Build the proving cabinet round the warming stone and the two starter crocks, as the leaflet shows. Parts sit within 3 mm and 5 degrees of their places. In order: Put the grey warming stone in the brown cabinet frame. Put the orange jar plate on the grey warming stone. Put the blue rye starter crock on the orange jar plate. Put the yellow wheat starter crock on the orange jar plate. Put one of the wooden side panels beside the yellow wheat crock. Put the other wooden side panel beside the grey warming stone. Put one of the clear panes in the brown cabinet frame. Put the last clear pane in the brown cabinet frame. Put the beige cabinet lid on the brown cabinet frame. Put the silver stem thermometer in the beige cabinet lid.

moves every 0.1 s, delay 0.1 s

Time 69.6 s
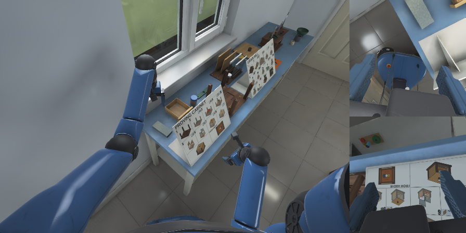C553 R570690335497589546421526444094e545652234 L472655381500600500599500513094e457621306

hold
R501500499499498500500
R503501498498496499500
R506502497497493498500
R508503495496489497500
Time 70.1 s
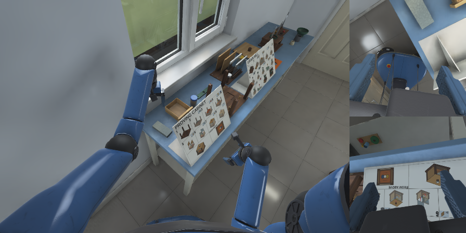C553 R570690335496590544424526440094e545652235 L472655381500600500599500513094e458621306

R510504493494487496500
R512505493493486495500
R513505492493485494500
R512504492494485494500
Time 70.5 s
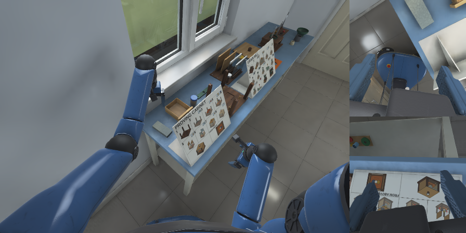C553 R575692332494593535440524424094e546653239 L472655381500600500599500513094e457621306

R512504493494485493500
R513504493494485493500
R513504493494486492500
R512504493494486492500
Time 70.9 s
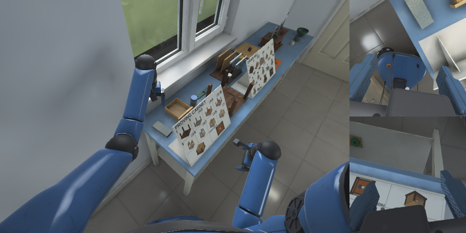C553 R581694328496597525462522410094e548654244 L472655381500600500599500513094e457621306

R512504494494486492500
R513504494495486491500
R513503493495486491500
R513503493495486492500
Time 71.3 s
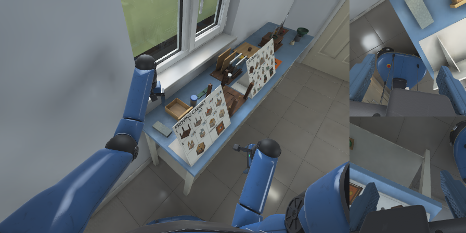C553 R586696326505598517486518403094e549654245 L472655381500600500599500513094e457621306

R513503494496486492500
R513504494496485491500
R513504494496485491500
R514503495497486491500
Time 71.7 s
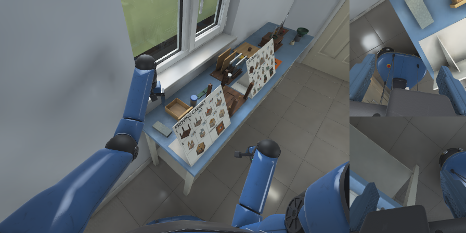C553 R592697323514598513510511401094e549654246 L472655381500600500599500512094e457621306

R514503495497486491500
R513503495498485491500
R513503495498486491500
R513503495499487492500
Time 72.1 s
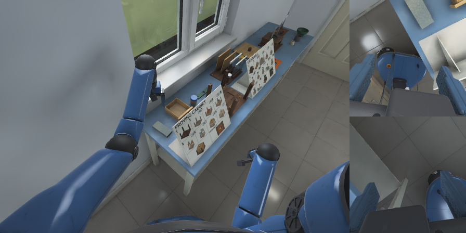C553 R598699321524596513534504406094e547654243 L472655381500600500599500513094e457620306

R510502496499489494500
R507501498499492496500
R504501499500496498500
hold
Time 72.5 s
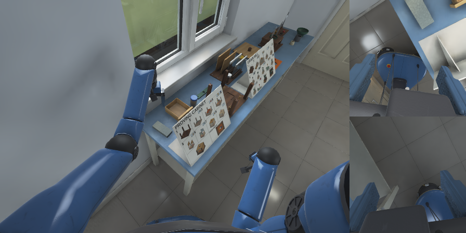C553 R603700320530594516547500412094e546653241 L472655381500600500599500513094e457621306

hold
hold
B502501496
B507503487
B514506476
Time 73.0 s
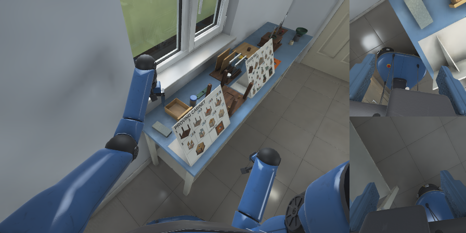C553 R603700320530594516547500412094e546653241 L472655381500600500599500513094e457621306

B521509465
B527511456
B530512450
B532512447
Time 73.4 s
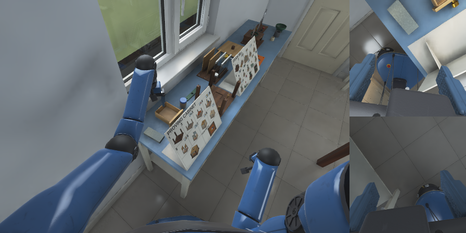C553 R603700320530594516547500412094e546653241 L472655381500600500599500512094e457621304

B531512447
B529512450
B525510456
B521508464
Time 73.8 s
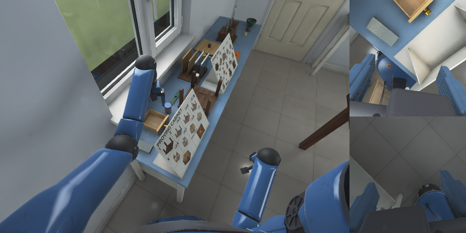C554 R603700319530594516547500412094e546653240 L472655381500600500599500512094e457620304

R500499499 B515506475
B507504487
hold
hold
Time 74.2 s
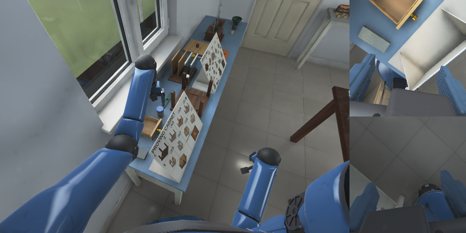C554 R603700319530594516547500412094e546653240 L472655380500600499599500513094e458620305

hold
hold
hold
hold
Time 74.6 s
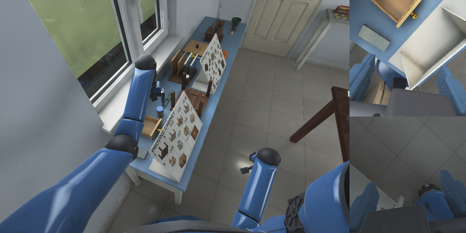C553 R603700320530594516547500412094e545653242 L472655381500600500599500512094e457621307

hold
L500499499
hold
hold
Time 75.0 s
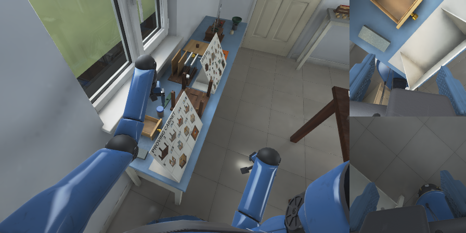C553 R603700319530594516547500412094e546653241 L472655381500600500599500513094e458621306

L498503499500498500500
L494508498501496500500
L489516495502493500500
L483523492503488501492
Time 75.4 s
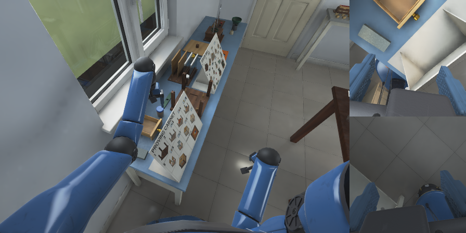C553 R603700319530594516547500412094e545653241 L470657380500600501599500517094e457622305

L479528490504485501500
L477530489504484501500
L476532488504484501500
L476533488504484502500
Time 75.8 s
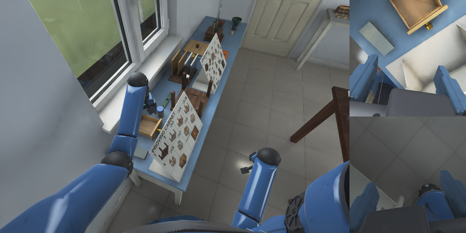C553 R603700320530594516547500412094e546653241 L461670376498600506592500539086e453631297

L477535487503483502500
L480535486503483502500
L482535485503484502500
L484535485503484503500
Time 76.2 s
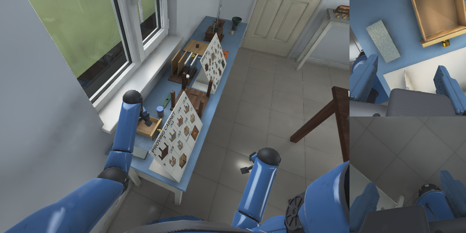C553 R603700319530594516547500412094e546653241 L451686370493599510579500561086e449639286

L486536484502483503500
L489536483502483503500
L492535484503484503500
L493535484503484503500
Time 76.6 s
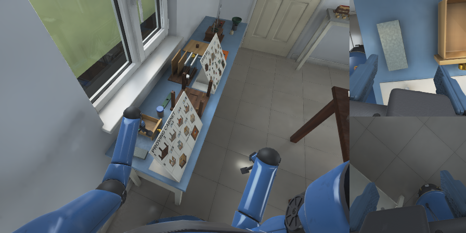C553 R603700320530594516547500412094e546653241 L446702363486598510561500580086e447644278

L495535484502484503500
L497535486502484504500
L497533489502485504500
L496529493502488502500
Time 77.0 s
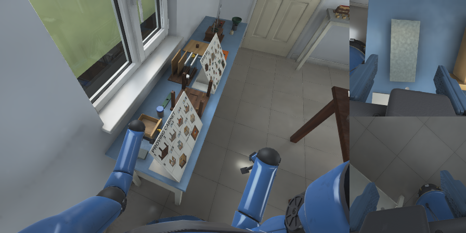C553 R603700320530594516547500412094e546653241 L443718356478597509539500592086e448647273

L496523498501493501500
L496518500500497501500
L497511500
L498504500
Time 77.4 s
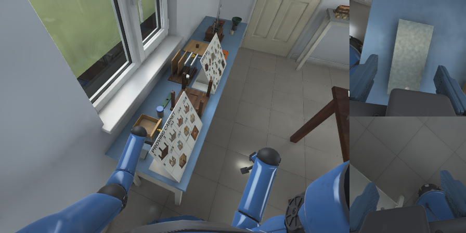C553 R603700319530594516547500412094e546653241 L442728355475597508530500595086e448646275

hold
hold
L500500500
L499505502500501500500
L498510504500502500500
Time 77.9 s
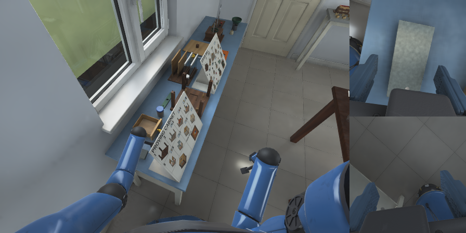C553 R603700320530594516547500412094e546653241 L441728355475597508530500595086e448645275

L497513503
L497514501
L498511501
L498507500
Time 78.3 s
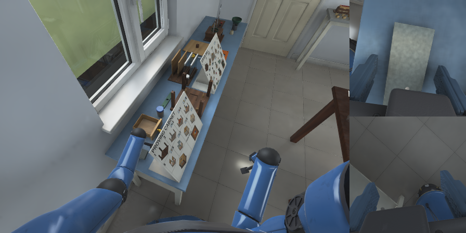C553 R603700319530594516547500412094e546653241 L440734356475597508532500595086e448643279

L499503500
hold
hold
L500500500500500499460
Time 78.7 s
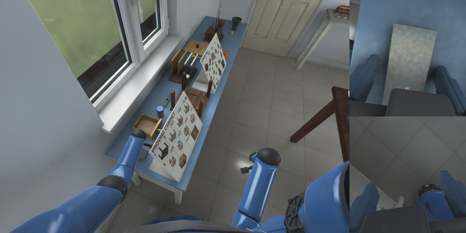C553 R603700320530594516547500412094e546653241 L440736357475597508532500595086e448643281

L500500500500500499460
L500500500500500500460
hold
L500499500500500500460
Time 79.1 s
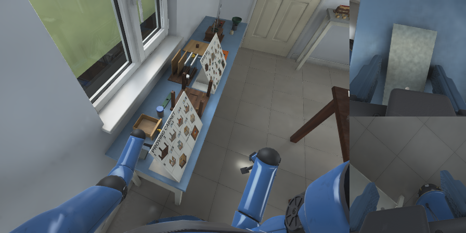C553 R603700319530594516547500412094e546653241 L440736357476597508532500595069e448643281

L500499500500500500460
L500499500500500500490
L500499500500500500490
L500499500500500500490
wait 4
L501491500
L501482499500501500500
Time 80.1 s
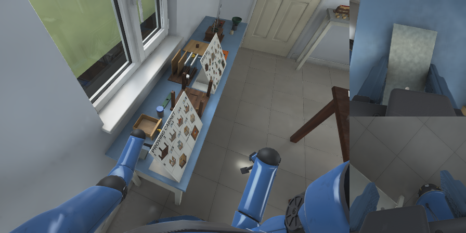C553 R603700319530594516547500412094e546653241 L440736356476597508532500595056e448643281

L500475497500506500500
L500473492500511500500
L501473485500515500500
L501475478500518501500
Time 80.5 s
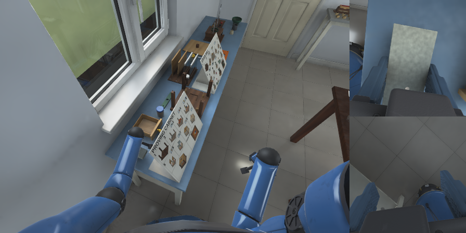C553 R603700319530594516547500412094e546653241 L440725354477597511543500590056e447647272

L501478474500519501500
L502481472500518500500
L502485471500518500500
L502487469500518500500
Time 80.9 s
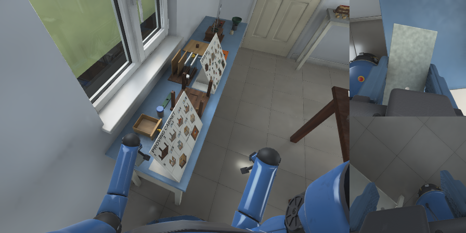C553 R603700319530594516547500412094e546653241 L441716342481597517567500574056e446652255

L502489468500518500500
L502491468500519500500
L502493467500518500500
L503495466500518500500
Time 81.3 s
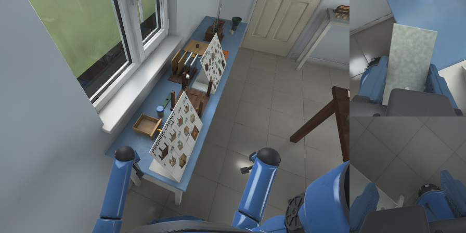C553 R603700319530594516547500412094e546653241 L442712328487597522586500552056e444654237

L503497466500518501500
L504498466500518501500
L504498465500519500500
L504499465500519500500
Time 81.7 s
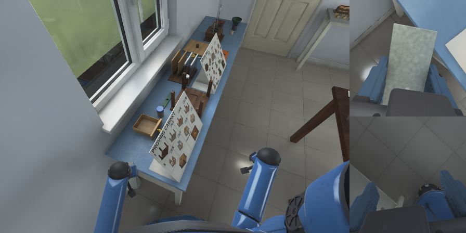C553 R603700319530594516547500412094e546653241 L443711313493597525597500526056e443652220

L503501465499518500500
L503501466499518500500
L504501465500518500500
L504501466500518500500
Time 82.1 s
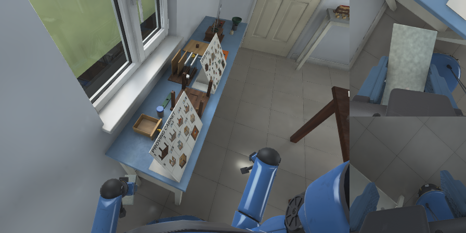C553 R603700319530594516547500412094e546653241 L445712298501597526600500497056e444648205

L503501466500518500500
L503501465500518500500
L503500466500518500500
L503499469500516500500
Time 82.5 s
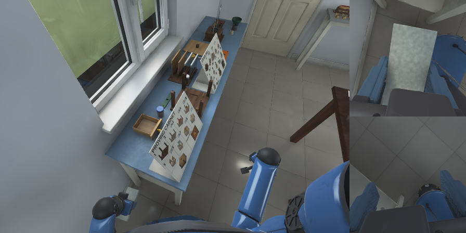C553 R603700319530594516547500412094e546653241 L446713282508597524595500469056e447641191

L502498477500512500500
L501499485500508500500
L501499493
hold
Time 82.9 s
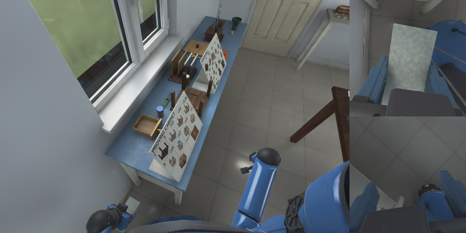C553 R603700320530594516547500412094e546653241 L447713273512597523589500454056e454636184

hold
hold
hold
B500498502
B499493507
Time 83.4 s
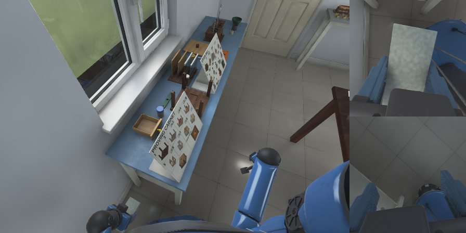C553 R603700319530594516547500412094e546653241 L447713273512597523589500454056e454636183

B499485514
B498476520
B498469527
B497463533
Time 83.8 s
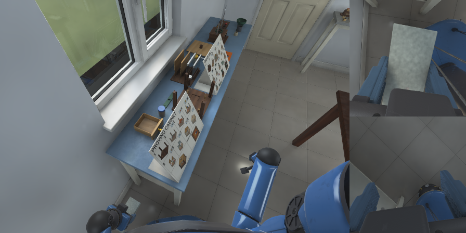C553 R604700320531594516547500412094e548653241 L448713273512596523589500454056e456636183

L502498500500501501500 B497458537
B497454540
B497453543
B497452544
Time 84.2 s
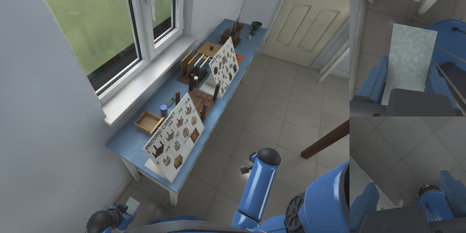C553 R603700320530594516547500412094e546653241 L447713273512597523588500453056e454636184

B497452544
B498453542
B498456539
B497460535
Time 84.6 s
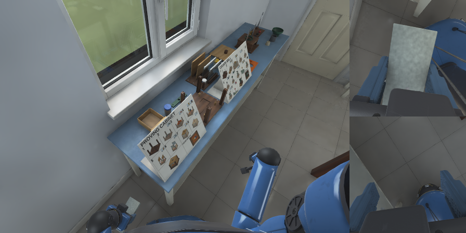C553 R603700320530594516547500412094e546653241 L447713273512597523588500453056e453636184

B497466531
B498473525
B498480518
B499488511
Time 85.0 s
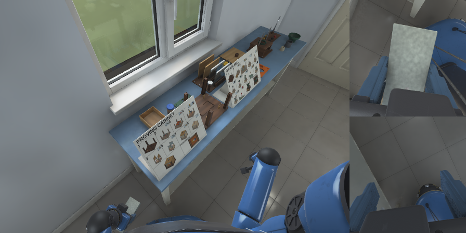C553 R602700320530594516547500412094e544653241 L446713273511597523588501453056e452636183

hold
B501497501
B503493501
B506488503
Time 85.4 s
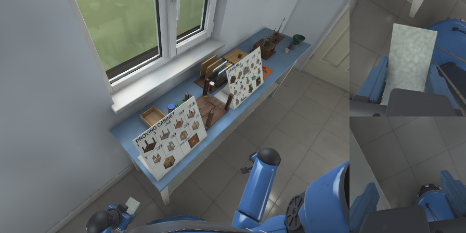C553 R603700320530594516547500412094e546653241 L447713273512597523588500453056e454636183

B508483504
B510478505
B513473507
B515469508
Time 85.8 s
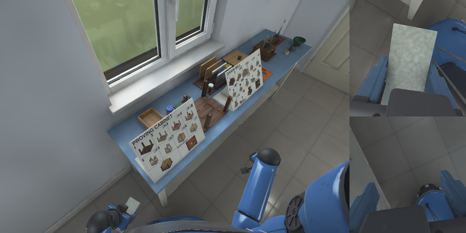C553 R603700320530594516547500412094e546653241 L447713273512597523588500453056e454636184

B517466509
B518462510
B520458511
B522454512
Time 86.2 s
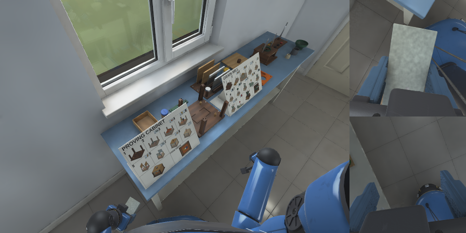C553 R603700320530594516547500412094e546653241 L447713273512597523588500453056e454636184

B524451512
B526447513
B527445514
B528443515
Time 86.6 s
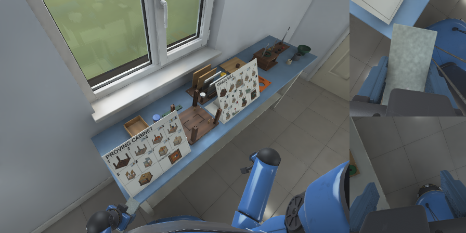C553 R603700320530594516547500412094e546653241 L447713273512597523588500453056e454636184

B529441516
B530439516
B531437516
B532436516
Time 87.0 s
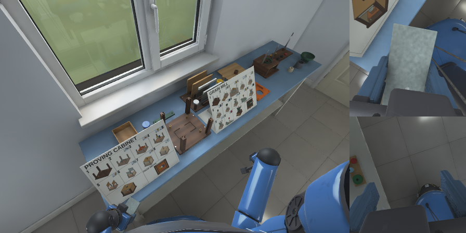C553 R603700320530594516547500412094e546653241 L447713273512597523588500453056e454636184

B532435517
B532435517
B532435517
B532436517
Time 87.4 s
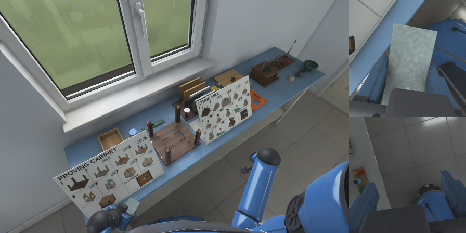C553 R603700319530594516547500412094e546653241 L447713273512597523588500453056e453636183

B532435517
B531436516
B530438516
B530440516
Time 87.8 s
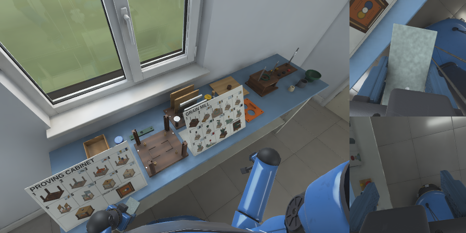C553 R603700320530594516547500412094e546653241 L447713273512597523588500453056e454636184

B529441515
B527444514
B526447514
B525449513
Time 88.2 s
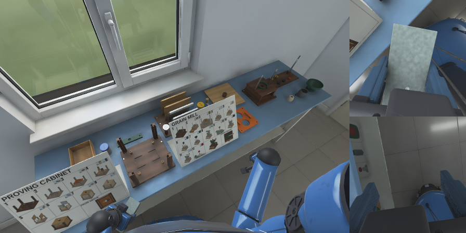C554 R602700319530594516547500412094e545653241 L447713273512597523588500453056e453636183

B523452512
B521456512
B520460511
B518463509
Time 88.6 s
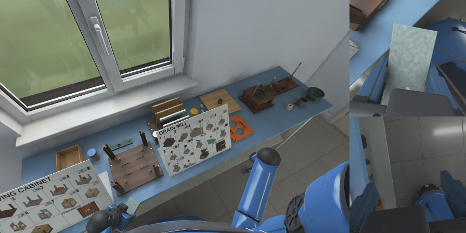C553 R602700319530594516547500412094e545653241 L447713273512597523588501453056e453636183

B516467508
B514472507
B511477506
B509480505
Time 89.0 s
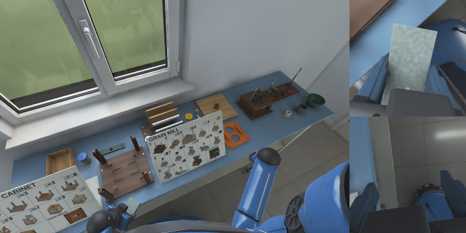C554 R602700319530594516547500412094e545653241 L447713273512597523588501453056e453636183

B507485504
B505490503
B502495502
hold
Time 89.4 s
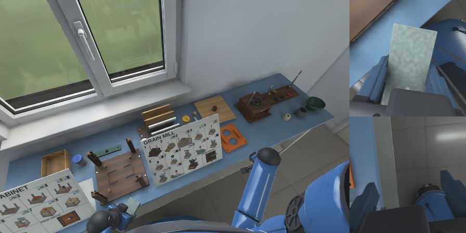C553 R602700319530594516547500412094e545653241 L447713273512597523588501453056e453636183

hold
L497492503500502500500
L496485508500503500500
L493476515500506500500
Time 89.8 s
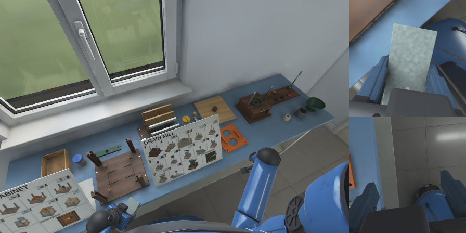C553 R603700320530594516547500412094e546653241 L447712274512597523588500452056e455636184

L491469521500508500500
L488466527500509500500
L485467532500511500500
L483472536500511500500
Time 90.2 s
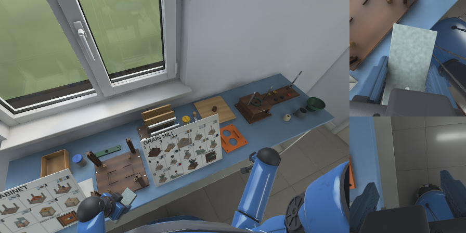C553 R602700319530594516547500412094e545653241 L442700282515597521582500443056e457642193

L483479540500511500500
L483489543500511500500
L483499544501511500500
L484511542501511500500
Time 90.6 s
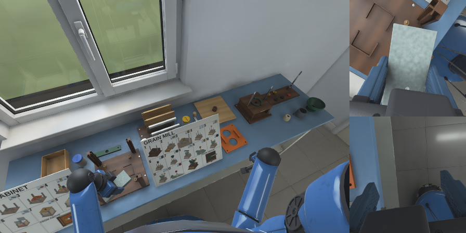C553 R603700320530594516547500412094e546653241 L435691300518597518571500429056e452651216

L485520538501511501500
L486529532500511501500
L489536525500512500500
L492541518501512500500
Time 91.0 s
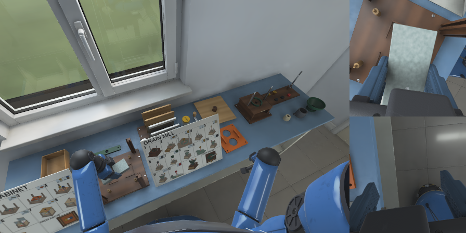C553 R603700319530594516547500412094e546653241 L428700317521597515557500418056e445654234

L495542511500511501500
L497538505500509501500
L499531501500507500500
L500523499500504500500
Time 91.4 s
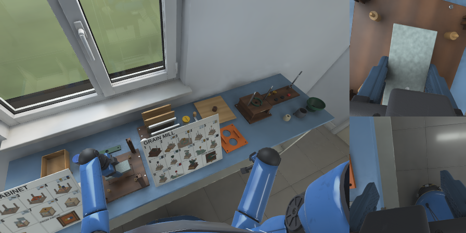C553 R603700319530594516547500412094e546653241 L426719323523597511543500409056e442654243

L500515499
L500507499
hold
hold
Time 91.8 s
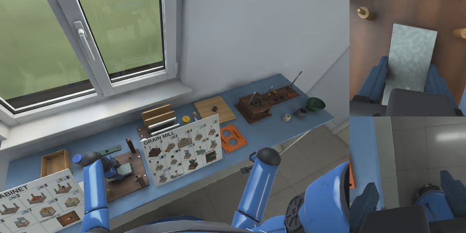C553 R603700319530594516547500412094e546653241 L426727323524597510539500408056e441654245

hold
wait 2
L501500500
L501502500500501500500
L501503500
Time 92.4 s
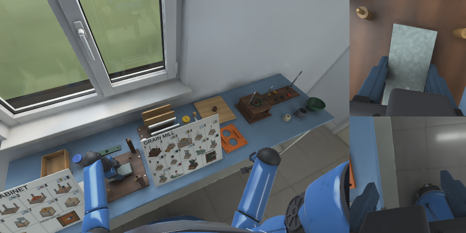C553 R603700319530594516547500412094e546653241 L426727323524597510539500408056e441654245

L501503500
L500503500
L500503500
L500502500
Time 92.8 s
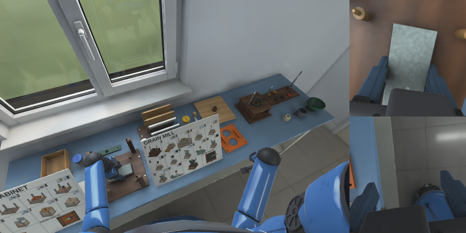C553 R603700319530594516547500412094e546653241 L426729323524597510538500408056e441654245

L500503499
L500503499
hold
hold
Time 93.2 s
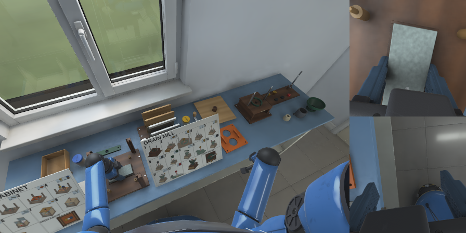C553 R603700319530594516547500412094e546653241 L426731323524597510538500408056e441653246

L500498500
hold
hold
hold
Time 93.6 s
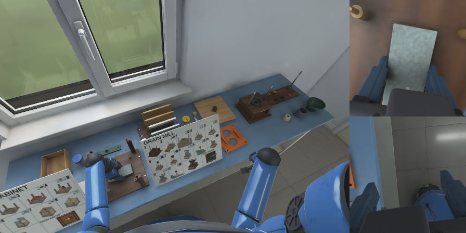C553 R603700319530594516547500412094e546653241 L426731323524597510539500408056e441653246

hold
hold
hold
hold
L500500500500500500516
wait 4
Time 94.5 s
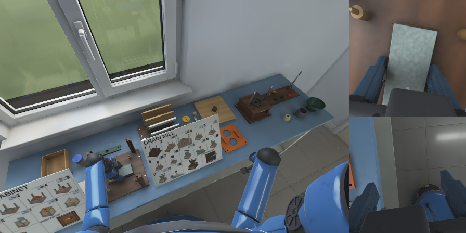C553 R603700320530594516547500412094e546653241 L426731324524597510539500408070e440653246

hold
hold
hold
R499501504500497500500 L499492499
R496502509500493500500 L498484499
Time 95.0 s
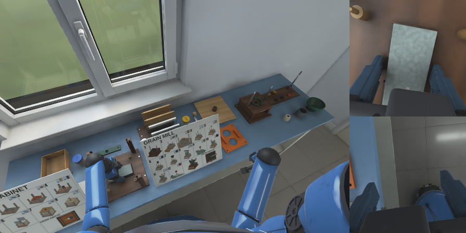C553 R603700320530594516548500412094e546653241 L426731323524597510538500408072e440653246

R494503515500489499500 L498478498
R492504521501485499500 L498472497500498499500
R490504524501483500500 L500466492501492499500
R489503525501482500460 L505463484501487499522
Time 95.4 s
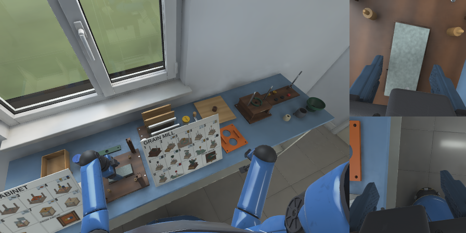C553 R600702327527594522564500423094e547654243 L425719322524596511541500409072e441654243

R489503524501482499460 L511464475501484498500
R489504524501482499460 L515467469500482498500
R489504524501482500500 L518473464500482498500
R489504525501482500460 L521479462501482498500
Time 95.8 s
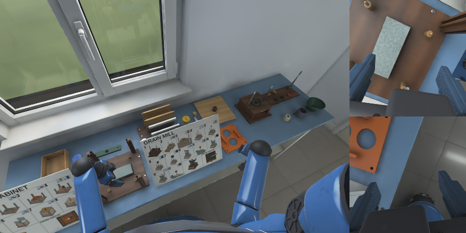C553 R594704338521593530582499443081e550654247 L430704311522596518563500422094e447654229

R488506524501481500466 L522485460501482498500
R489506524501481500500 L522490458500483498500
R489507523501482500500 L521496457501483499500
R489509523501482500500 L519502456502482499500
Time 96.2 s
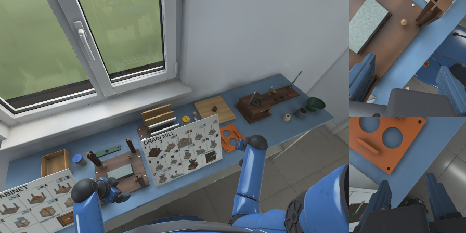C553 R590706349512593536595500469050e552654254 L439698293518595525581500442094e456648206

R489510522501482500500 L516505457502483499500
R489510521501482500500 L512506460502485499500
R489511521501482500500 L507506470502489499500
R489512521501482500500 L504504481501493499500
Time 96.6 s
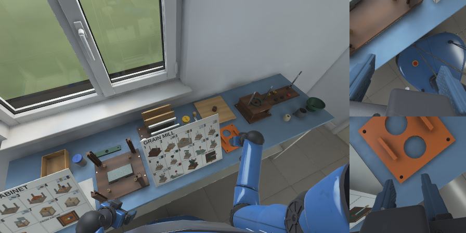C553 R585711360501592538600500497040e555653261 L446700275513594531593500463094e461634183

R489514521501482500500 L502502491500497500500
R490514520501482501500
R490514519501482501500
R491514517501483500500
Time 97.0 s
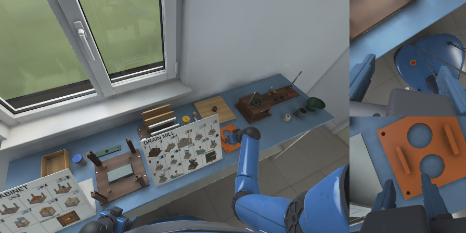C553 R580718368490592538597500525040e558651270 L446701271511594533594500467094e461629176

R493513512501487500500
R495512508501491500500
R496513507
R497513506
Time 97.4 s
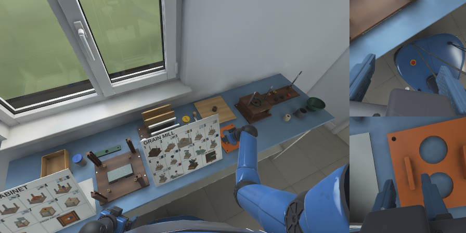C553 R577724374483591537591500542040e561649279 L446701271511594533594500467094e461629177

R498508503
R500503501
R501500500500500500500
hold
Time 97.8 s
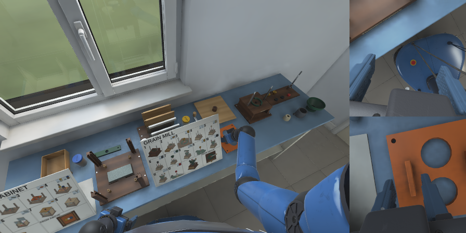C553 R576727375483591537591500542040e562648281 L446701271511594533594500467094e461629177

R500500500
R499504504
R499508508500499500500
R498511509
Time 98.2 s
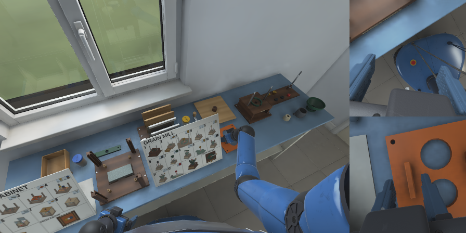C553 R576728376483591537591500542040e562647283 L446701271511594533594500467094e461629177

R498512508
R498510505
R498507503
hold
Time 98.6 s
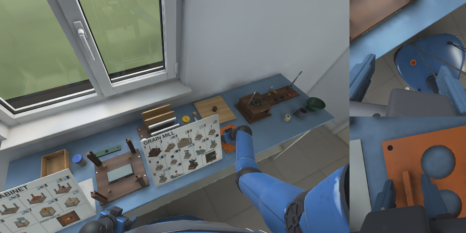C553 R575733379483591537590500543040e563645288 L446701271511594533594500467094e461629176

hold
hold
R500500500500500500460
hold
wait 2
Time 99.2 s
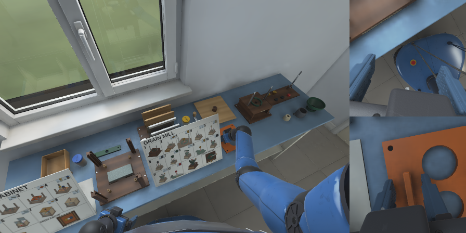C553 R575734379483591537590500543040e564644290 L446701271511594533594500467094e461629177

hold
hold
hold
hold
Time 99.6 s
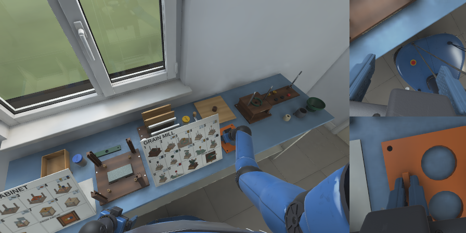C553 R575734379483591537590500543010e564644290 L446701271511594533594500467094e461629177

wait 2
R500491499
R501481500
R502470501500499500500
R503460500499497500500
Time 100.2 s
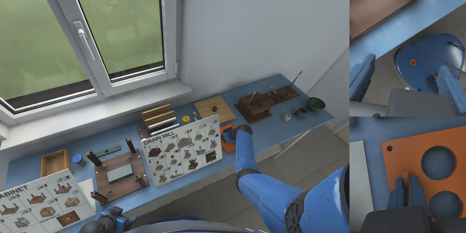C553 R575730379483591537590500543009e563645287 L446701271511594533594500467094e461629176

R507453500499496500500
R510450499500496500500
R513449497500495500500
R515450494500495500500
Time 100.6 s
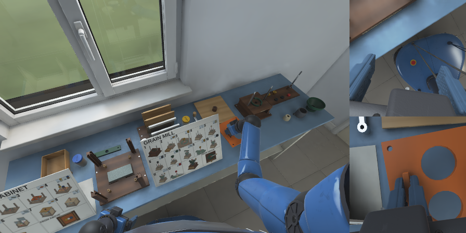C553 R578710379481592535588501547009e563647284 L446701271511594533594500467094e461629177

R513452486500495501500
R510455477499494500500
R501462468499493500500
R491470460500493501500
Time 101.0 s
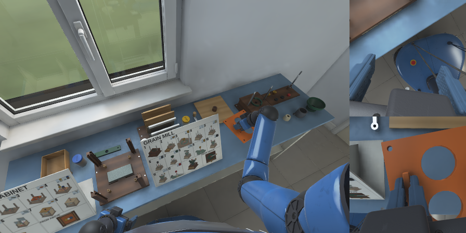C553 R584689373478592533584501554009e564648281 L446701271511594532594500467094e461629176

R483478456500493500500
R476485455500492500500
R470490456500491500500
R467493458500491500500
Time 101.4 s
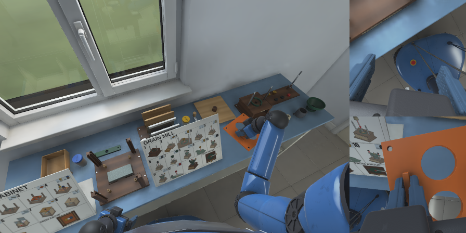C553 R577679354474592530578501563009e560652268 L446701271511594533594500467094e461629177

R464495460499490501500
R462496461499490501500
R461497462500489500500
R459497464501489500500
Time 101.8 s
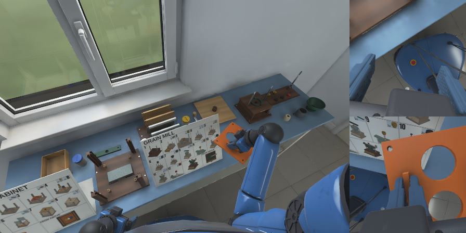C553 R562676336470592526569502573009e552654253 L446701271511594533594500467094e461629177

R458497466501488501500
R456497467500488501500
R455497469500488500500
R455497470501488500500
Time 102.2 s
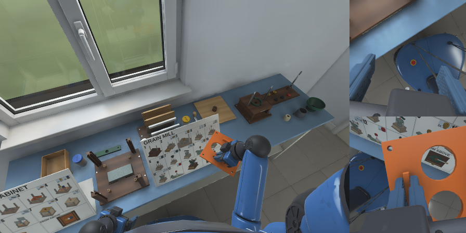C553 R543675321466592521555501583009e548653237 L446701271511594533594500467094e461629177

R454497472501487501500
R453496474500487501500
R452495475500487501500
R451494477501487501500
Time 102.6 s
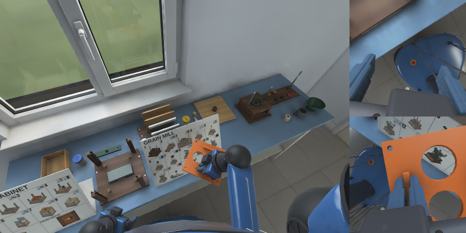C553 R523674308463592515539500592009e554651227 L446701271511594533594500467094e461629177

R450494479500487501500
R449493482500488501500
R449492485500488501500
R448492486500488501500
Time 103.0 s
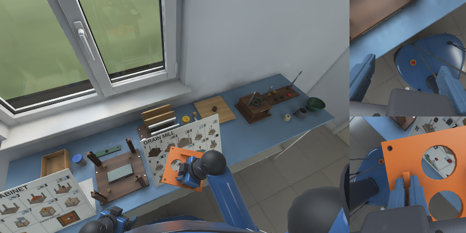C553 R501671299461592508521500598009e562652233 L446701271511594533594500467094e461629177

R447491489500488501500
R447490492500488501500
R447490495500489501500
R447490498500490501500
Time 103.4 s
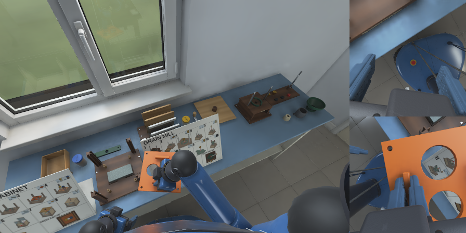C553 R479667294460591501503500600009e554654247 L446701271511594533594500467094e461629177

R447490502500490501500
R447491506501490501500
R448493511501491501500
R449495515500491500500
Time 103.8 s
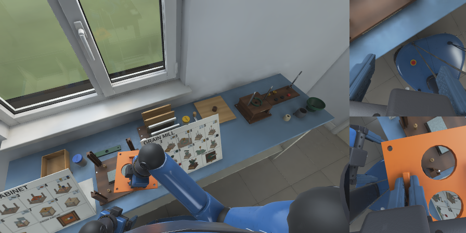C553 R456664294459591495487500599009e536652260 L446701271511594533594500467094e461629177

R451501519500491500500
R455510523501492501500
R464523524501493501500
R473534523501493501500
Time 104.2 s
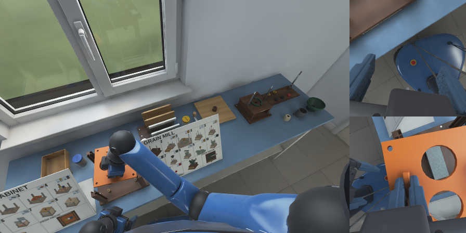C553 R435665302461591489474500597009e519646270 L447701271511594533594500467094e462629177

R482542517501493501500
R490547510501493500500
R496546505501495500500
R499543502
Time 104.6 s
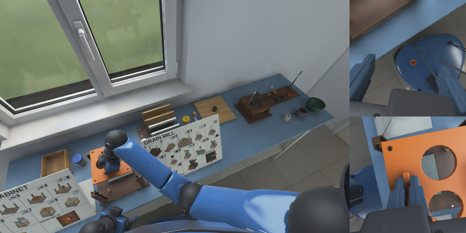C553 R426683309462591485463500593009e514642275 L446701271511594533594500467094e461629176

R500540501500499500500
R501538500
R501537500
R500535500
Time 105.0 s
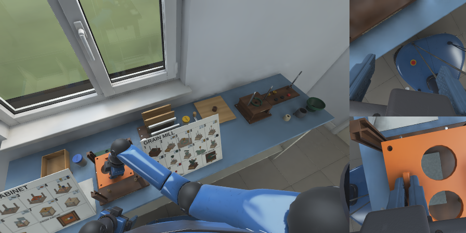C553 R426701310463591483461501592009e514642275 L446701271511594533594500467094e461629177

R500528501
R500519501
R500510500
hold
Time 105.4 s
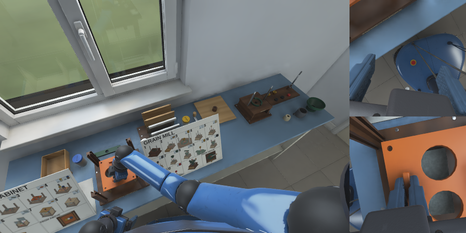C553 R426714310463591483461501592009e512641277 L446701271511594533594500467094e461629177

hold
hold
R501499500501500501500
R501501500
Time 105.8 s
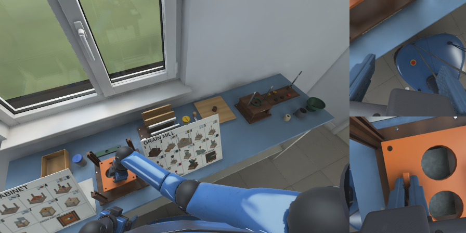C553 R426715310463591484461500592009e512641277 L446701271511594533594500467094e461629177

R502504499
R502505499
R501505500
R500504500
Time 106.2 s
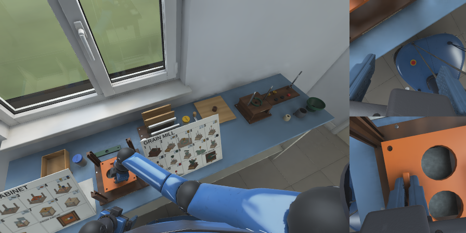C553 R427717310462591484461500592009e513641276 L446701271511594533594500467094e461629177

R500503500501500500500
R501504500
R500504500
R500504500
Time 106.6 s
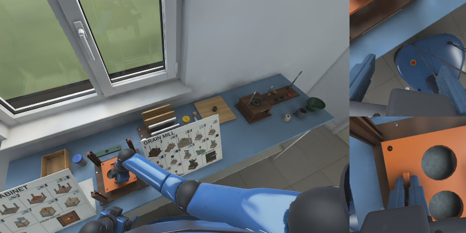C553 R427719310462591485461499592009e512641276 L446701271511594533594500467094e462629177

R500504500
R500504500
R500503501
R500503500
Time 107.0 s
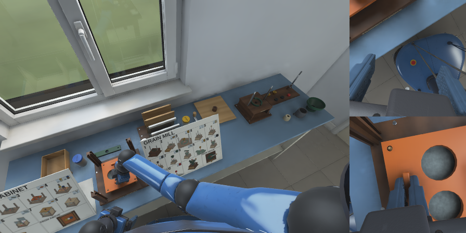C553 R427721310462591485461499592009e511640277 L446701271511594533594500467094e461629177

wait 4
R500501500500500500517
hold
hold
hold
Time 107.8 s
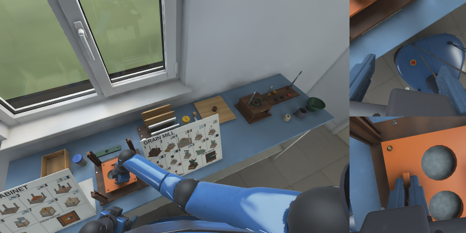C553 R426722310462591485461499592009e511640277 L446701271511594533594500467094e461629177

hold
hold
hold
hold
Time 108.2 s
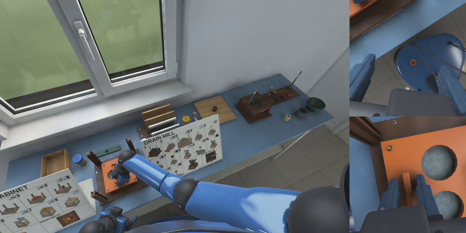C553 R426722310462591485461499592026e511640277 L446701271511594533594500467094e462629177

R502491501
R504482502
R506475502500501500500
R508470501500504500500 L500499501500499500500
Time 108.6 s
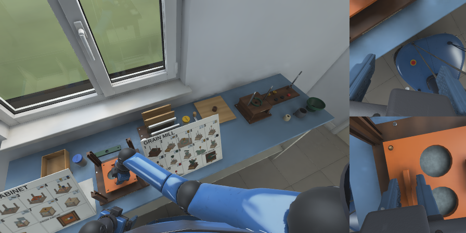C553 R428717310462591485461499592026e513641276 L447701271511594533594500467094e462629177

R513463501500509500500 L498497505500497500500
R520459500500514499500 L495495510500494500500
R529460497500517499500 L491492517500490500500
R536464495500517499540 L487488523501486500500
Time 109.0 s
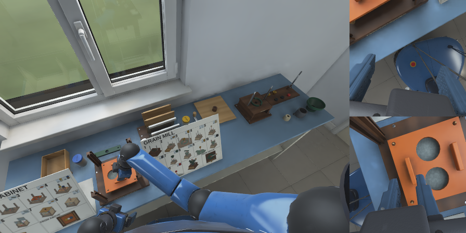C553 R435700311461592492477499597026e522647271 L445699274509594533597500474094e460630178

R543470495499517499540 L484486528501484500500
R547477496499518499540 L483486529500483500500
R550483497499518499540 L482486529500482500500
R552488498500517498540 L481487529501482500486
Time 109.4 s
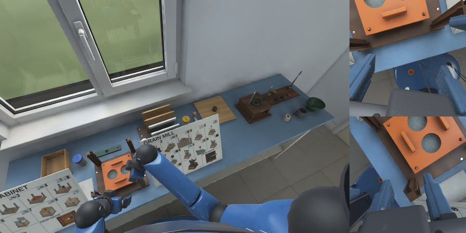C553 R454687309460592502504499600054e537652261 L438693287501594535600500499094e456638187

R553493499500517498533 L480487528501483500500
R555497500499517499500 L479488527500483500500
R555500500499517499500 L478489527500482501500
R555503501500517499500 L477490527501482501500
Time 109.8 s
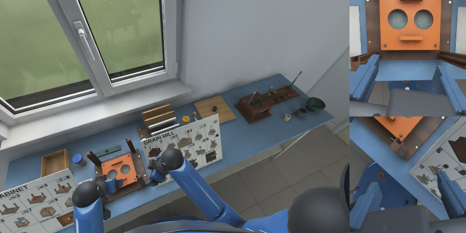C553 R478684308464592511529500596092e552654250 L428688299491593535597499526080e453646200

R554505503500516499500 L476491526501483501500
R555505503499517499500 L475492525501483501500
R555506502499517498500 L475493525501482500500
R554507502500517498500 L474495524501482500500
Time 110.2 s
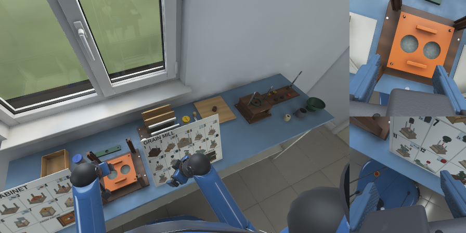C553 R502686309468593519552501585094e562652235 L418684311481593533586500551080e450651215

R555507502500517499500 L473497524501483501500
R555506501500517499500 L473499523500483501500
R553505500499516499500 L472501522500482501500
R548504500499515499500 L471503521501482501500
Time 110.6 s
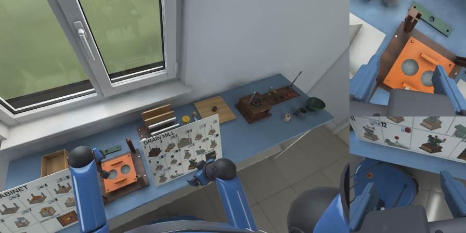C553 R526688310475593526572501569094e559648219 L406683321472592527569500572080e446654231

R537503500500511498500 L471505521501483500500
R524502499500507498500 L472507520501483500500
R512501500500504499500 L472510519500483501500
L472513518500483501500
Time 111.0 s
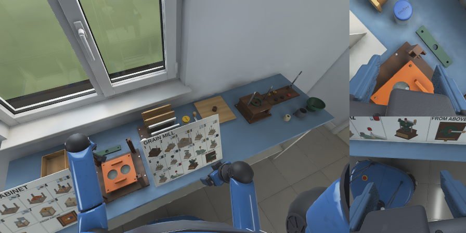C553 R541689309480594528581500558094e550646214 L393686330466592519547499588080e441654245

L472515516501482501500
L474517514500482500500
L475520512500483500500
L475523510500483501500
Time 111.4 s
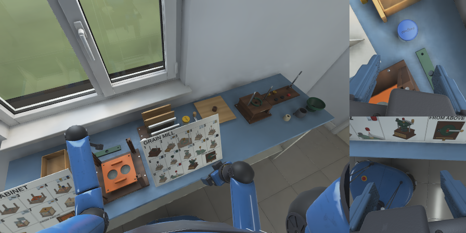C553 R541689309480594528582500558094e550646214 L381694337462592509521499598080e435651258

L477526507500483501500
L480528505500483500500
L483528502500485500500
L486525499500488501500
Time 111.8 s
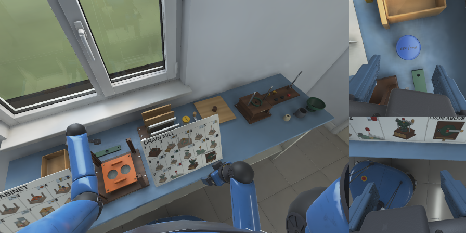C553 R541689309480594528582500558094e550646214 L371706340460592498495500600080e429647268

L490521498
L494516499501498500500
L497508499
hold
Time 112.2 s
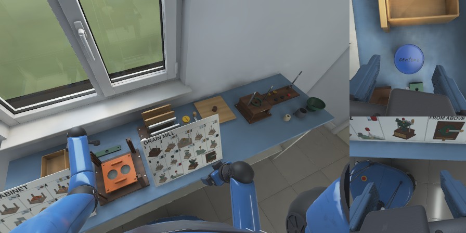C553 R541689309480594528582500558094e550646214 L367715340460591494486500599080e426644273

L500500500
hold
hold
L498503501500501500500
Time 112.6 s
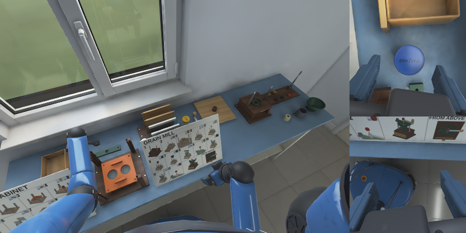C553 R541689309480594528582500558094e550646214 L366715340460591495486500599080e425644273

R500500499 L496507501499501500500
L494510500
L494512500
L494513500
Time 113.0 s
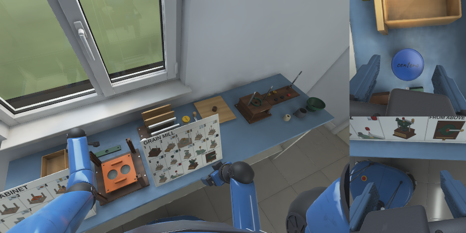C553 R541689309480594528582500558094e550646214 L364718340460591494487501599080e424643275

L494512500
L495511499
L496510499
L497508499
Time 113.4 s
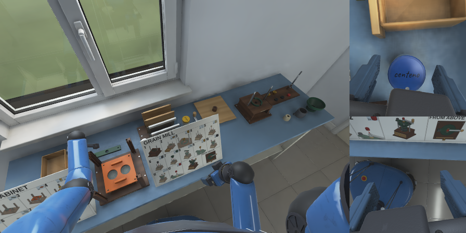C553 R541689309480594528582500558094e550646213 L362724340460591494487501599080e422641278

L498505499
L499502500
hold
hold
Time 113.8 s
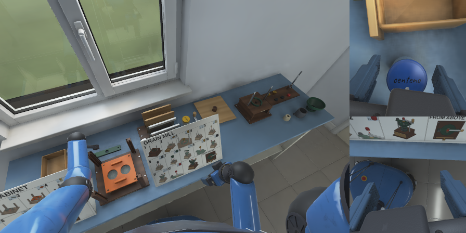C553 R541689309480594528582500558094e550646213 L361726340460591494487501599080e420640279

L500500500500500500460
L500500499500500500460
L500499500500500500460
L500500500500500500460
L500500500500500500460
L500500500500500500460
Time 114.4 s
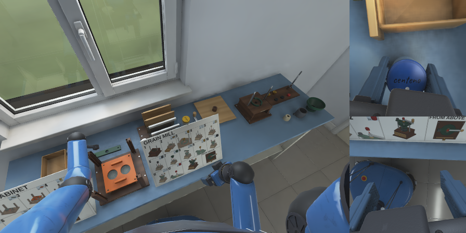C553 R541689309480594528582500558094e550646214 L361726340460591494487501599050e420640279

L500500500500500500490
L500500500500500500490
L500500500500500500490
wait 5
L500492500
L500483500500501500500
L500472500500506500500
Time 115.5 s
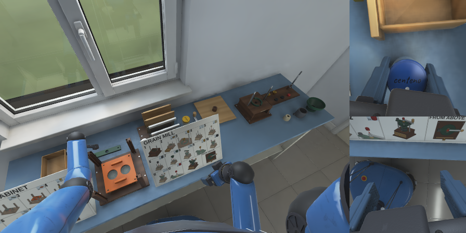C553 R541689309480594528582500558094e550646213 L361724340460591494487500599050e421641278

L501464500500511500500
L503457500500514500500
L505454500500516500500
L508455499500517500500
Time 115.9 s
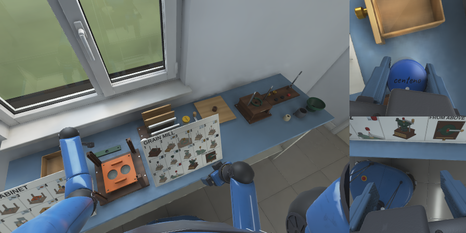C553 R541689309480594528582500558094e550646214 L362707340460592502505500600050e425645271

L511456498499518500500
L516458497499518501500
L521460496500518501500
L527465494500518500500
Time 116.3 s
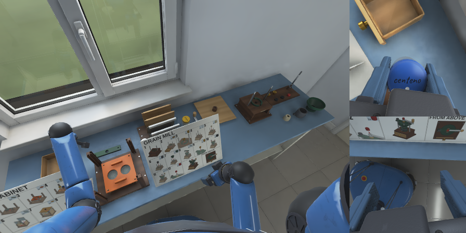C553 R541689309480594528582500558094e550646213 L368688339461591512532501595050e429649263

L532471493500518500500
L537480491500517500500
L540488490500517500500
L542497489500518500500
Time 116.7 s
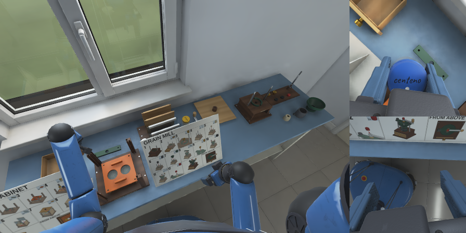C553 R541689309480594528582500558094e550646214 L383677335466591523556500583050e435652256

L543504489500518500500
L542510489500518500500
L541514490500518500500
L540519493500518499500
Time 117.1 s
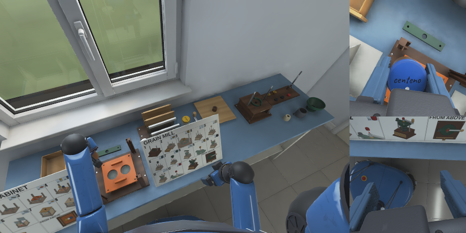C553 R541689309480594528582500558094e550646214 L402679330473591531577501564050e442654243

L539523496500518499500
L537525498500517500500
L536527500500517500500
L534530500500518499500
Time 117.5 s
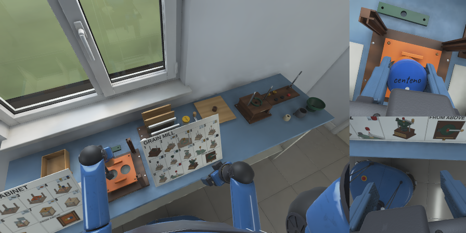C553 R541689309480594528582500558094e550646214 L419690329482591537591501541050e445654231

L531532499500518499500
L524530499500515500500
L515527499500512500500
L507522499500507500500
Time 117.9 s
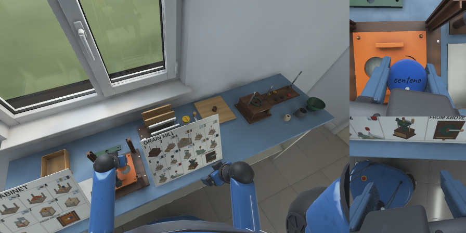C553 R541689309480594528582500558094e550646214 L431703329492591540599501517050e445653226

L502516500
L500508500
hold
hold
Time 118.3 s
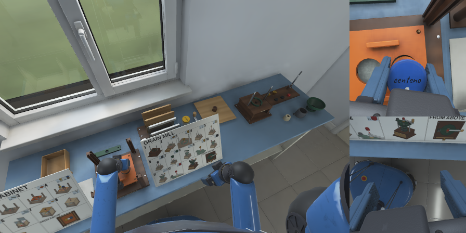C553 R541689309480594528582500558094e550646213 L432710328494591541599501513050e446653225

L500499500
hold
L500502500
L500504501500500499500
L499504501
L499504500
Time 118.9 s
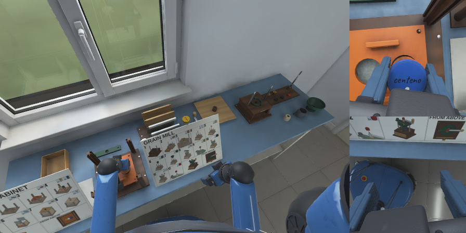C553 R541689309480594528582500558094e550646213 L432711329494591541599500513050e446653226

L500504499
L501504499
L501505500
L500505500
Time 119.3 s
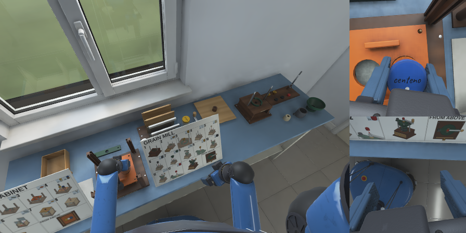C553 R541689309480594528582500558094e550646213 L432713329495591541599500513050e446653226

L500504500
L500504500
L500503500
hold
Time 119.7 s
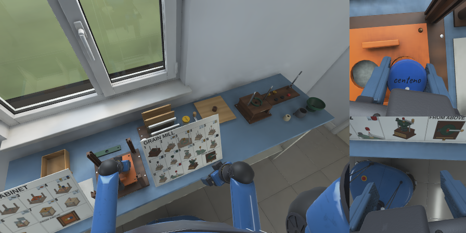C553 R541689309480594528582500558094e550646213 L432715329495591540599500513050e446653226

hold
L500501500500500500516
hold
hold
hold
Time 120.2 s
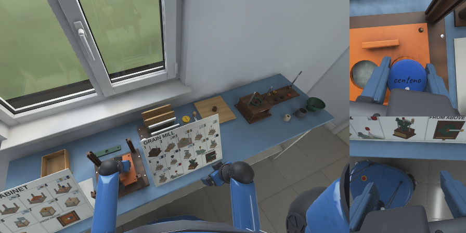C553 R541689309480594528582500558094e550646214 L432716329494591540599500513053e445653226

L500500500
hold
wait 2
R500498500 L500498500
R500492500e500493501 L500492500e500492499
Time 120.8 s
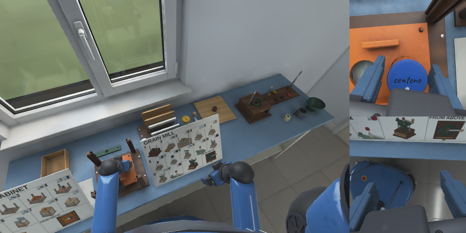C553 R541689309480594528582500558094e550646214 L432716329494591540599500513066e445653226

R500485500e500485501 L500485500e500484499
R500483500e500482501 L500483500e500481500
R500487500e500486500 L500487499e500486500
hold
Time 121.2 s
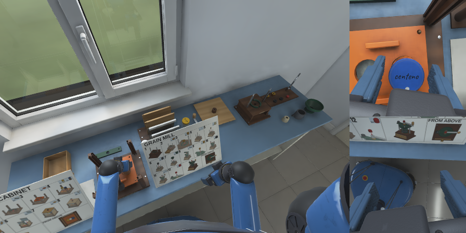C553 R541689309480594528582500558094e550646214 L432715329495591541599500513066e446653226

L500499500
hold
hold
hold
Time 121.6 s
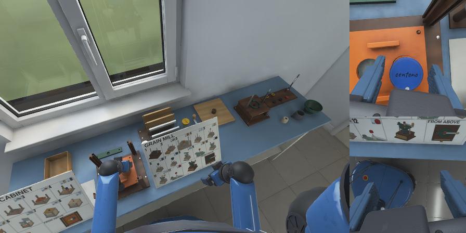C553 R541689309480594528582500558094e550646214 L432716329495591540599500513066e445653226

L501492498
L501484495500500500528
L502477487499501500500
L503471479498502500500
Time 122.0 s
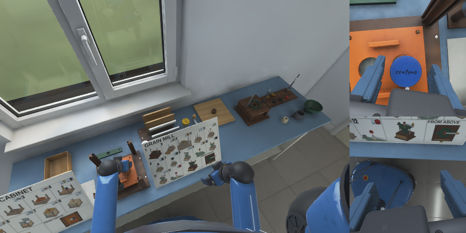C553 R541689309480594528582500558094e550646214 L432712328495591540599500513066e446653225

L505469470497502500500
L508471465497502499500
L511477464497502499500
L513483466497502500500
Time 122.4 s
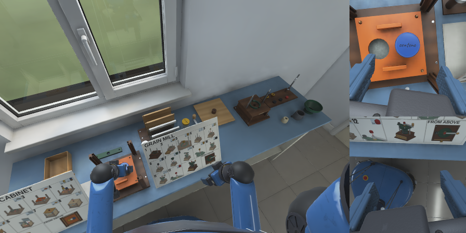C553 R541689309480594528582500558094e550646214 L434699316496593537599500511094e447651214

L512489474498502500500
L509494484
L504498493499500500500
L501500498
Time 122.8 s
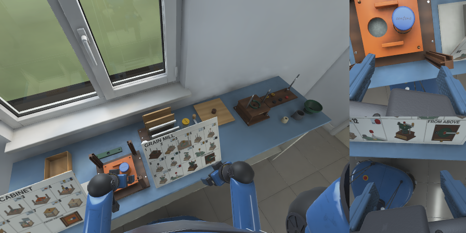C553 R541689309480594529582500558094e550646214 L439693304497594535600500508094e446648205

hold
hold
hold
B500498505
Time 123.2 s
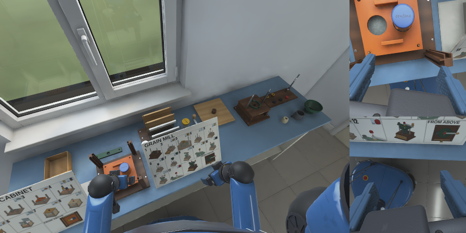C553 R541689309480594528582500558094e550646214 L440693303497594534600500508094e446648204

B499496515
B498493526
B497490535
B497486544
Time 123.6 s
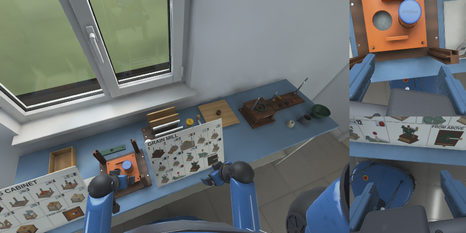C553 R541689309480594528582500558094e550646213 L440694303497594534600500508094e446648205

B497484552
B496482560
B496481566
B496479572
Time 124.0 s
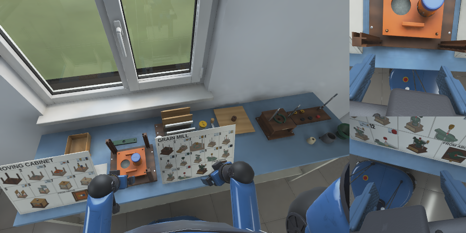C553 R541689309480594528582500558094e548646213 L440693303497594534600500508094e444648206

B496478575
B495477577
B495477578
B495477577
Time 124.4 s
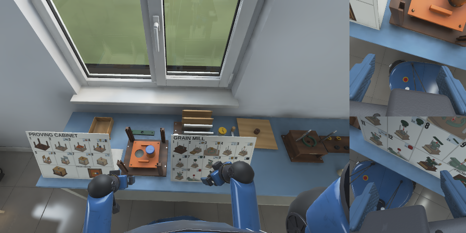C553 R541689309480594528582500558094e548646212 L440694303497594534600500508094e444648206

B496478574
B496479571
B496481566
B496483559
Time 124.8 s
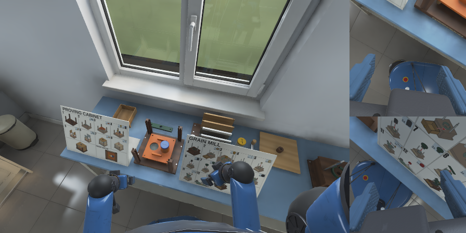C553 R541689309480594528582500558094e548646213 L439693304497594534600500508094e444648206

B497485552
B497487544
B498490534
B498493524
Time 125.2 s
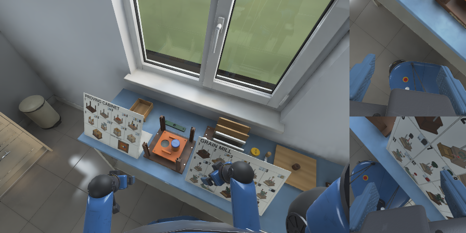C553 R541689309480594528582500558094e549646213 L440693303497594534600500508094e445648205

B499496514
hold
hold
hold
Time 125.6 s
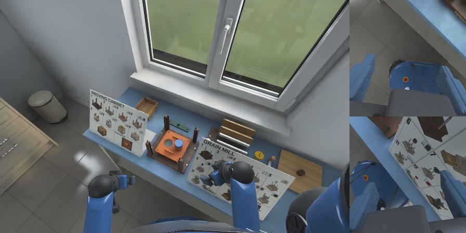C553 R541689309480594528582500558094e550646214 L439693303497594534600500508094e446648204

hold
hold
R504493505501500500500
R507485511503499500500
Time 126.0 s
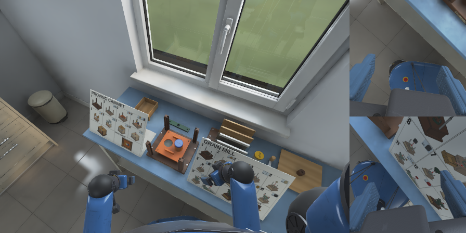C553 R541689310480594529582500558094e550646214 L440693303497594534600500508094e446648204

R511476518504499500500
R516469525505498500500
R522467531506498499500
R528470533505498499486
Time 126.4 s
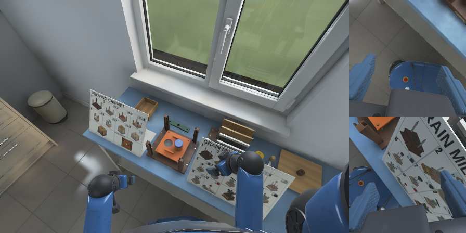C553 R547677319479591535580495559094e547649222 L440693304497594534600500508094e446648204

R534476532504497498500
R539484531503497497500
R543492529501497497500
R546498525499496497500
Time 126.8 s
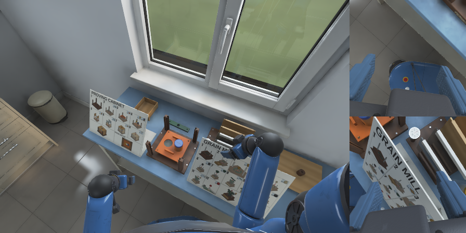C553 R563668333481590539577490562080e548654242 L440693303497594534600500508094e446648204

R547505521498495497500
R548511517497495497500
R547516513496495497500
R547519510496495498500
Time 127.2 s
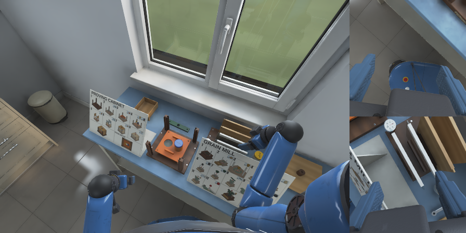C553 R584671342481592534572490569080e556653260 L440693303497594534600500508094e446648204

R546523507496494499500
R544527505495493499500
R542531503495493499500
R540533501496493499500
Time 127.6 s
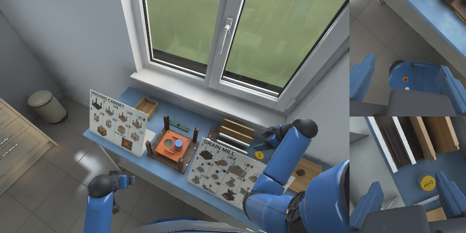C553 R604682345478594525564494576080e567650270 L440693303497594534600500508094e446648204

R536537500496493499500
R532541499497492499500
R527545498497492499500
R520548499498492499500
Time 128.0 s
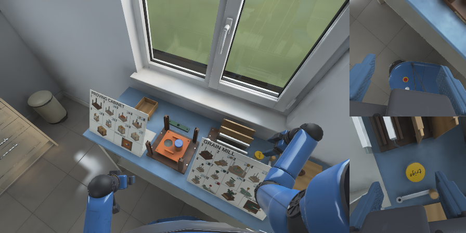C553 R620699345476595518554498584080e577646277 L440693303497594534600500508094e446648204

R509546500498493498500
R499542502499495498500
R495532503500497499500
R494521502
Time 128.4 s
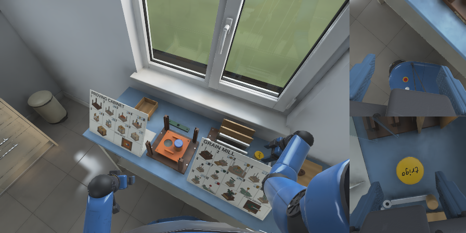C553 R623718345475596513546500589080e583642282 L439693303497594534600500508094e446648204

R496511501500500499500
hold
hold
hold
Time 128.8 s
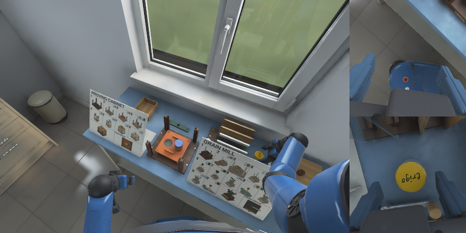C553 R622722346475596513546500589080e584641284 L440693303497594534600500508094e446648204

R499505503
R498510506
R497513505
R497514504
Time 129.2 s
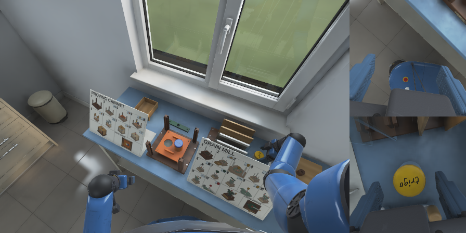C553 R622725347475596513546500589080e584640285 L440693303497594534600500508094e446648204

R496515502
R496514502
R497511502
R498507501
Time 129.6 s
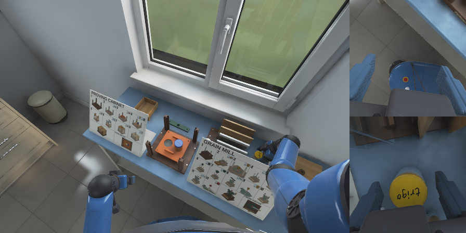C553 R620732348475596513546500589080e586638289 L440693303497594534600500508094e446648204

R500503500
hold
hold
R500500500500500500460
R499500500500500500460
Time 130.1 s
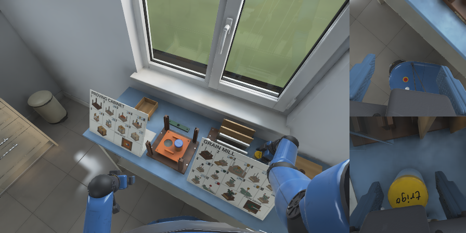C553 R620733348475596513546500589080e587636290 L440693303497594534600500508094e446648204

R499499500500500500460
R500500499500500500460
R500500500500500500460
R500500500500500500490
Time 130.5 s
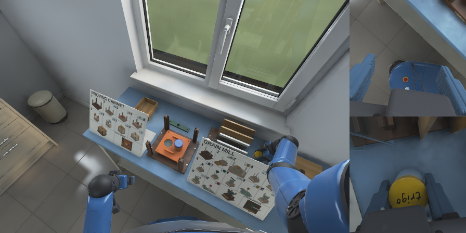C553 R620733349475596513546500589050e587637290 L440693303497594534600500508094e446648204

R500500500500500500490
R500500500500500500490
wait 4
R500492500
R500482500
R500471500500501500500
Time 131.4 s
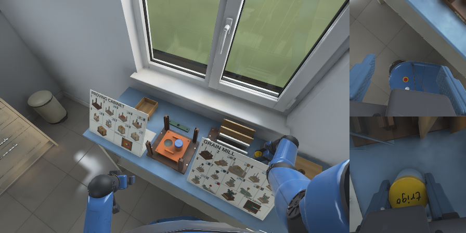C553 R620732348476596513546500589050e586637289 L440693303497594534600500508094e446648204

R499461499499502500500
R498453498499503501500
R497450498499504501500
R494450498499504501500
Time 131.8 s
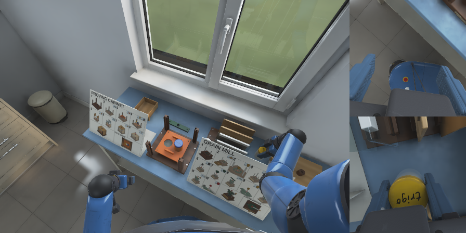C553 R619715348476596513549500587050e581643283 L440693303497594534600500508094e446648204

R489451499499504501500
R480455500500504501500
R471459503500504500500
R461469506500504500500
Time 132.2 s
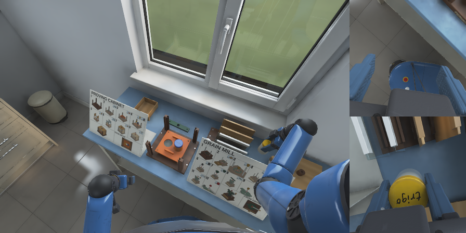C553 R614694348477596514554501584050e576646279 L439693303497594534600500508094e446648204

R455479509500504500500
R451487511501504500500
R450492512502504500500
R450496513502505500500
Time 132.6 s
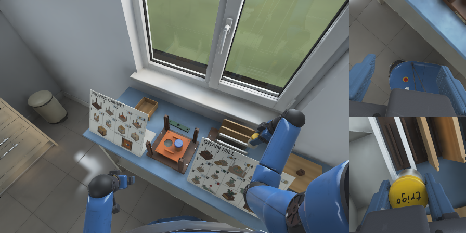C553 R595684351479596516560500580050e567649276 L440693303497594534600500508094e446648204

R451498513502505501500
R451499514502504501500
R451500514502504500500
R450500514503504500500
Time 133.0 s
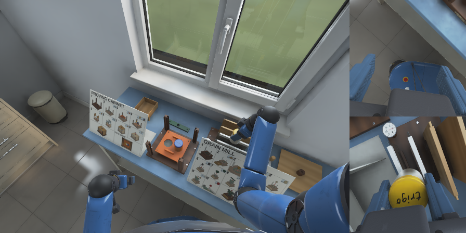C553 R573683357480596520565498576050e559651273 L440693303497594534600500508094e446648204

R450500513503504501500
R450501513502505502500
R451501513502505502500
R450501513502504501500
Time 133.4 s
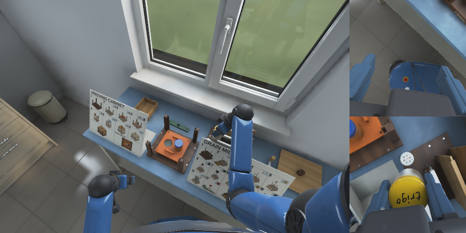C553 R551684363481595524571496571050e554651273 L440693303497594534600500508094e446648204

R450501512501504501500
R450500512501504502500
R450500511500504502500
R450501509500503501500
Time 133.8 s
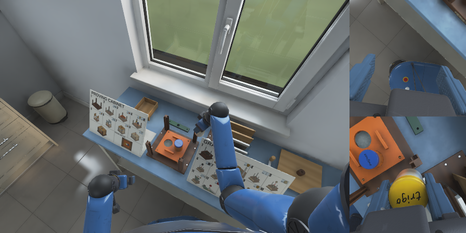C553 R529684368481594527575496566050e548650276 L440693303497594534600500508094e446648204

R450502508500503501500
R450504506499504501500
R451508504498504501500
R456517501498503501500
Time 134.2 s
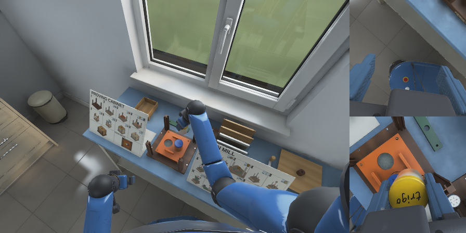C553 R506686372482594528579497561050e541648281 L440693303497594534600500508094e446648204

R462527498498503500500
R474538496498503499500
R486544496497503499500
R495541497498503500500
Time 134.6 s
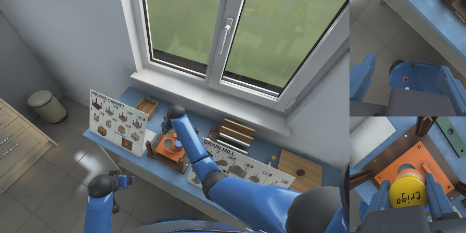C553 R490698371484595525582499557050e534645285 L440694303497594534600500508094e446648204

R500536498498503500500
R501526499
R501516500
R501508499
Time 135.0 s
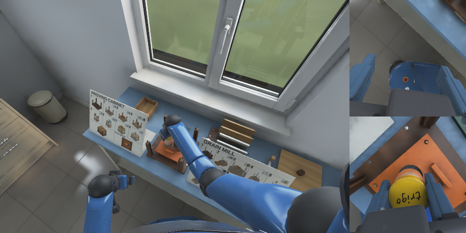C553 R488714371485596523584500554050e532644287 L440693303497594534600500508094e446648204

hold
hold
hold
hold
R500502500500500499500
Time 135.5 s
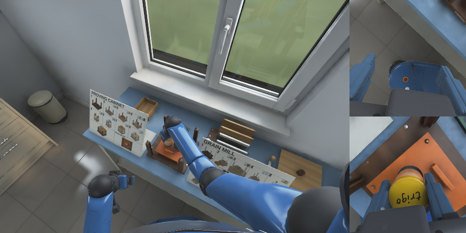C553 R488716371485596523584500554050e532644287 L440693303497594534600500508094e446648204

R500504500
R500504500501500500500
R501504500
R501505500
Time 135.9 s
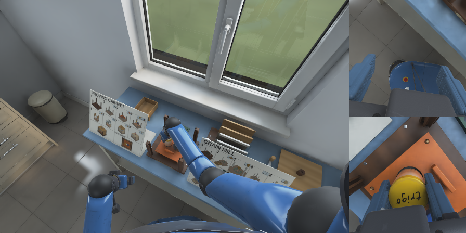C553 R488718371486596523584499554050e532644288 L440694303497594534600500508094e446648204

R500504500
R500504500
R500505499
R500504500
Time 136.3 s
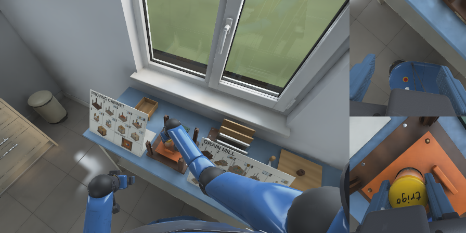C553 R488721371485596523584500554050e532643288 L440693303497594534600500508094e446648204

R500504500
R500503500
hold
hold
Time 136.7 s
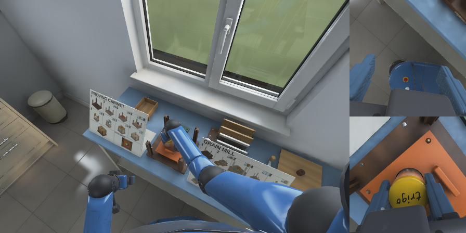C553 R488722371485596523584500554050e531643289 L440693303497594534600500508094e446648204

R500501500500500500516
hold
hold
hold
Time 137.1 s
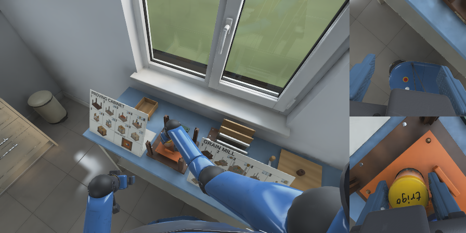C553 R488723371485596523584500554066e531643289 L440694303497594534600500508094e446648204

hold
hold
R501491499
R502482498
R502476497
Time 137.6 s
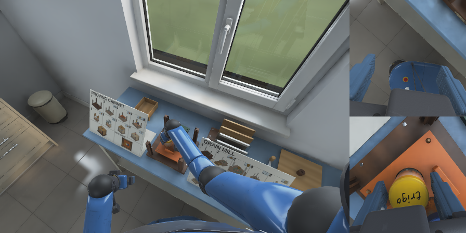C553 R488721371485596523584500554066e532643288 L440694303497594534600500508094e446648204

R504471496500499500500
R512466497500497500500
R523464498500496500500
R534466501500495500500
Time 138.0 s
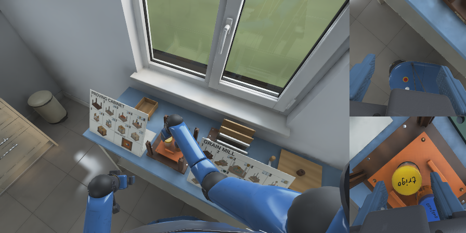C553 R491708369485596523583499556066e535646284 L440694303497594534600500508094e446648204

R542471502500494500468
R546476503500494500500
R548479504500494500500
R548482504500494500500
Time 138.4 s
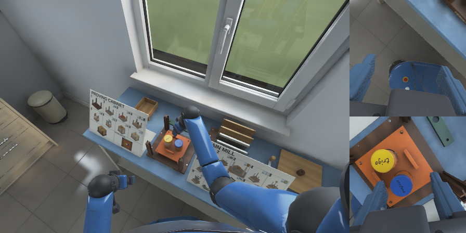C553 R508695370483596523578499563066e542648281 L440693303497594534600500508094e446648204

R549484504501494500500
R550486504501494500500
R550488503500495501500
R551489503500495501500
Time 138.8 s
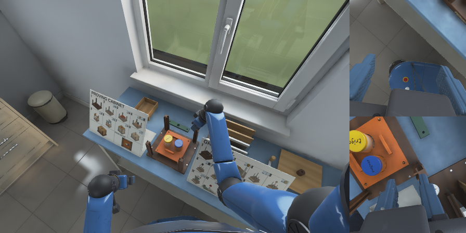C553 R530688372480595522572499570034e549649281 L440693303497594534600500508094e446648204

R551490504500494500500
R551492504501494500500
R551493504501494500500
R551496503500495500500
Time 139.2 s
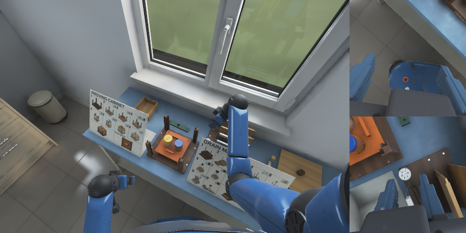C553 R553683373476595521565500576034e556647284 L440693303497594534600500508094e446648204

R551497504500495500500
R551499503500494500500
R551501504501494500500
R552504504501495500500
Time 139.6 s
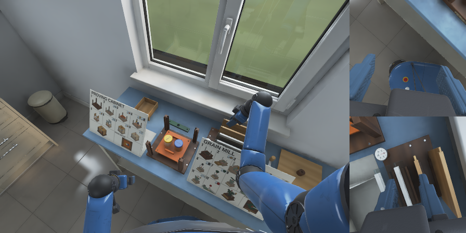C553 R576682375474595519558500581034e565644290 L440693303497594534600500508094e446648204

R551508504500495500500
R547514504500494500500
R541520505500495500500
R526526506501496500500
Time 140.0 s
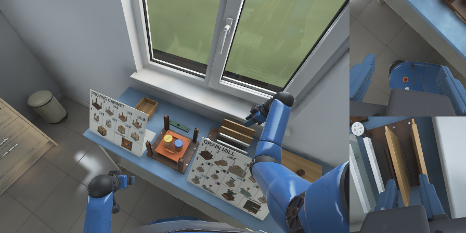C553 R598686377471594517550500586034e576637297 L440693303497594534600500508094e446648204

R510529506501497500500
R499525504500498499500
R495518503
R496509502
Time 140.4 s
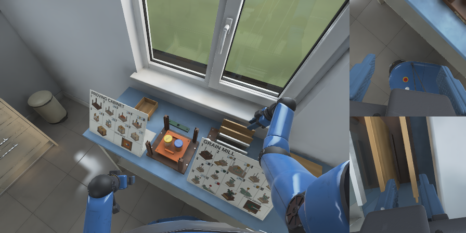C553 R605698379469594515546500589034e582631302 L439693303497594534600500508094e446648204

hold
hold
hold
R500504503
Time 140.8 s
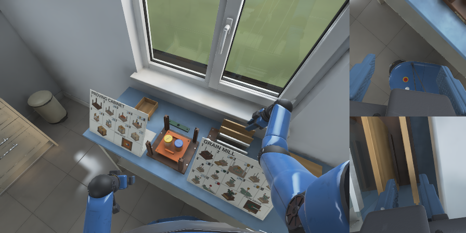C553 R604700379470594516546500589034e582631302 L440694303497594534600500508094e446648204

R500508506500501501500
R499511506
R498512505
R496512504
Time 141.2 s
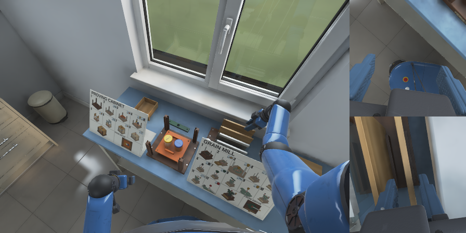C553 R604703381469594516547500588034e583628305 L440693303497594534600500508094e446648204

R496511503
R497509501
R498506500
hold
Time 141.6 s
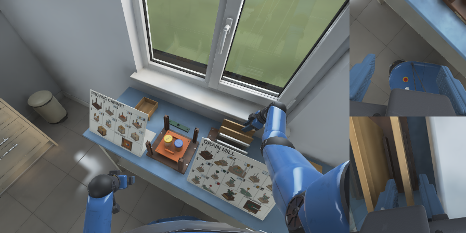C553 R602709383469594516547500588034e583626308 L440693303497594534600500508094e446648204

hold
R500500500500500500466
hold
hold
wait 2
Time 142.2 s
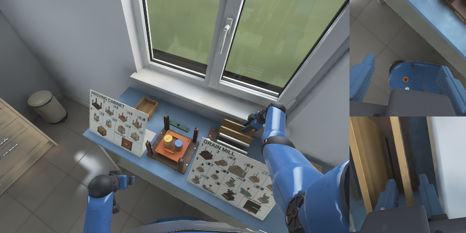C553 R602709383469594516547500588027e583625308 L440693303497594534600500508094e446648204

hold
R501500501501500500500
hold
hold
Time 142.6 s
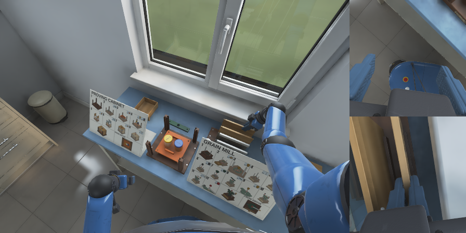C553 R602709382469594515546501589009e584625308 L440693303497594534600500508094e446648204

R500491501
R500482501
R500475501
R499469501501502500500
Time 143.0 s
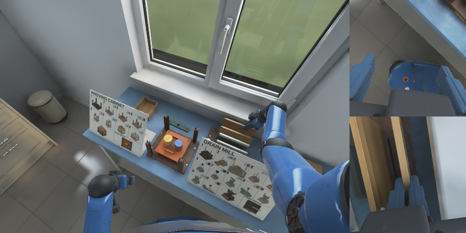C553 R602705382469594515546501589009e582627307 L440693303497594534600500508094e446648204

R494460504501504500500
R487456505500506500500
R479455508500508500500
R471458511500509500500
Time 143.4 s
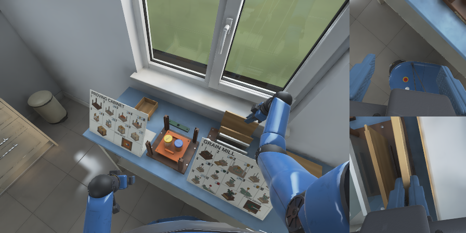C553 R599689384471594518551500586009e579632303 L439693303497594534600500508094e446648204

R465462512499509501500
R461465512499509501500
R458469511500510500500
R456473509500511500500
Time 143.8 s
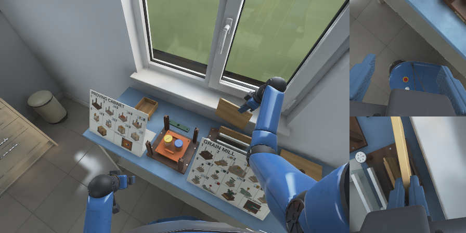C553 R585672389474594521563500578009e572634304 L440693303497594534600500508094e446648204

R454475507501512500500
R453478505501513500500
R452481504500514501500
R451482502500515501500
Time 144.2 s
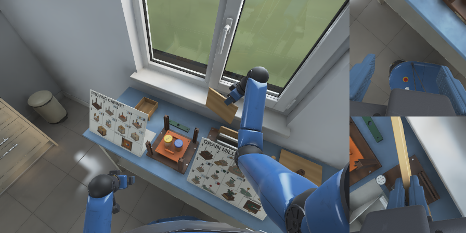C553 R564661392479594527577499564009e562635304 L440693303497594534600500508094e446648204

R450485500500516500500
R450487498500516500500
R450489496500516501500
R449490494501517501500
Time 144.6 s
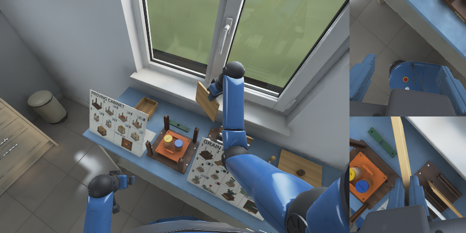C553 R542654393486594531590499544009e551636304 L440693303497594534600500508094e446648204

R450492491500518501500
R450494490500518501500
R450496489500517501500
R450498487499517501500
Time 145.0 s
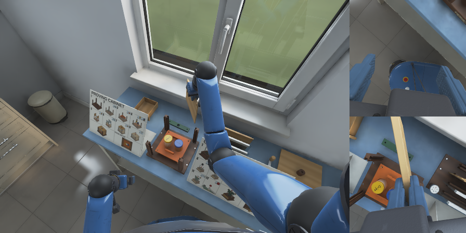C553 R520651389495594534598499518009e539636303 L440693303497594534600500508094e446648204

R450500485499518501500
R451501484499518501500
R452503482499517501500
R452507481499517501500
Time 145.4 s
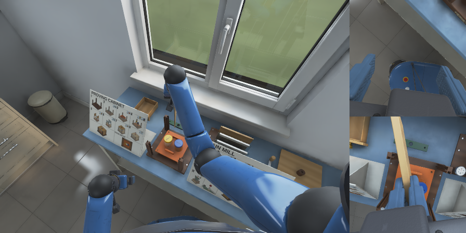C553 R498651383503594533599500490009e526634301 L440694303497594534600500508094e446648204

R453511480499517501500
R457514480499517501500
R467519484499515500500
R477522489499511500500
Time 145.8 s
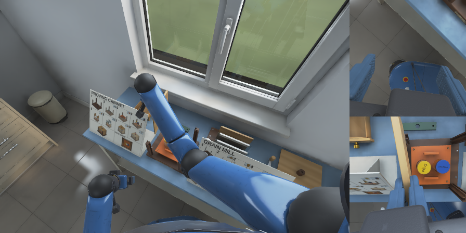C553 R477656374511595529593501464009e515631298 L440694303497594534600500508094e446648204

R489521494500506501500
R498516498500502501500
R501509500
hold
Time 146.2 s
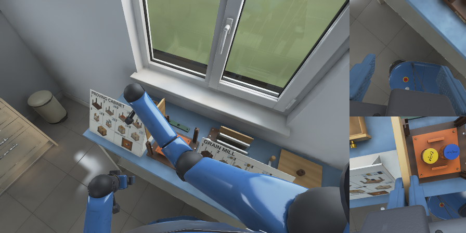C553 R471665371514595527589500454009e512631297 L440694303497594534600500508094e446648204

hold
hold
hold
hold
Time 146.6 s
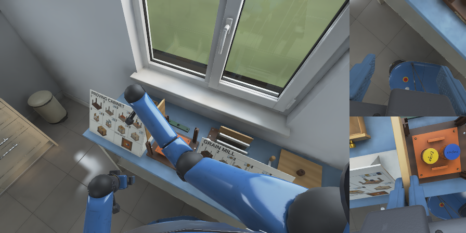C553 R471665371513595527589500454009e512631297 L440693303497594534600500508094e446648204

hold
R500499499
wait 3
R500500500500500499500
R500501501
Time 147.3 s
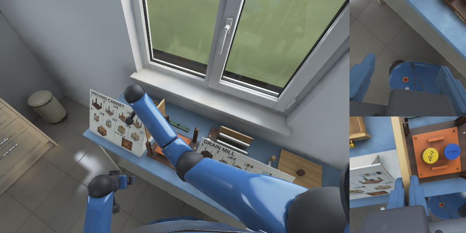C553 R471665371513595527589500454009e512631296 L440694303497594534600500508094e446648204

R500503501
R500504500
R500503500
R501503500
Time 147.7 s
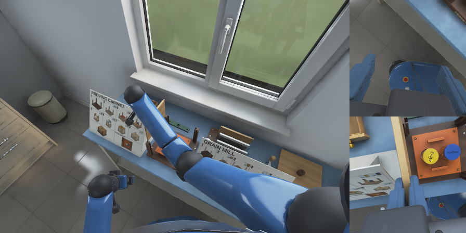C553 R471667371514595527589500454009e512631297 L440694303497594534600500508094e446648204

R501502501
R502502502
R502501503
R501501502
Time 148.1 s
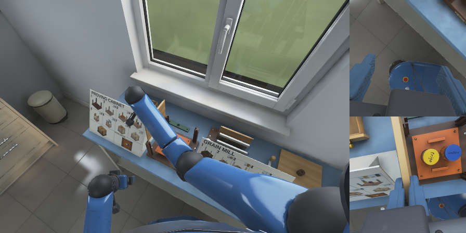C553 R471668372514595527589500454009e512631297 L440693303497594534600500508094e446648204

R500501501
R500503501
R500505500502500499500
R501505500
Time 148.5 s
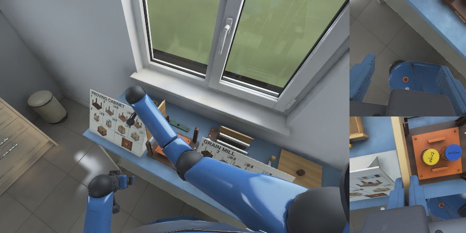C553 R471669372514596526589500454009e513631297 L440693304497594534600500508094e446648204

R501505500502500499500
R500504500
R500504499502500499500
R500505499502500499500
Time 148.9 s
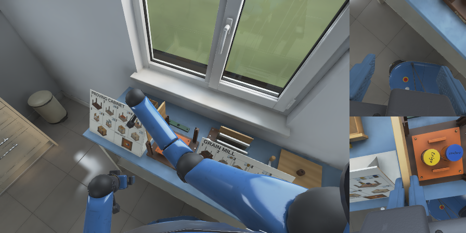C553 R471671372515595527589500454009e513632296 L440693304497594534600500508094e446648204

R500505499502500499500
R499504499502500499500
R499505498502500499500
hold
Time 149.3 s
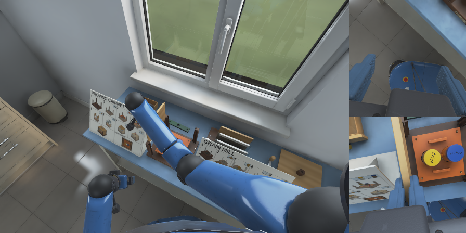C553 R471673371516594530589500454009e513633295 L440693304497594534600500508094e446648204

hold
R500499500
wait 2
R500505500
R500513500
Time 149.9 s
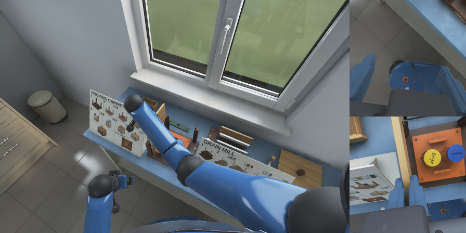C553 R470674371516594530589500454009e513633294 L440693303497594534600500508094e446648204

R500523500
R500530500
R501533500
R500533499501500500500
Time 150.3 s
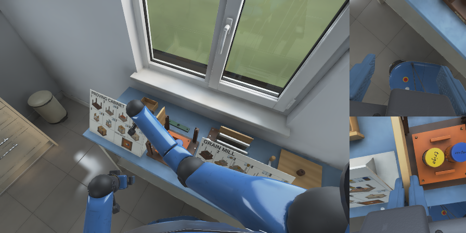C553 R470684371516594530589499454009e513634293 L440693303497594534600500508094e446648204

R500533499
R500533500
R500527500
R500518500
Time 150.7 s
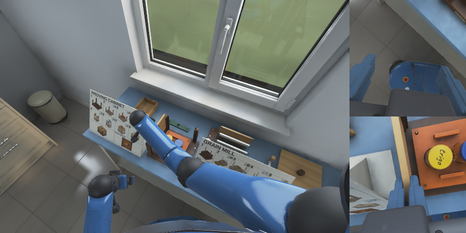C553 R470699371517594531589499454009e513634293 L440693303497594534600500508094e446648204

R500512500
R500508500
R501505500
hold
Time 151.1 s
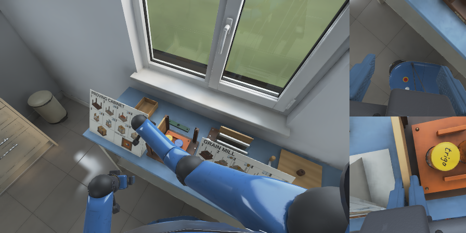C553 R470706371516594531589500454009e512633294 L440693303497594534600500508094e446648204

hold
R500501500500500500519
hold
hold
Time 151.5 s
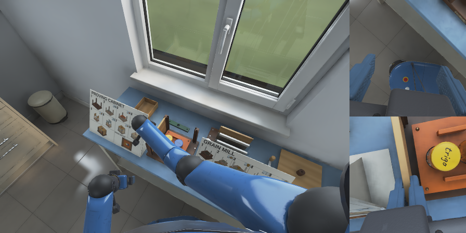C553 R470706371516594531589500454009e512633294 L440693304497594534600500508094e446648204

hold
hold
hold
hold
hold
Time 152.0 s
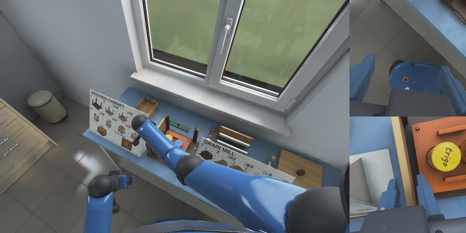C553 R470707371516594531589500454028e512633294 L440693303497594534600500508094e446648204

R500491498
R499483497
R498479496
R499477497
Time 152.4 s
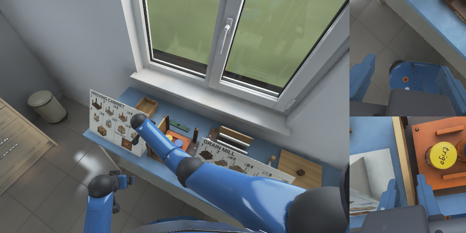C553 R470702370516594531589500454028e513634293 L440693303497594534600500508094e446648204

R506481498500497499500
R515485501500492499500
R528484504500488500500
R538483506501485500506
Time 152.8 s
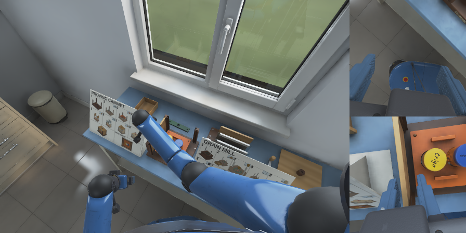C553 R475693370514594532592500462028e517637290 L440694303497594534600500508094e446648204

R542485507501483500500
R544487508501481499500
R544490508500481499500
R543493508500482500500
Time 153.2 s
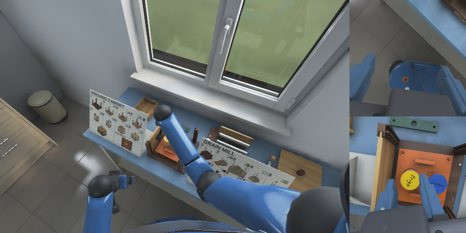C553 R493687373504593536599500488034e529645284 L439693303497594534600500508094e446648204

R542497509501482500500
R542501510501482499500
R542504510500482499500
R542507510500481500500
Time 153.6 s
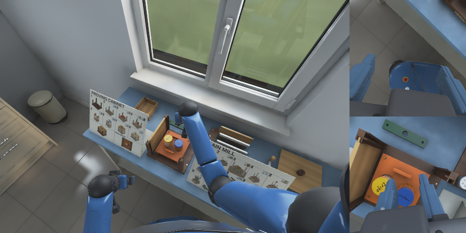C553 R512686377494593536599500516034e540648281 L440693303497594534600500508094e446648204

R541508510501481500500
R541508510501482500500
R541505509501483500500
R538500507501484500500
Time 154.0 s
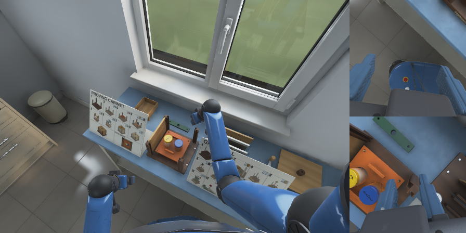C553 R530689381483593534590500543034e547648282 L440693303497594534600500508094e446648204

R528498505501488500500
R518499503500492500500
R509500501
hold
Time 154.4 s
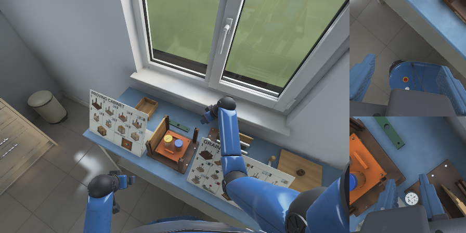C553 R541689383477592531582500558034e552647286 L439693303497594534600500508094e446648204

hold
hold
R500499500 B497495500
B491487500
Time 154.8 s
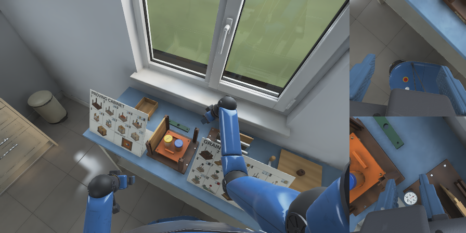C553 R542689383478592531582500558034e552647286 L440694303497594534600500508094e446648204

B485478501
B480472501
B477468500
B476466500
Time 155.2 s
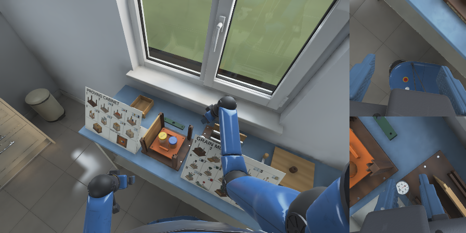C554 R542689383478592531582500557034e551647286 L440694303497594534600500508094e445648204

B478467501
B481472501
B485479500
B490487500
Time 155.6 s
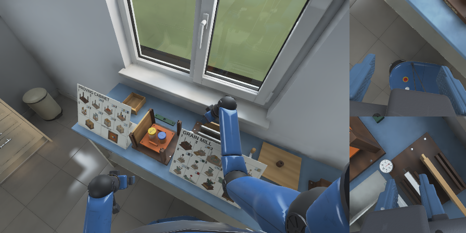C553 R541689384478592532582500557034e550647287 L439693304497594535600501508094e443648205

hold
hold
hold
hold
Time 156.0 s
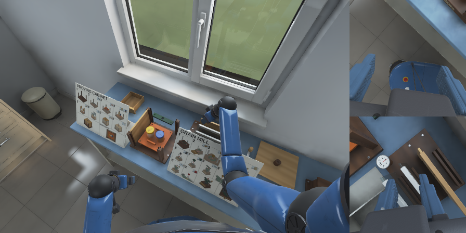C553 R542689383478592531582500557034e552647286 L440693304497594534600500508094e446648204

hold
hold
hold
hold
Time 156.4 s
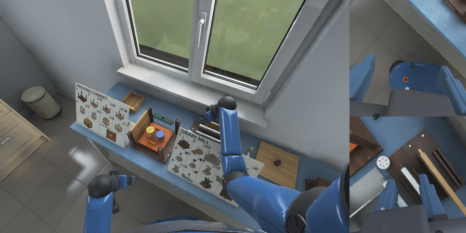C553 R542689383478592531582500557034e552647286 L439693303497594534600500508094e446648204

hold
R500500500
R505498500500497500500
R512496501500494500500
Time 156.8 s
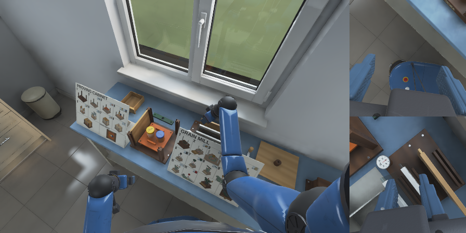C553 R542689383478592531581500558034e553647286 L440694303497594534600500508094e446648204

R521494501500490501500
R528495501501486501500
R531498503501484500500
R531503505500484500500
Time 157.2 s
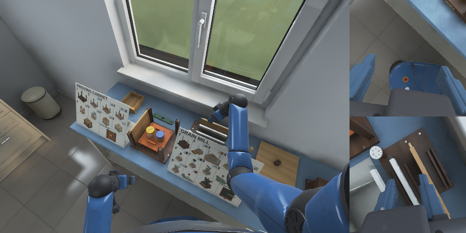C553 R552687384472592528570500571034e556645289 L440693303497594534600500508094e446648204

R527512506500484501500
R521519507501485501500
R511521507501488500500
R503520505500491499500
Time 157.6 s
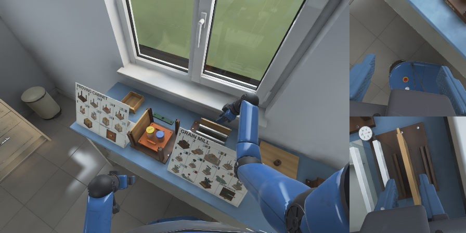C553 R563693387465591521551500586034e563641296 L440693303497594534600500508094e446648204

R497517503
R494514503500499500500
R496508502
R499502500
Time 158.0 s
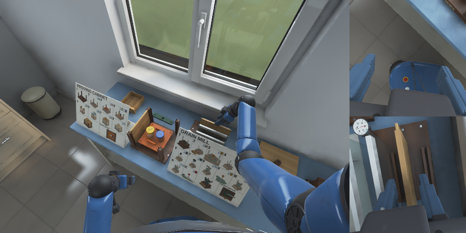C553 R562700389464591518546501589034e564638301 L440693303497594534600500508094e446648204

hold
hold
hold
hold
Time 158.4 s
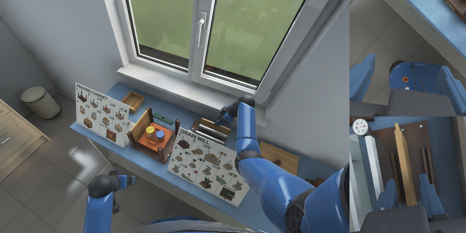C553 R561701389464591518546500589034e563638301 L440693303497594534600500508094e446648204

hold
R501500500
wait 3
R497503499501500500500
R495507499501501500500
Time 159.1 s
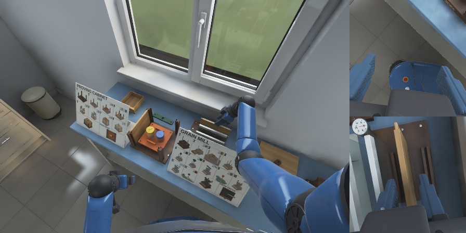C553 R562701389464591519546500589034e564638301 L440693303497594534600500508094e446648204

R494510500
R494511501
R495511502
R496510502
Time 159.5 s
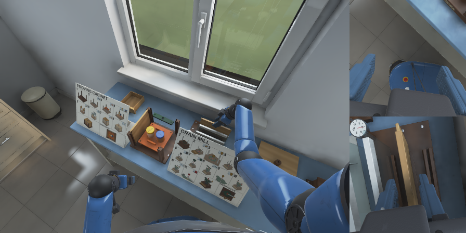C553 R559706389464591519547500588034e563638300 L440693303497594534600500508094e446648204

R497508501
R498505501
R499502500
hold
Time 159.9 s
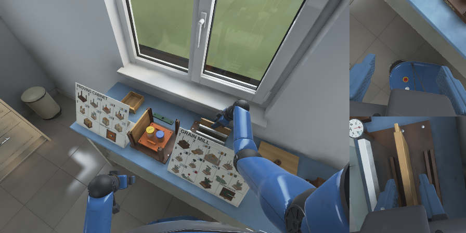C553 R558709389464591519547500588034e562637302 L440693303497594534600500508094e446648204

R500500500500500500466
hold
hold
R500499500
hold
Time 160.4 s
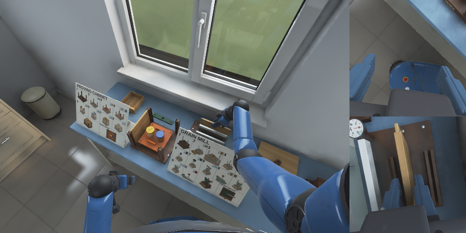C553 R558709389464591519547500588014e562637302 L440693303497594534600500508094e446648204

hold
hold
hold
R500491499
R500483499
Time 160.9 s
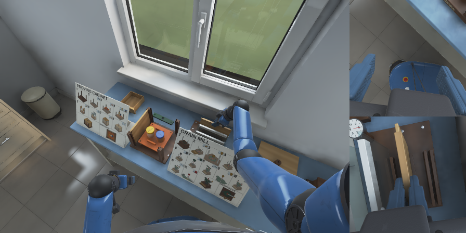C553 R558708389464591520546499589009e562637302 L440693303497594534600500508094e446648204

R500476499
R499470500500502500500
R497462503500507500500
R494456508500511500500
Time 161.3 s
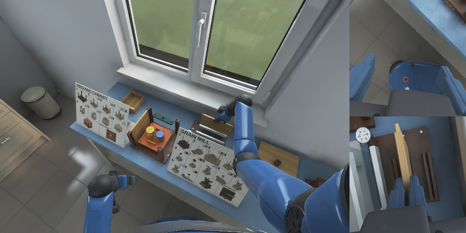C553 R558697389465591521549499587009e562639299 L440693303497594534600500508094e446648204

R490455514499513500500
R484456519499515500500
R479458522500516500500
R475462523500516500500
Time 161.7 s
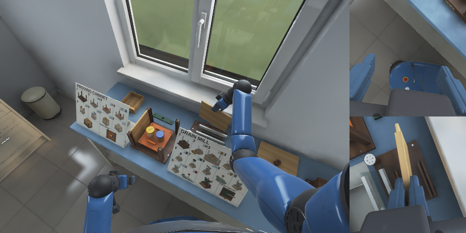C553 R552677396470592527567500574009e559638302 L440693303497594534600500508094e446648204

R471466523500517500500
R469469521501518500500
R467473518501518500500
R466476514500518500500
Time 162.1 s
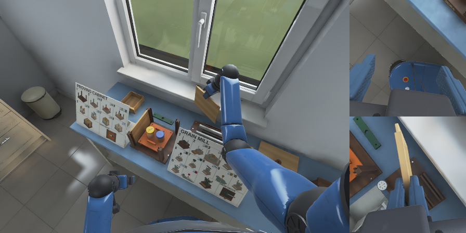C553 R539662406479592534584499554009e552633309 L440693303497594534600500508094e446648204

R464479509500518500500
R463482504500517501500
R463484498500517501500
R463486492500518501500
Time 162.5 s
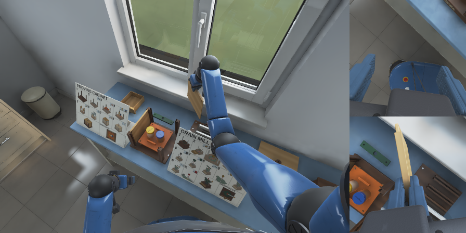C553 R523654409488592538596500529009e543629313 L440694303497594534600500508094e446648204

R465489485500518501500
R466492478499518500500
R469495471499518500500
R472498466499517501500
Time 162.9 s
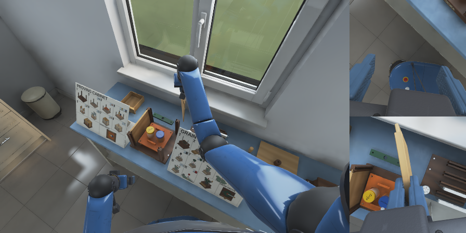C553 R508650402499592540600500501009e532629310 L440694303497594534600500508094e446648204

R477502462499517501500
R480506459498518500500
R483512457498518500500
R487517458498517500500
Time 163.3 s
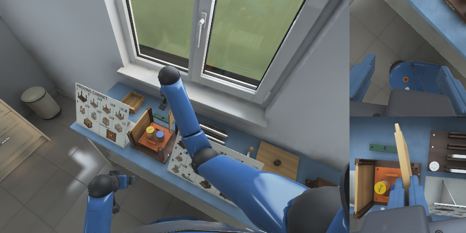C553 R497651384509592537597501474009e526634301 L440694303497594534600500508094e446648204

R492523467498515500500
R496526479498512500500
R499523490498507500500
R500516498
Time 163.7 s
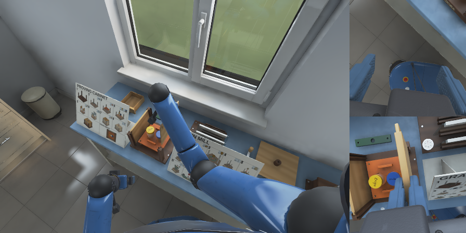C553 R494662372516593532589500455009e524639292 L440693304497594534600500508094e446648204

R501509500
hold
hold
hold
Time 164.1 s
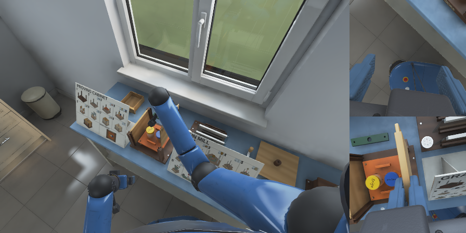C553 R494665372517593532589500454009e525640291 L440694303497594534600500508094e446648204

R499499500
R498501501501500500500
R498503501
R499504500
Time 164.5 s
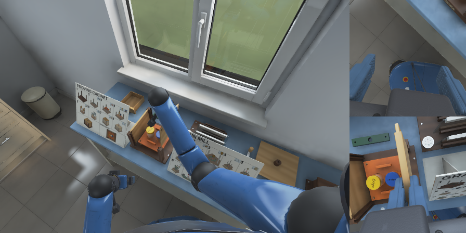C553 R494666372517593532589500454009e525640291 L440694303497594534600500508094e446648204

R500504500
R500503500
R501503500
R501502501
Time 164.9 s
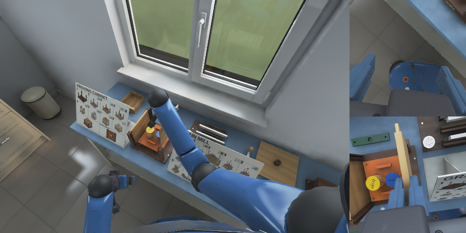C553 R494667372517593532589500454009e525640290 L440693303497594534600500508094e446648204

R502501503
R501501503
R501501502
R501502501
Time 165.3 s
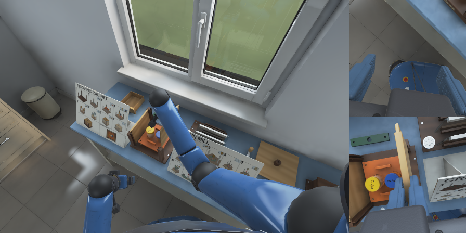C553 R494668373516593532589500454009e525640291 L440693303497594534600500508094e446648204

R500503500502500499500
R500505500
R500505500502500499500
R500505499502500499500
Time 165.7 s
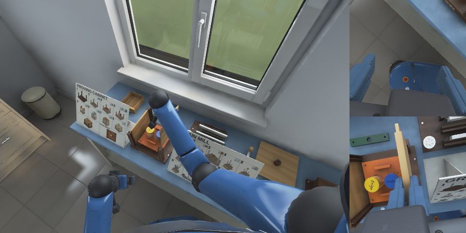C553 R494670373517593533589500454009e525641290 L440693304497594534600500508094e446648204

R500505499502500499500
R500505499502500499500
R499504498502500499500
R499504498502500499500
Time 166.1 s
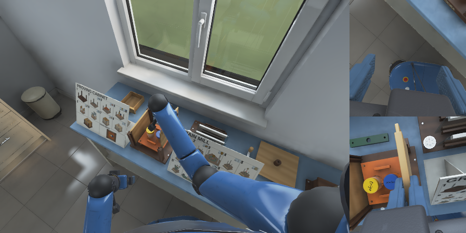C553 R494672372518592535589500454009e526642289 L440693303497594534600500508094e446648204

R499504498502500499500
R500503499
hold
hold
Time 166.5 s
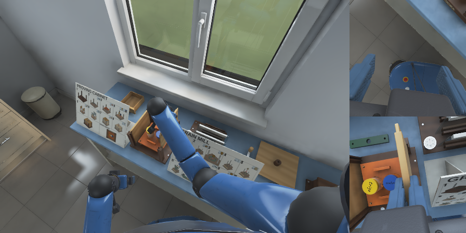C553 R493674371519591536589500454009e526643287 L440693303497594534600500508094e446648204

hold
R500507500
R500517500
R500526500
R501531500
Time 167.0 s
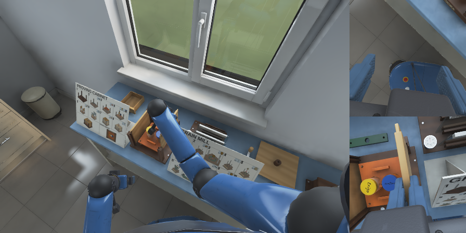C553 R493678371519591536589500454009e526643286 L440693303497594534600500508094e446648204

R501533500
R501534500
R500534500
R500531500
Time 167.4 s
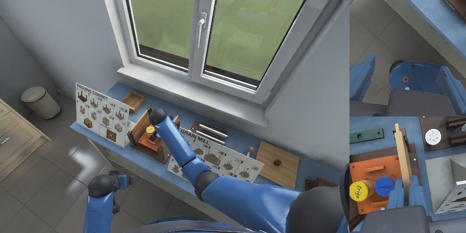C553 R494692371519591536589500454009e528644284 L440693304497594534600500508094e446648204

R500524500
R501517500
R500512500
R500508500
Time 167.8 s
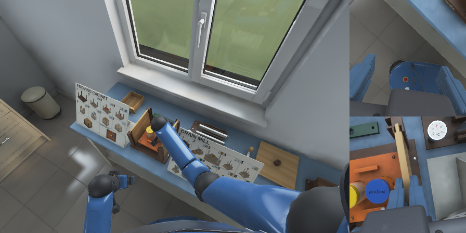C553 R494704371519591537589500454009e528644284 L440693303497594534600500508094e446648204

hold
R500501500
hold
hold
R500501500500500500519
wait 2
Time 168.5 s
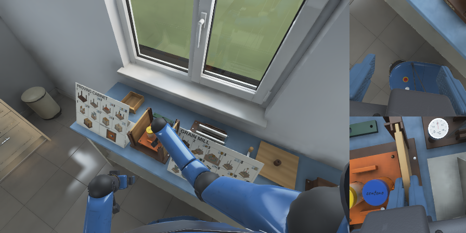C553 R494706371519591537589500454009e528644284 L440694303497594534600500508094e446648204

hold
hold
hold
hold
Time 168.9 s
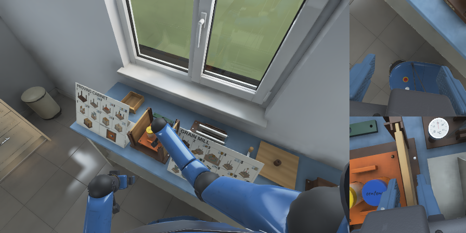C553 R494706371519591537589500454028e528644284 L440694303497594534600500508094e446648204

hold
R500491498
R499483497
R497476496500499500500
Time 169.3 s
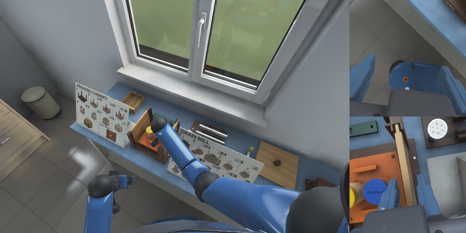C553 R494703371519591537589500454028e528644284 L440693303497594534600500508094e446648204

R497472495499497500500
R496468497499491500500
R496464500500486500500
R500462504500483500500
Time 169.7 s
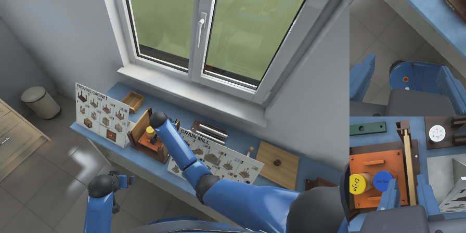C553 R492690369515591538593500463028e529645282 L440694303497594534600500508094e446648204

R506462508500482501506
R514465509500482501500
R522469507499482500500
R529476505499482499500
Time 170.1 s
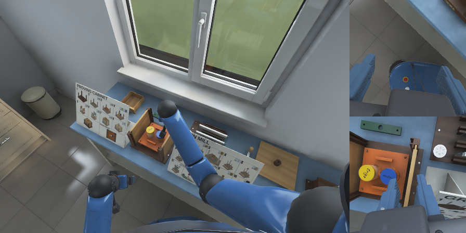C553 R496674372503591541599501490028e532646283 L440694303497594534600500508094e446648204

R534482503500482499500
R538490501500482499500
R540495500499482499500
R540501500499482499500
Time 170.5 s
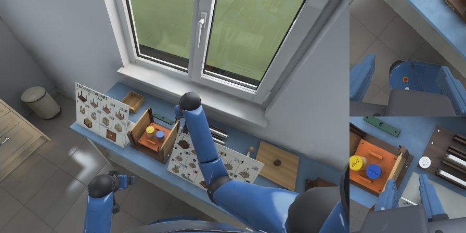C553 R511667373493592539598500518034e539647282 L440693303497594534600500508094e446648204

R539506500499482499500
R538511500499482499500
R537514500499482499500
R536517501499482499500
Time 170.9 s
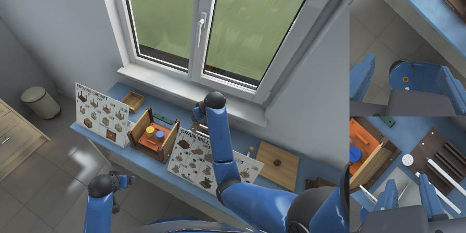C553 R529671373483592534589500545034e547649281 L440693303497594534600500508094e446648204

R534520502499482499500
R532522502499482499500
R531524502499482499500
R529526503499482499500
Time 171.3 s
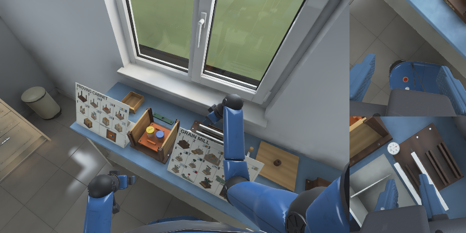C553 R544680374475593527573500568034e552648282 L440693303497594534600500508094e446648204

R527527504499482499500
R523526504500484499500
R518525503500486499500
R510520503500490499500
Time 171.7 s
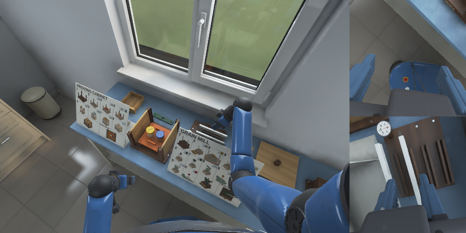C553 R555692376470594518553500585034e557646286 L440693303497594534600500508094e446648204

R503515502500494499500
R498513502
R496513502
R497509501
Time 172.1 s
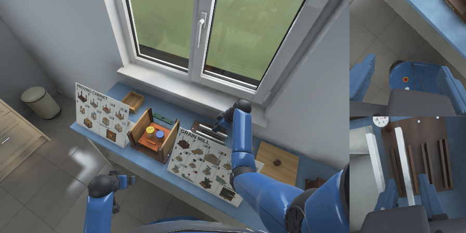C553 R556699377469594516546500589034e559645289 L440693303497594534600500508094e446648204

hold
R500500500
hold
R499500500
R498503500
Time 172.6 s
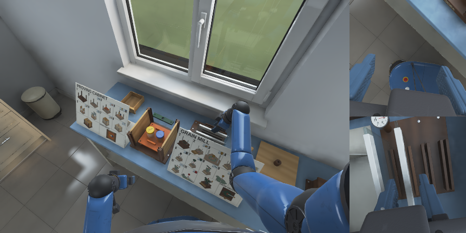C553 R555701377469594516546500589034e558645289 L440693303497594534600500508094e446648204

R497508500
R496511500
R496512501
R496511502
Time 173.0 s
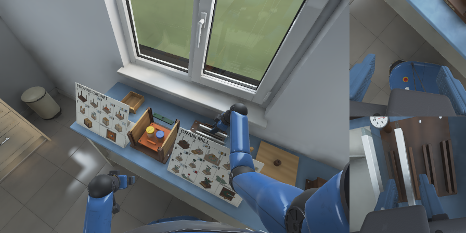C553 R554705377469594516546500589034e558645289 L440693303497594534600500508094e446648204

R497509502
R497507501
R498505501
hold
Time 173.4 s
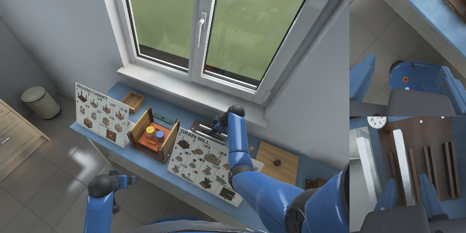C553 R553709378469594516546500589034e558645290 L440693303497594534600500508094e446648204

hold
R500500500500500500466
hold
hold
R500499500
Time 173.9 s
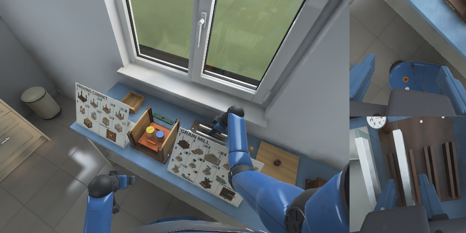C553 R553709378469594516546500589034e558644290 L440693303497594534600500508094e446648204

hold
hold
hold
hold
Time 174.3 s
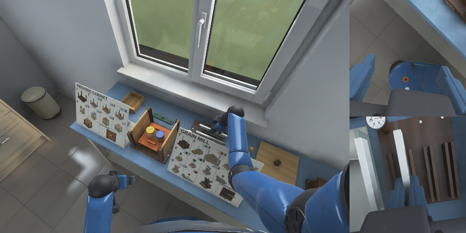C553 R553709378470594516546500589010e557644290 L440693303497594534600500508094e446648204

R500491499499500500500
R500482499
R499474499
R498468499
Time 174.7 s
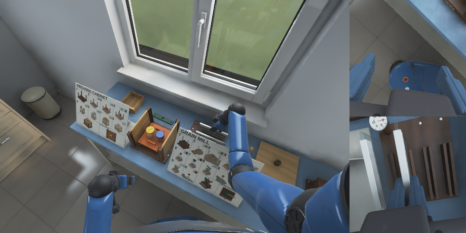C553 R553704378470594516546500589009e557645290 L440693303497594534600500508094e446648204

R495460501
R491454504499500500500
R484452506499500499500
R477454508
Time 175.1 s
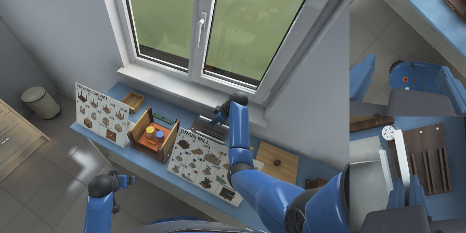C553 R550686379470594515547501588009e557644292 L440693304497594534600500508094e446648204

R469458510
R464462511
R460466511
R457470510
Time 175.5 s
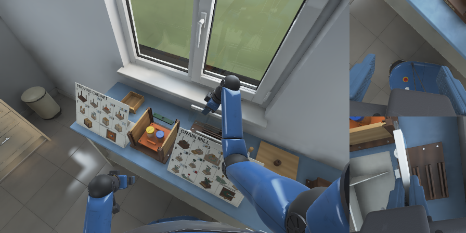C553 R535668383471595514547501588009e552640298 L440694303497594534600500508094e446648204

R455473508501499500500
R453476507
R452479506501500500500
R450482503502500500500
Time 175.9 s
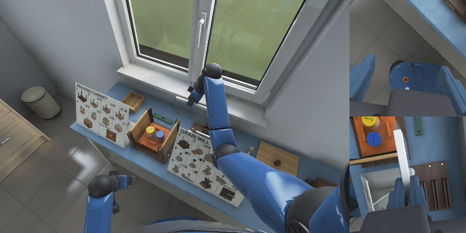C553 R515657387471595515546500589009e544635305 L440693303497594534600500508094e446648204

R449484499
R449486496
R449489492
R450492488
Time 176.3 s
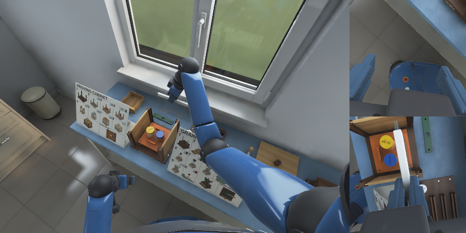C553 R492651386471594517546498589009e533631308 L440694303497594534600500508094e446648204

R451495482
R453497477
R457501471500500500500
R460505466499500500500
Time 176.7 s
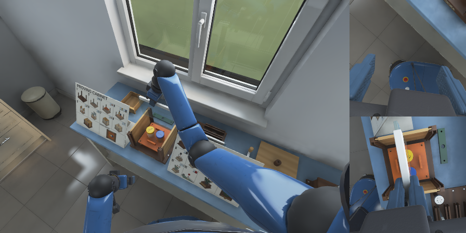C553 R471650378471594517546498589009e523629306 L440694303497594534600500508094e446648204

R464510463498500499500
R470516463498500499500
R479523471498500499500
R488527481498500499500
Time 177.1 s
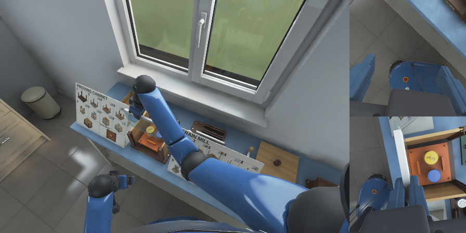C553 R456656362473595515546500589009e516633297 L440694303497594534600500508094e446648204

R495524491
R500518498
R501508500
hold
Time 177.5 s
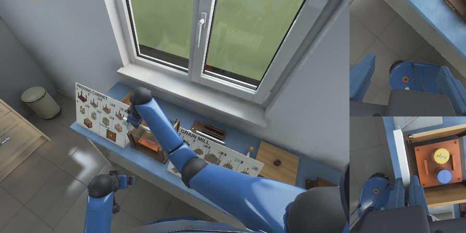C553 R454665359474596513547501589009e517636293 L440693303497594534600500508094e446648204

hold
R500499499500500499500
R500501500
R501503500
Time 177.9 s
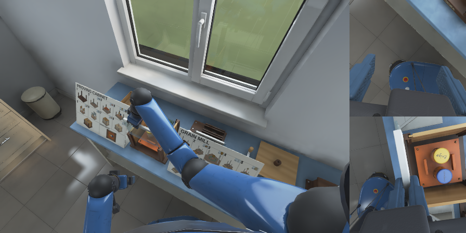C553 R454666359474596513547500589009e517636293 L440694303497594534600500508094e446648204

R501504500501499500500
R501504500
R500503500500500500500
R499502500
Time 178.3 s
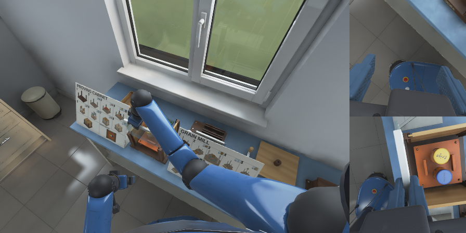C553 R454668359474596514546500589009e517636292 L440694303497594534600500508094e446648204

R498501501
R497501501
R498501501
R499501501
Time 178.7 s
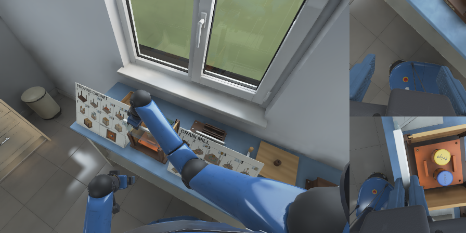C553 R453669359474596514546500589009e517636292 L440694303497594534600500508094e446648204

R499502500
R500503500
R501504499501500501500
R501504499501500502500
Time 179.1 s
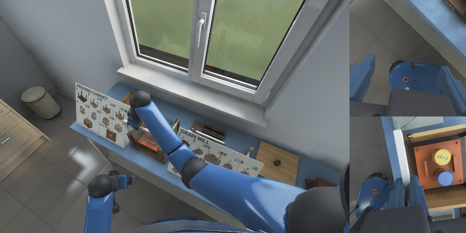C553 R453670359474596514546500589009e516636292 L440693303497594534600500508094e446648204

R501504499
R502504499501500501500
R502504499501500502500
R502504499
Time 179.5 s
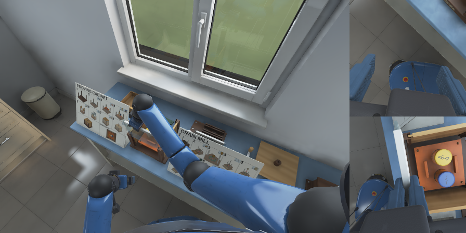C553 R454672359472595515546500589009e518638291 L440694303497594534600500508094e446648204

R502504499501500501500
R502504499501500501500
R502502499
hold
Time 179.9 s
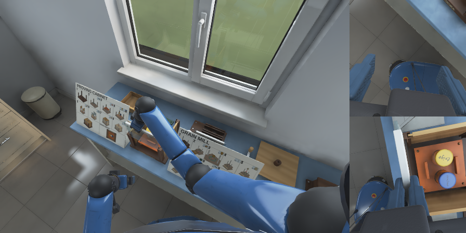C553 R454674359471594516546500589009e520639289 L440694303497594534600500508094e446648204

hold
hold
R500507500
R500517500
R501526500
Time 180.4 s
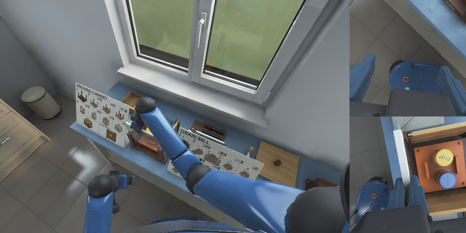C553 R455676359471594516546500589009e520640289 L440693303497594534600500508094e446648204

R501530500501500501500
R501532500
R501533500
R501533500
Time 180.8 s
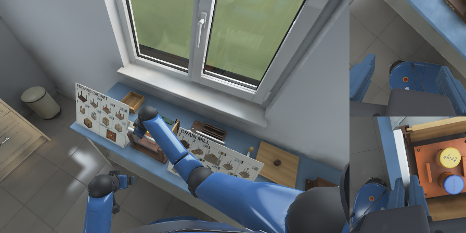C553 R455689359470594516546499589009e522641287 L440693303497594534600500508094e446648204

R501531500
R500524500
R500517501
R500510500
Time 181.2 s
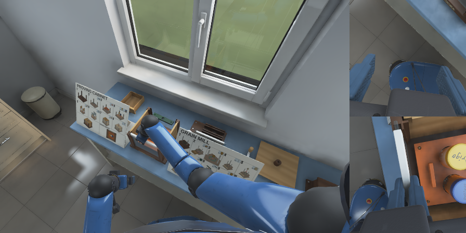C553 R455703359470594516546499589009e522641287 L440693303497594534600500508094e446648204

R501507500
R501504500
hold
hold
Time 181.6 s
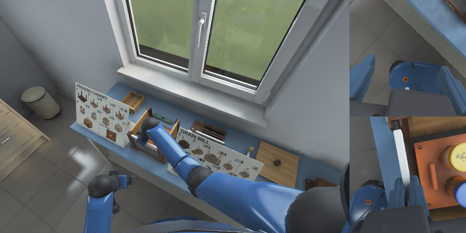C553 R455706359470594516546500589009e522641287 L440693303497594534600500508094e446648204

R500501500500500500519
hold
hold
hold
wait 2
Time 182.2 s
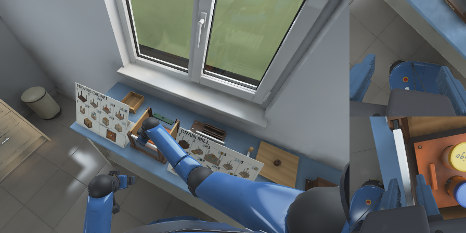C553 R455707359470594516546500589028e522641287 L440694303497594534600500508094e446648204

hold
hold
R502491499
R503483498
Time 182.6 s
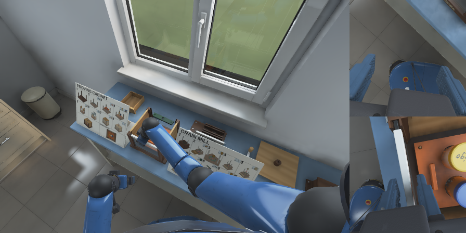C553 R455707359470594516546500589028e522641287 L440693303497594534600500508094e446648204

R504478498
R505476499
R511478500
R518480502
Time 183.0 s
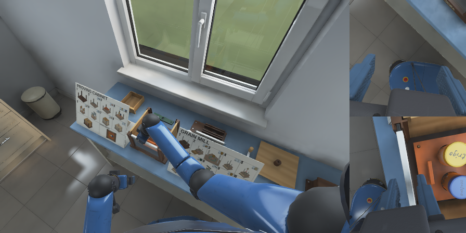C553 R457697358470594516546500589028e524642285 L440693303497594534600500508094e446648204

R529477504500500501500
R538472506501500501506
R543472506500500501500
R545472507
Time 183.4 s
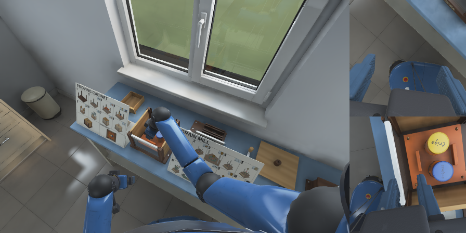C553 R469687360469593517546499589028e530645283 L440694303497594534600500508094e446648204

R546474507
R547477506
R548480506499500500500
R550483506
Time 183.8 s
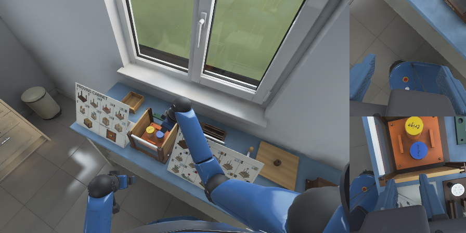C553 R489675363468593517546500589034e537647283 L440693303497594534600500508094e446648204

R552489506499500501500
R553495505
R553502503
R552510502500500500500
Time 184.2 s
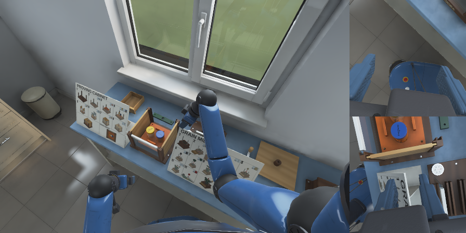C553 R512670365467593516546502589034e545647284 L440693303497594534600500508094e446648204

R549517501500500501500
R546523500
R543530499501500501500
R540533499502500501500
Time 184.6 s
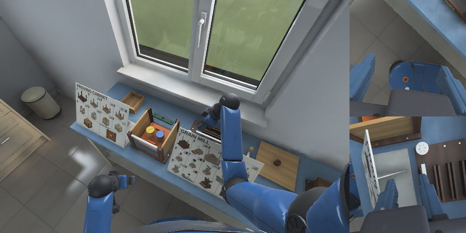C553 R534677365465592516546502589034e552649281 L440693303497594534600500508094e446648204

R535535498502501500500
R528534498502501500500
R516526500
R506519501501500500500
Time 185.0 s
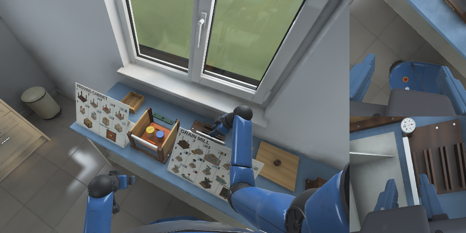C553 R550692365463591518547501588034e556650276 L440693303497594534600500508094e446648204

R499516502
R495514502
R496508502
hold
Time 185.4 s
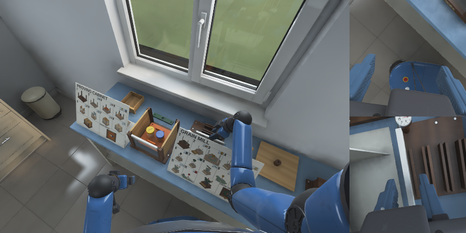C553 R550700365463591519546500589034e556650276 L440693303497594534600500508094e446648204

hold
hold
R498504499500500499500
R495508500
R494510501
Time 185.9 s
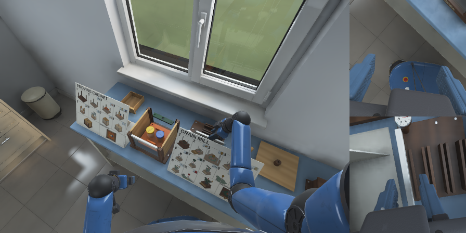C553 R550701366464591519547500588034e556650276 L440693303497594534600500508094e446648204

R495511502
R496511502
R496509502
R497507501
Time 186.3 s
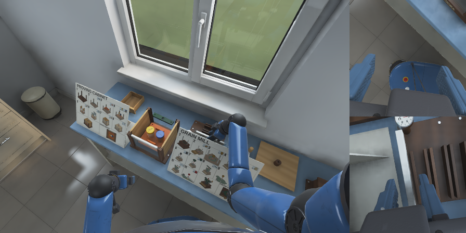C553 R548706366464591519547500588034e555650276 L440693303497594534600500508094e446648204

R498505501
hold
hold
R500499500500500500466
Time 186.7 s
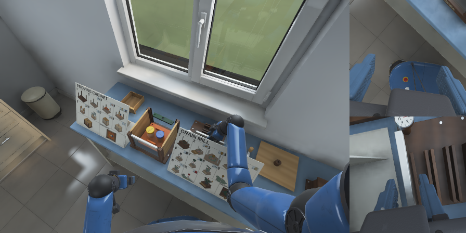C553 R546709367464591519547500589034e555650277 L440693303497594534600500508094e446648204

R500500500
hold
hold
hold
hold
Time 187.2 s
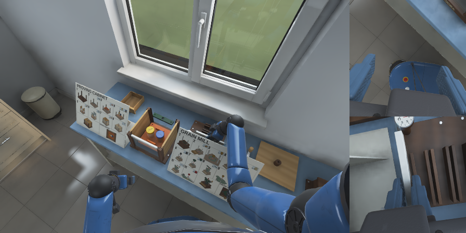C553 R546709367464591519547500589010e555650277 L440693303497594534600500508094e446648204

hold
hold
R500492499
R500484499
R500477499
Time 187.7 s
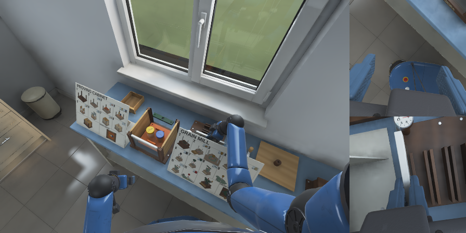C553 R546708367464591519546499589010e555650277 L440693303497594534600500508094e446648204

R500474499
R502472498499500500500
R504470499
R501464504498500500500
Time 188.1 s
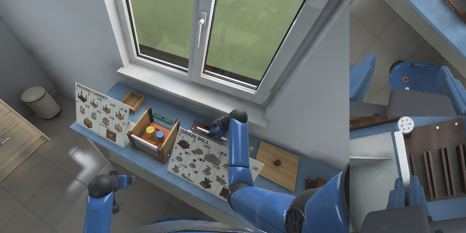C553 R547697366464592518547500588010e555650277 L440693303497594534600500508094e446648204

R494458511497500500500
R486458519
R480462524
R475466527
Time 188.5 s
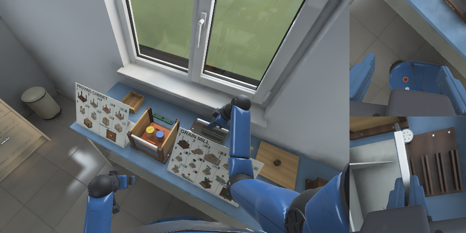C553 R544680371465592516547503588009e555647285 L439693303497594534600500508094e446648204

R472469529502500500500
R471471530503500500500
R471473530503500501500
R470474530503500501500
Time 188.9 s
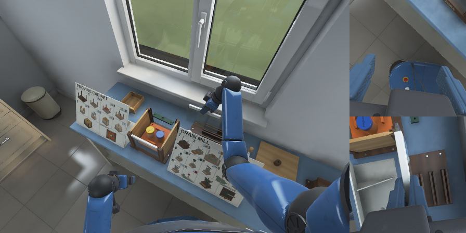C553 R533666384465592517547501588009e552640299 L440694303497594534600500508094e446648204

R470475531
R470475531502500500500
R470474530
R473475528500500500500
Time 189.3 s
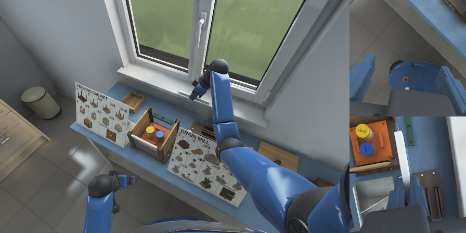C553 R519655398464591520546499589009e546630311 L440693303497594534600500508094e446648204

R476477525
R482483519
R489488512500500500500
R496494505
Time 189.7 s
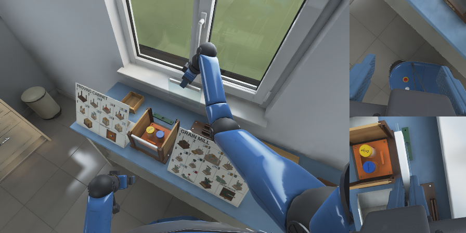C553 R509646409464591520546499589009e541618322 L440694303497594534600500508094e446648204

hold
hold
hold
hold
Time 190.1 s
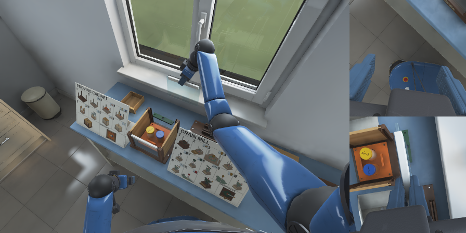C553 R507645410464591519546499589009e540616324 L440693303497594534600500508094e446648204

R500503499e500503501 L500504500e500504500
R500510499e500510501 L500511500e500512500
R500518500e500517501 L500518500e500518500
R500523500e500521500 L500523500e500520499
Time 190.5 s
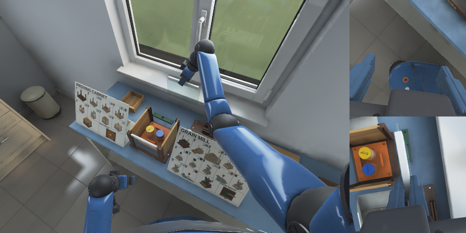C553 R507645410464591519546499589009e540615324 L440694303497594534600500508094e446647204

R500524500e500521499 L500524500e500520499
R500521499e500520500 L500521499e500520499
R500518499e500519501 L500520499e500520500
R500518499e500519501 L500520499e500520500
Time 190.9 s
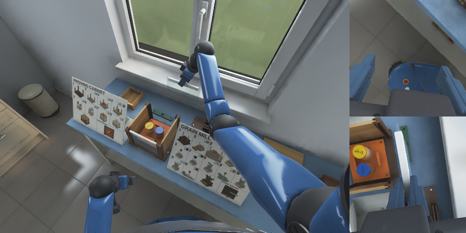C553 R507647410464591519546499589009e540615323 L440695303497594534600500508094e446647204

R500518499e500519501 L500519499e500520500
R500518500e500519501 L500518500e500520500
R500516500e500518501 L500516500e500520501
R500511500e500516502 L500512500e500519501
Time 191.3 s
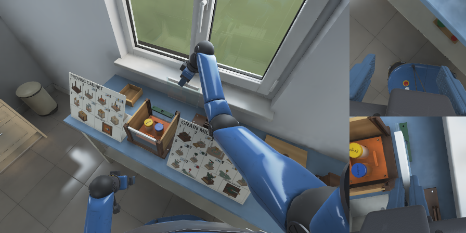C553 R507646410464591519546499589009e540615323 L440695303497594534600500508094e446647204

hold
hold
hold
hold
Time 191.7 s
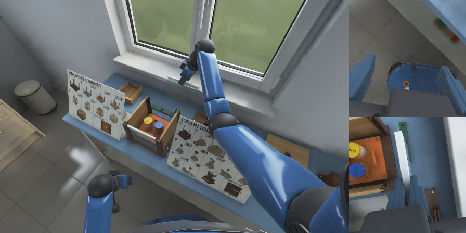C553 R507645410464591519546499589009e540616324 L440693303497594534600500508094e446648204

hold
R496494499499500500500
R491488498
R482480496500500499500
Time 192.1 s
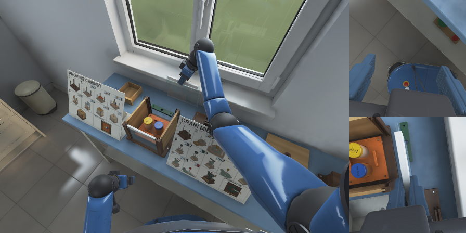C553 R506643410464592519546500589009e539615324 L440694303497594534600500508094e446648204

R475474495499500498500
R466474494
R460480493499500499500
R459493492499500499500
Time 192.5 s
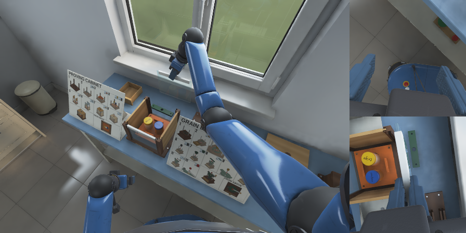C553 R493633408466592518546500589009e533610326 L440694303497594534600500508094e446648204

R461504493499500499500
R472511495
R485514497500500499500
R494515499
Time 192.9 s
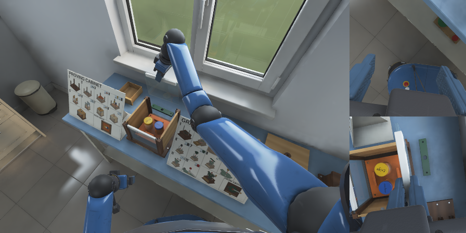C553 R479636405468593516546500589009e524607325 L440694303497594534600500508094e446648204

R499512499
R501507499
hold
hold
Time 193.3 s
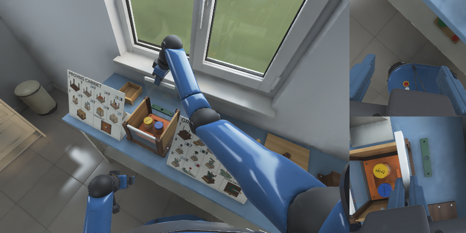C553 R478640405468593516546500589009e523609324 L440694303497594534600500508094e446648204

hold
R500500500
R500502500
R500503500
R500504500
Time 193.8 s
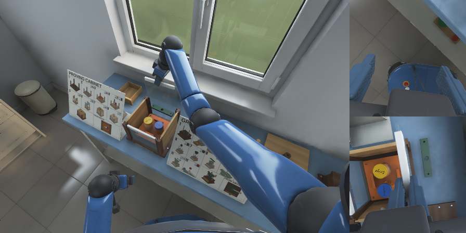C553 R478641405468593516546500589009e523609324 L440694303497594534600500508094e446648204

R500503499
R500503499
R499502500
R498501501
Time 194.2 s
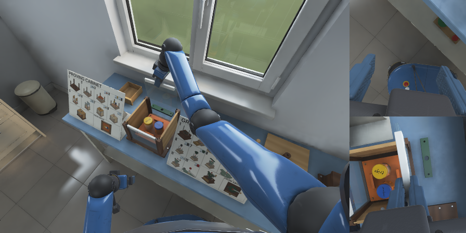C553 R478643405468593516546500589009e524610323 L440694303497594534600500508094e446648204

R497500501
R498501501
R499501501
R499502500
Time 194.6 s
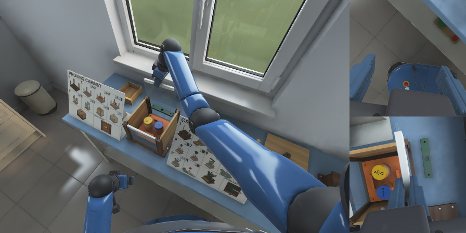C553 R477644406469594516546500589009e523609324 L440694303497594534600500508094e446648204

R500504500501501501500
R500505499
R501505500501500502500
R502504499
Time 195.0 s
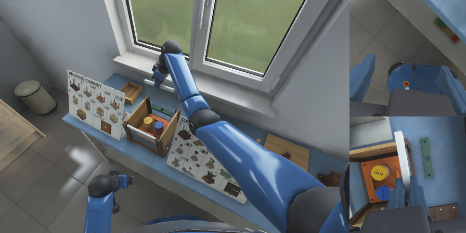C553 R477646406468593517547500588009e523610323 L440694303497594534600500508094e446648204

R502503499501500502500
R502504499501500502500
R502504499
R502504499501500501500
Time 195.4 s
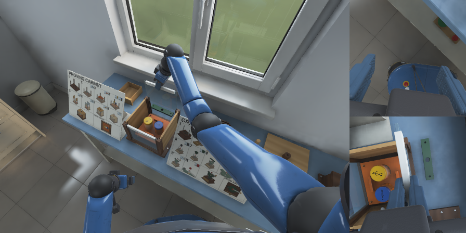C553 R478648405466592518547500588009e525613322 L440694303497594534600500508094e446648204

R502503499501500501500
R501501499
hold
hold
R500508499
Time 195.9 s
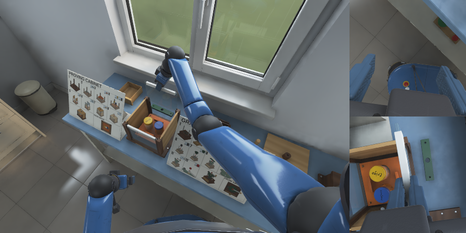C553 R479649405465592518547500589009e526614321 L440694303497594534600500508094e446648204

R500517500
R500525500
R500530499
R500534499501500501500
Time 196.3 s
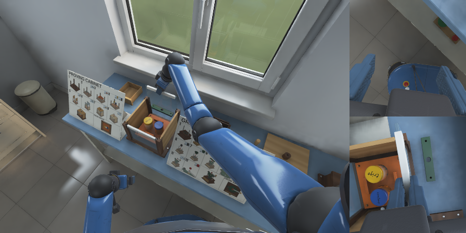C553 R479658405465592518546500589009e526616320 L440694303497594534600500508094e446648204

R501534499
R500532500
R500531500
R500524500
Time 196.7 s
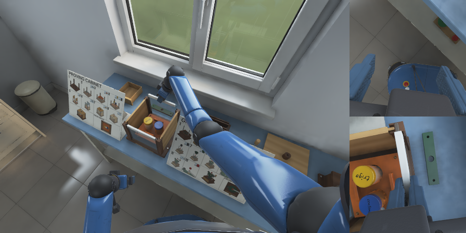C553 R479673405464591519546500589009e527618318 L440694303497594534600500508094e446648204

R500516499
R500511499
R500508500
R500503500
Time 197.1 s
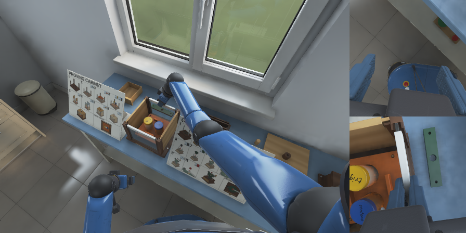C553 R479681405464591519546500589009e527618319 L440694303497594534600500508094e446648204

hold
hold
hold
R500501500500500500519
hold
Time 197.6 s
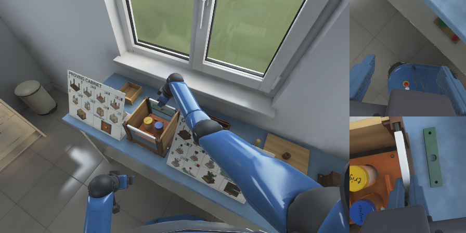C553 R479681405464591519546500589009e526618319 L440694304497594534600500508094e446648204

hold
hold
hold
hold
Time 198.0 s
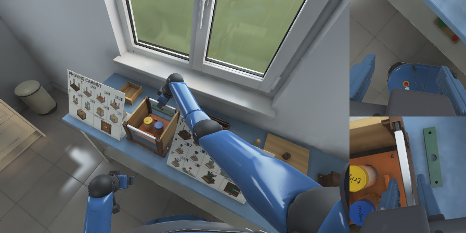C553 R479682405464591519546500589028e526618319 L440694303497594534600500508094e446648204

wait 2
R502492499
R504483498
R505476497
R508471496500501500500
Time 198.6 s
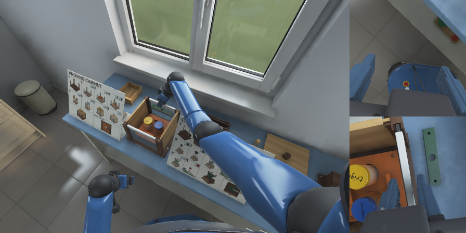C553 R479678404464591519546500589028e527619318 L440694303497594534600500508094e446648204

R518470492500503500500
R530474486499505500500
R540481483499506499500
R546488481499506499500
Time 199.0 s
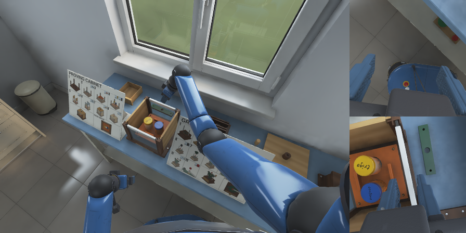C553 R488665401465591521550500586028e532626313 L440694303497594534600500508094e446648204

R549494479499506500500
R549497479499506500536
R549500479499506499500
R549502479499506499500
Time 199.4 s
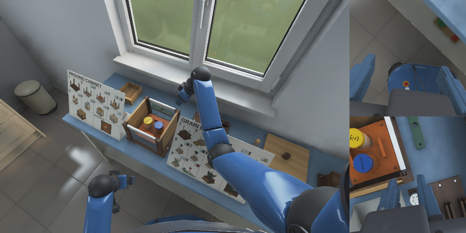C553 R508661392468592523558500581028e541635304 L440694303497594534600500508094e446648204

R549503480499506499500
R550504480499506499500
R549505479499506500500
R549506479499506500500
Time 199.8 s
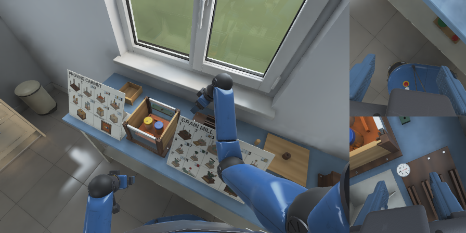C553 R530662383471592526566500575064e550642295 L440694303497594534600500508094e446648204

R549507479499506499500
R549507480499506499500
R548507480499506499500
R548508479499506500500
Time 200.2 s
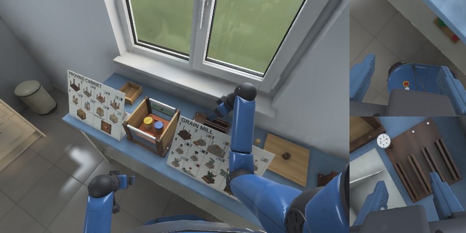C553 R552665374474593527572500569064e556646287 L440694304497594534600500508094e446648204

R548509479499506500500
R548509480499506499500
R548509480500506499500
R548510480500506499500
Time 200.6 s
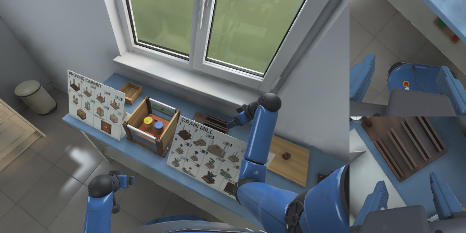C553 R573669364476593529578501562064e562648280 L440694303497594534600500508094e446648204

R548510480499506499500
R548511480499506499500
R547512480499506499500
R547512480499506499500
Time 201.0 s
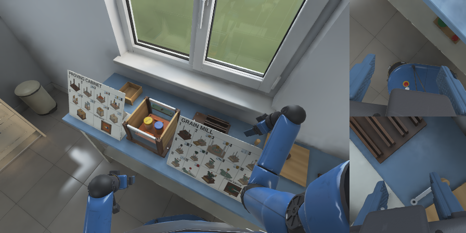C553 R595673355480593530584501555064e567649275 L440694303497594534600500508094e446648204

R547512481500507499500
R548513481500507499500
R547515481499506499500
R547516482499506499500
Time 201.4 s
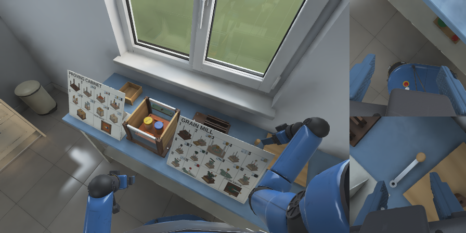C553 R616679347483593532589500546064e573648273 L440694303497594534600500508094e446648204

R546518483499506499500
R545520483500506499500
R544523485500506499500
R541527488499506499500
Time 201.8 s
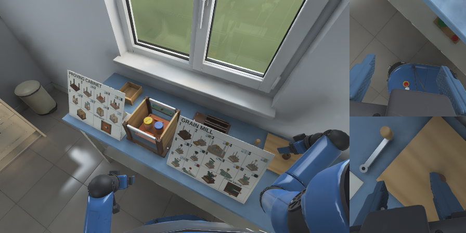C553 R636687339486594532592500538064e581646273 L440694303497594534600500508094e446648204

R529530495499506499500
R516531501500505499500
R506526505
R500518507
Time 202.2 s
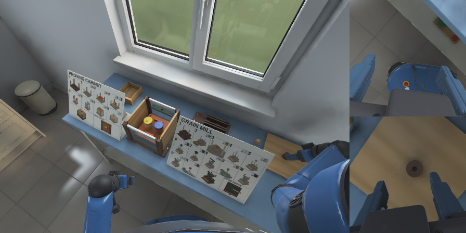C553 R649701336489594533595501530064e588643274 L439694304497594534600500508094e446648204

R498509505
hold
hold
R501503504
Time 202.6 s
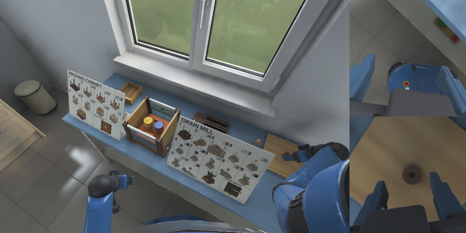C553 R650706337490594533595500530064e589642275 L440694303497594534600500508094e446648204

R503506508
R503509509
R501512508
R499514507
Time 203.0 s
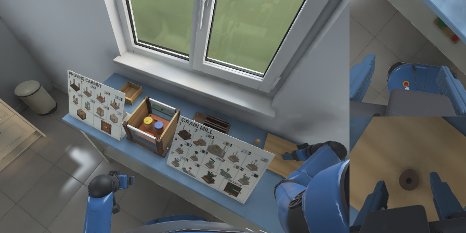C553 R651708340490594533595500530064e591640277 L440694304497594534600500508094e446648204

R498513505
R498510503
R500506502
R500503501
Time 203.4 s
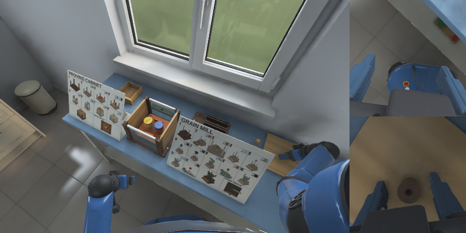C553 R650714343490594533595500530064e592639279 L440694303497594534600500508094e446648204

hold
hold
R500499500499500500460
R500500500499500500460
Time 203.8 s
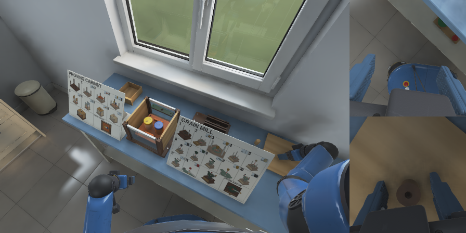C553 R650715343490594533595500530064e593638279 L440694303497594534600500508094e446648204

R500500500500500500460
hold
R500499499500500500460
R500500500500500500463
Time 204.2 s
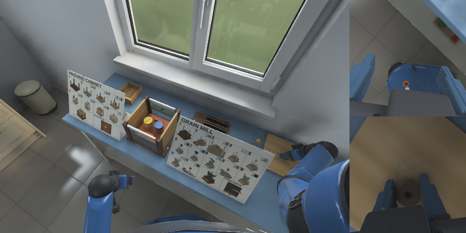C553 R650715343490594532595500530031e593638280 L440694303497594534600500508094e446648204

R500500500
hold
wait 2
R500491500
R500481499
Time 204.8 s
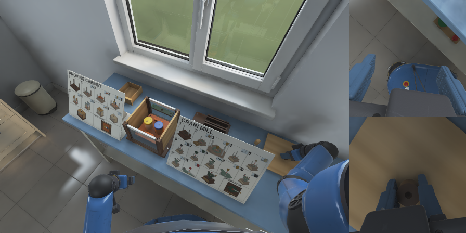C553 R650714343490594532595500530031e593638280 L440694303497594534600500508094e446648204

R501468498
R501458494501500500500
R500451488501500499500
R497450483
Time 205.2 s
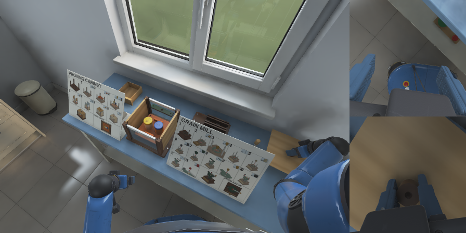C553 R650699341490594533596499530031e590641277 L439694303497594534600500508094e446648204

R490451484501499500500
R482453489501499500500
R471460500
R462468513
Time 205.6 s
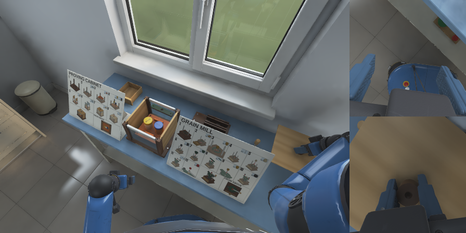C553 R644679335491594534595498530031e586644273 L439694304497594534600500508094e446648204

R458474523501499500500
R457479527
R457483530
R457485531
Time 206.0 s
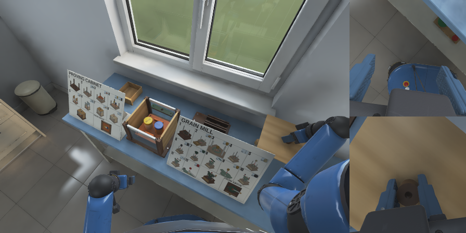C553 R626668345492594534595497530031e579646275 L440694303497594534600500508094e446648204

R458487531
R458487531
R457487532501499501500
R458488531500499501500
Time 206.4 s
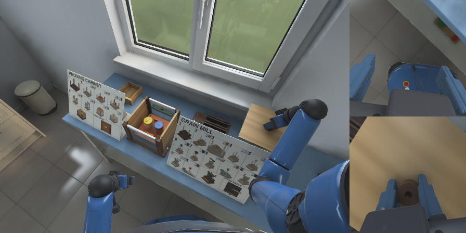C553 R607663359491594534595498531031e573646280 L440694303497594534600500508094e446648204

R458488531
R457489530
R456489529500500501500
R456489529499499501500
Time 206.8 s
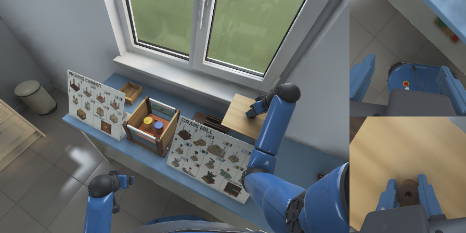C553 R588659373490594534595499531031e568644288 L440694303497594534600500508094e446648204

R456489528
R456489527
R456489527499500501500
R454488526
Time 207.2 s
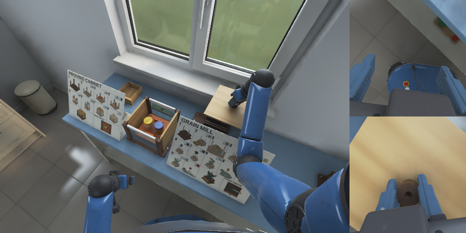C553 R569655386490594532595500532031e562640297 L440694303497594534600500508094e446648204

R454488524
R453489522500499500500
R452489520499499500500
R451489519
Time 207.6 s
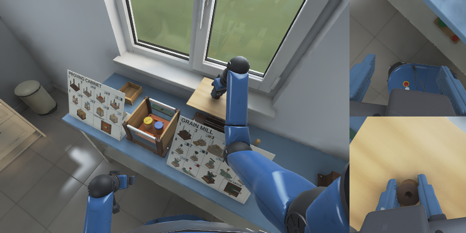C553 R548650396489595531595500532031e554634307 L440694303497594534600500508094e446648204

R451489517
R450489515500500500500
R449489512
R449489508500499500500
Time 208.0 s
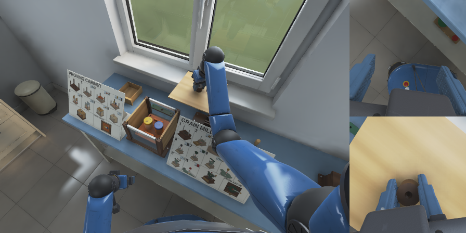C553 R526646404489595530595501532031e543627315 L440694303497594534600500508094e446648204

R448490504
R448491499
R448493494
R448495489
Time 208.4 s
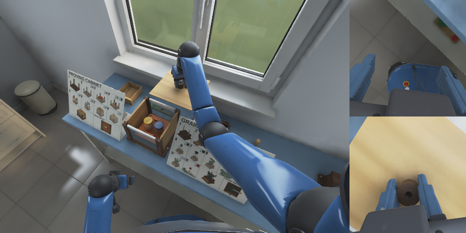C553 R502643405489595529594500533031e532620318 L440694303497594534600500508094e446648204

R451499482501499500500
R454503476
R458511471501500500500
R464518468
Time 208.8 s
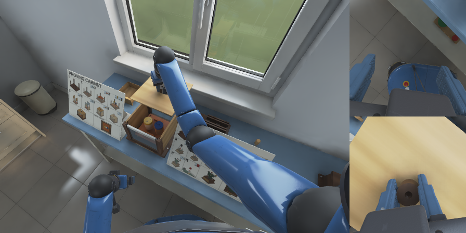C553 R481644397489595531594500533031e521620314 L440694303497594534600500508094e446648204

R472528469
R480535473501499501500
R489538482
R495535490
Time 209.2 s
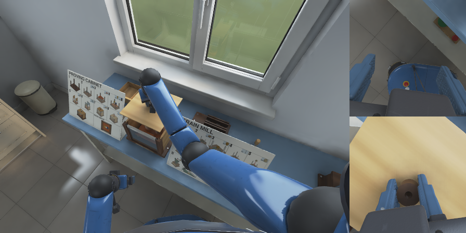C553 R470658384489594532594500534031e517628304 L440694303497594534600500508094e446648204

R498527496
R500518499
R500508500
hold
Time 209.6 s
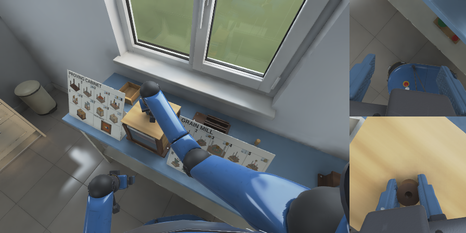C553 R469669383489594532594500534031e518632299 L440694303497594534600500508094e446648204

hold
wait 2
R500499499
R500502498
R500504498
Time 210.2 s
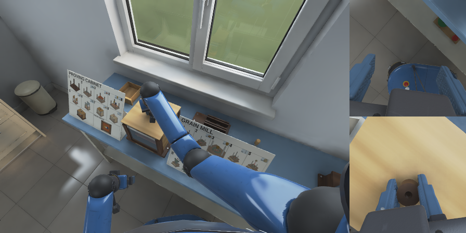C553 R468670383489594532594500534031e518632299 L440694303497594534600500508094e446648204

R500504499501500500500
R500503499
R500503499
R500503499
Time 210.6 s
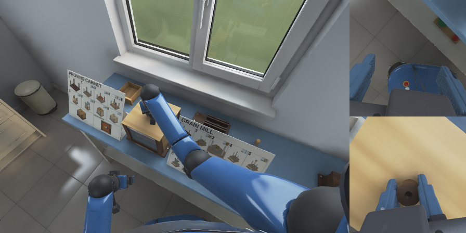C553 R468672383489594533594500534031e519633299 L440694303497594534600500508094e446648204

R500503499
R500503500
hold
hold
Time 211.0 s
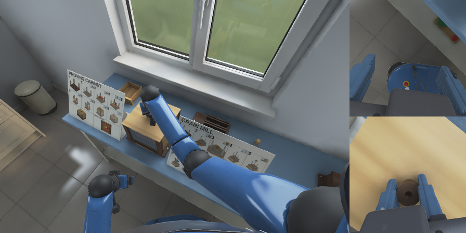C553 R468674383488594532594500534031e519633298 L440694303497594534600500508094e446648204

hold
R501500500500500500521
hold
R500500499
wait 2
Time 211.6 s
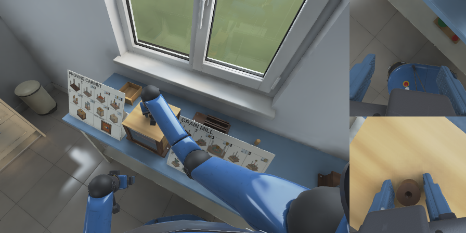C553 R468674383488594532594500534052e519633299 L440694304497594534600500508094e446648204

hold
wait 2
R500498500 L500498500
R500492500e500493500 L500492500e500493500
R500484500e500484500 L500484500e500484500
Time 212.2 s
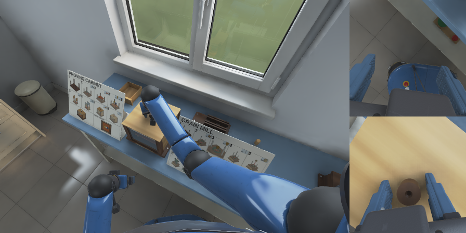C553 R468673383488594532594500534052e519633298 L440693303497594534600500508094e446648204

R500477500e500479500 L500478499e500479500
R501473500e500479501 L500474499e500479501
R500476500e500480500 L500476499e500480500
R500480500e500480500 L500479500e500480500
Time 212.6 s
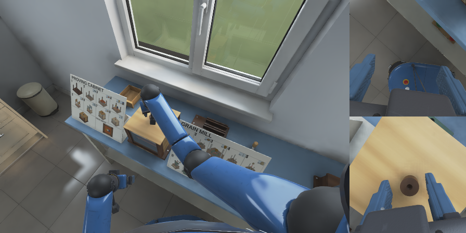C553 R468672383488594532594500534052e519634299 L440692303497594534600500508094e446649204

R500481500e500480500 L500480500e500480500
R500481500e500480500 L500480501e500480500
R500482499e500481499 L500482500e500480500
R500486499e501482499 L500486500e500480499
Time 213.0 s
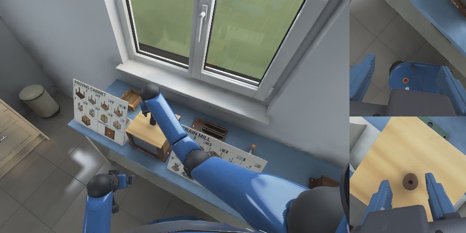C553 R468672383488594532594500534052e519634299 L440692303497594534600500508094e446649204

R500493500e501488499 Le500487499
hold
hold
hold
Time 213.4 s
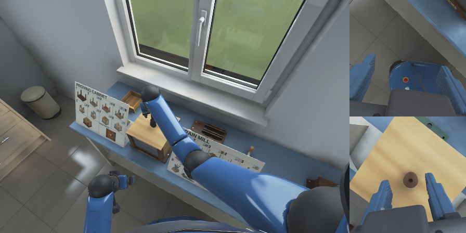C553 R468674383488594532594500534052e519633299 L439694304497594534600500508094e446648204

hold
R501492498500499500500
R503485497500498500500
R512480497500494500500
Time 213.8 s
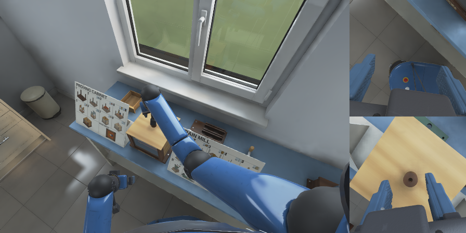C553 R469672382488594532594500535052e519633298 L440694303497594534600500508094e446648204

R524480497500489500512
R537486499500486500500 L501499500
R545495501500484500500
R547506503500483500500
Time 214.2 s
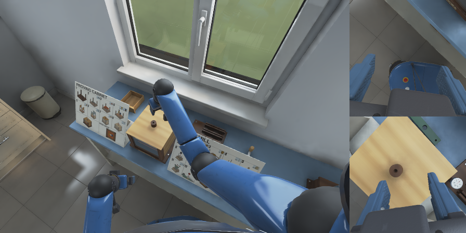C553 R481665382483594530586500551064e525636298 L440694304497594534600500508094e446648204

R545517504500482500500
R541525504500482500500
R537531503500483499500
R534534502500483499500
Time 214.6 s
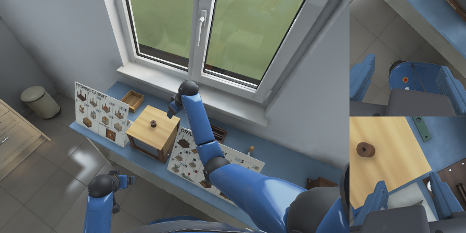C553 R500673383475594524569500572064e536640296 L440693304497594534600500508094e446648204

R533537501500483500500
R531539500500483500500
R529540498500483500500
R526542497500483500500
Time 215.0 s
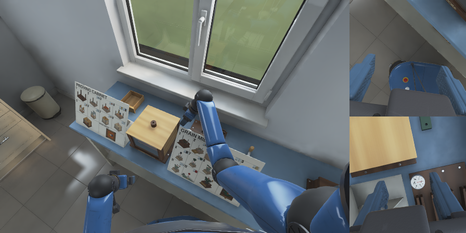C553 R515690383470594516547500588064e544642295 L440694304497594534600500508094e446648204

R522543497500483500500
R513540498501485499500
R504536498501489499500
R498528499500494500500
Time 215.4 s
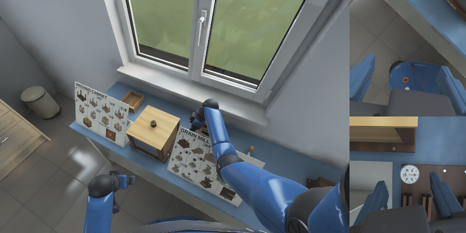C553 R522709382467594508525500597064e547640298 L440693303497594534600500508094e446648204

R496518501
R497508501
R499501500
hold
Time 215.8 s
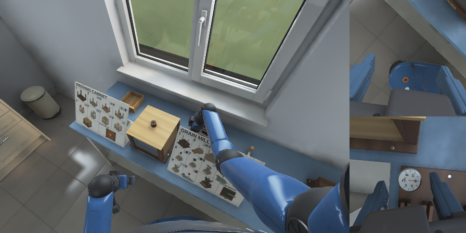C553 R521716382466594507522500598064e547638302 L440694303497594534600500508094e446648204

hold
R499505501
R498510502501500499500
R497512502
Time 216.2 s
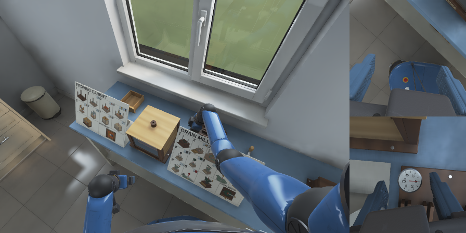C553 R521718383466594507522500598064e547638302 L440693304497594534600500508094e446648204

R496513502500500500500
R495513502
R496512501
R497508501
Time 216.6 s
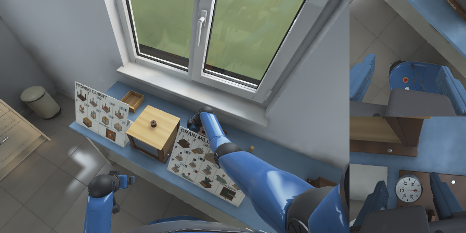C553 R519724383467594508522500598064e546634306 L440694303497594534600500508094e446648204

R498505500
hold
R500501500
R500500500500500500460
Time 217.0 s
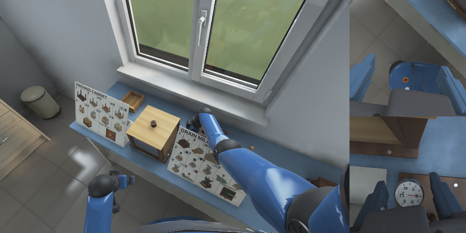C553 R518726383467594508522500598064e545632309 L440694303497594534600500508094e446648204

R500499500500500500460
R500500500500500500460
hold
R500499500500500500460
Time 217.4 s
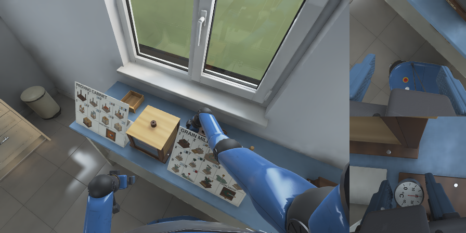C553 R518726383467594508522500598044e545632309 L440694303497594534600500508094e446648204

R500499500500500500461
hold
hold
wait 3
R500491500
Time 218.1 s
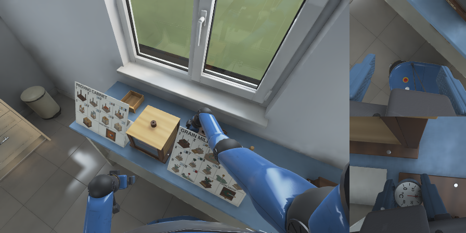C553 R518726384467594508522500598038e545632309 L440694303497594534600500508094e446648204

R500482500
R500476499
R500471499
R500469499
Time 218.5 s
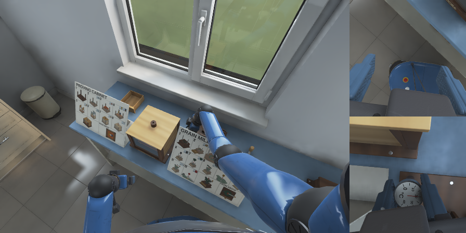C553 R518719384467594508522500598038e545636304 L440694303497594534600500508094e446648204

R499467500
R496462500
R492456499
R486454497499500500500
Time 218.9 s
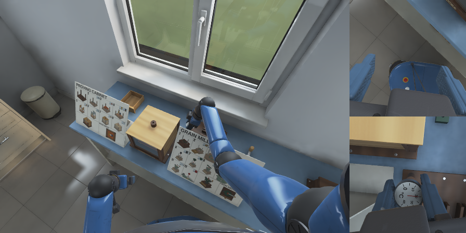C553 R518704384467594508522499598038e546639300 L440694304497594534600500508094e446648204

R478454495
R468459496
R461465497
R455472498500500501500
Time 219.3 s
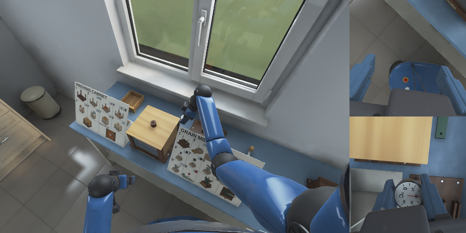C553 R508684382467594508522500598038e542639300 L440693304497594534600500508094e446648204

R452477499
R450483499
R450487499
R451491499501500501500
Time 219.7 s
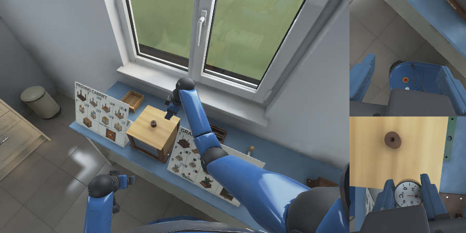C553 R487674381467594507522500598038e533635303 L440694303497594534600500508094e446648204

R456495499
R469499499
R482503499
R493509500
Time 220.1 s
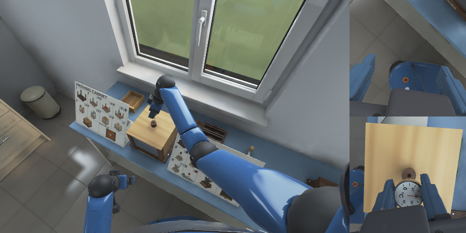C553 R469671381466594508522500598038e524630306 L440694304497594534600500508094e446648204

R498512500
R501508500
hold
hold
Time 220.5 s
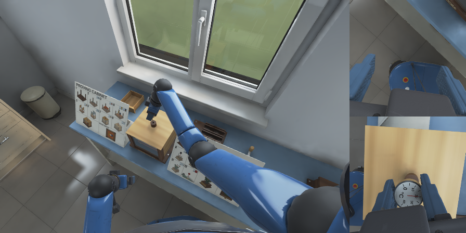C553 R467676381466594508522500598038e523630305 L440694303497594534600500508094e446648204

hold
R500501500
R500503500500501499500
R500505501
R500505501
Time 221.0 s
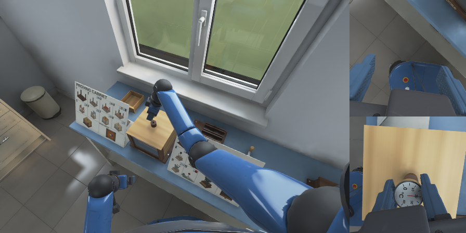C553 R467676381466594508523499597038e523630305 L440694303497594534600500508094e446648204

R500505500
R500504500
R500504500
R500505500
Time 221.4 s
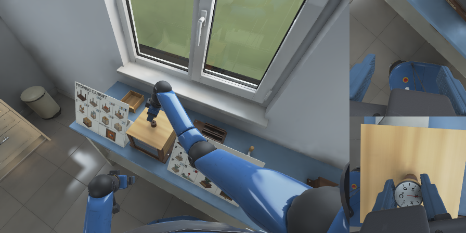C553 R467679381467594509523499597038e523630305 L440694303497594534600500508094e446648204

R500505499
R500504499
R500504500
hold
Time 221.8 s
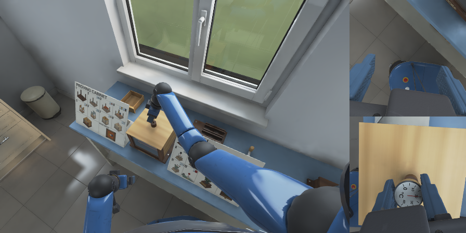C553 R467681381467594509523499597038e523630305 L440694303497594534600500508094e446648204

hold
R500506500499500499500
R501513500
R501518500
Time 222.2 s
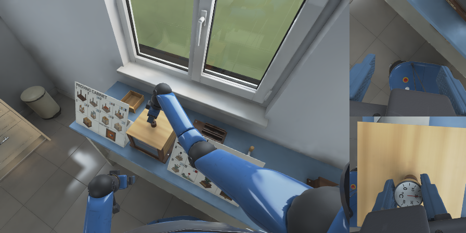C553 R467683381467594508523500597038e523630306 L440694304497594534600500508094e446648204

R501521500
R500517500
R500510500
R500507499
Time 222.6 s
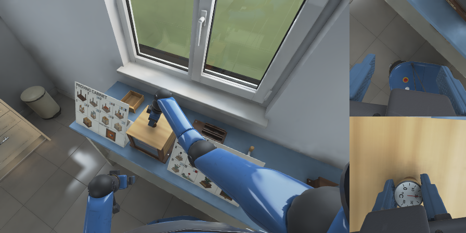C553 R467691381468594508523500597038e522629306 L440694303497594534600500508094e446648204

R500506499
R500504499
hold
hold
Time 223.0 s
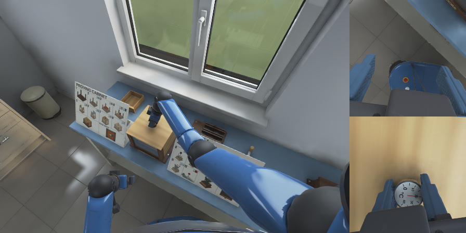C553 R467693381467594508523500597038e522629306 L440693304497594534600500508094e446648204

R500501500499500500518
hold
hold
hold
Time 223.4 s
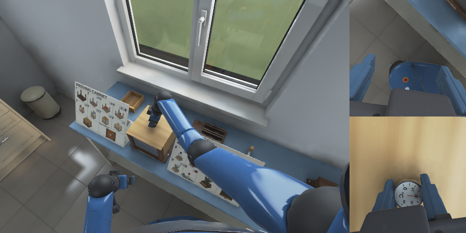C553 R467693381467594507523500597038e522629306 L440694304497594534600500508094e446648204

hold
R500500500
hold
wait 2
R502492500
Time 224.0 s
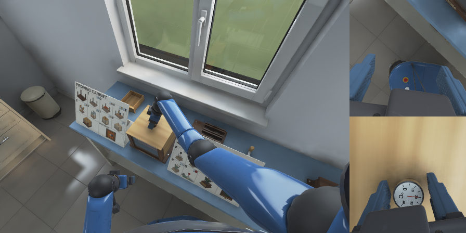C553 R467694381467594507523501597056e522629306 L440693303497594534600500508094e446648204

R503484499
R504480499
R504478498
R503481494
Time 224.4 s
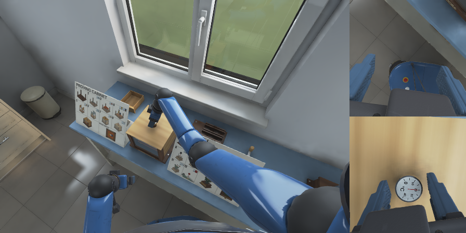C553 R468688381467594507523500597056e523630305 L440694303497594534600500508094e446648204

R503486487500500500538
R504487476
R505485465
R506484458
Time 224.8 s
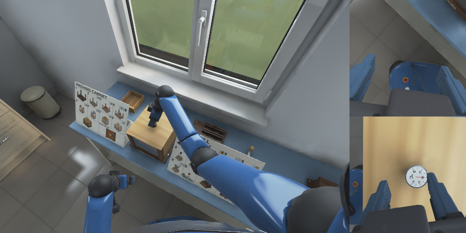C553 R470680375467594508523500597056e525635300 L440694303497594534600500508094e446648204

R507485455
R506487456
R505489460
R503492470
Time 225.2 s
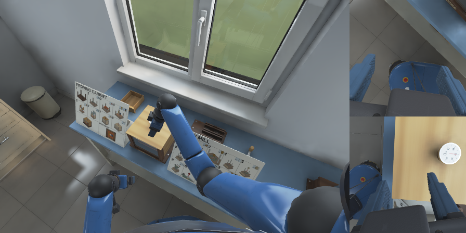C553 R473674356467594508523500597065e530644286 L440693304497594534600500508094e446648204

R502495481
R501498491
hold
hold
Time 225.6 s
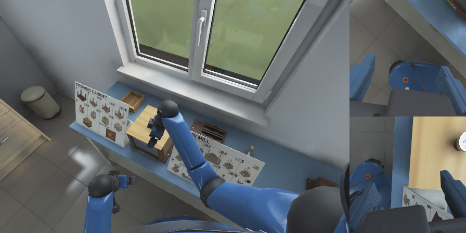C553 R474671347467594508523500597094e532647280 L440693304497594534600500508094e446648204

hold
hold
hold
hold
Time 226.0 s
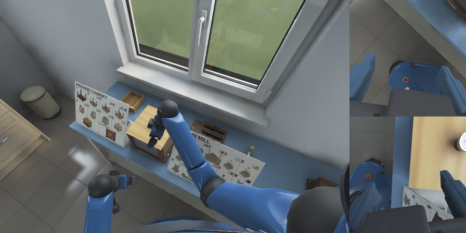C553 R474671347467594507523500597094e532647280 L440694303497594534600500508094e446648204

hold
hold
hold
hold
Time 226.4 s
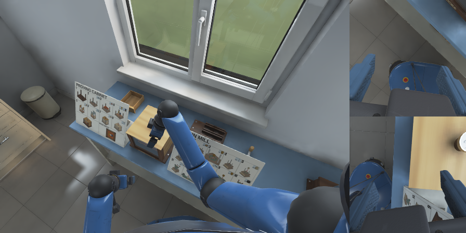C553 R474671347467594507523500597094e532647280 L440694303497594534600500508094e446648204

hold
hold
hold
hold
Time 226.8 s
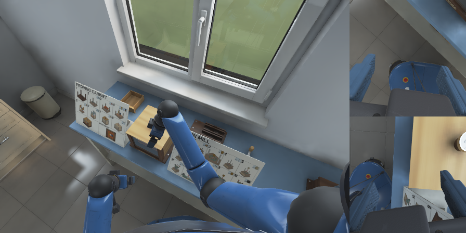C553 R474671347467594507523500597094e532647280 L440694303497594534600500508094e446648204

done
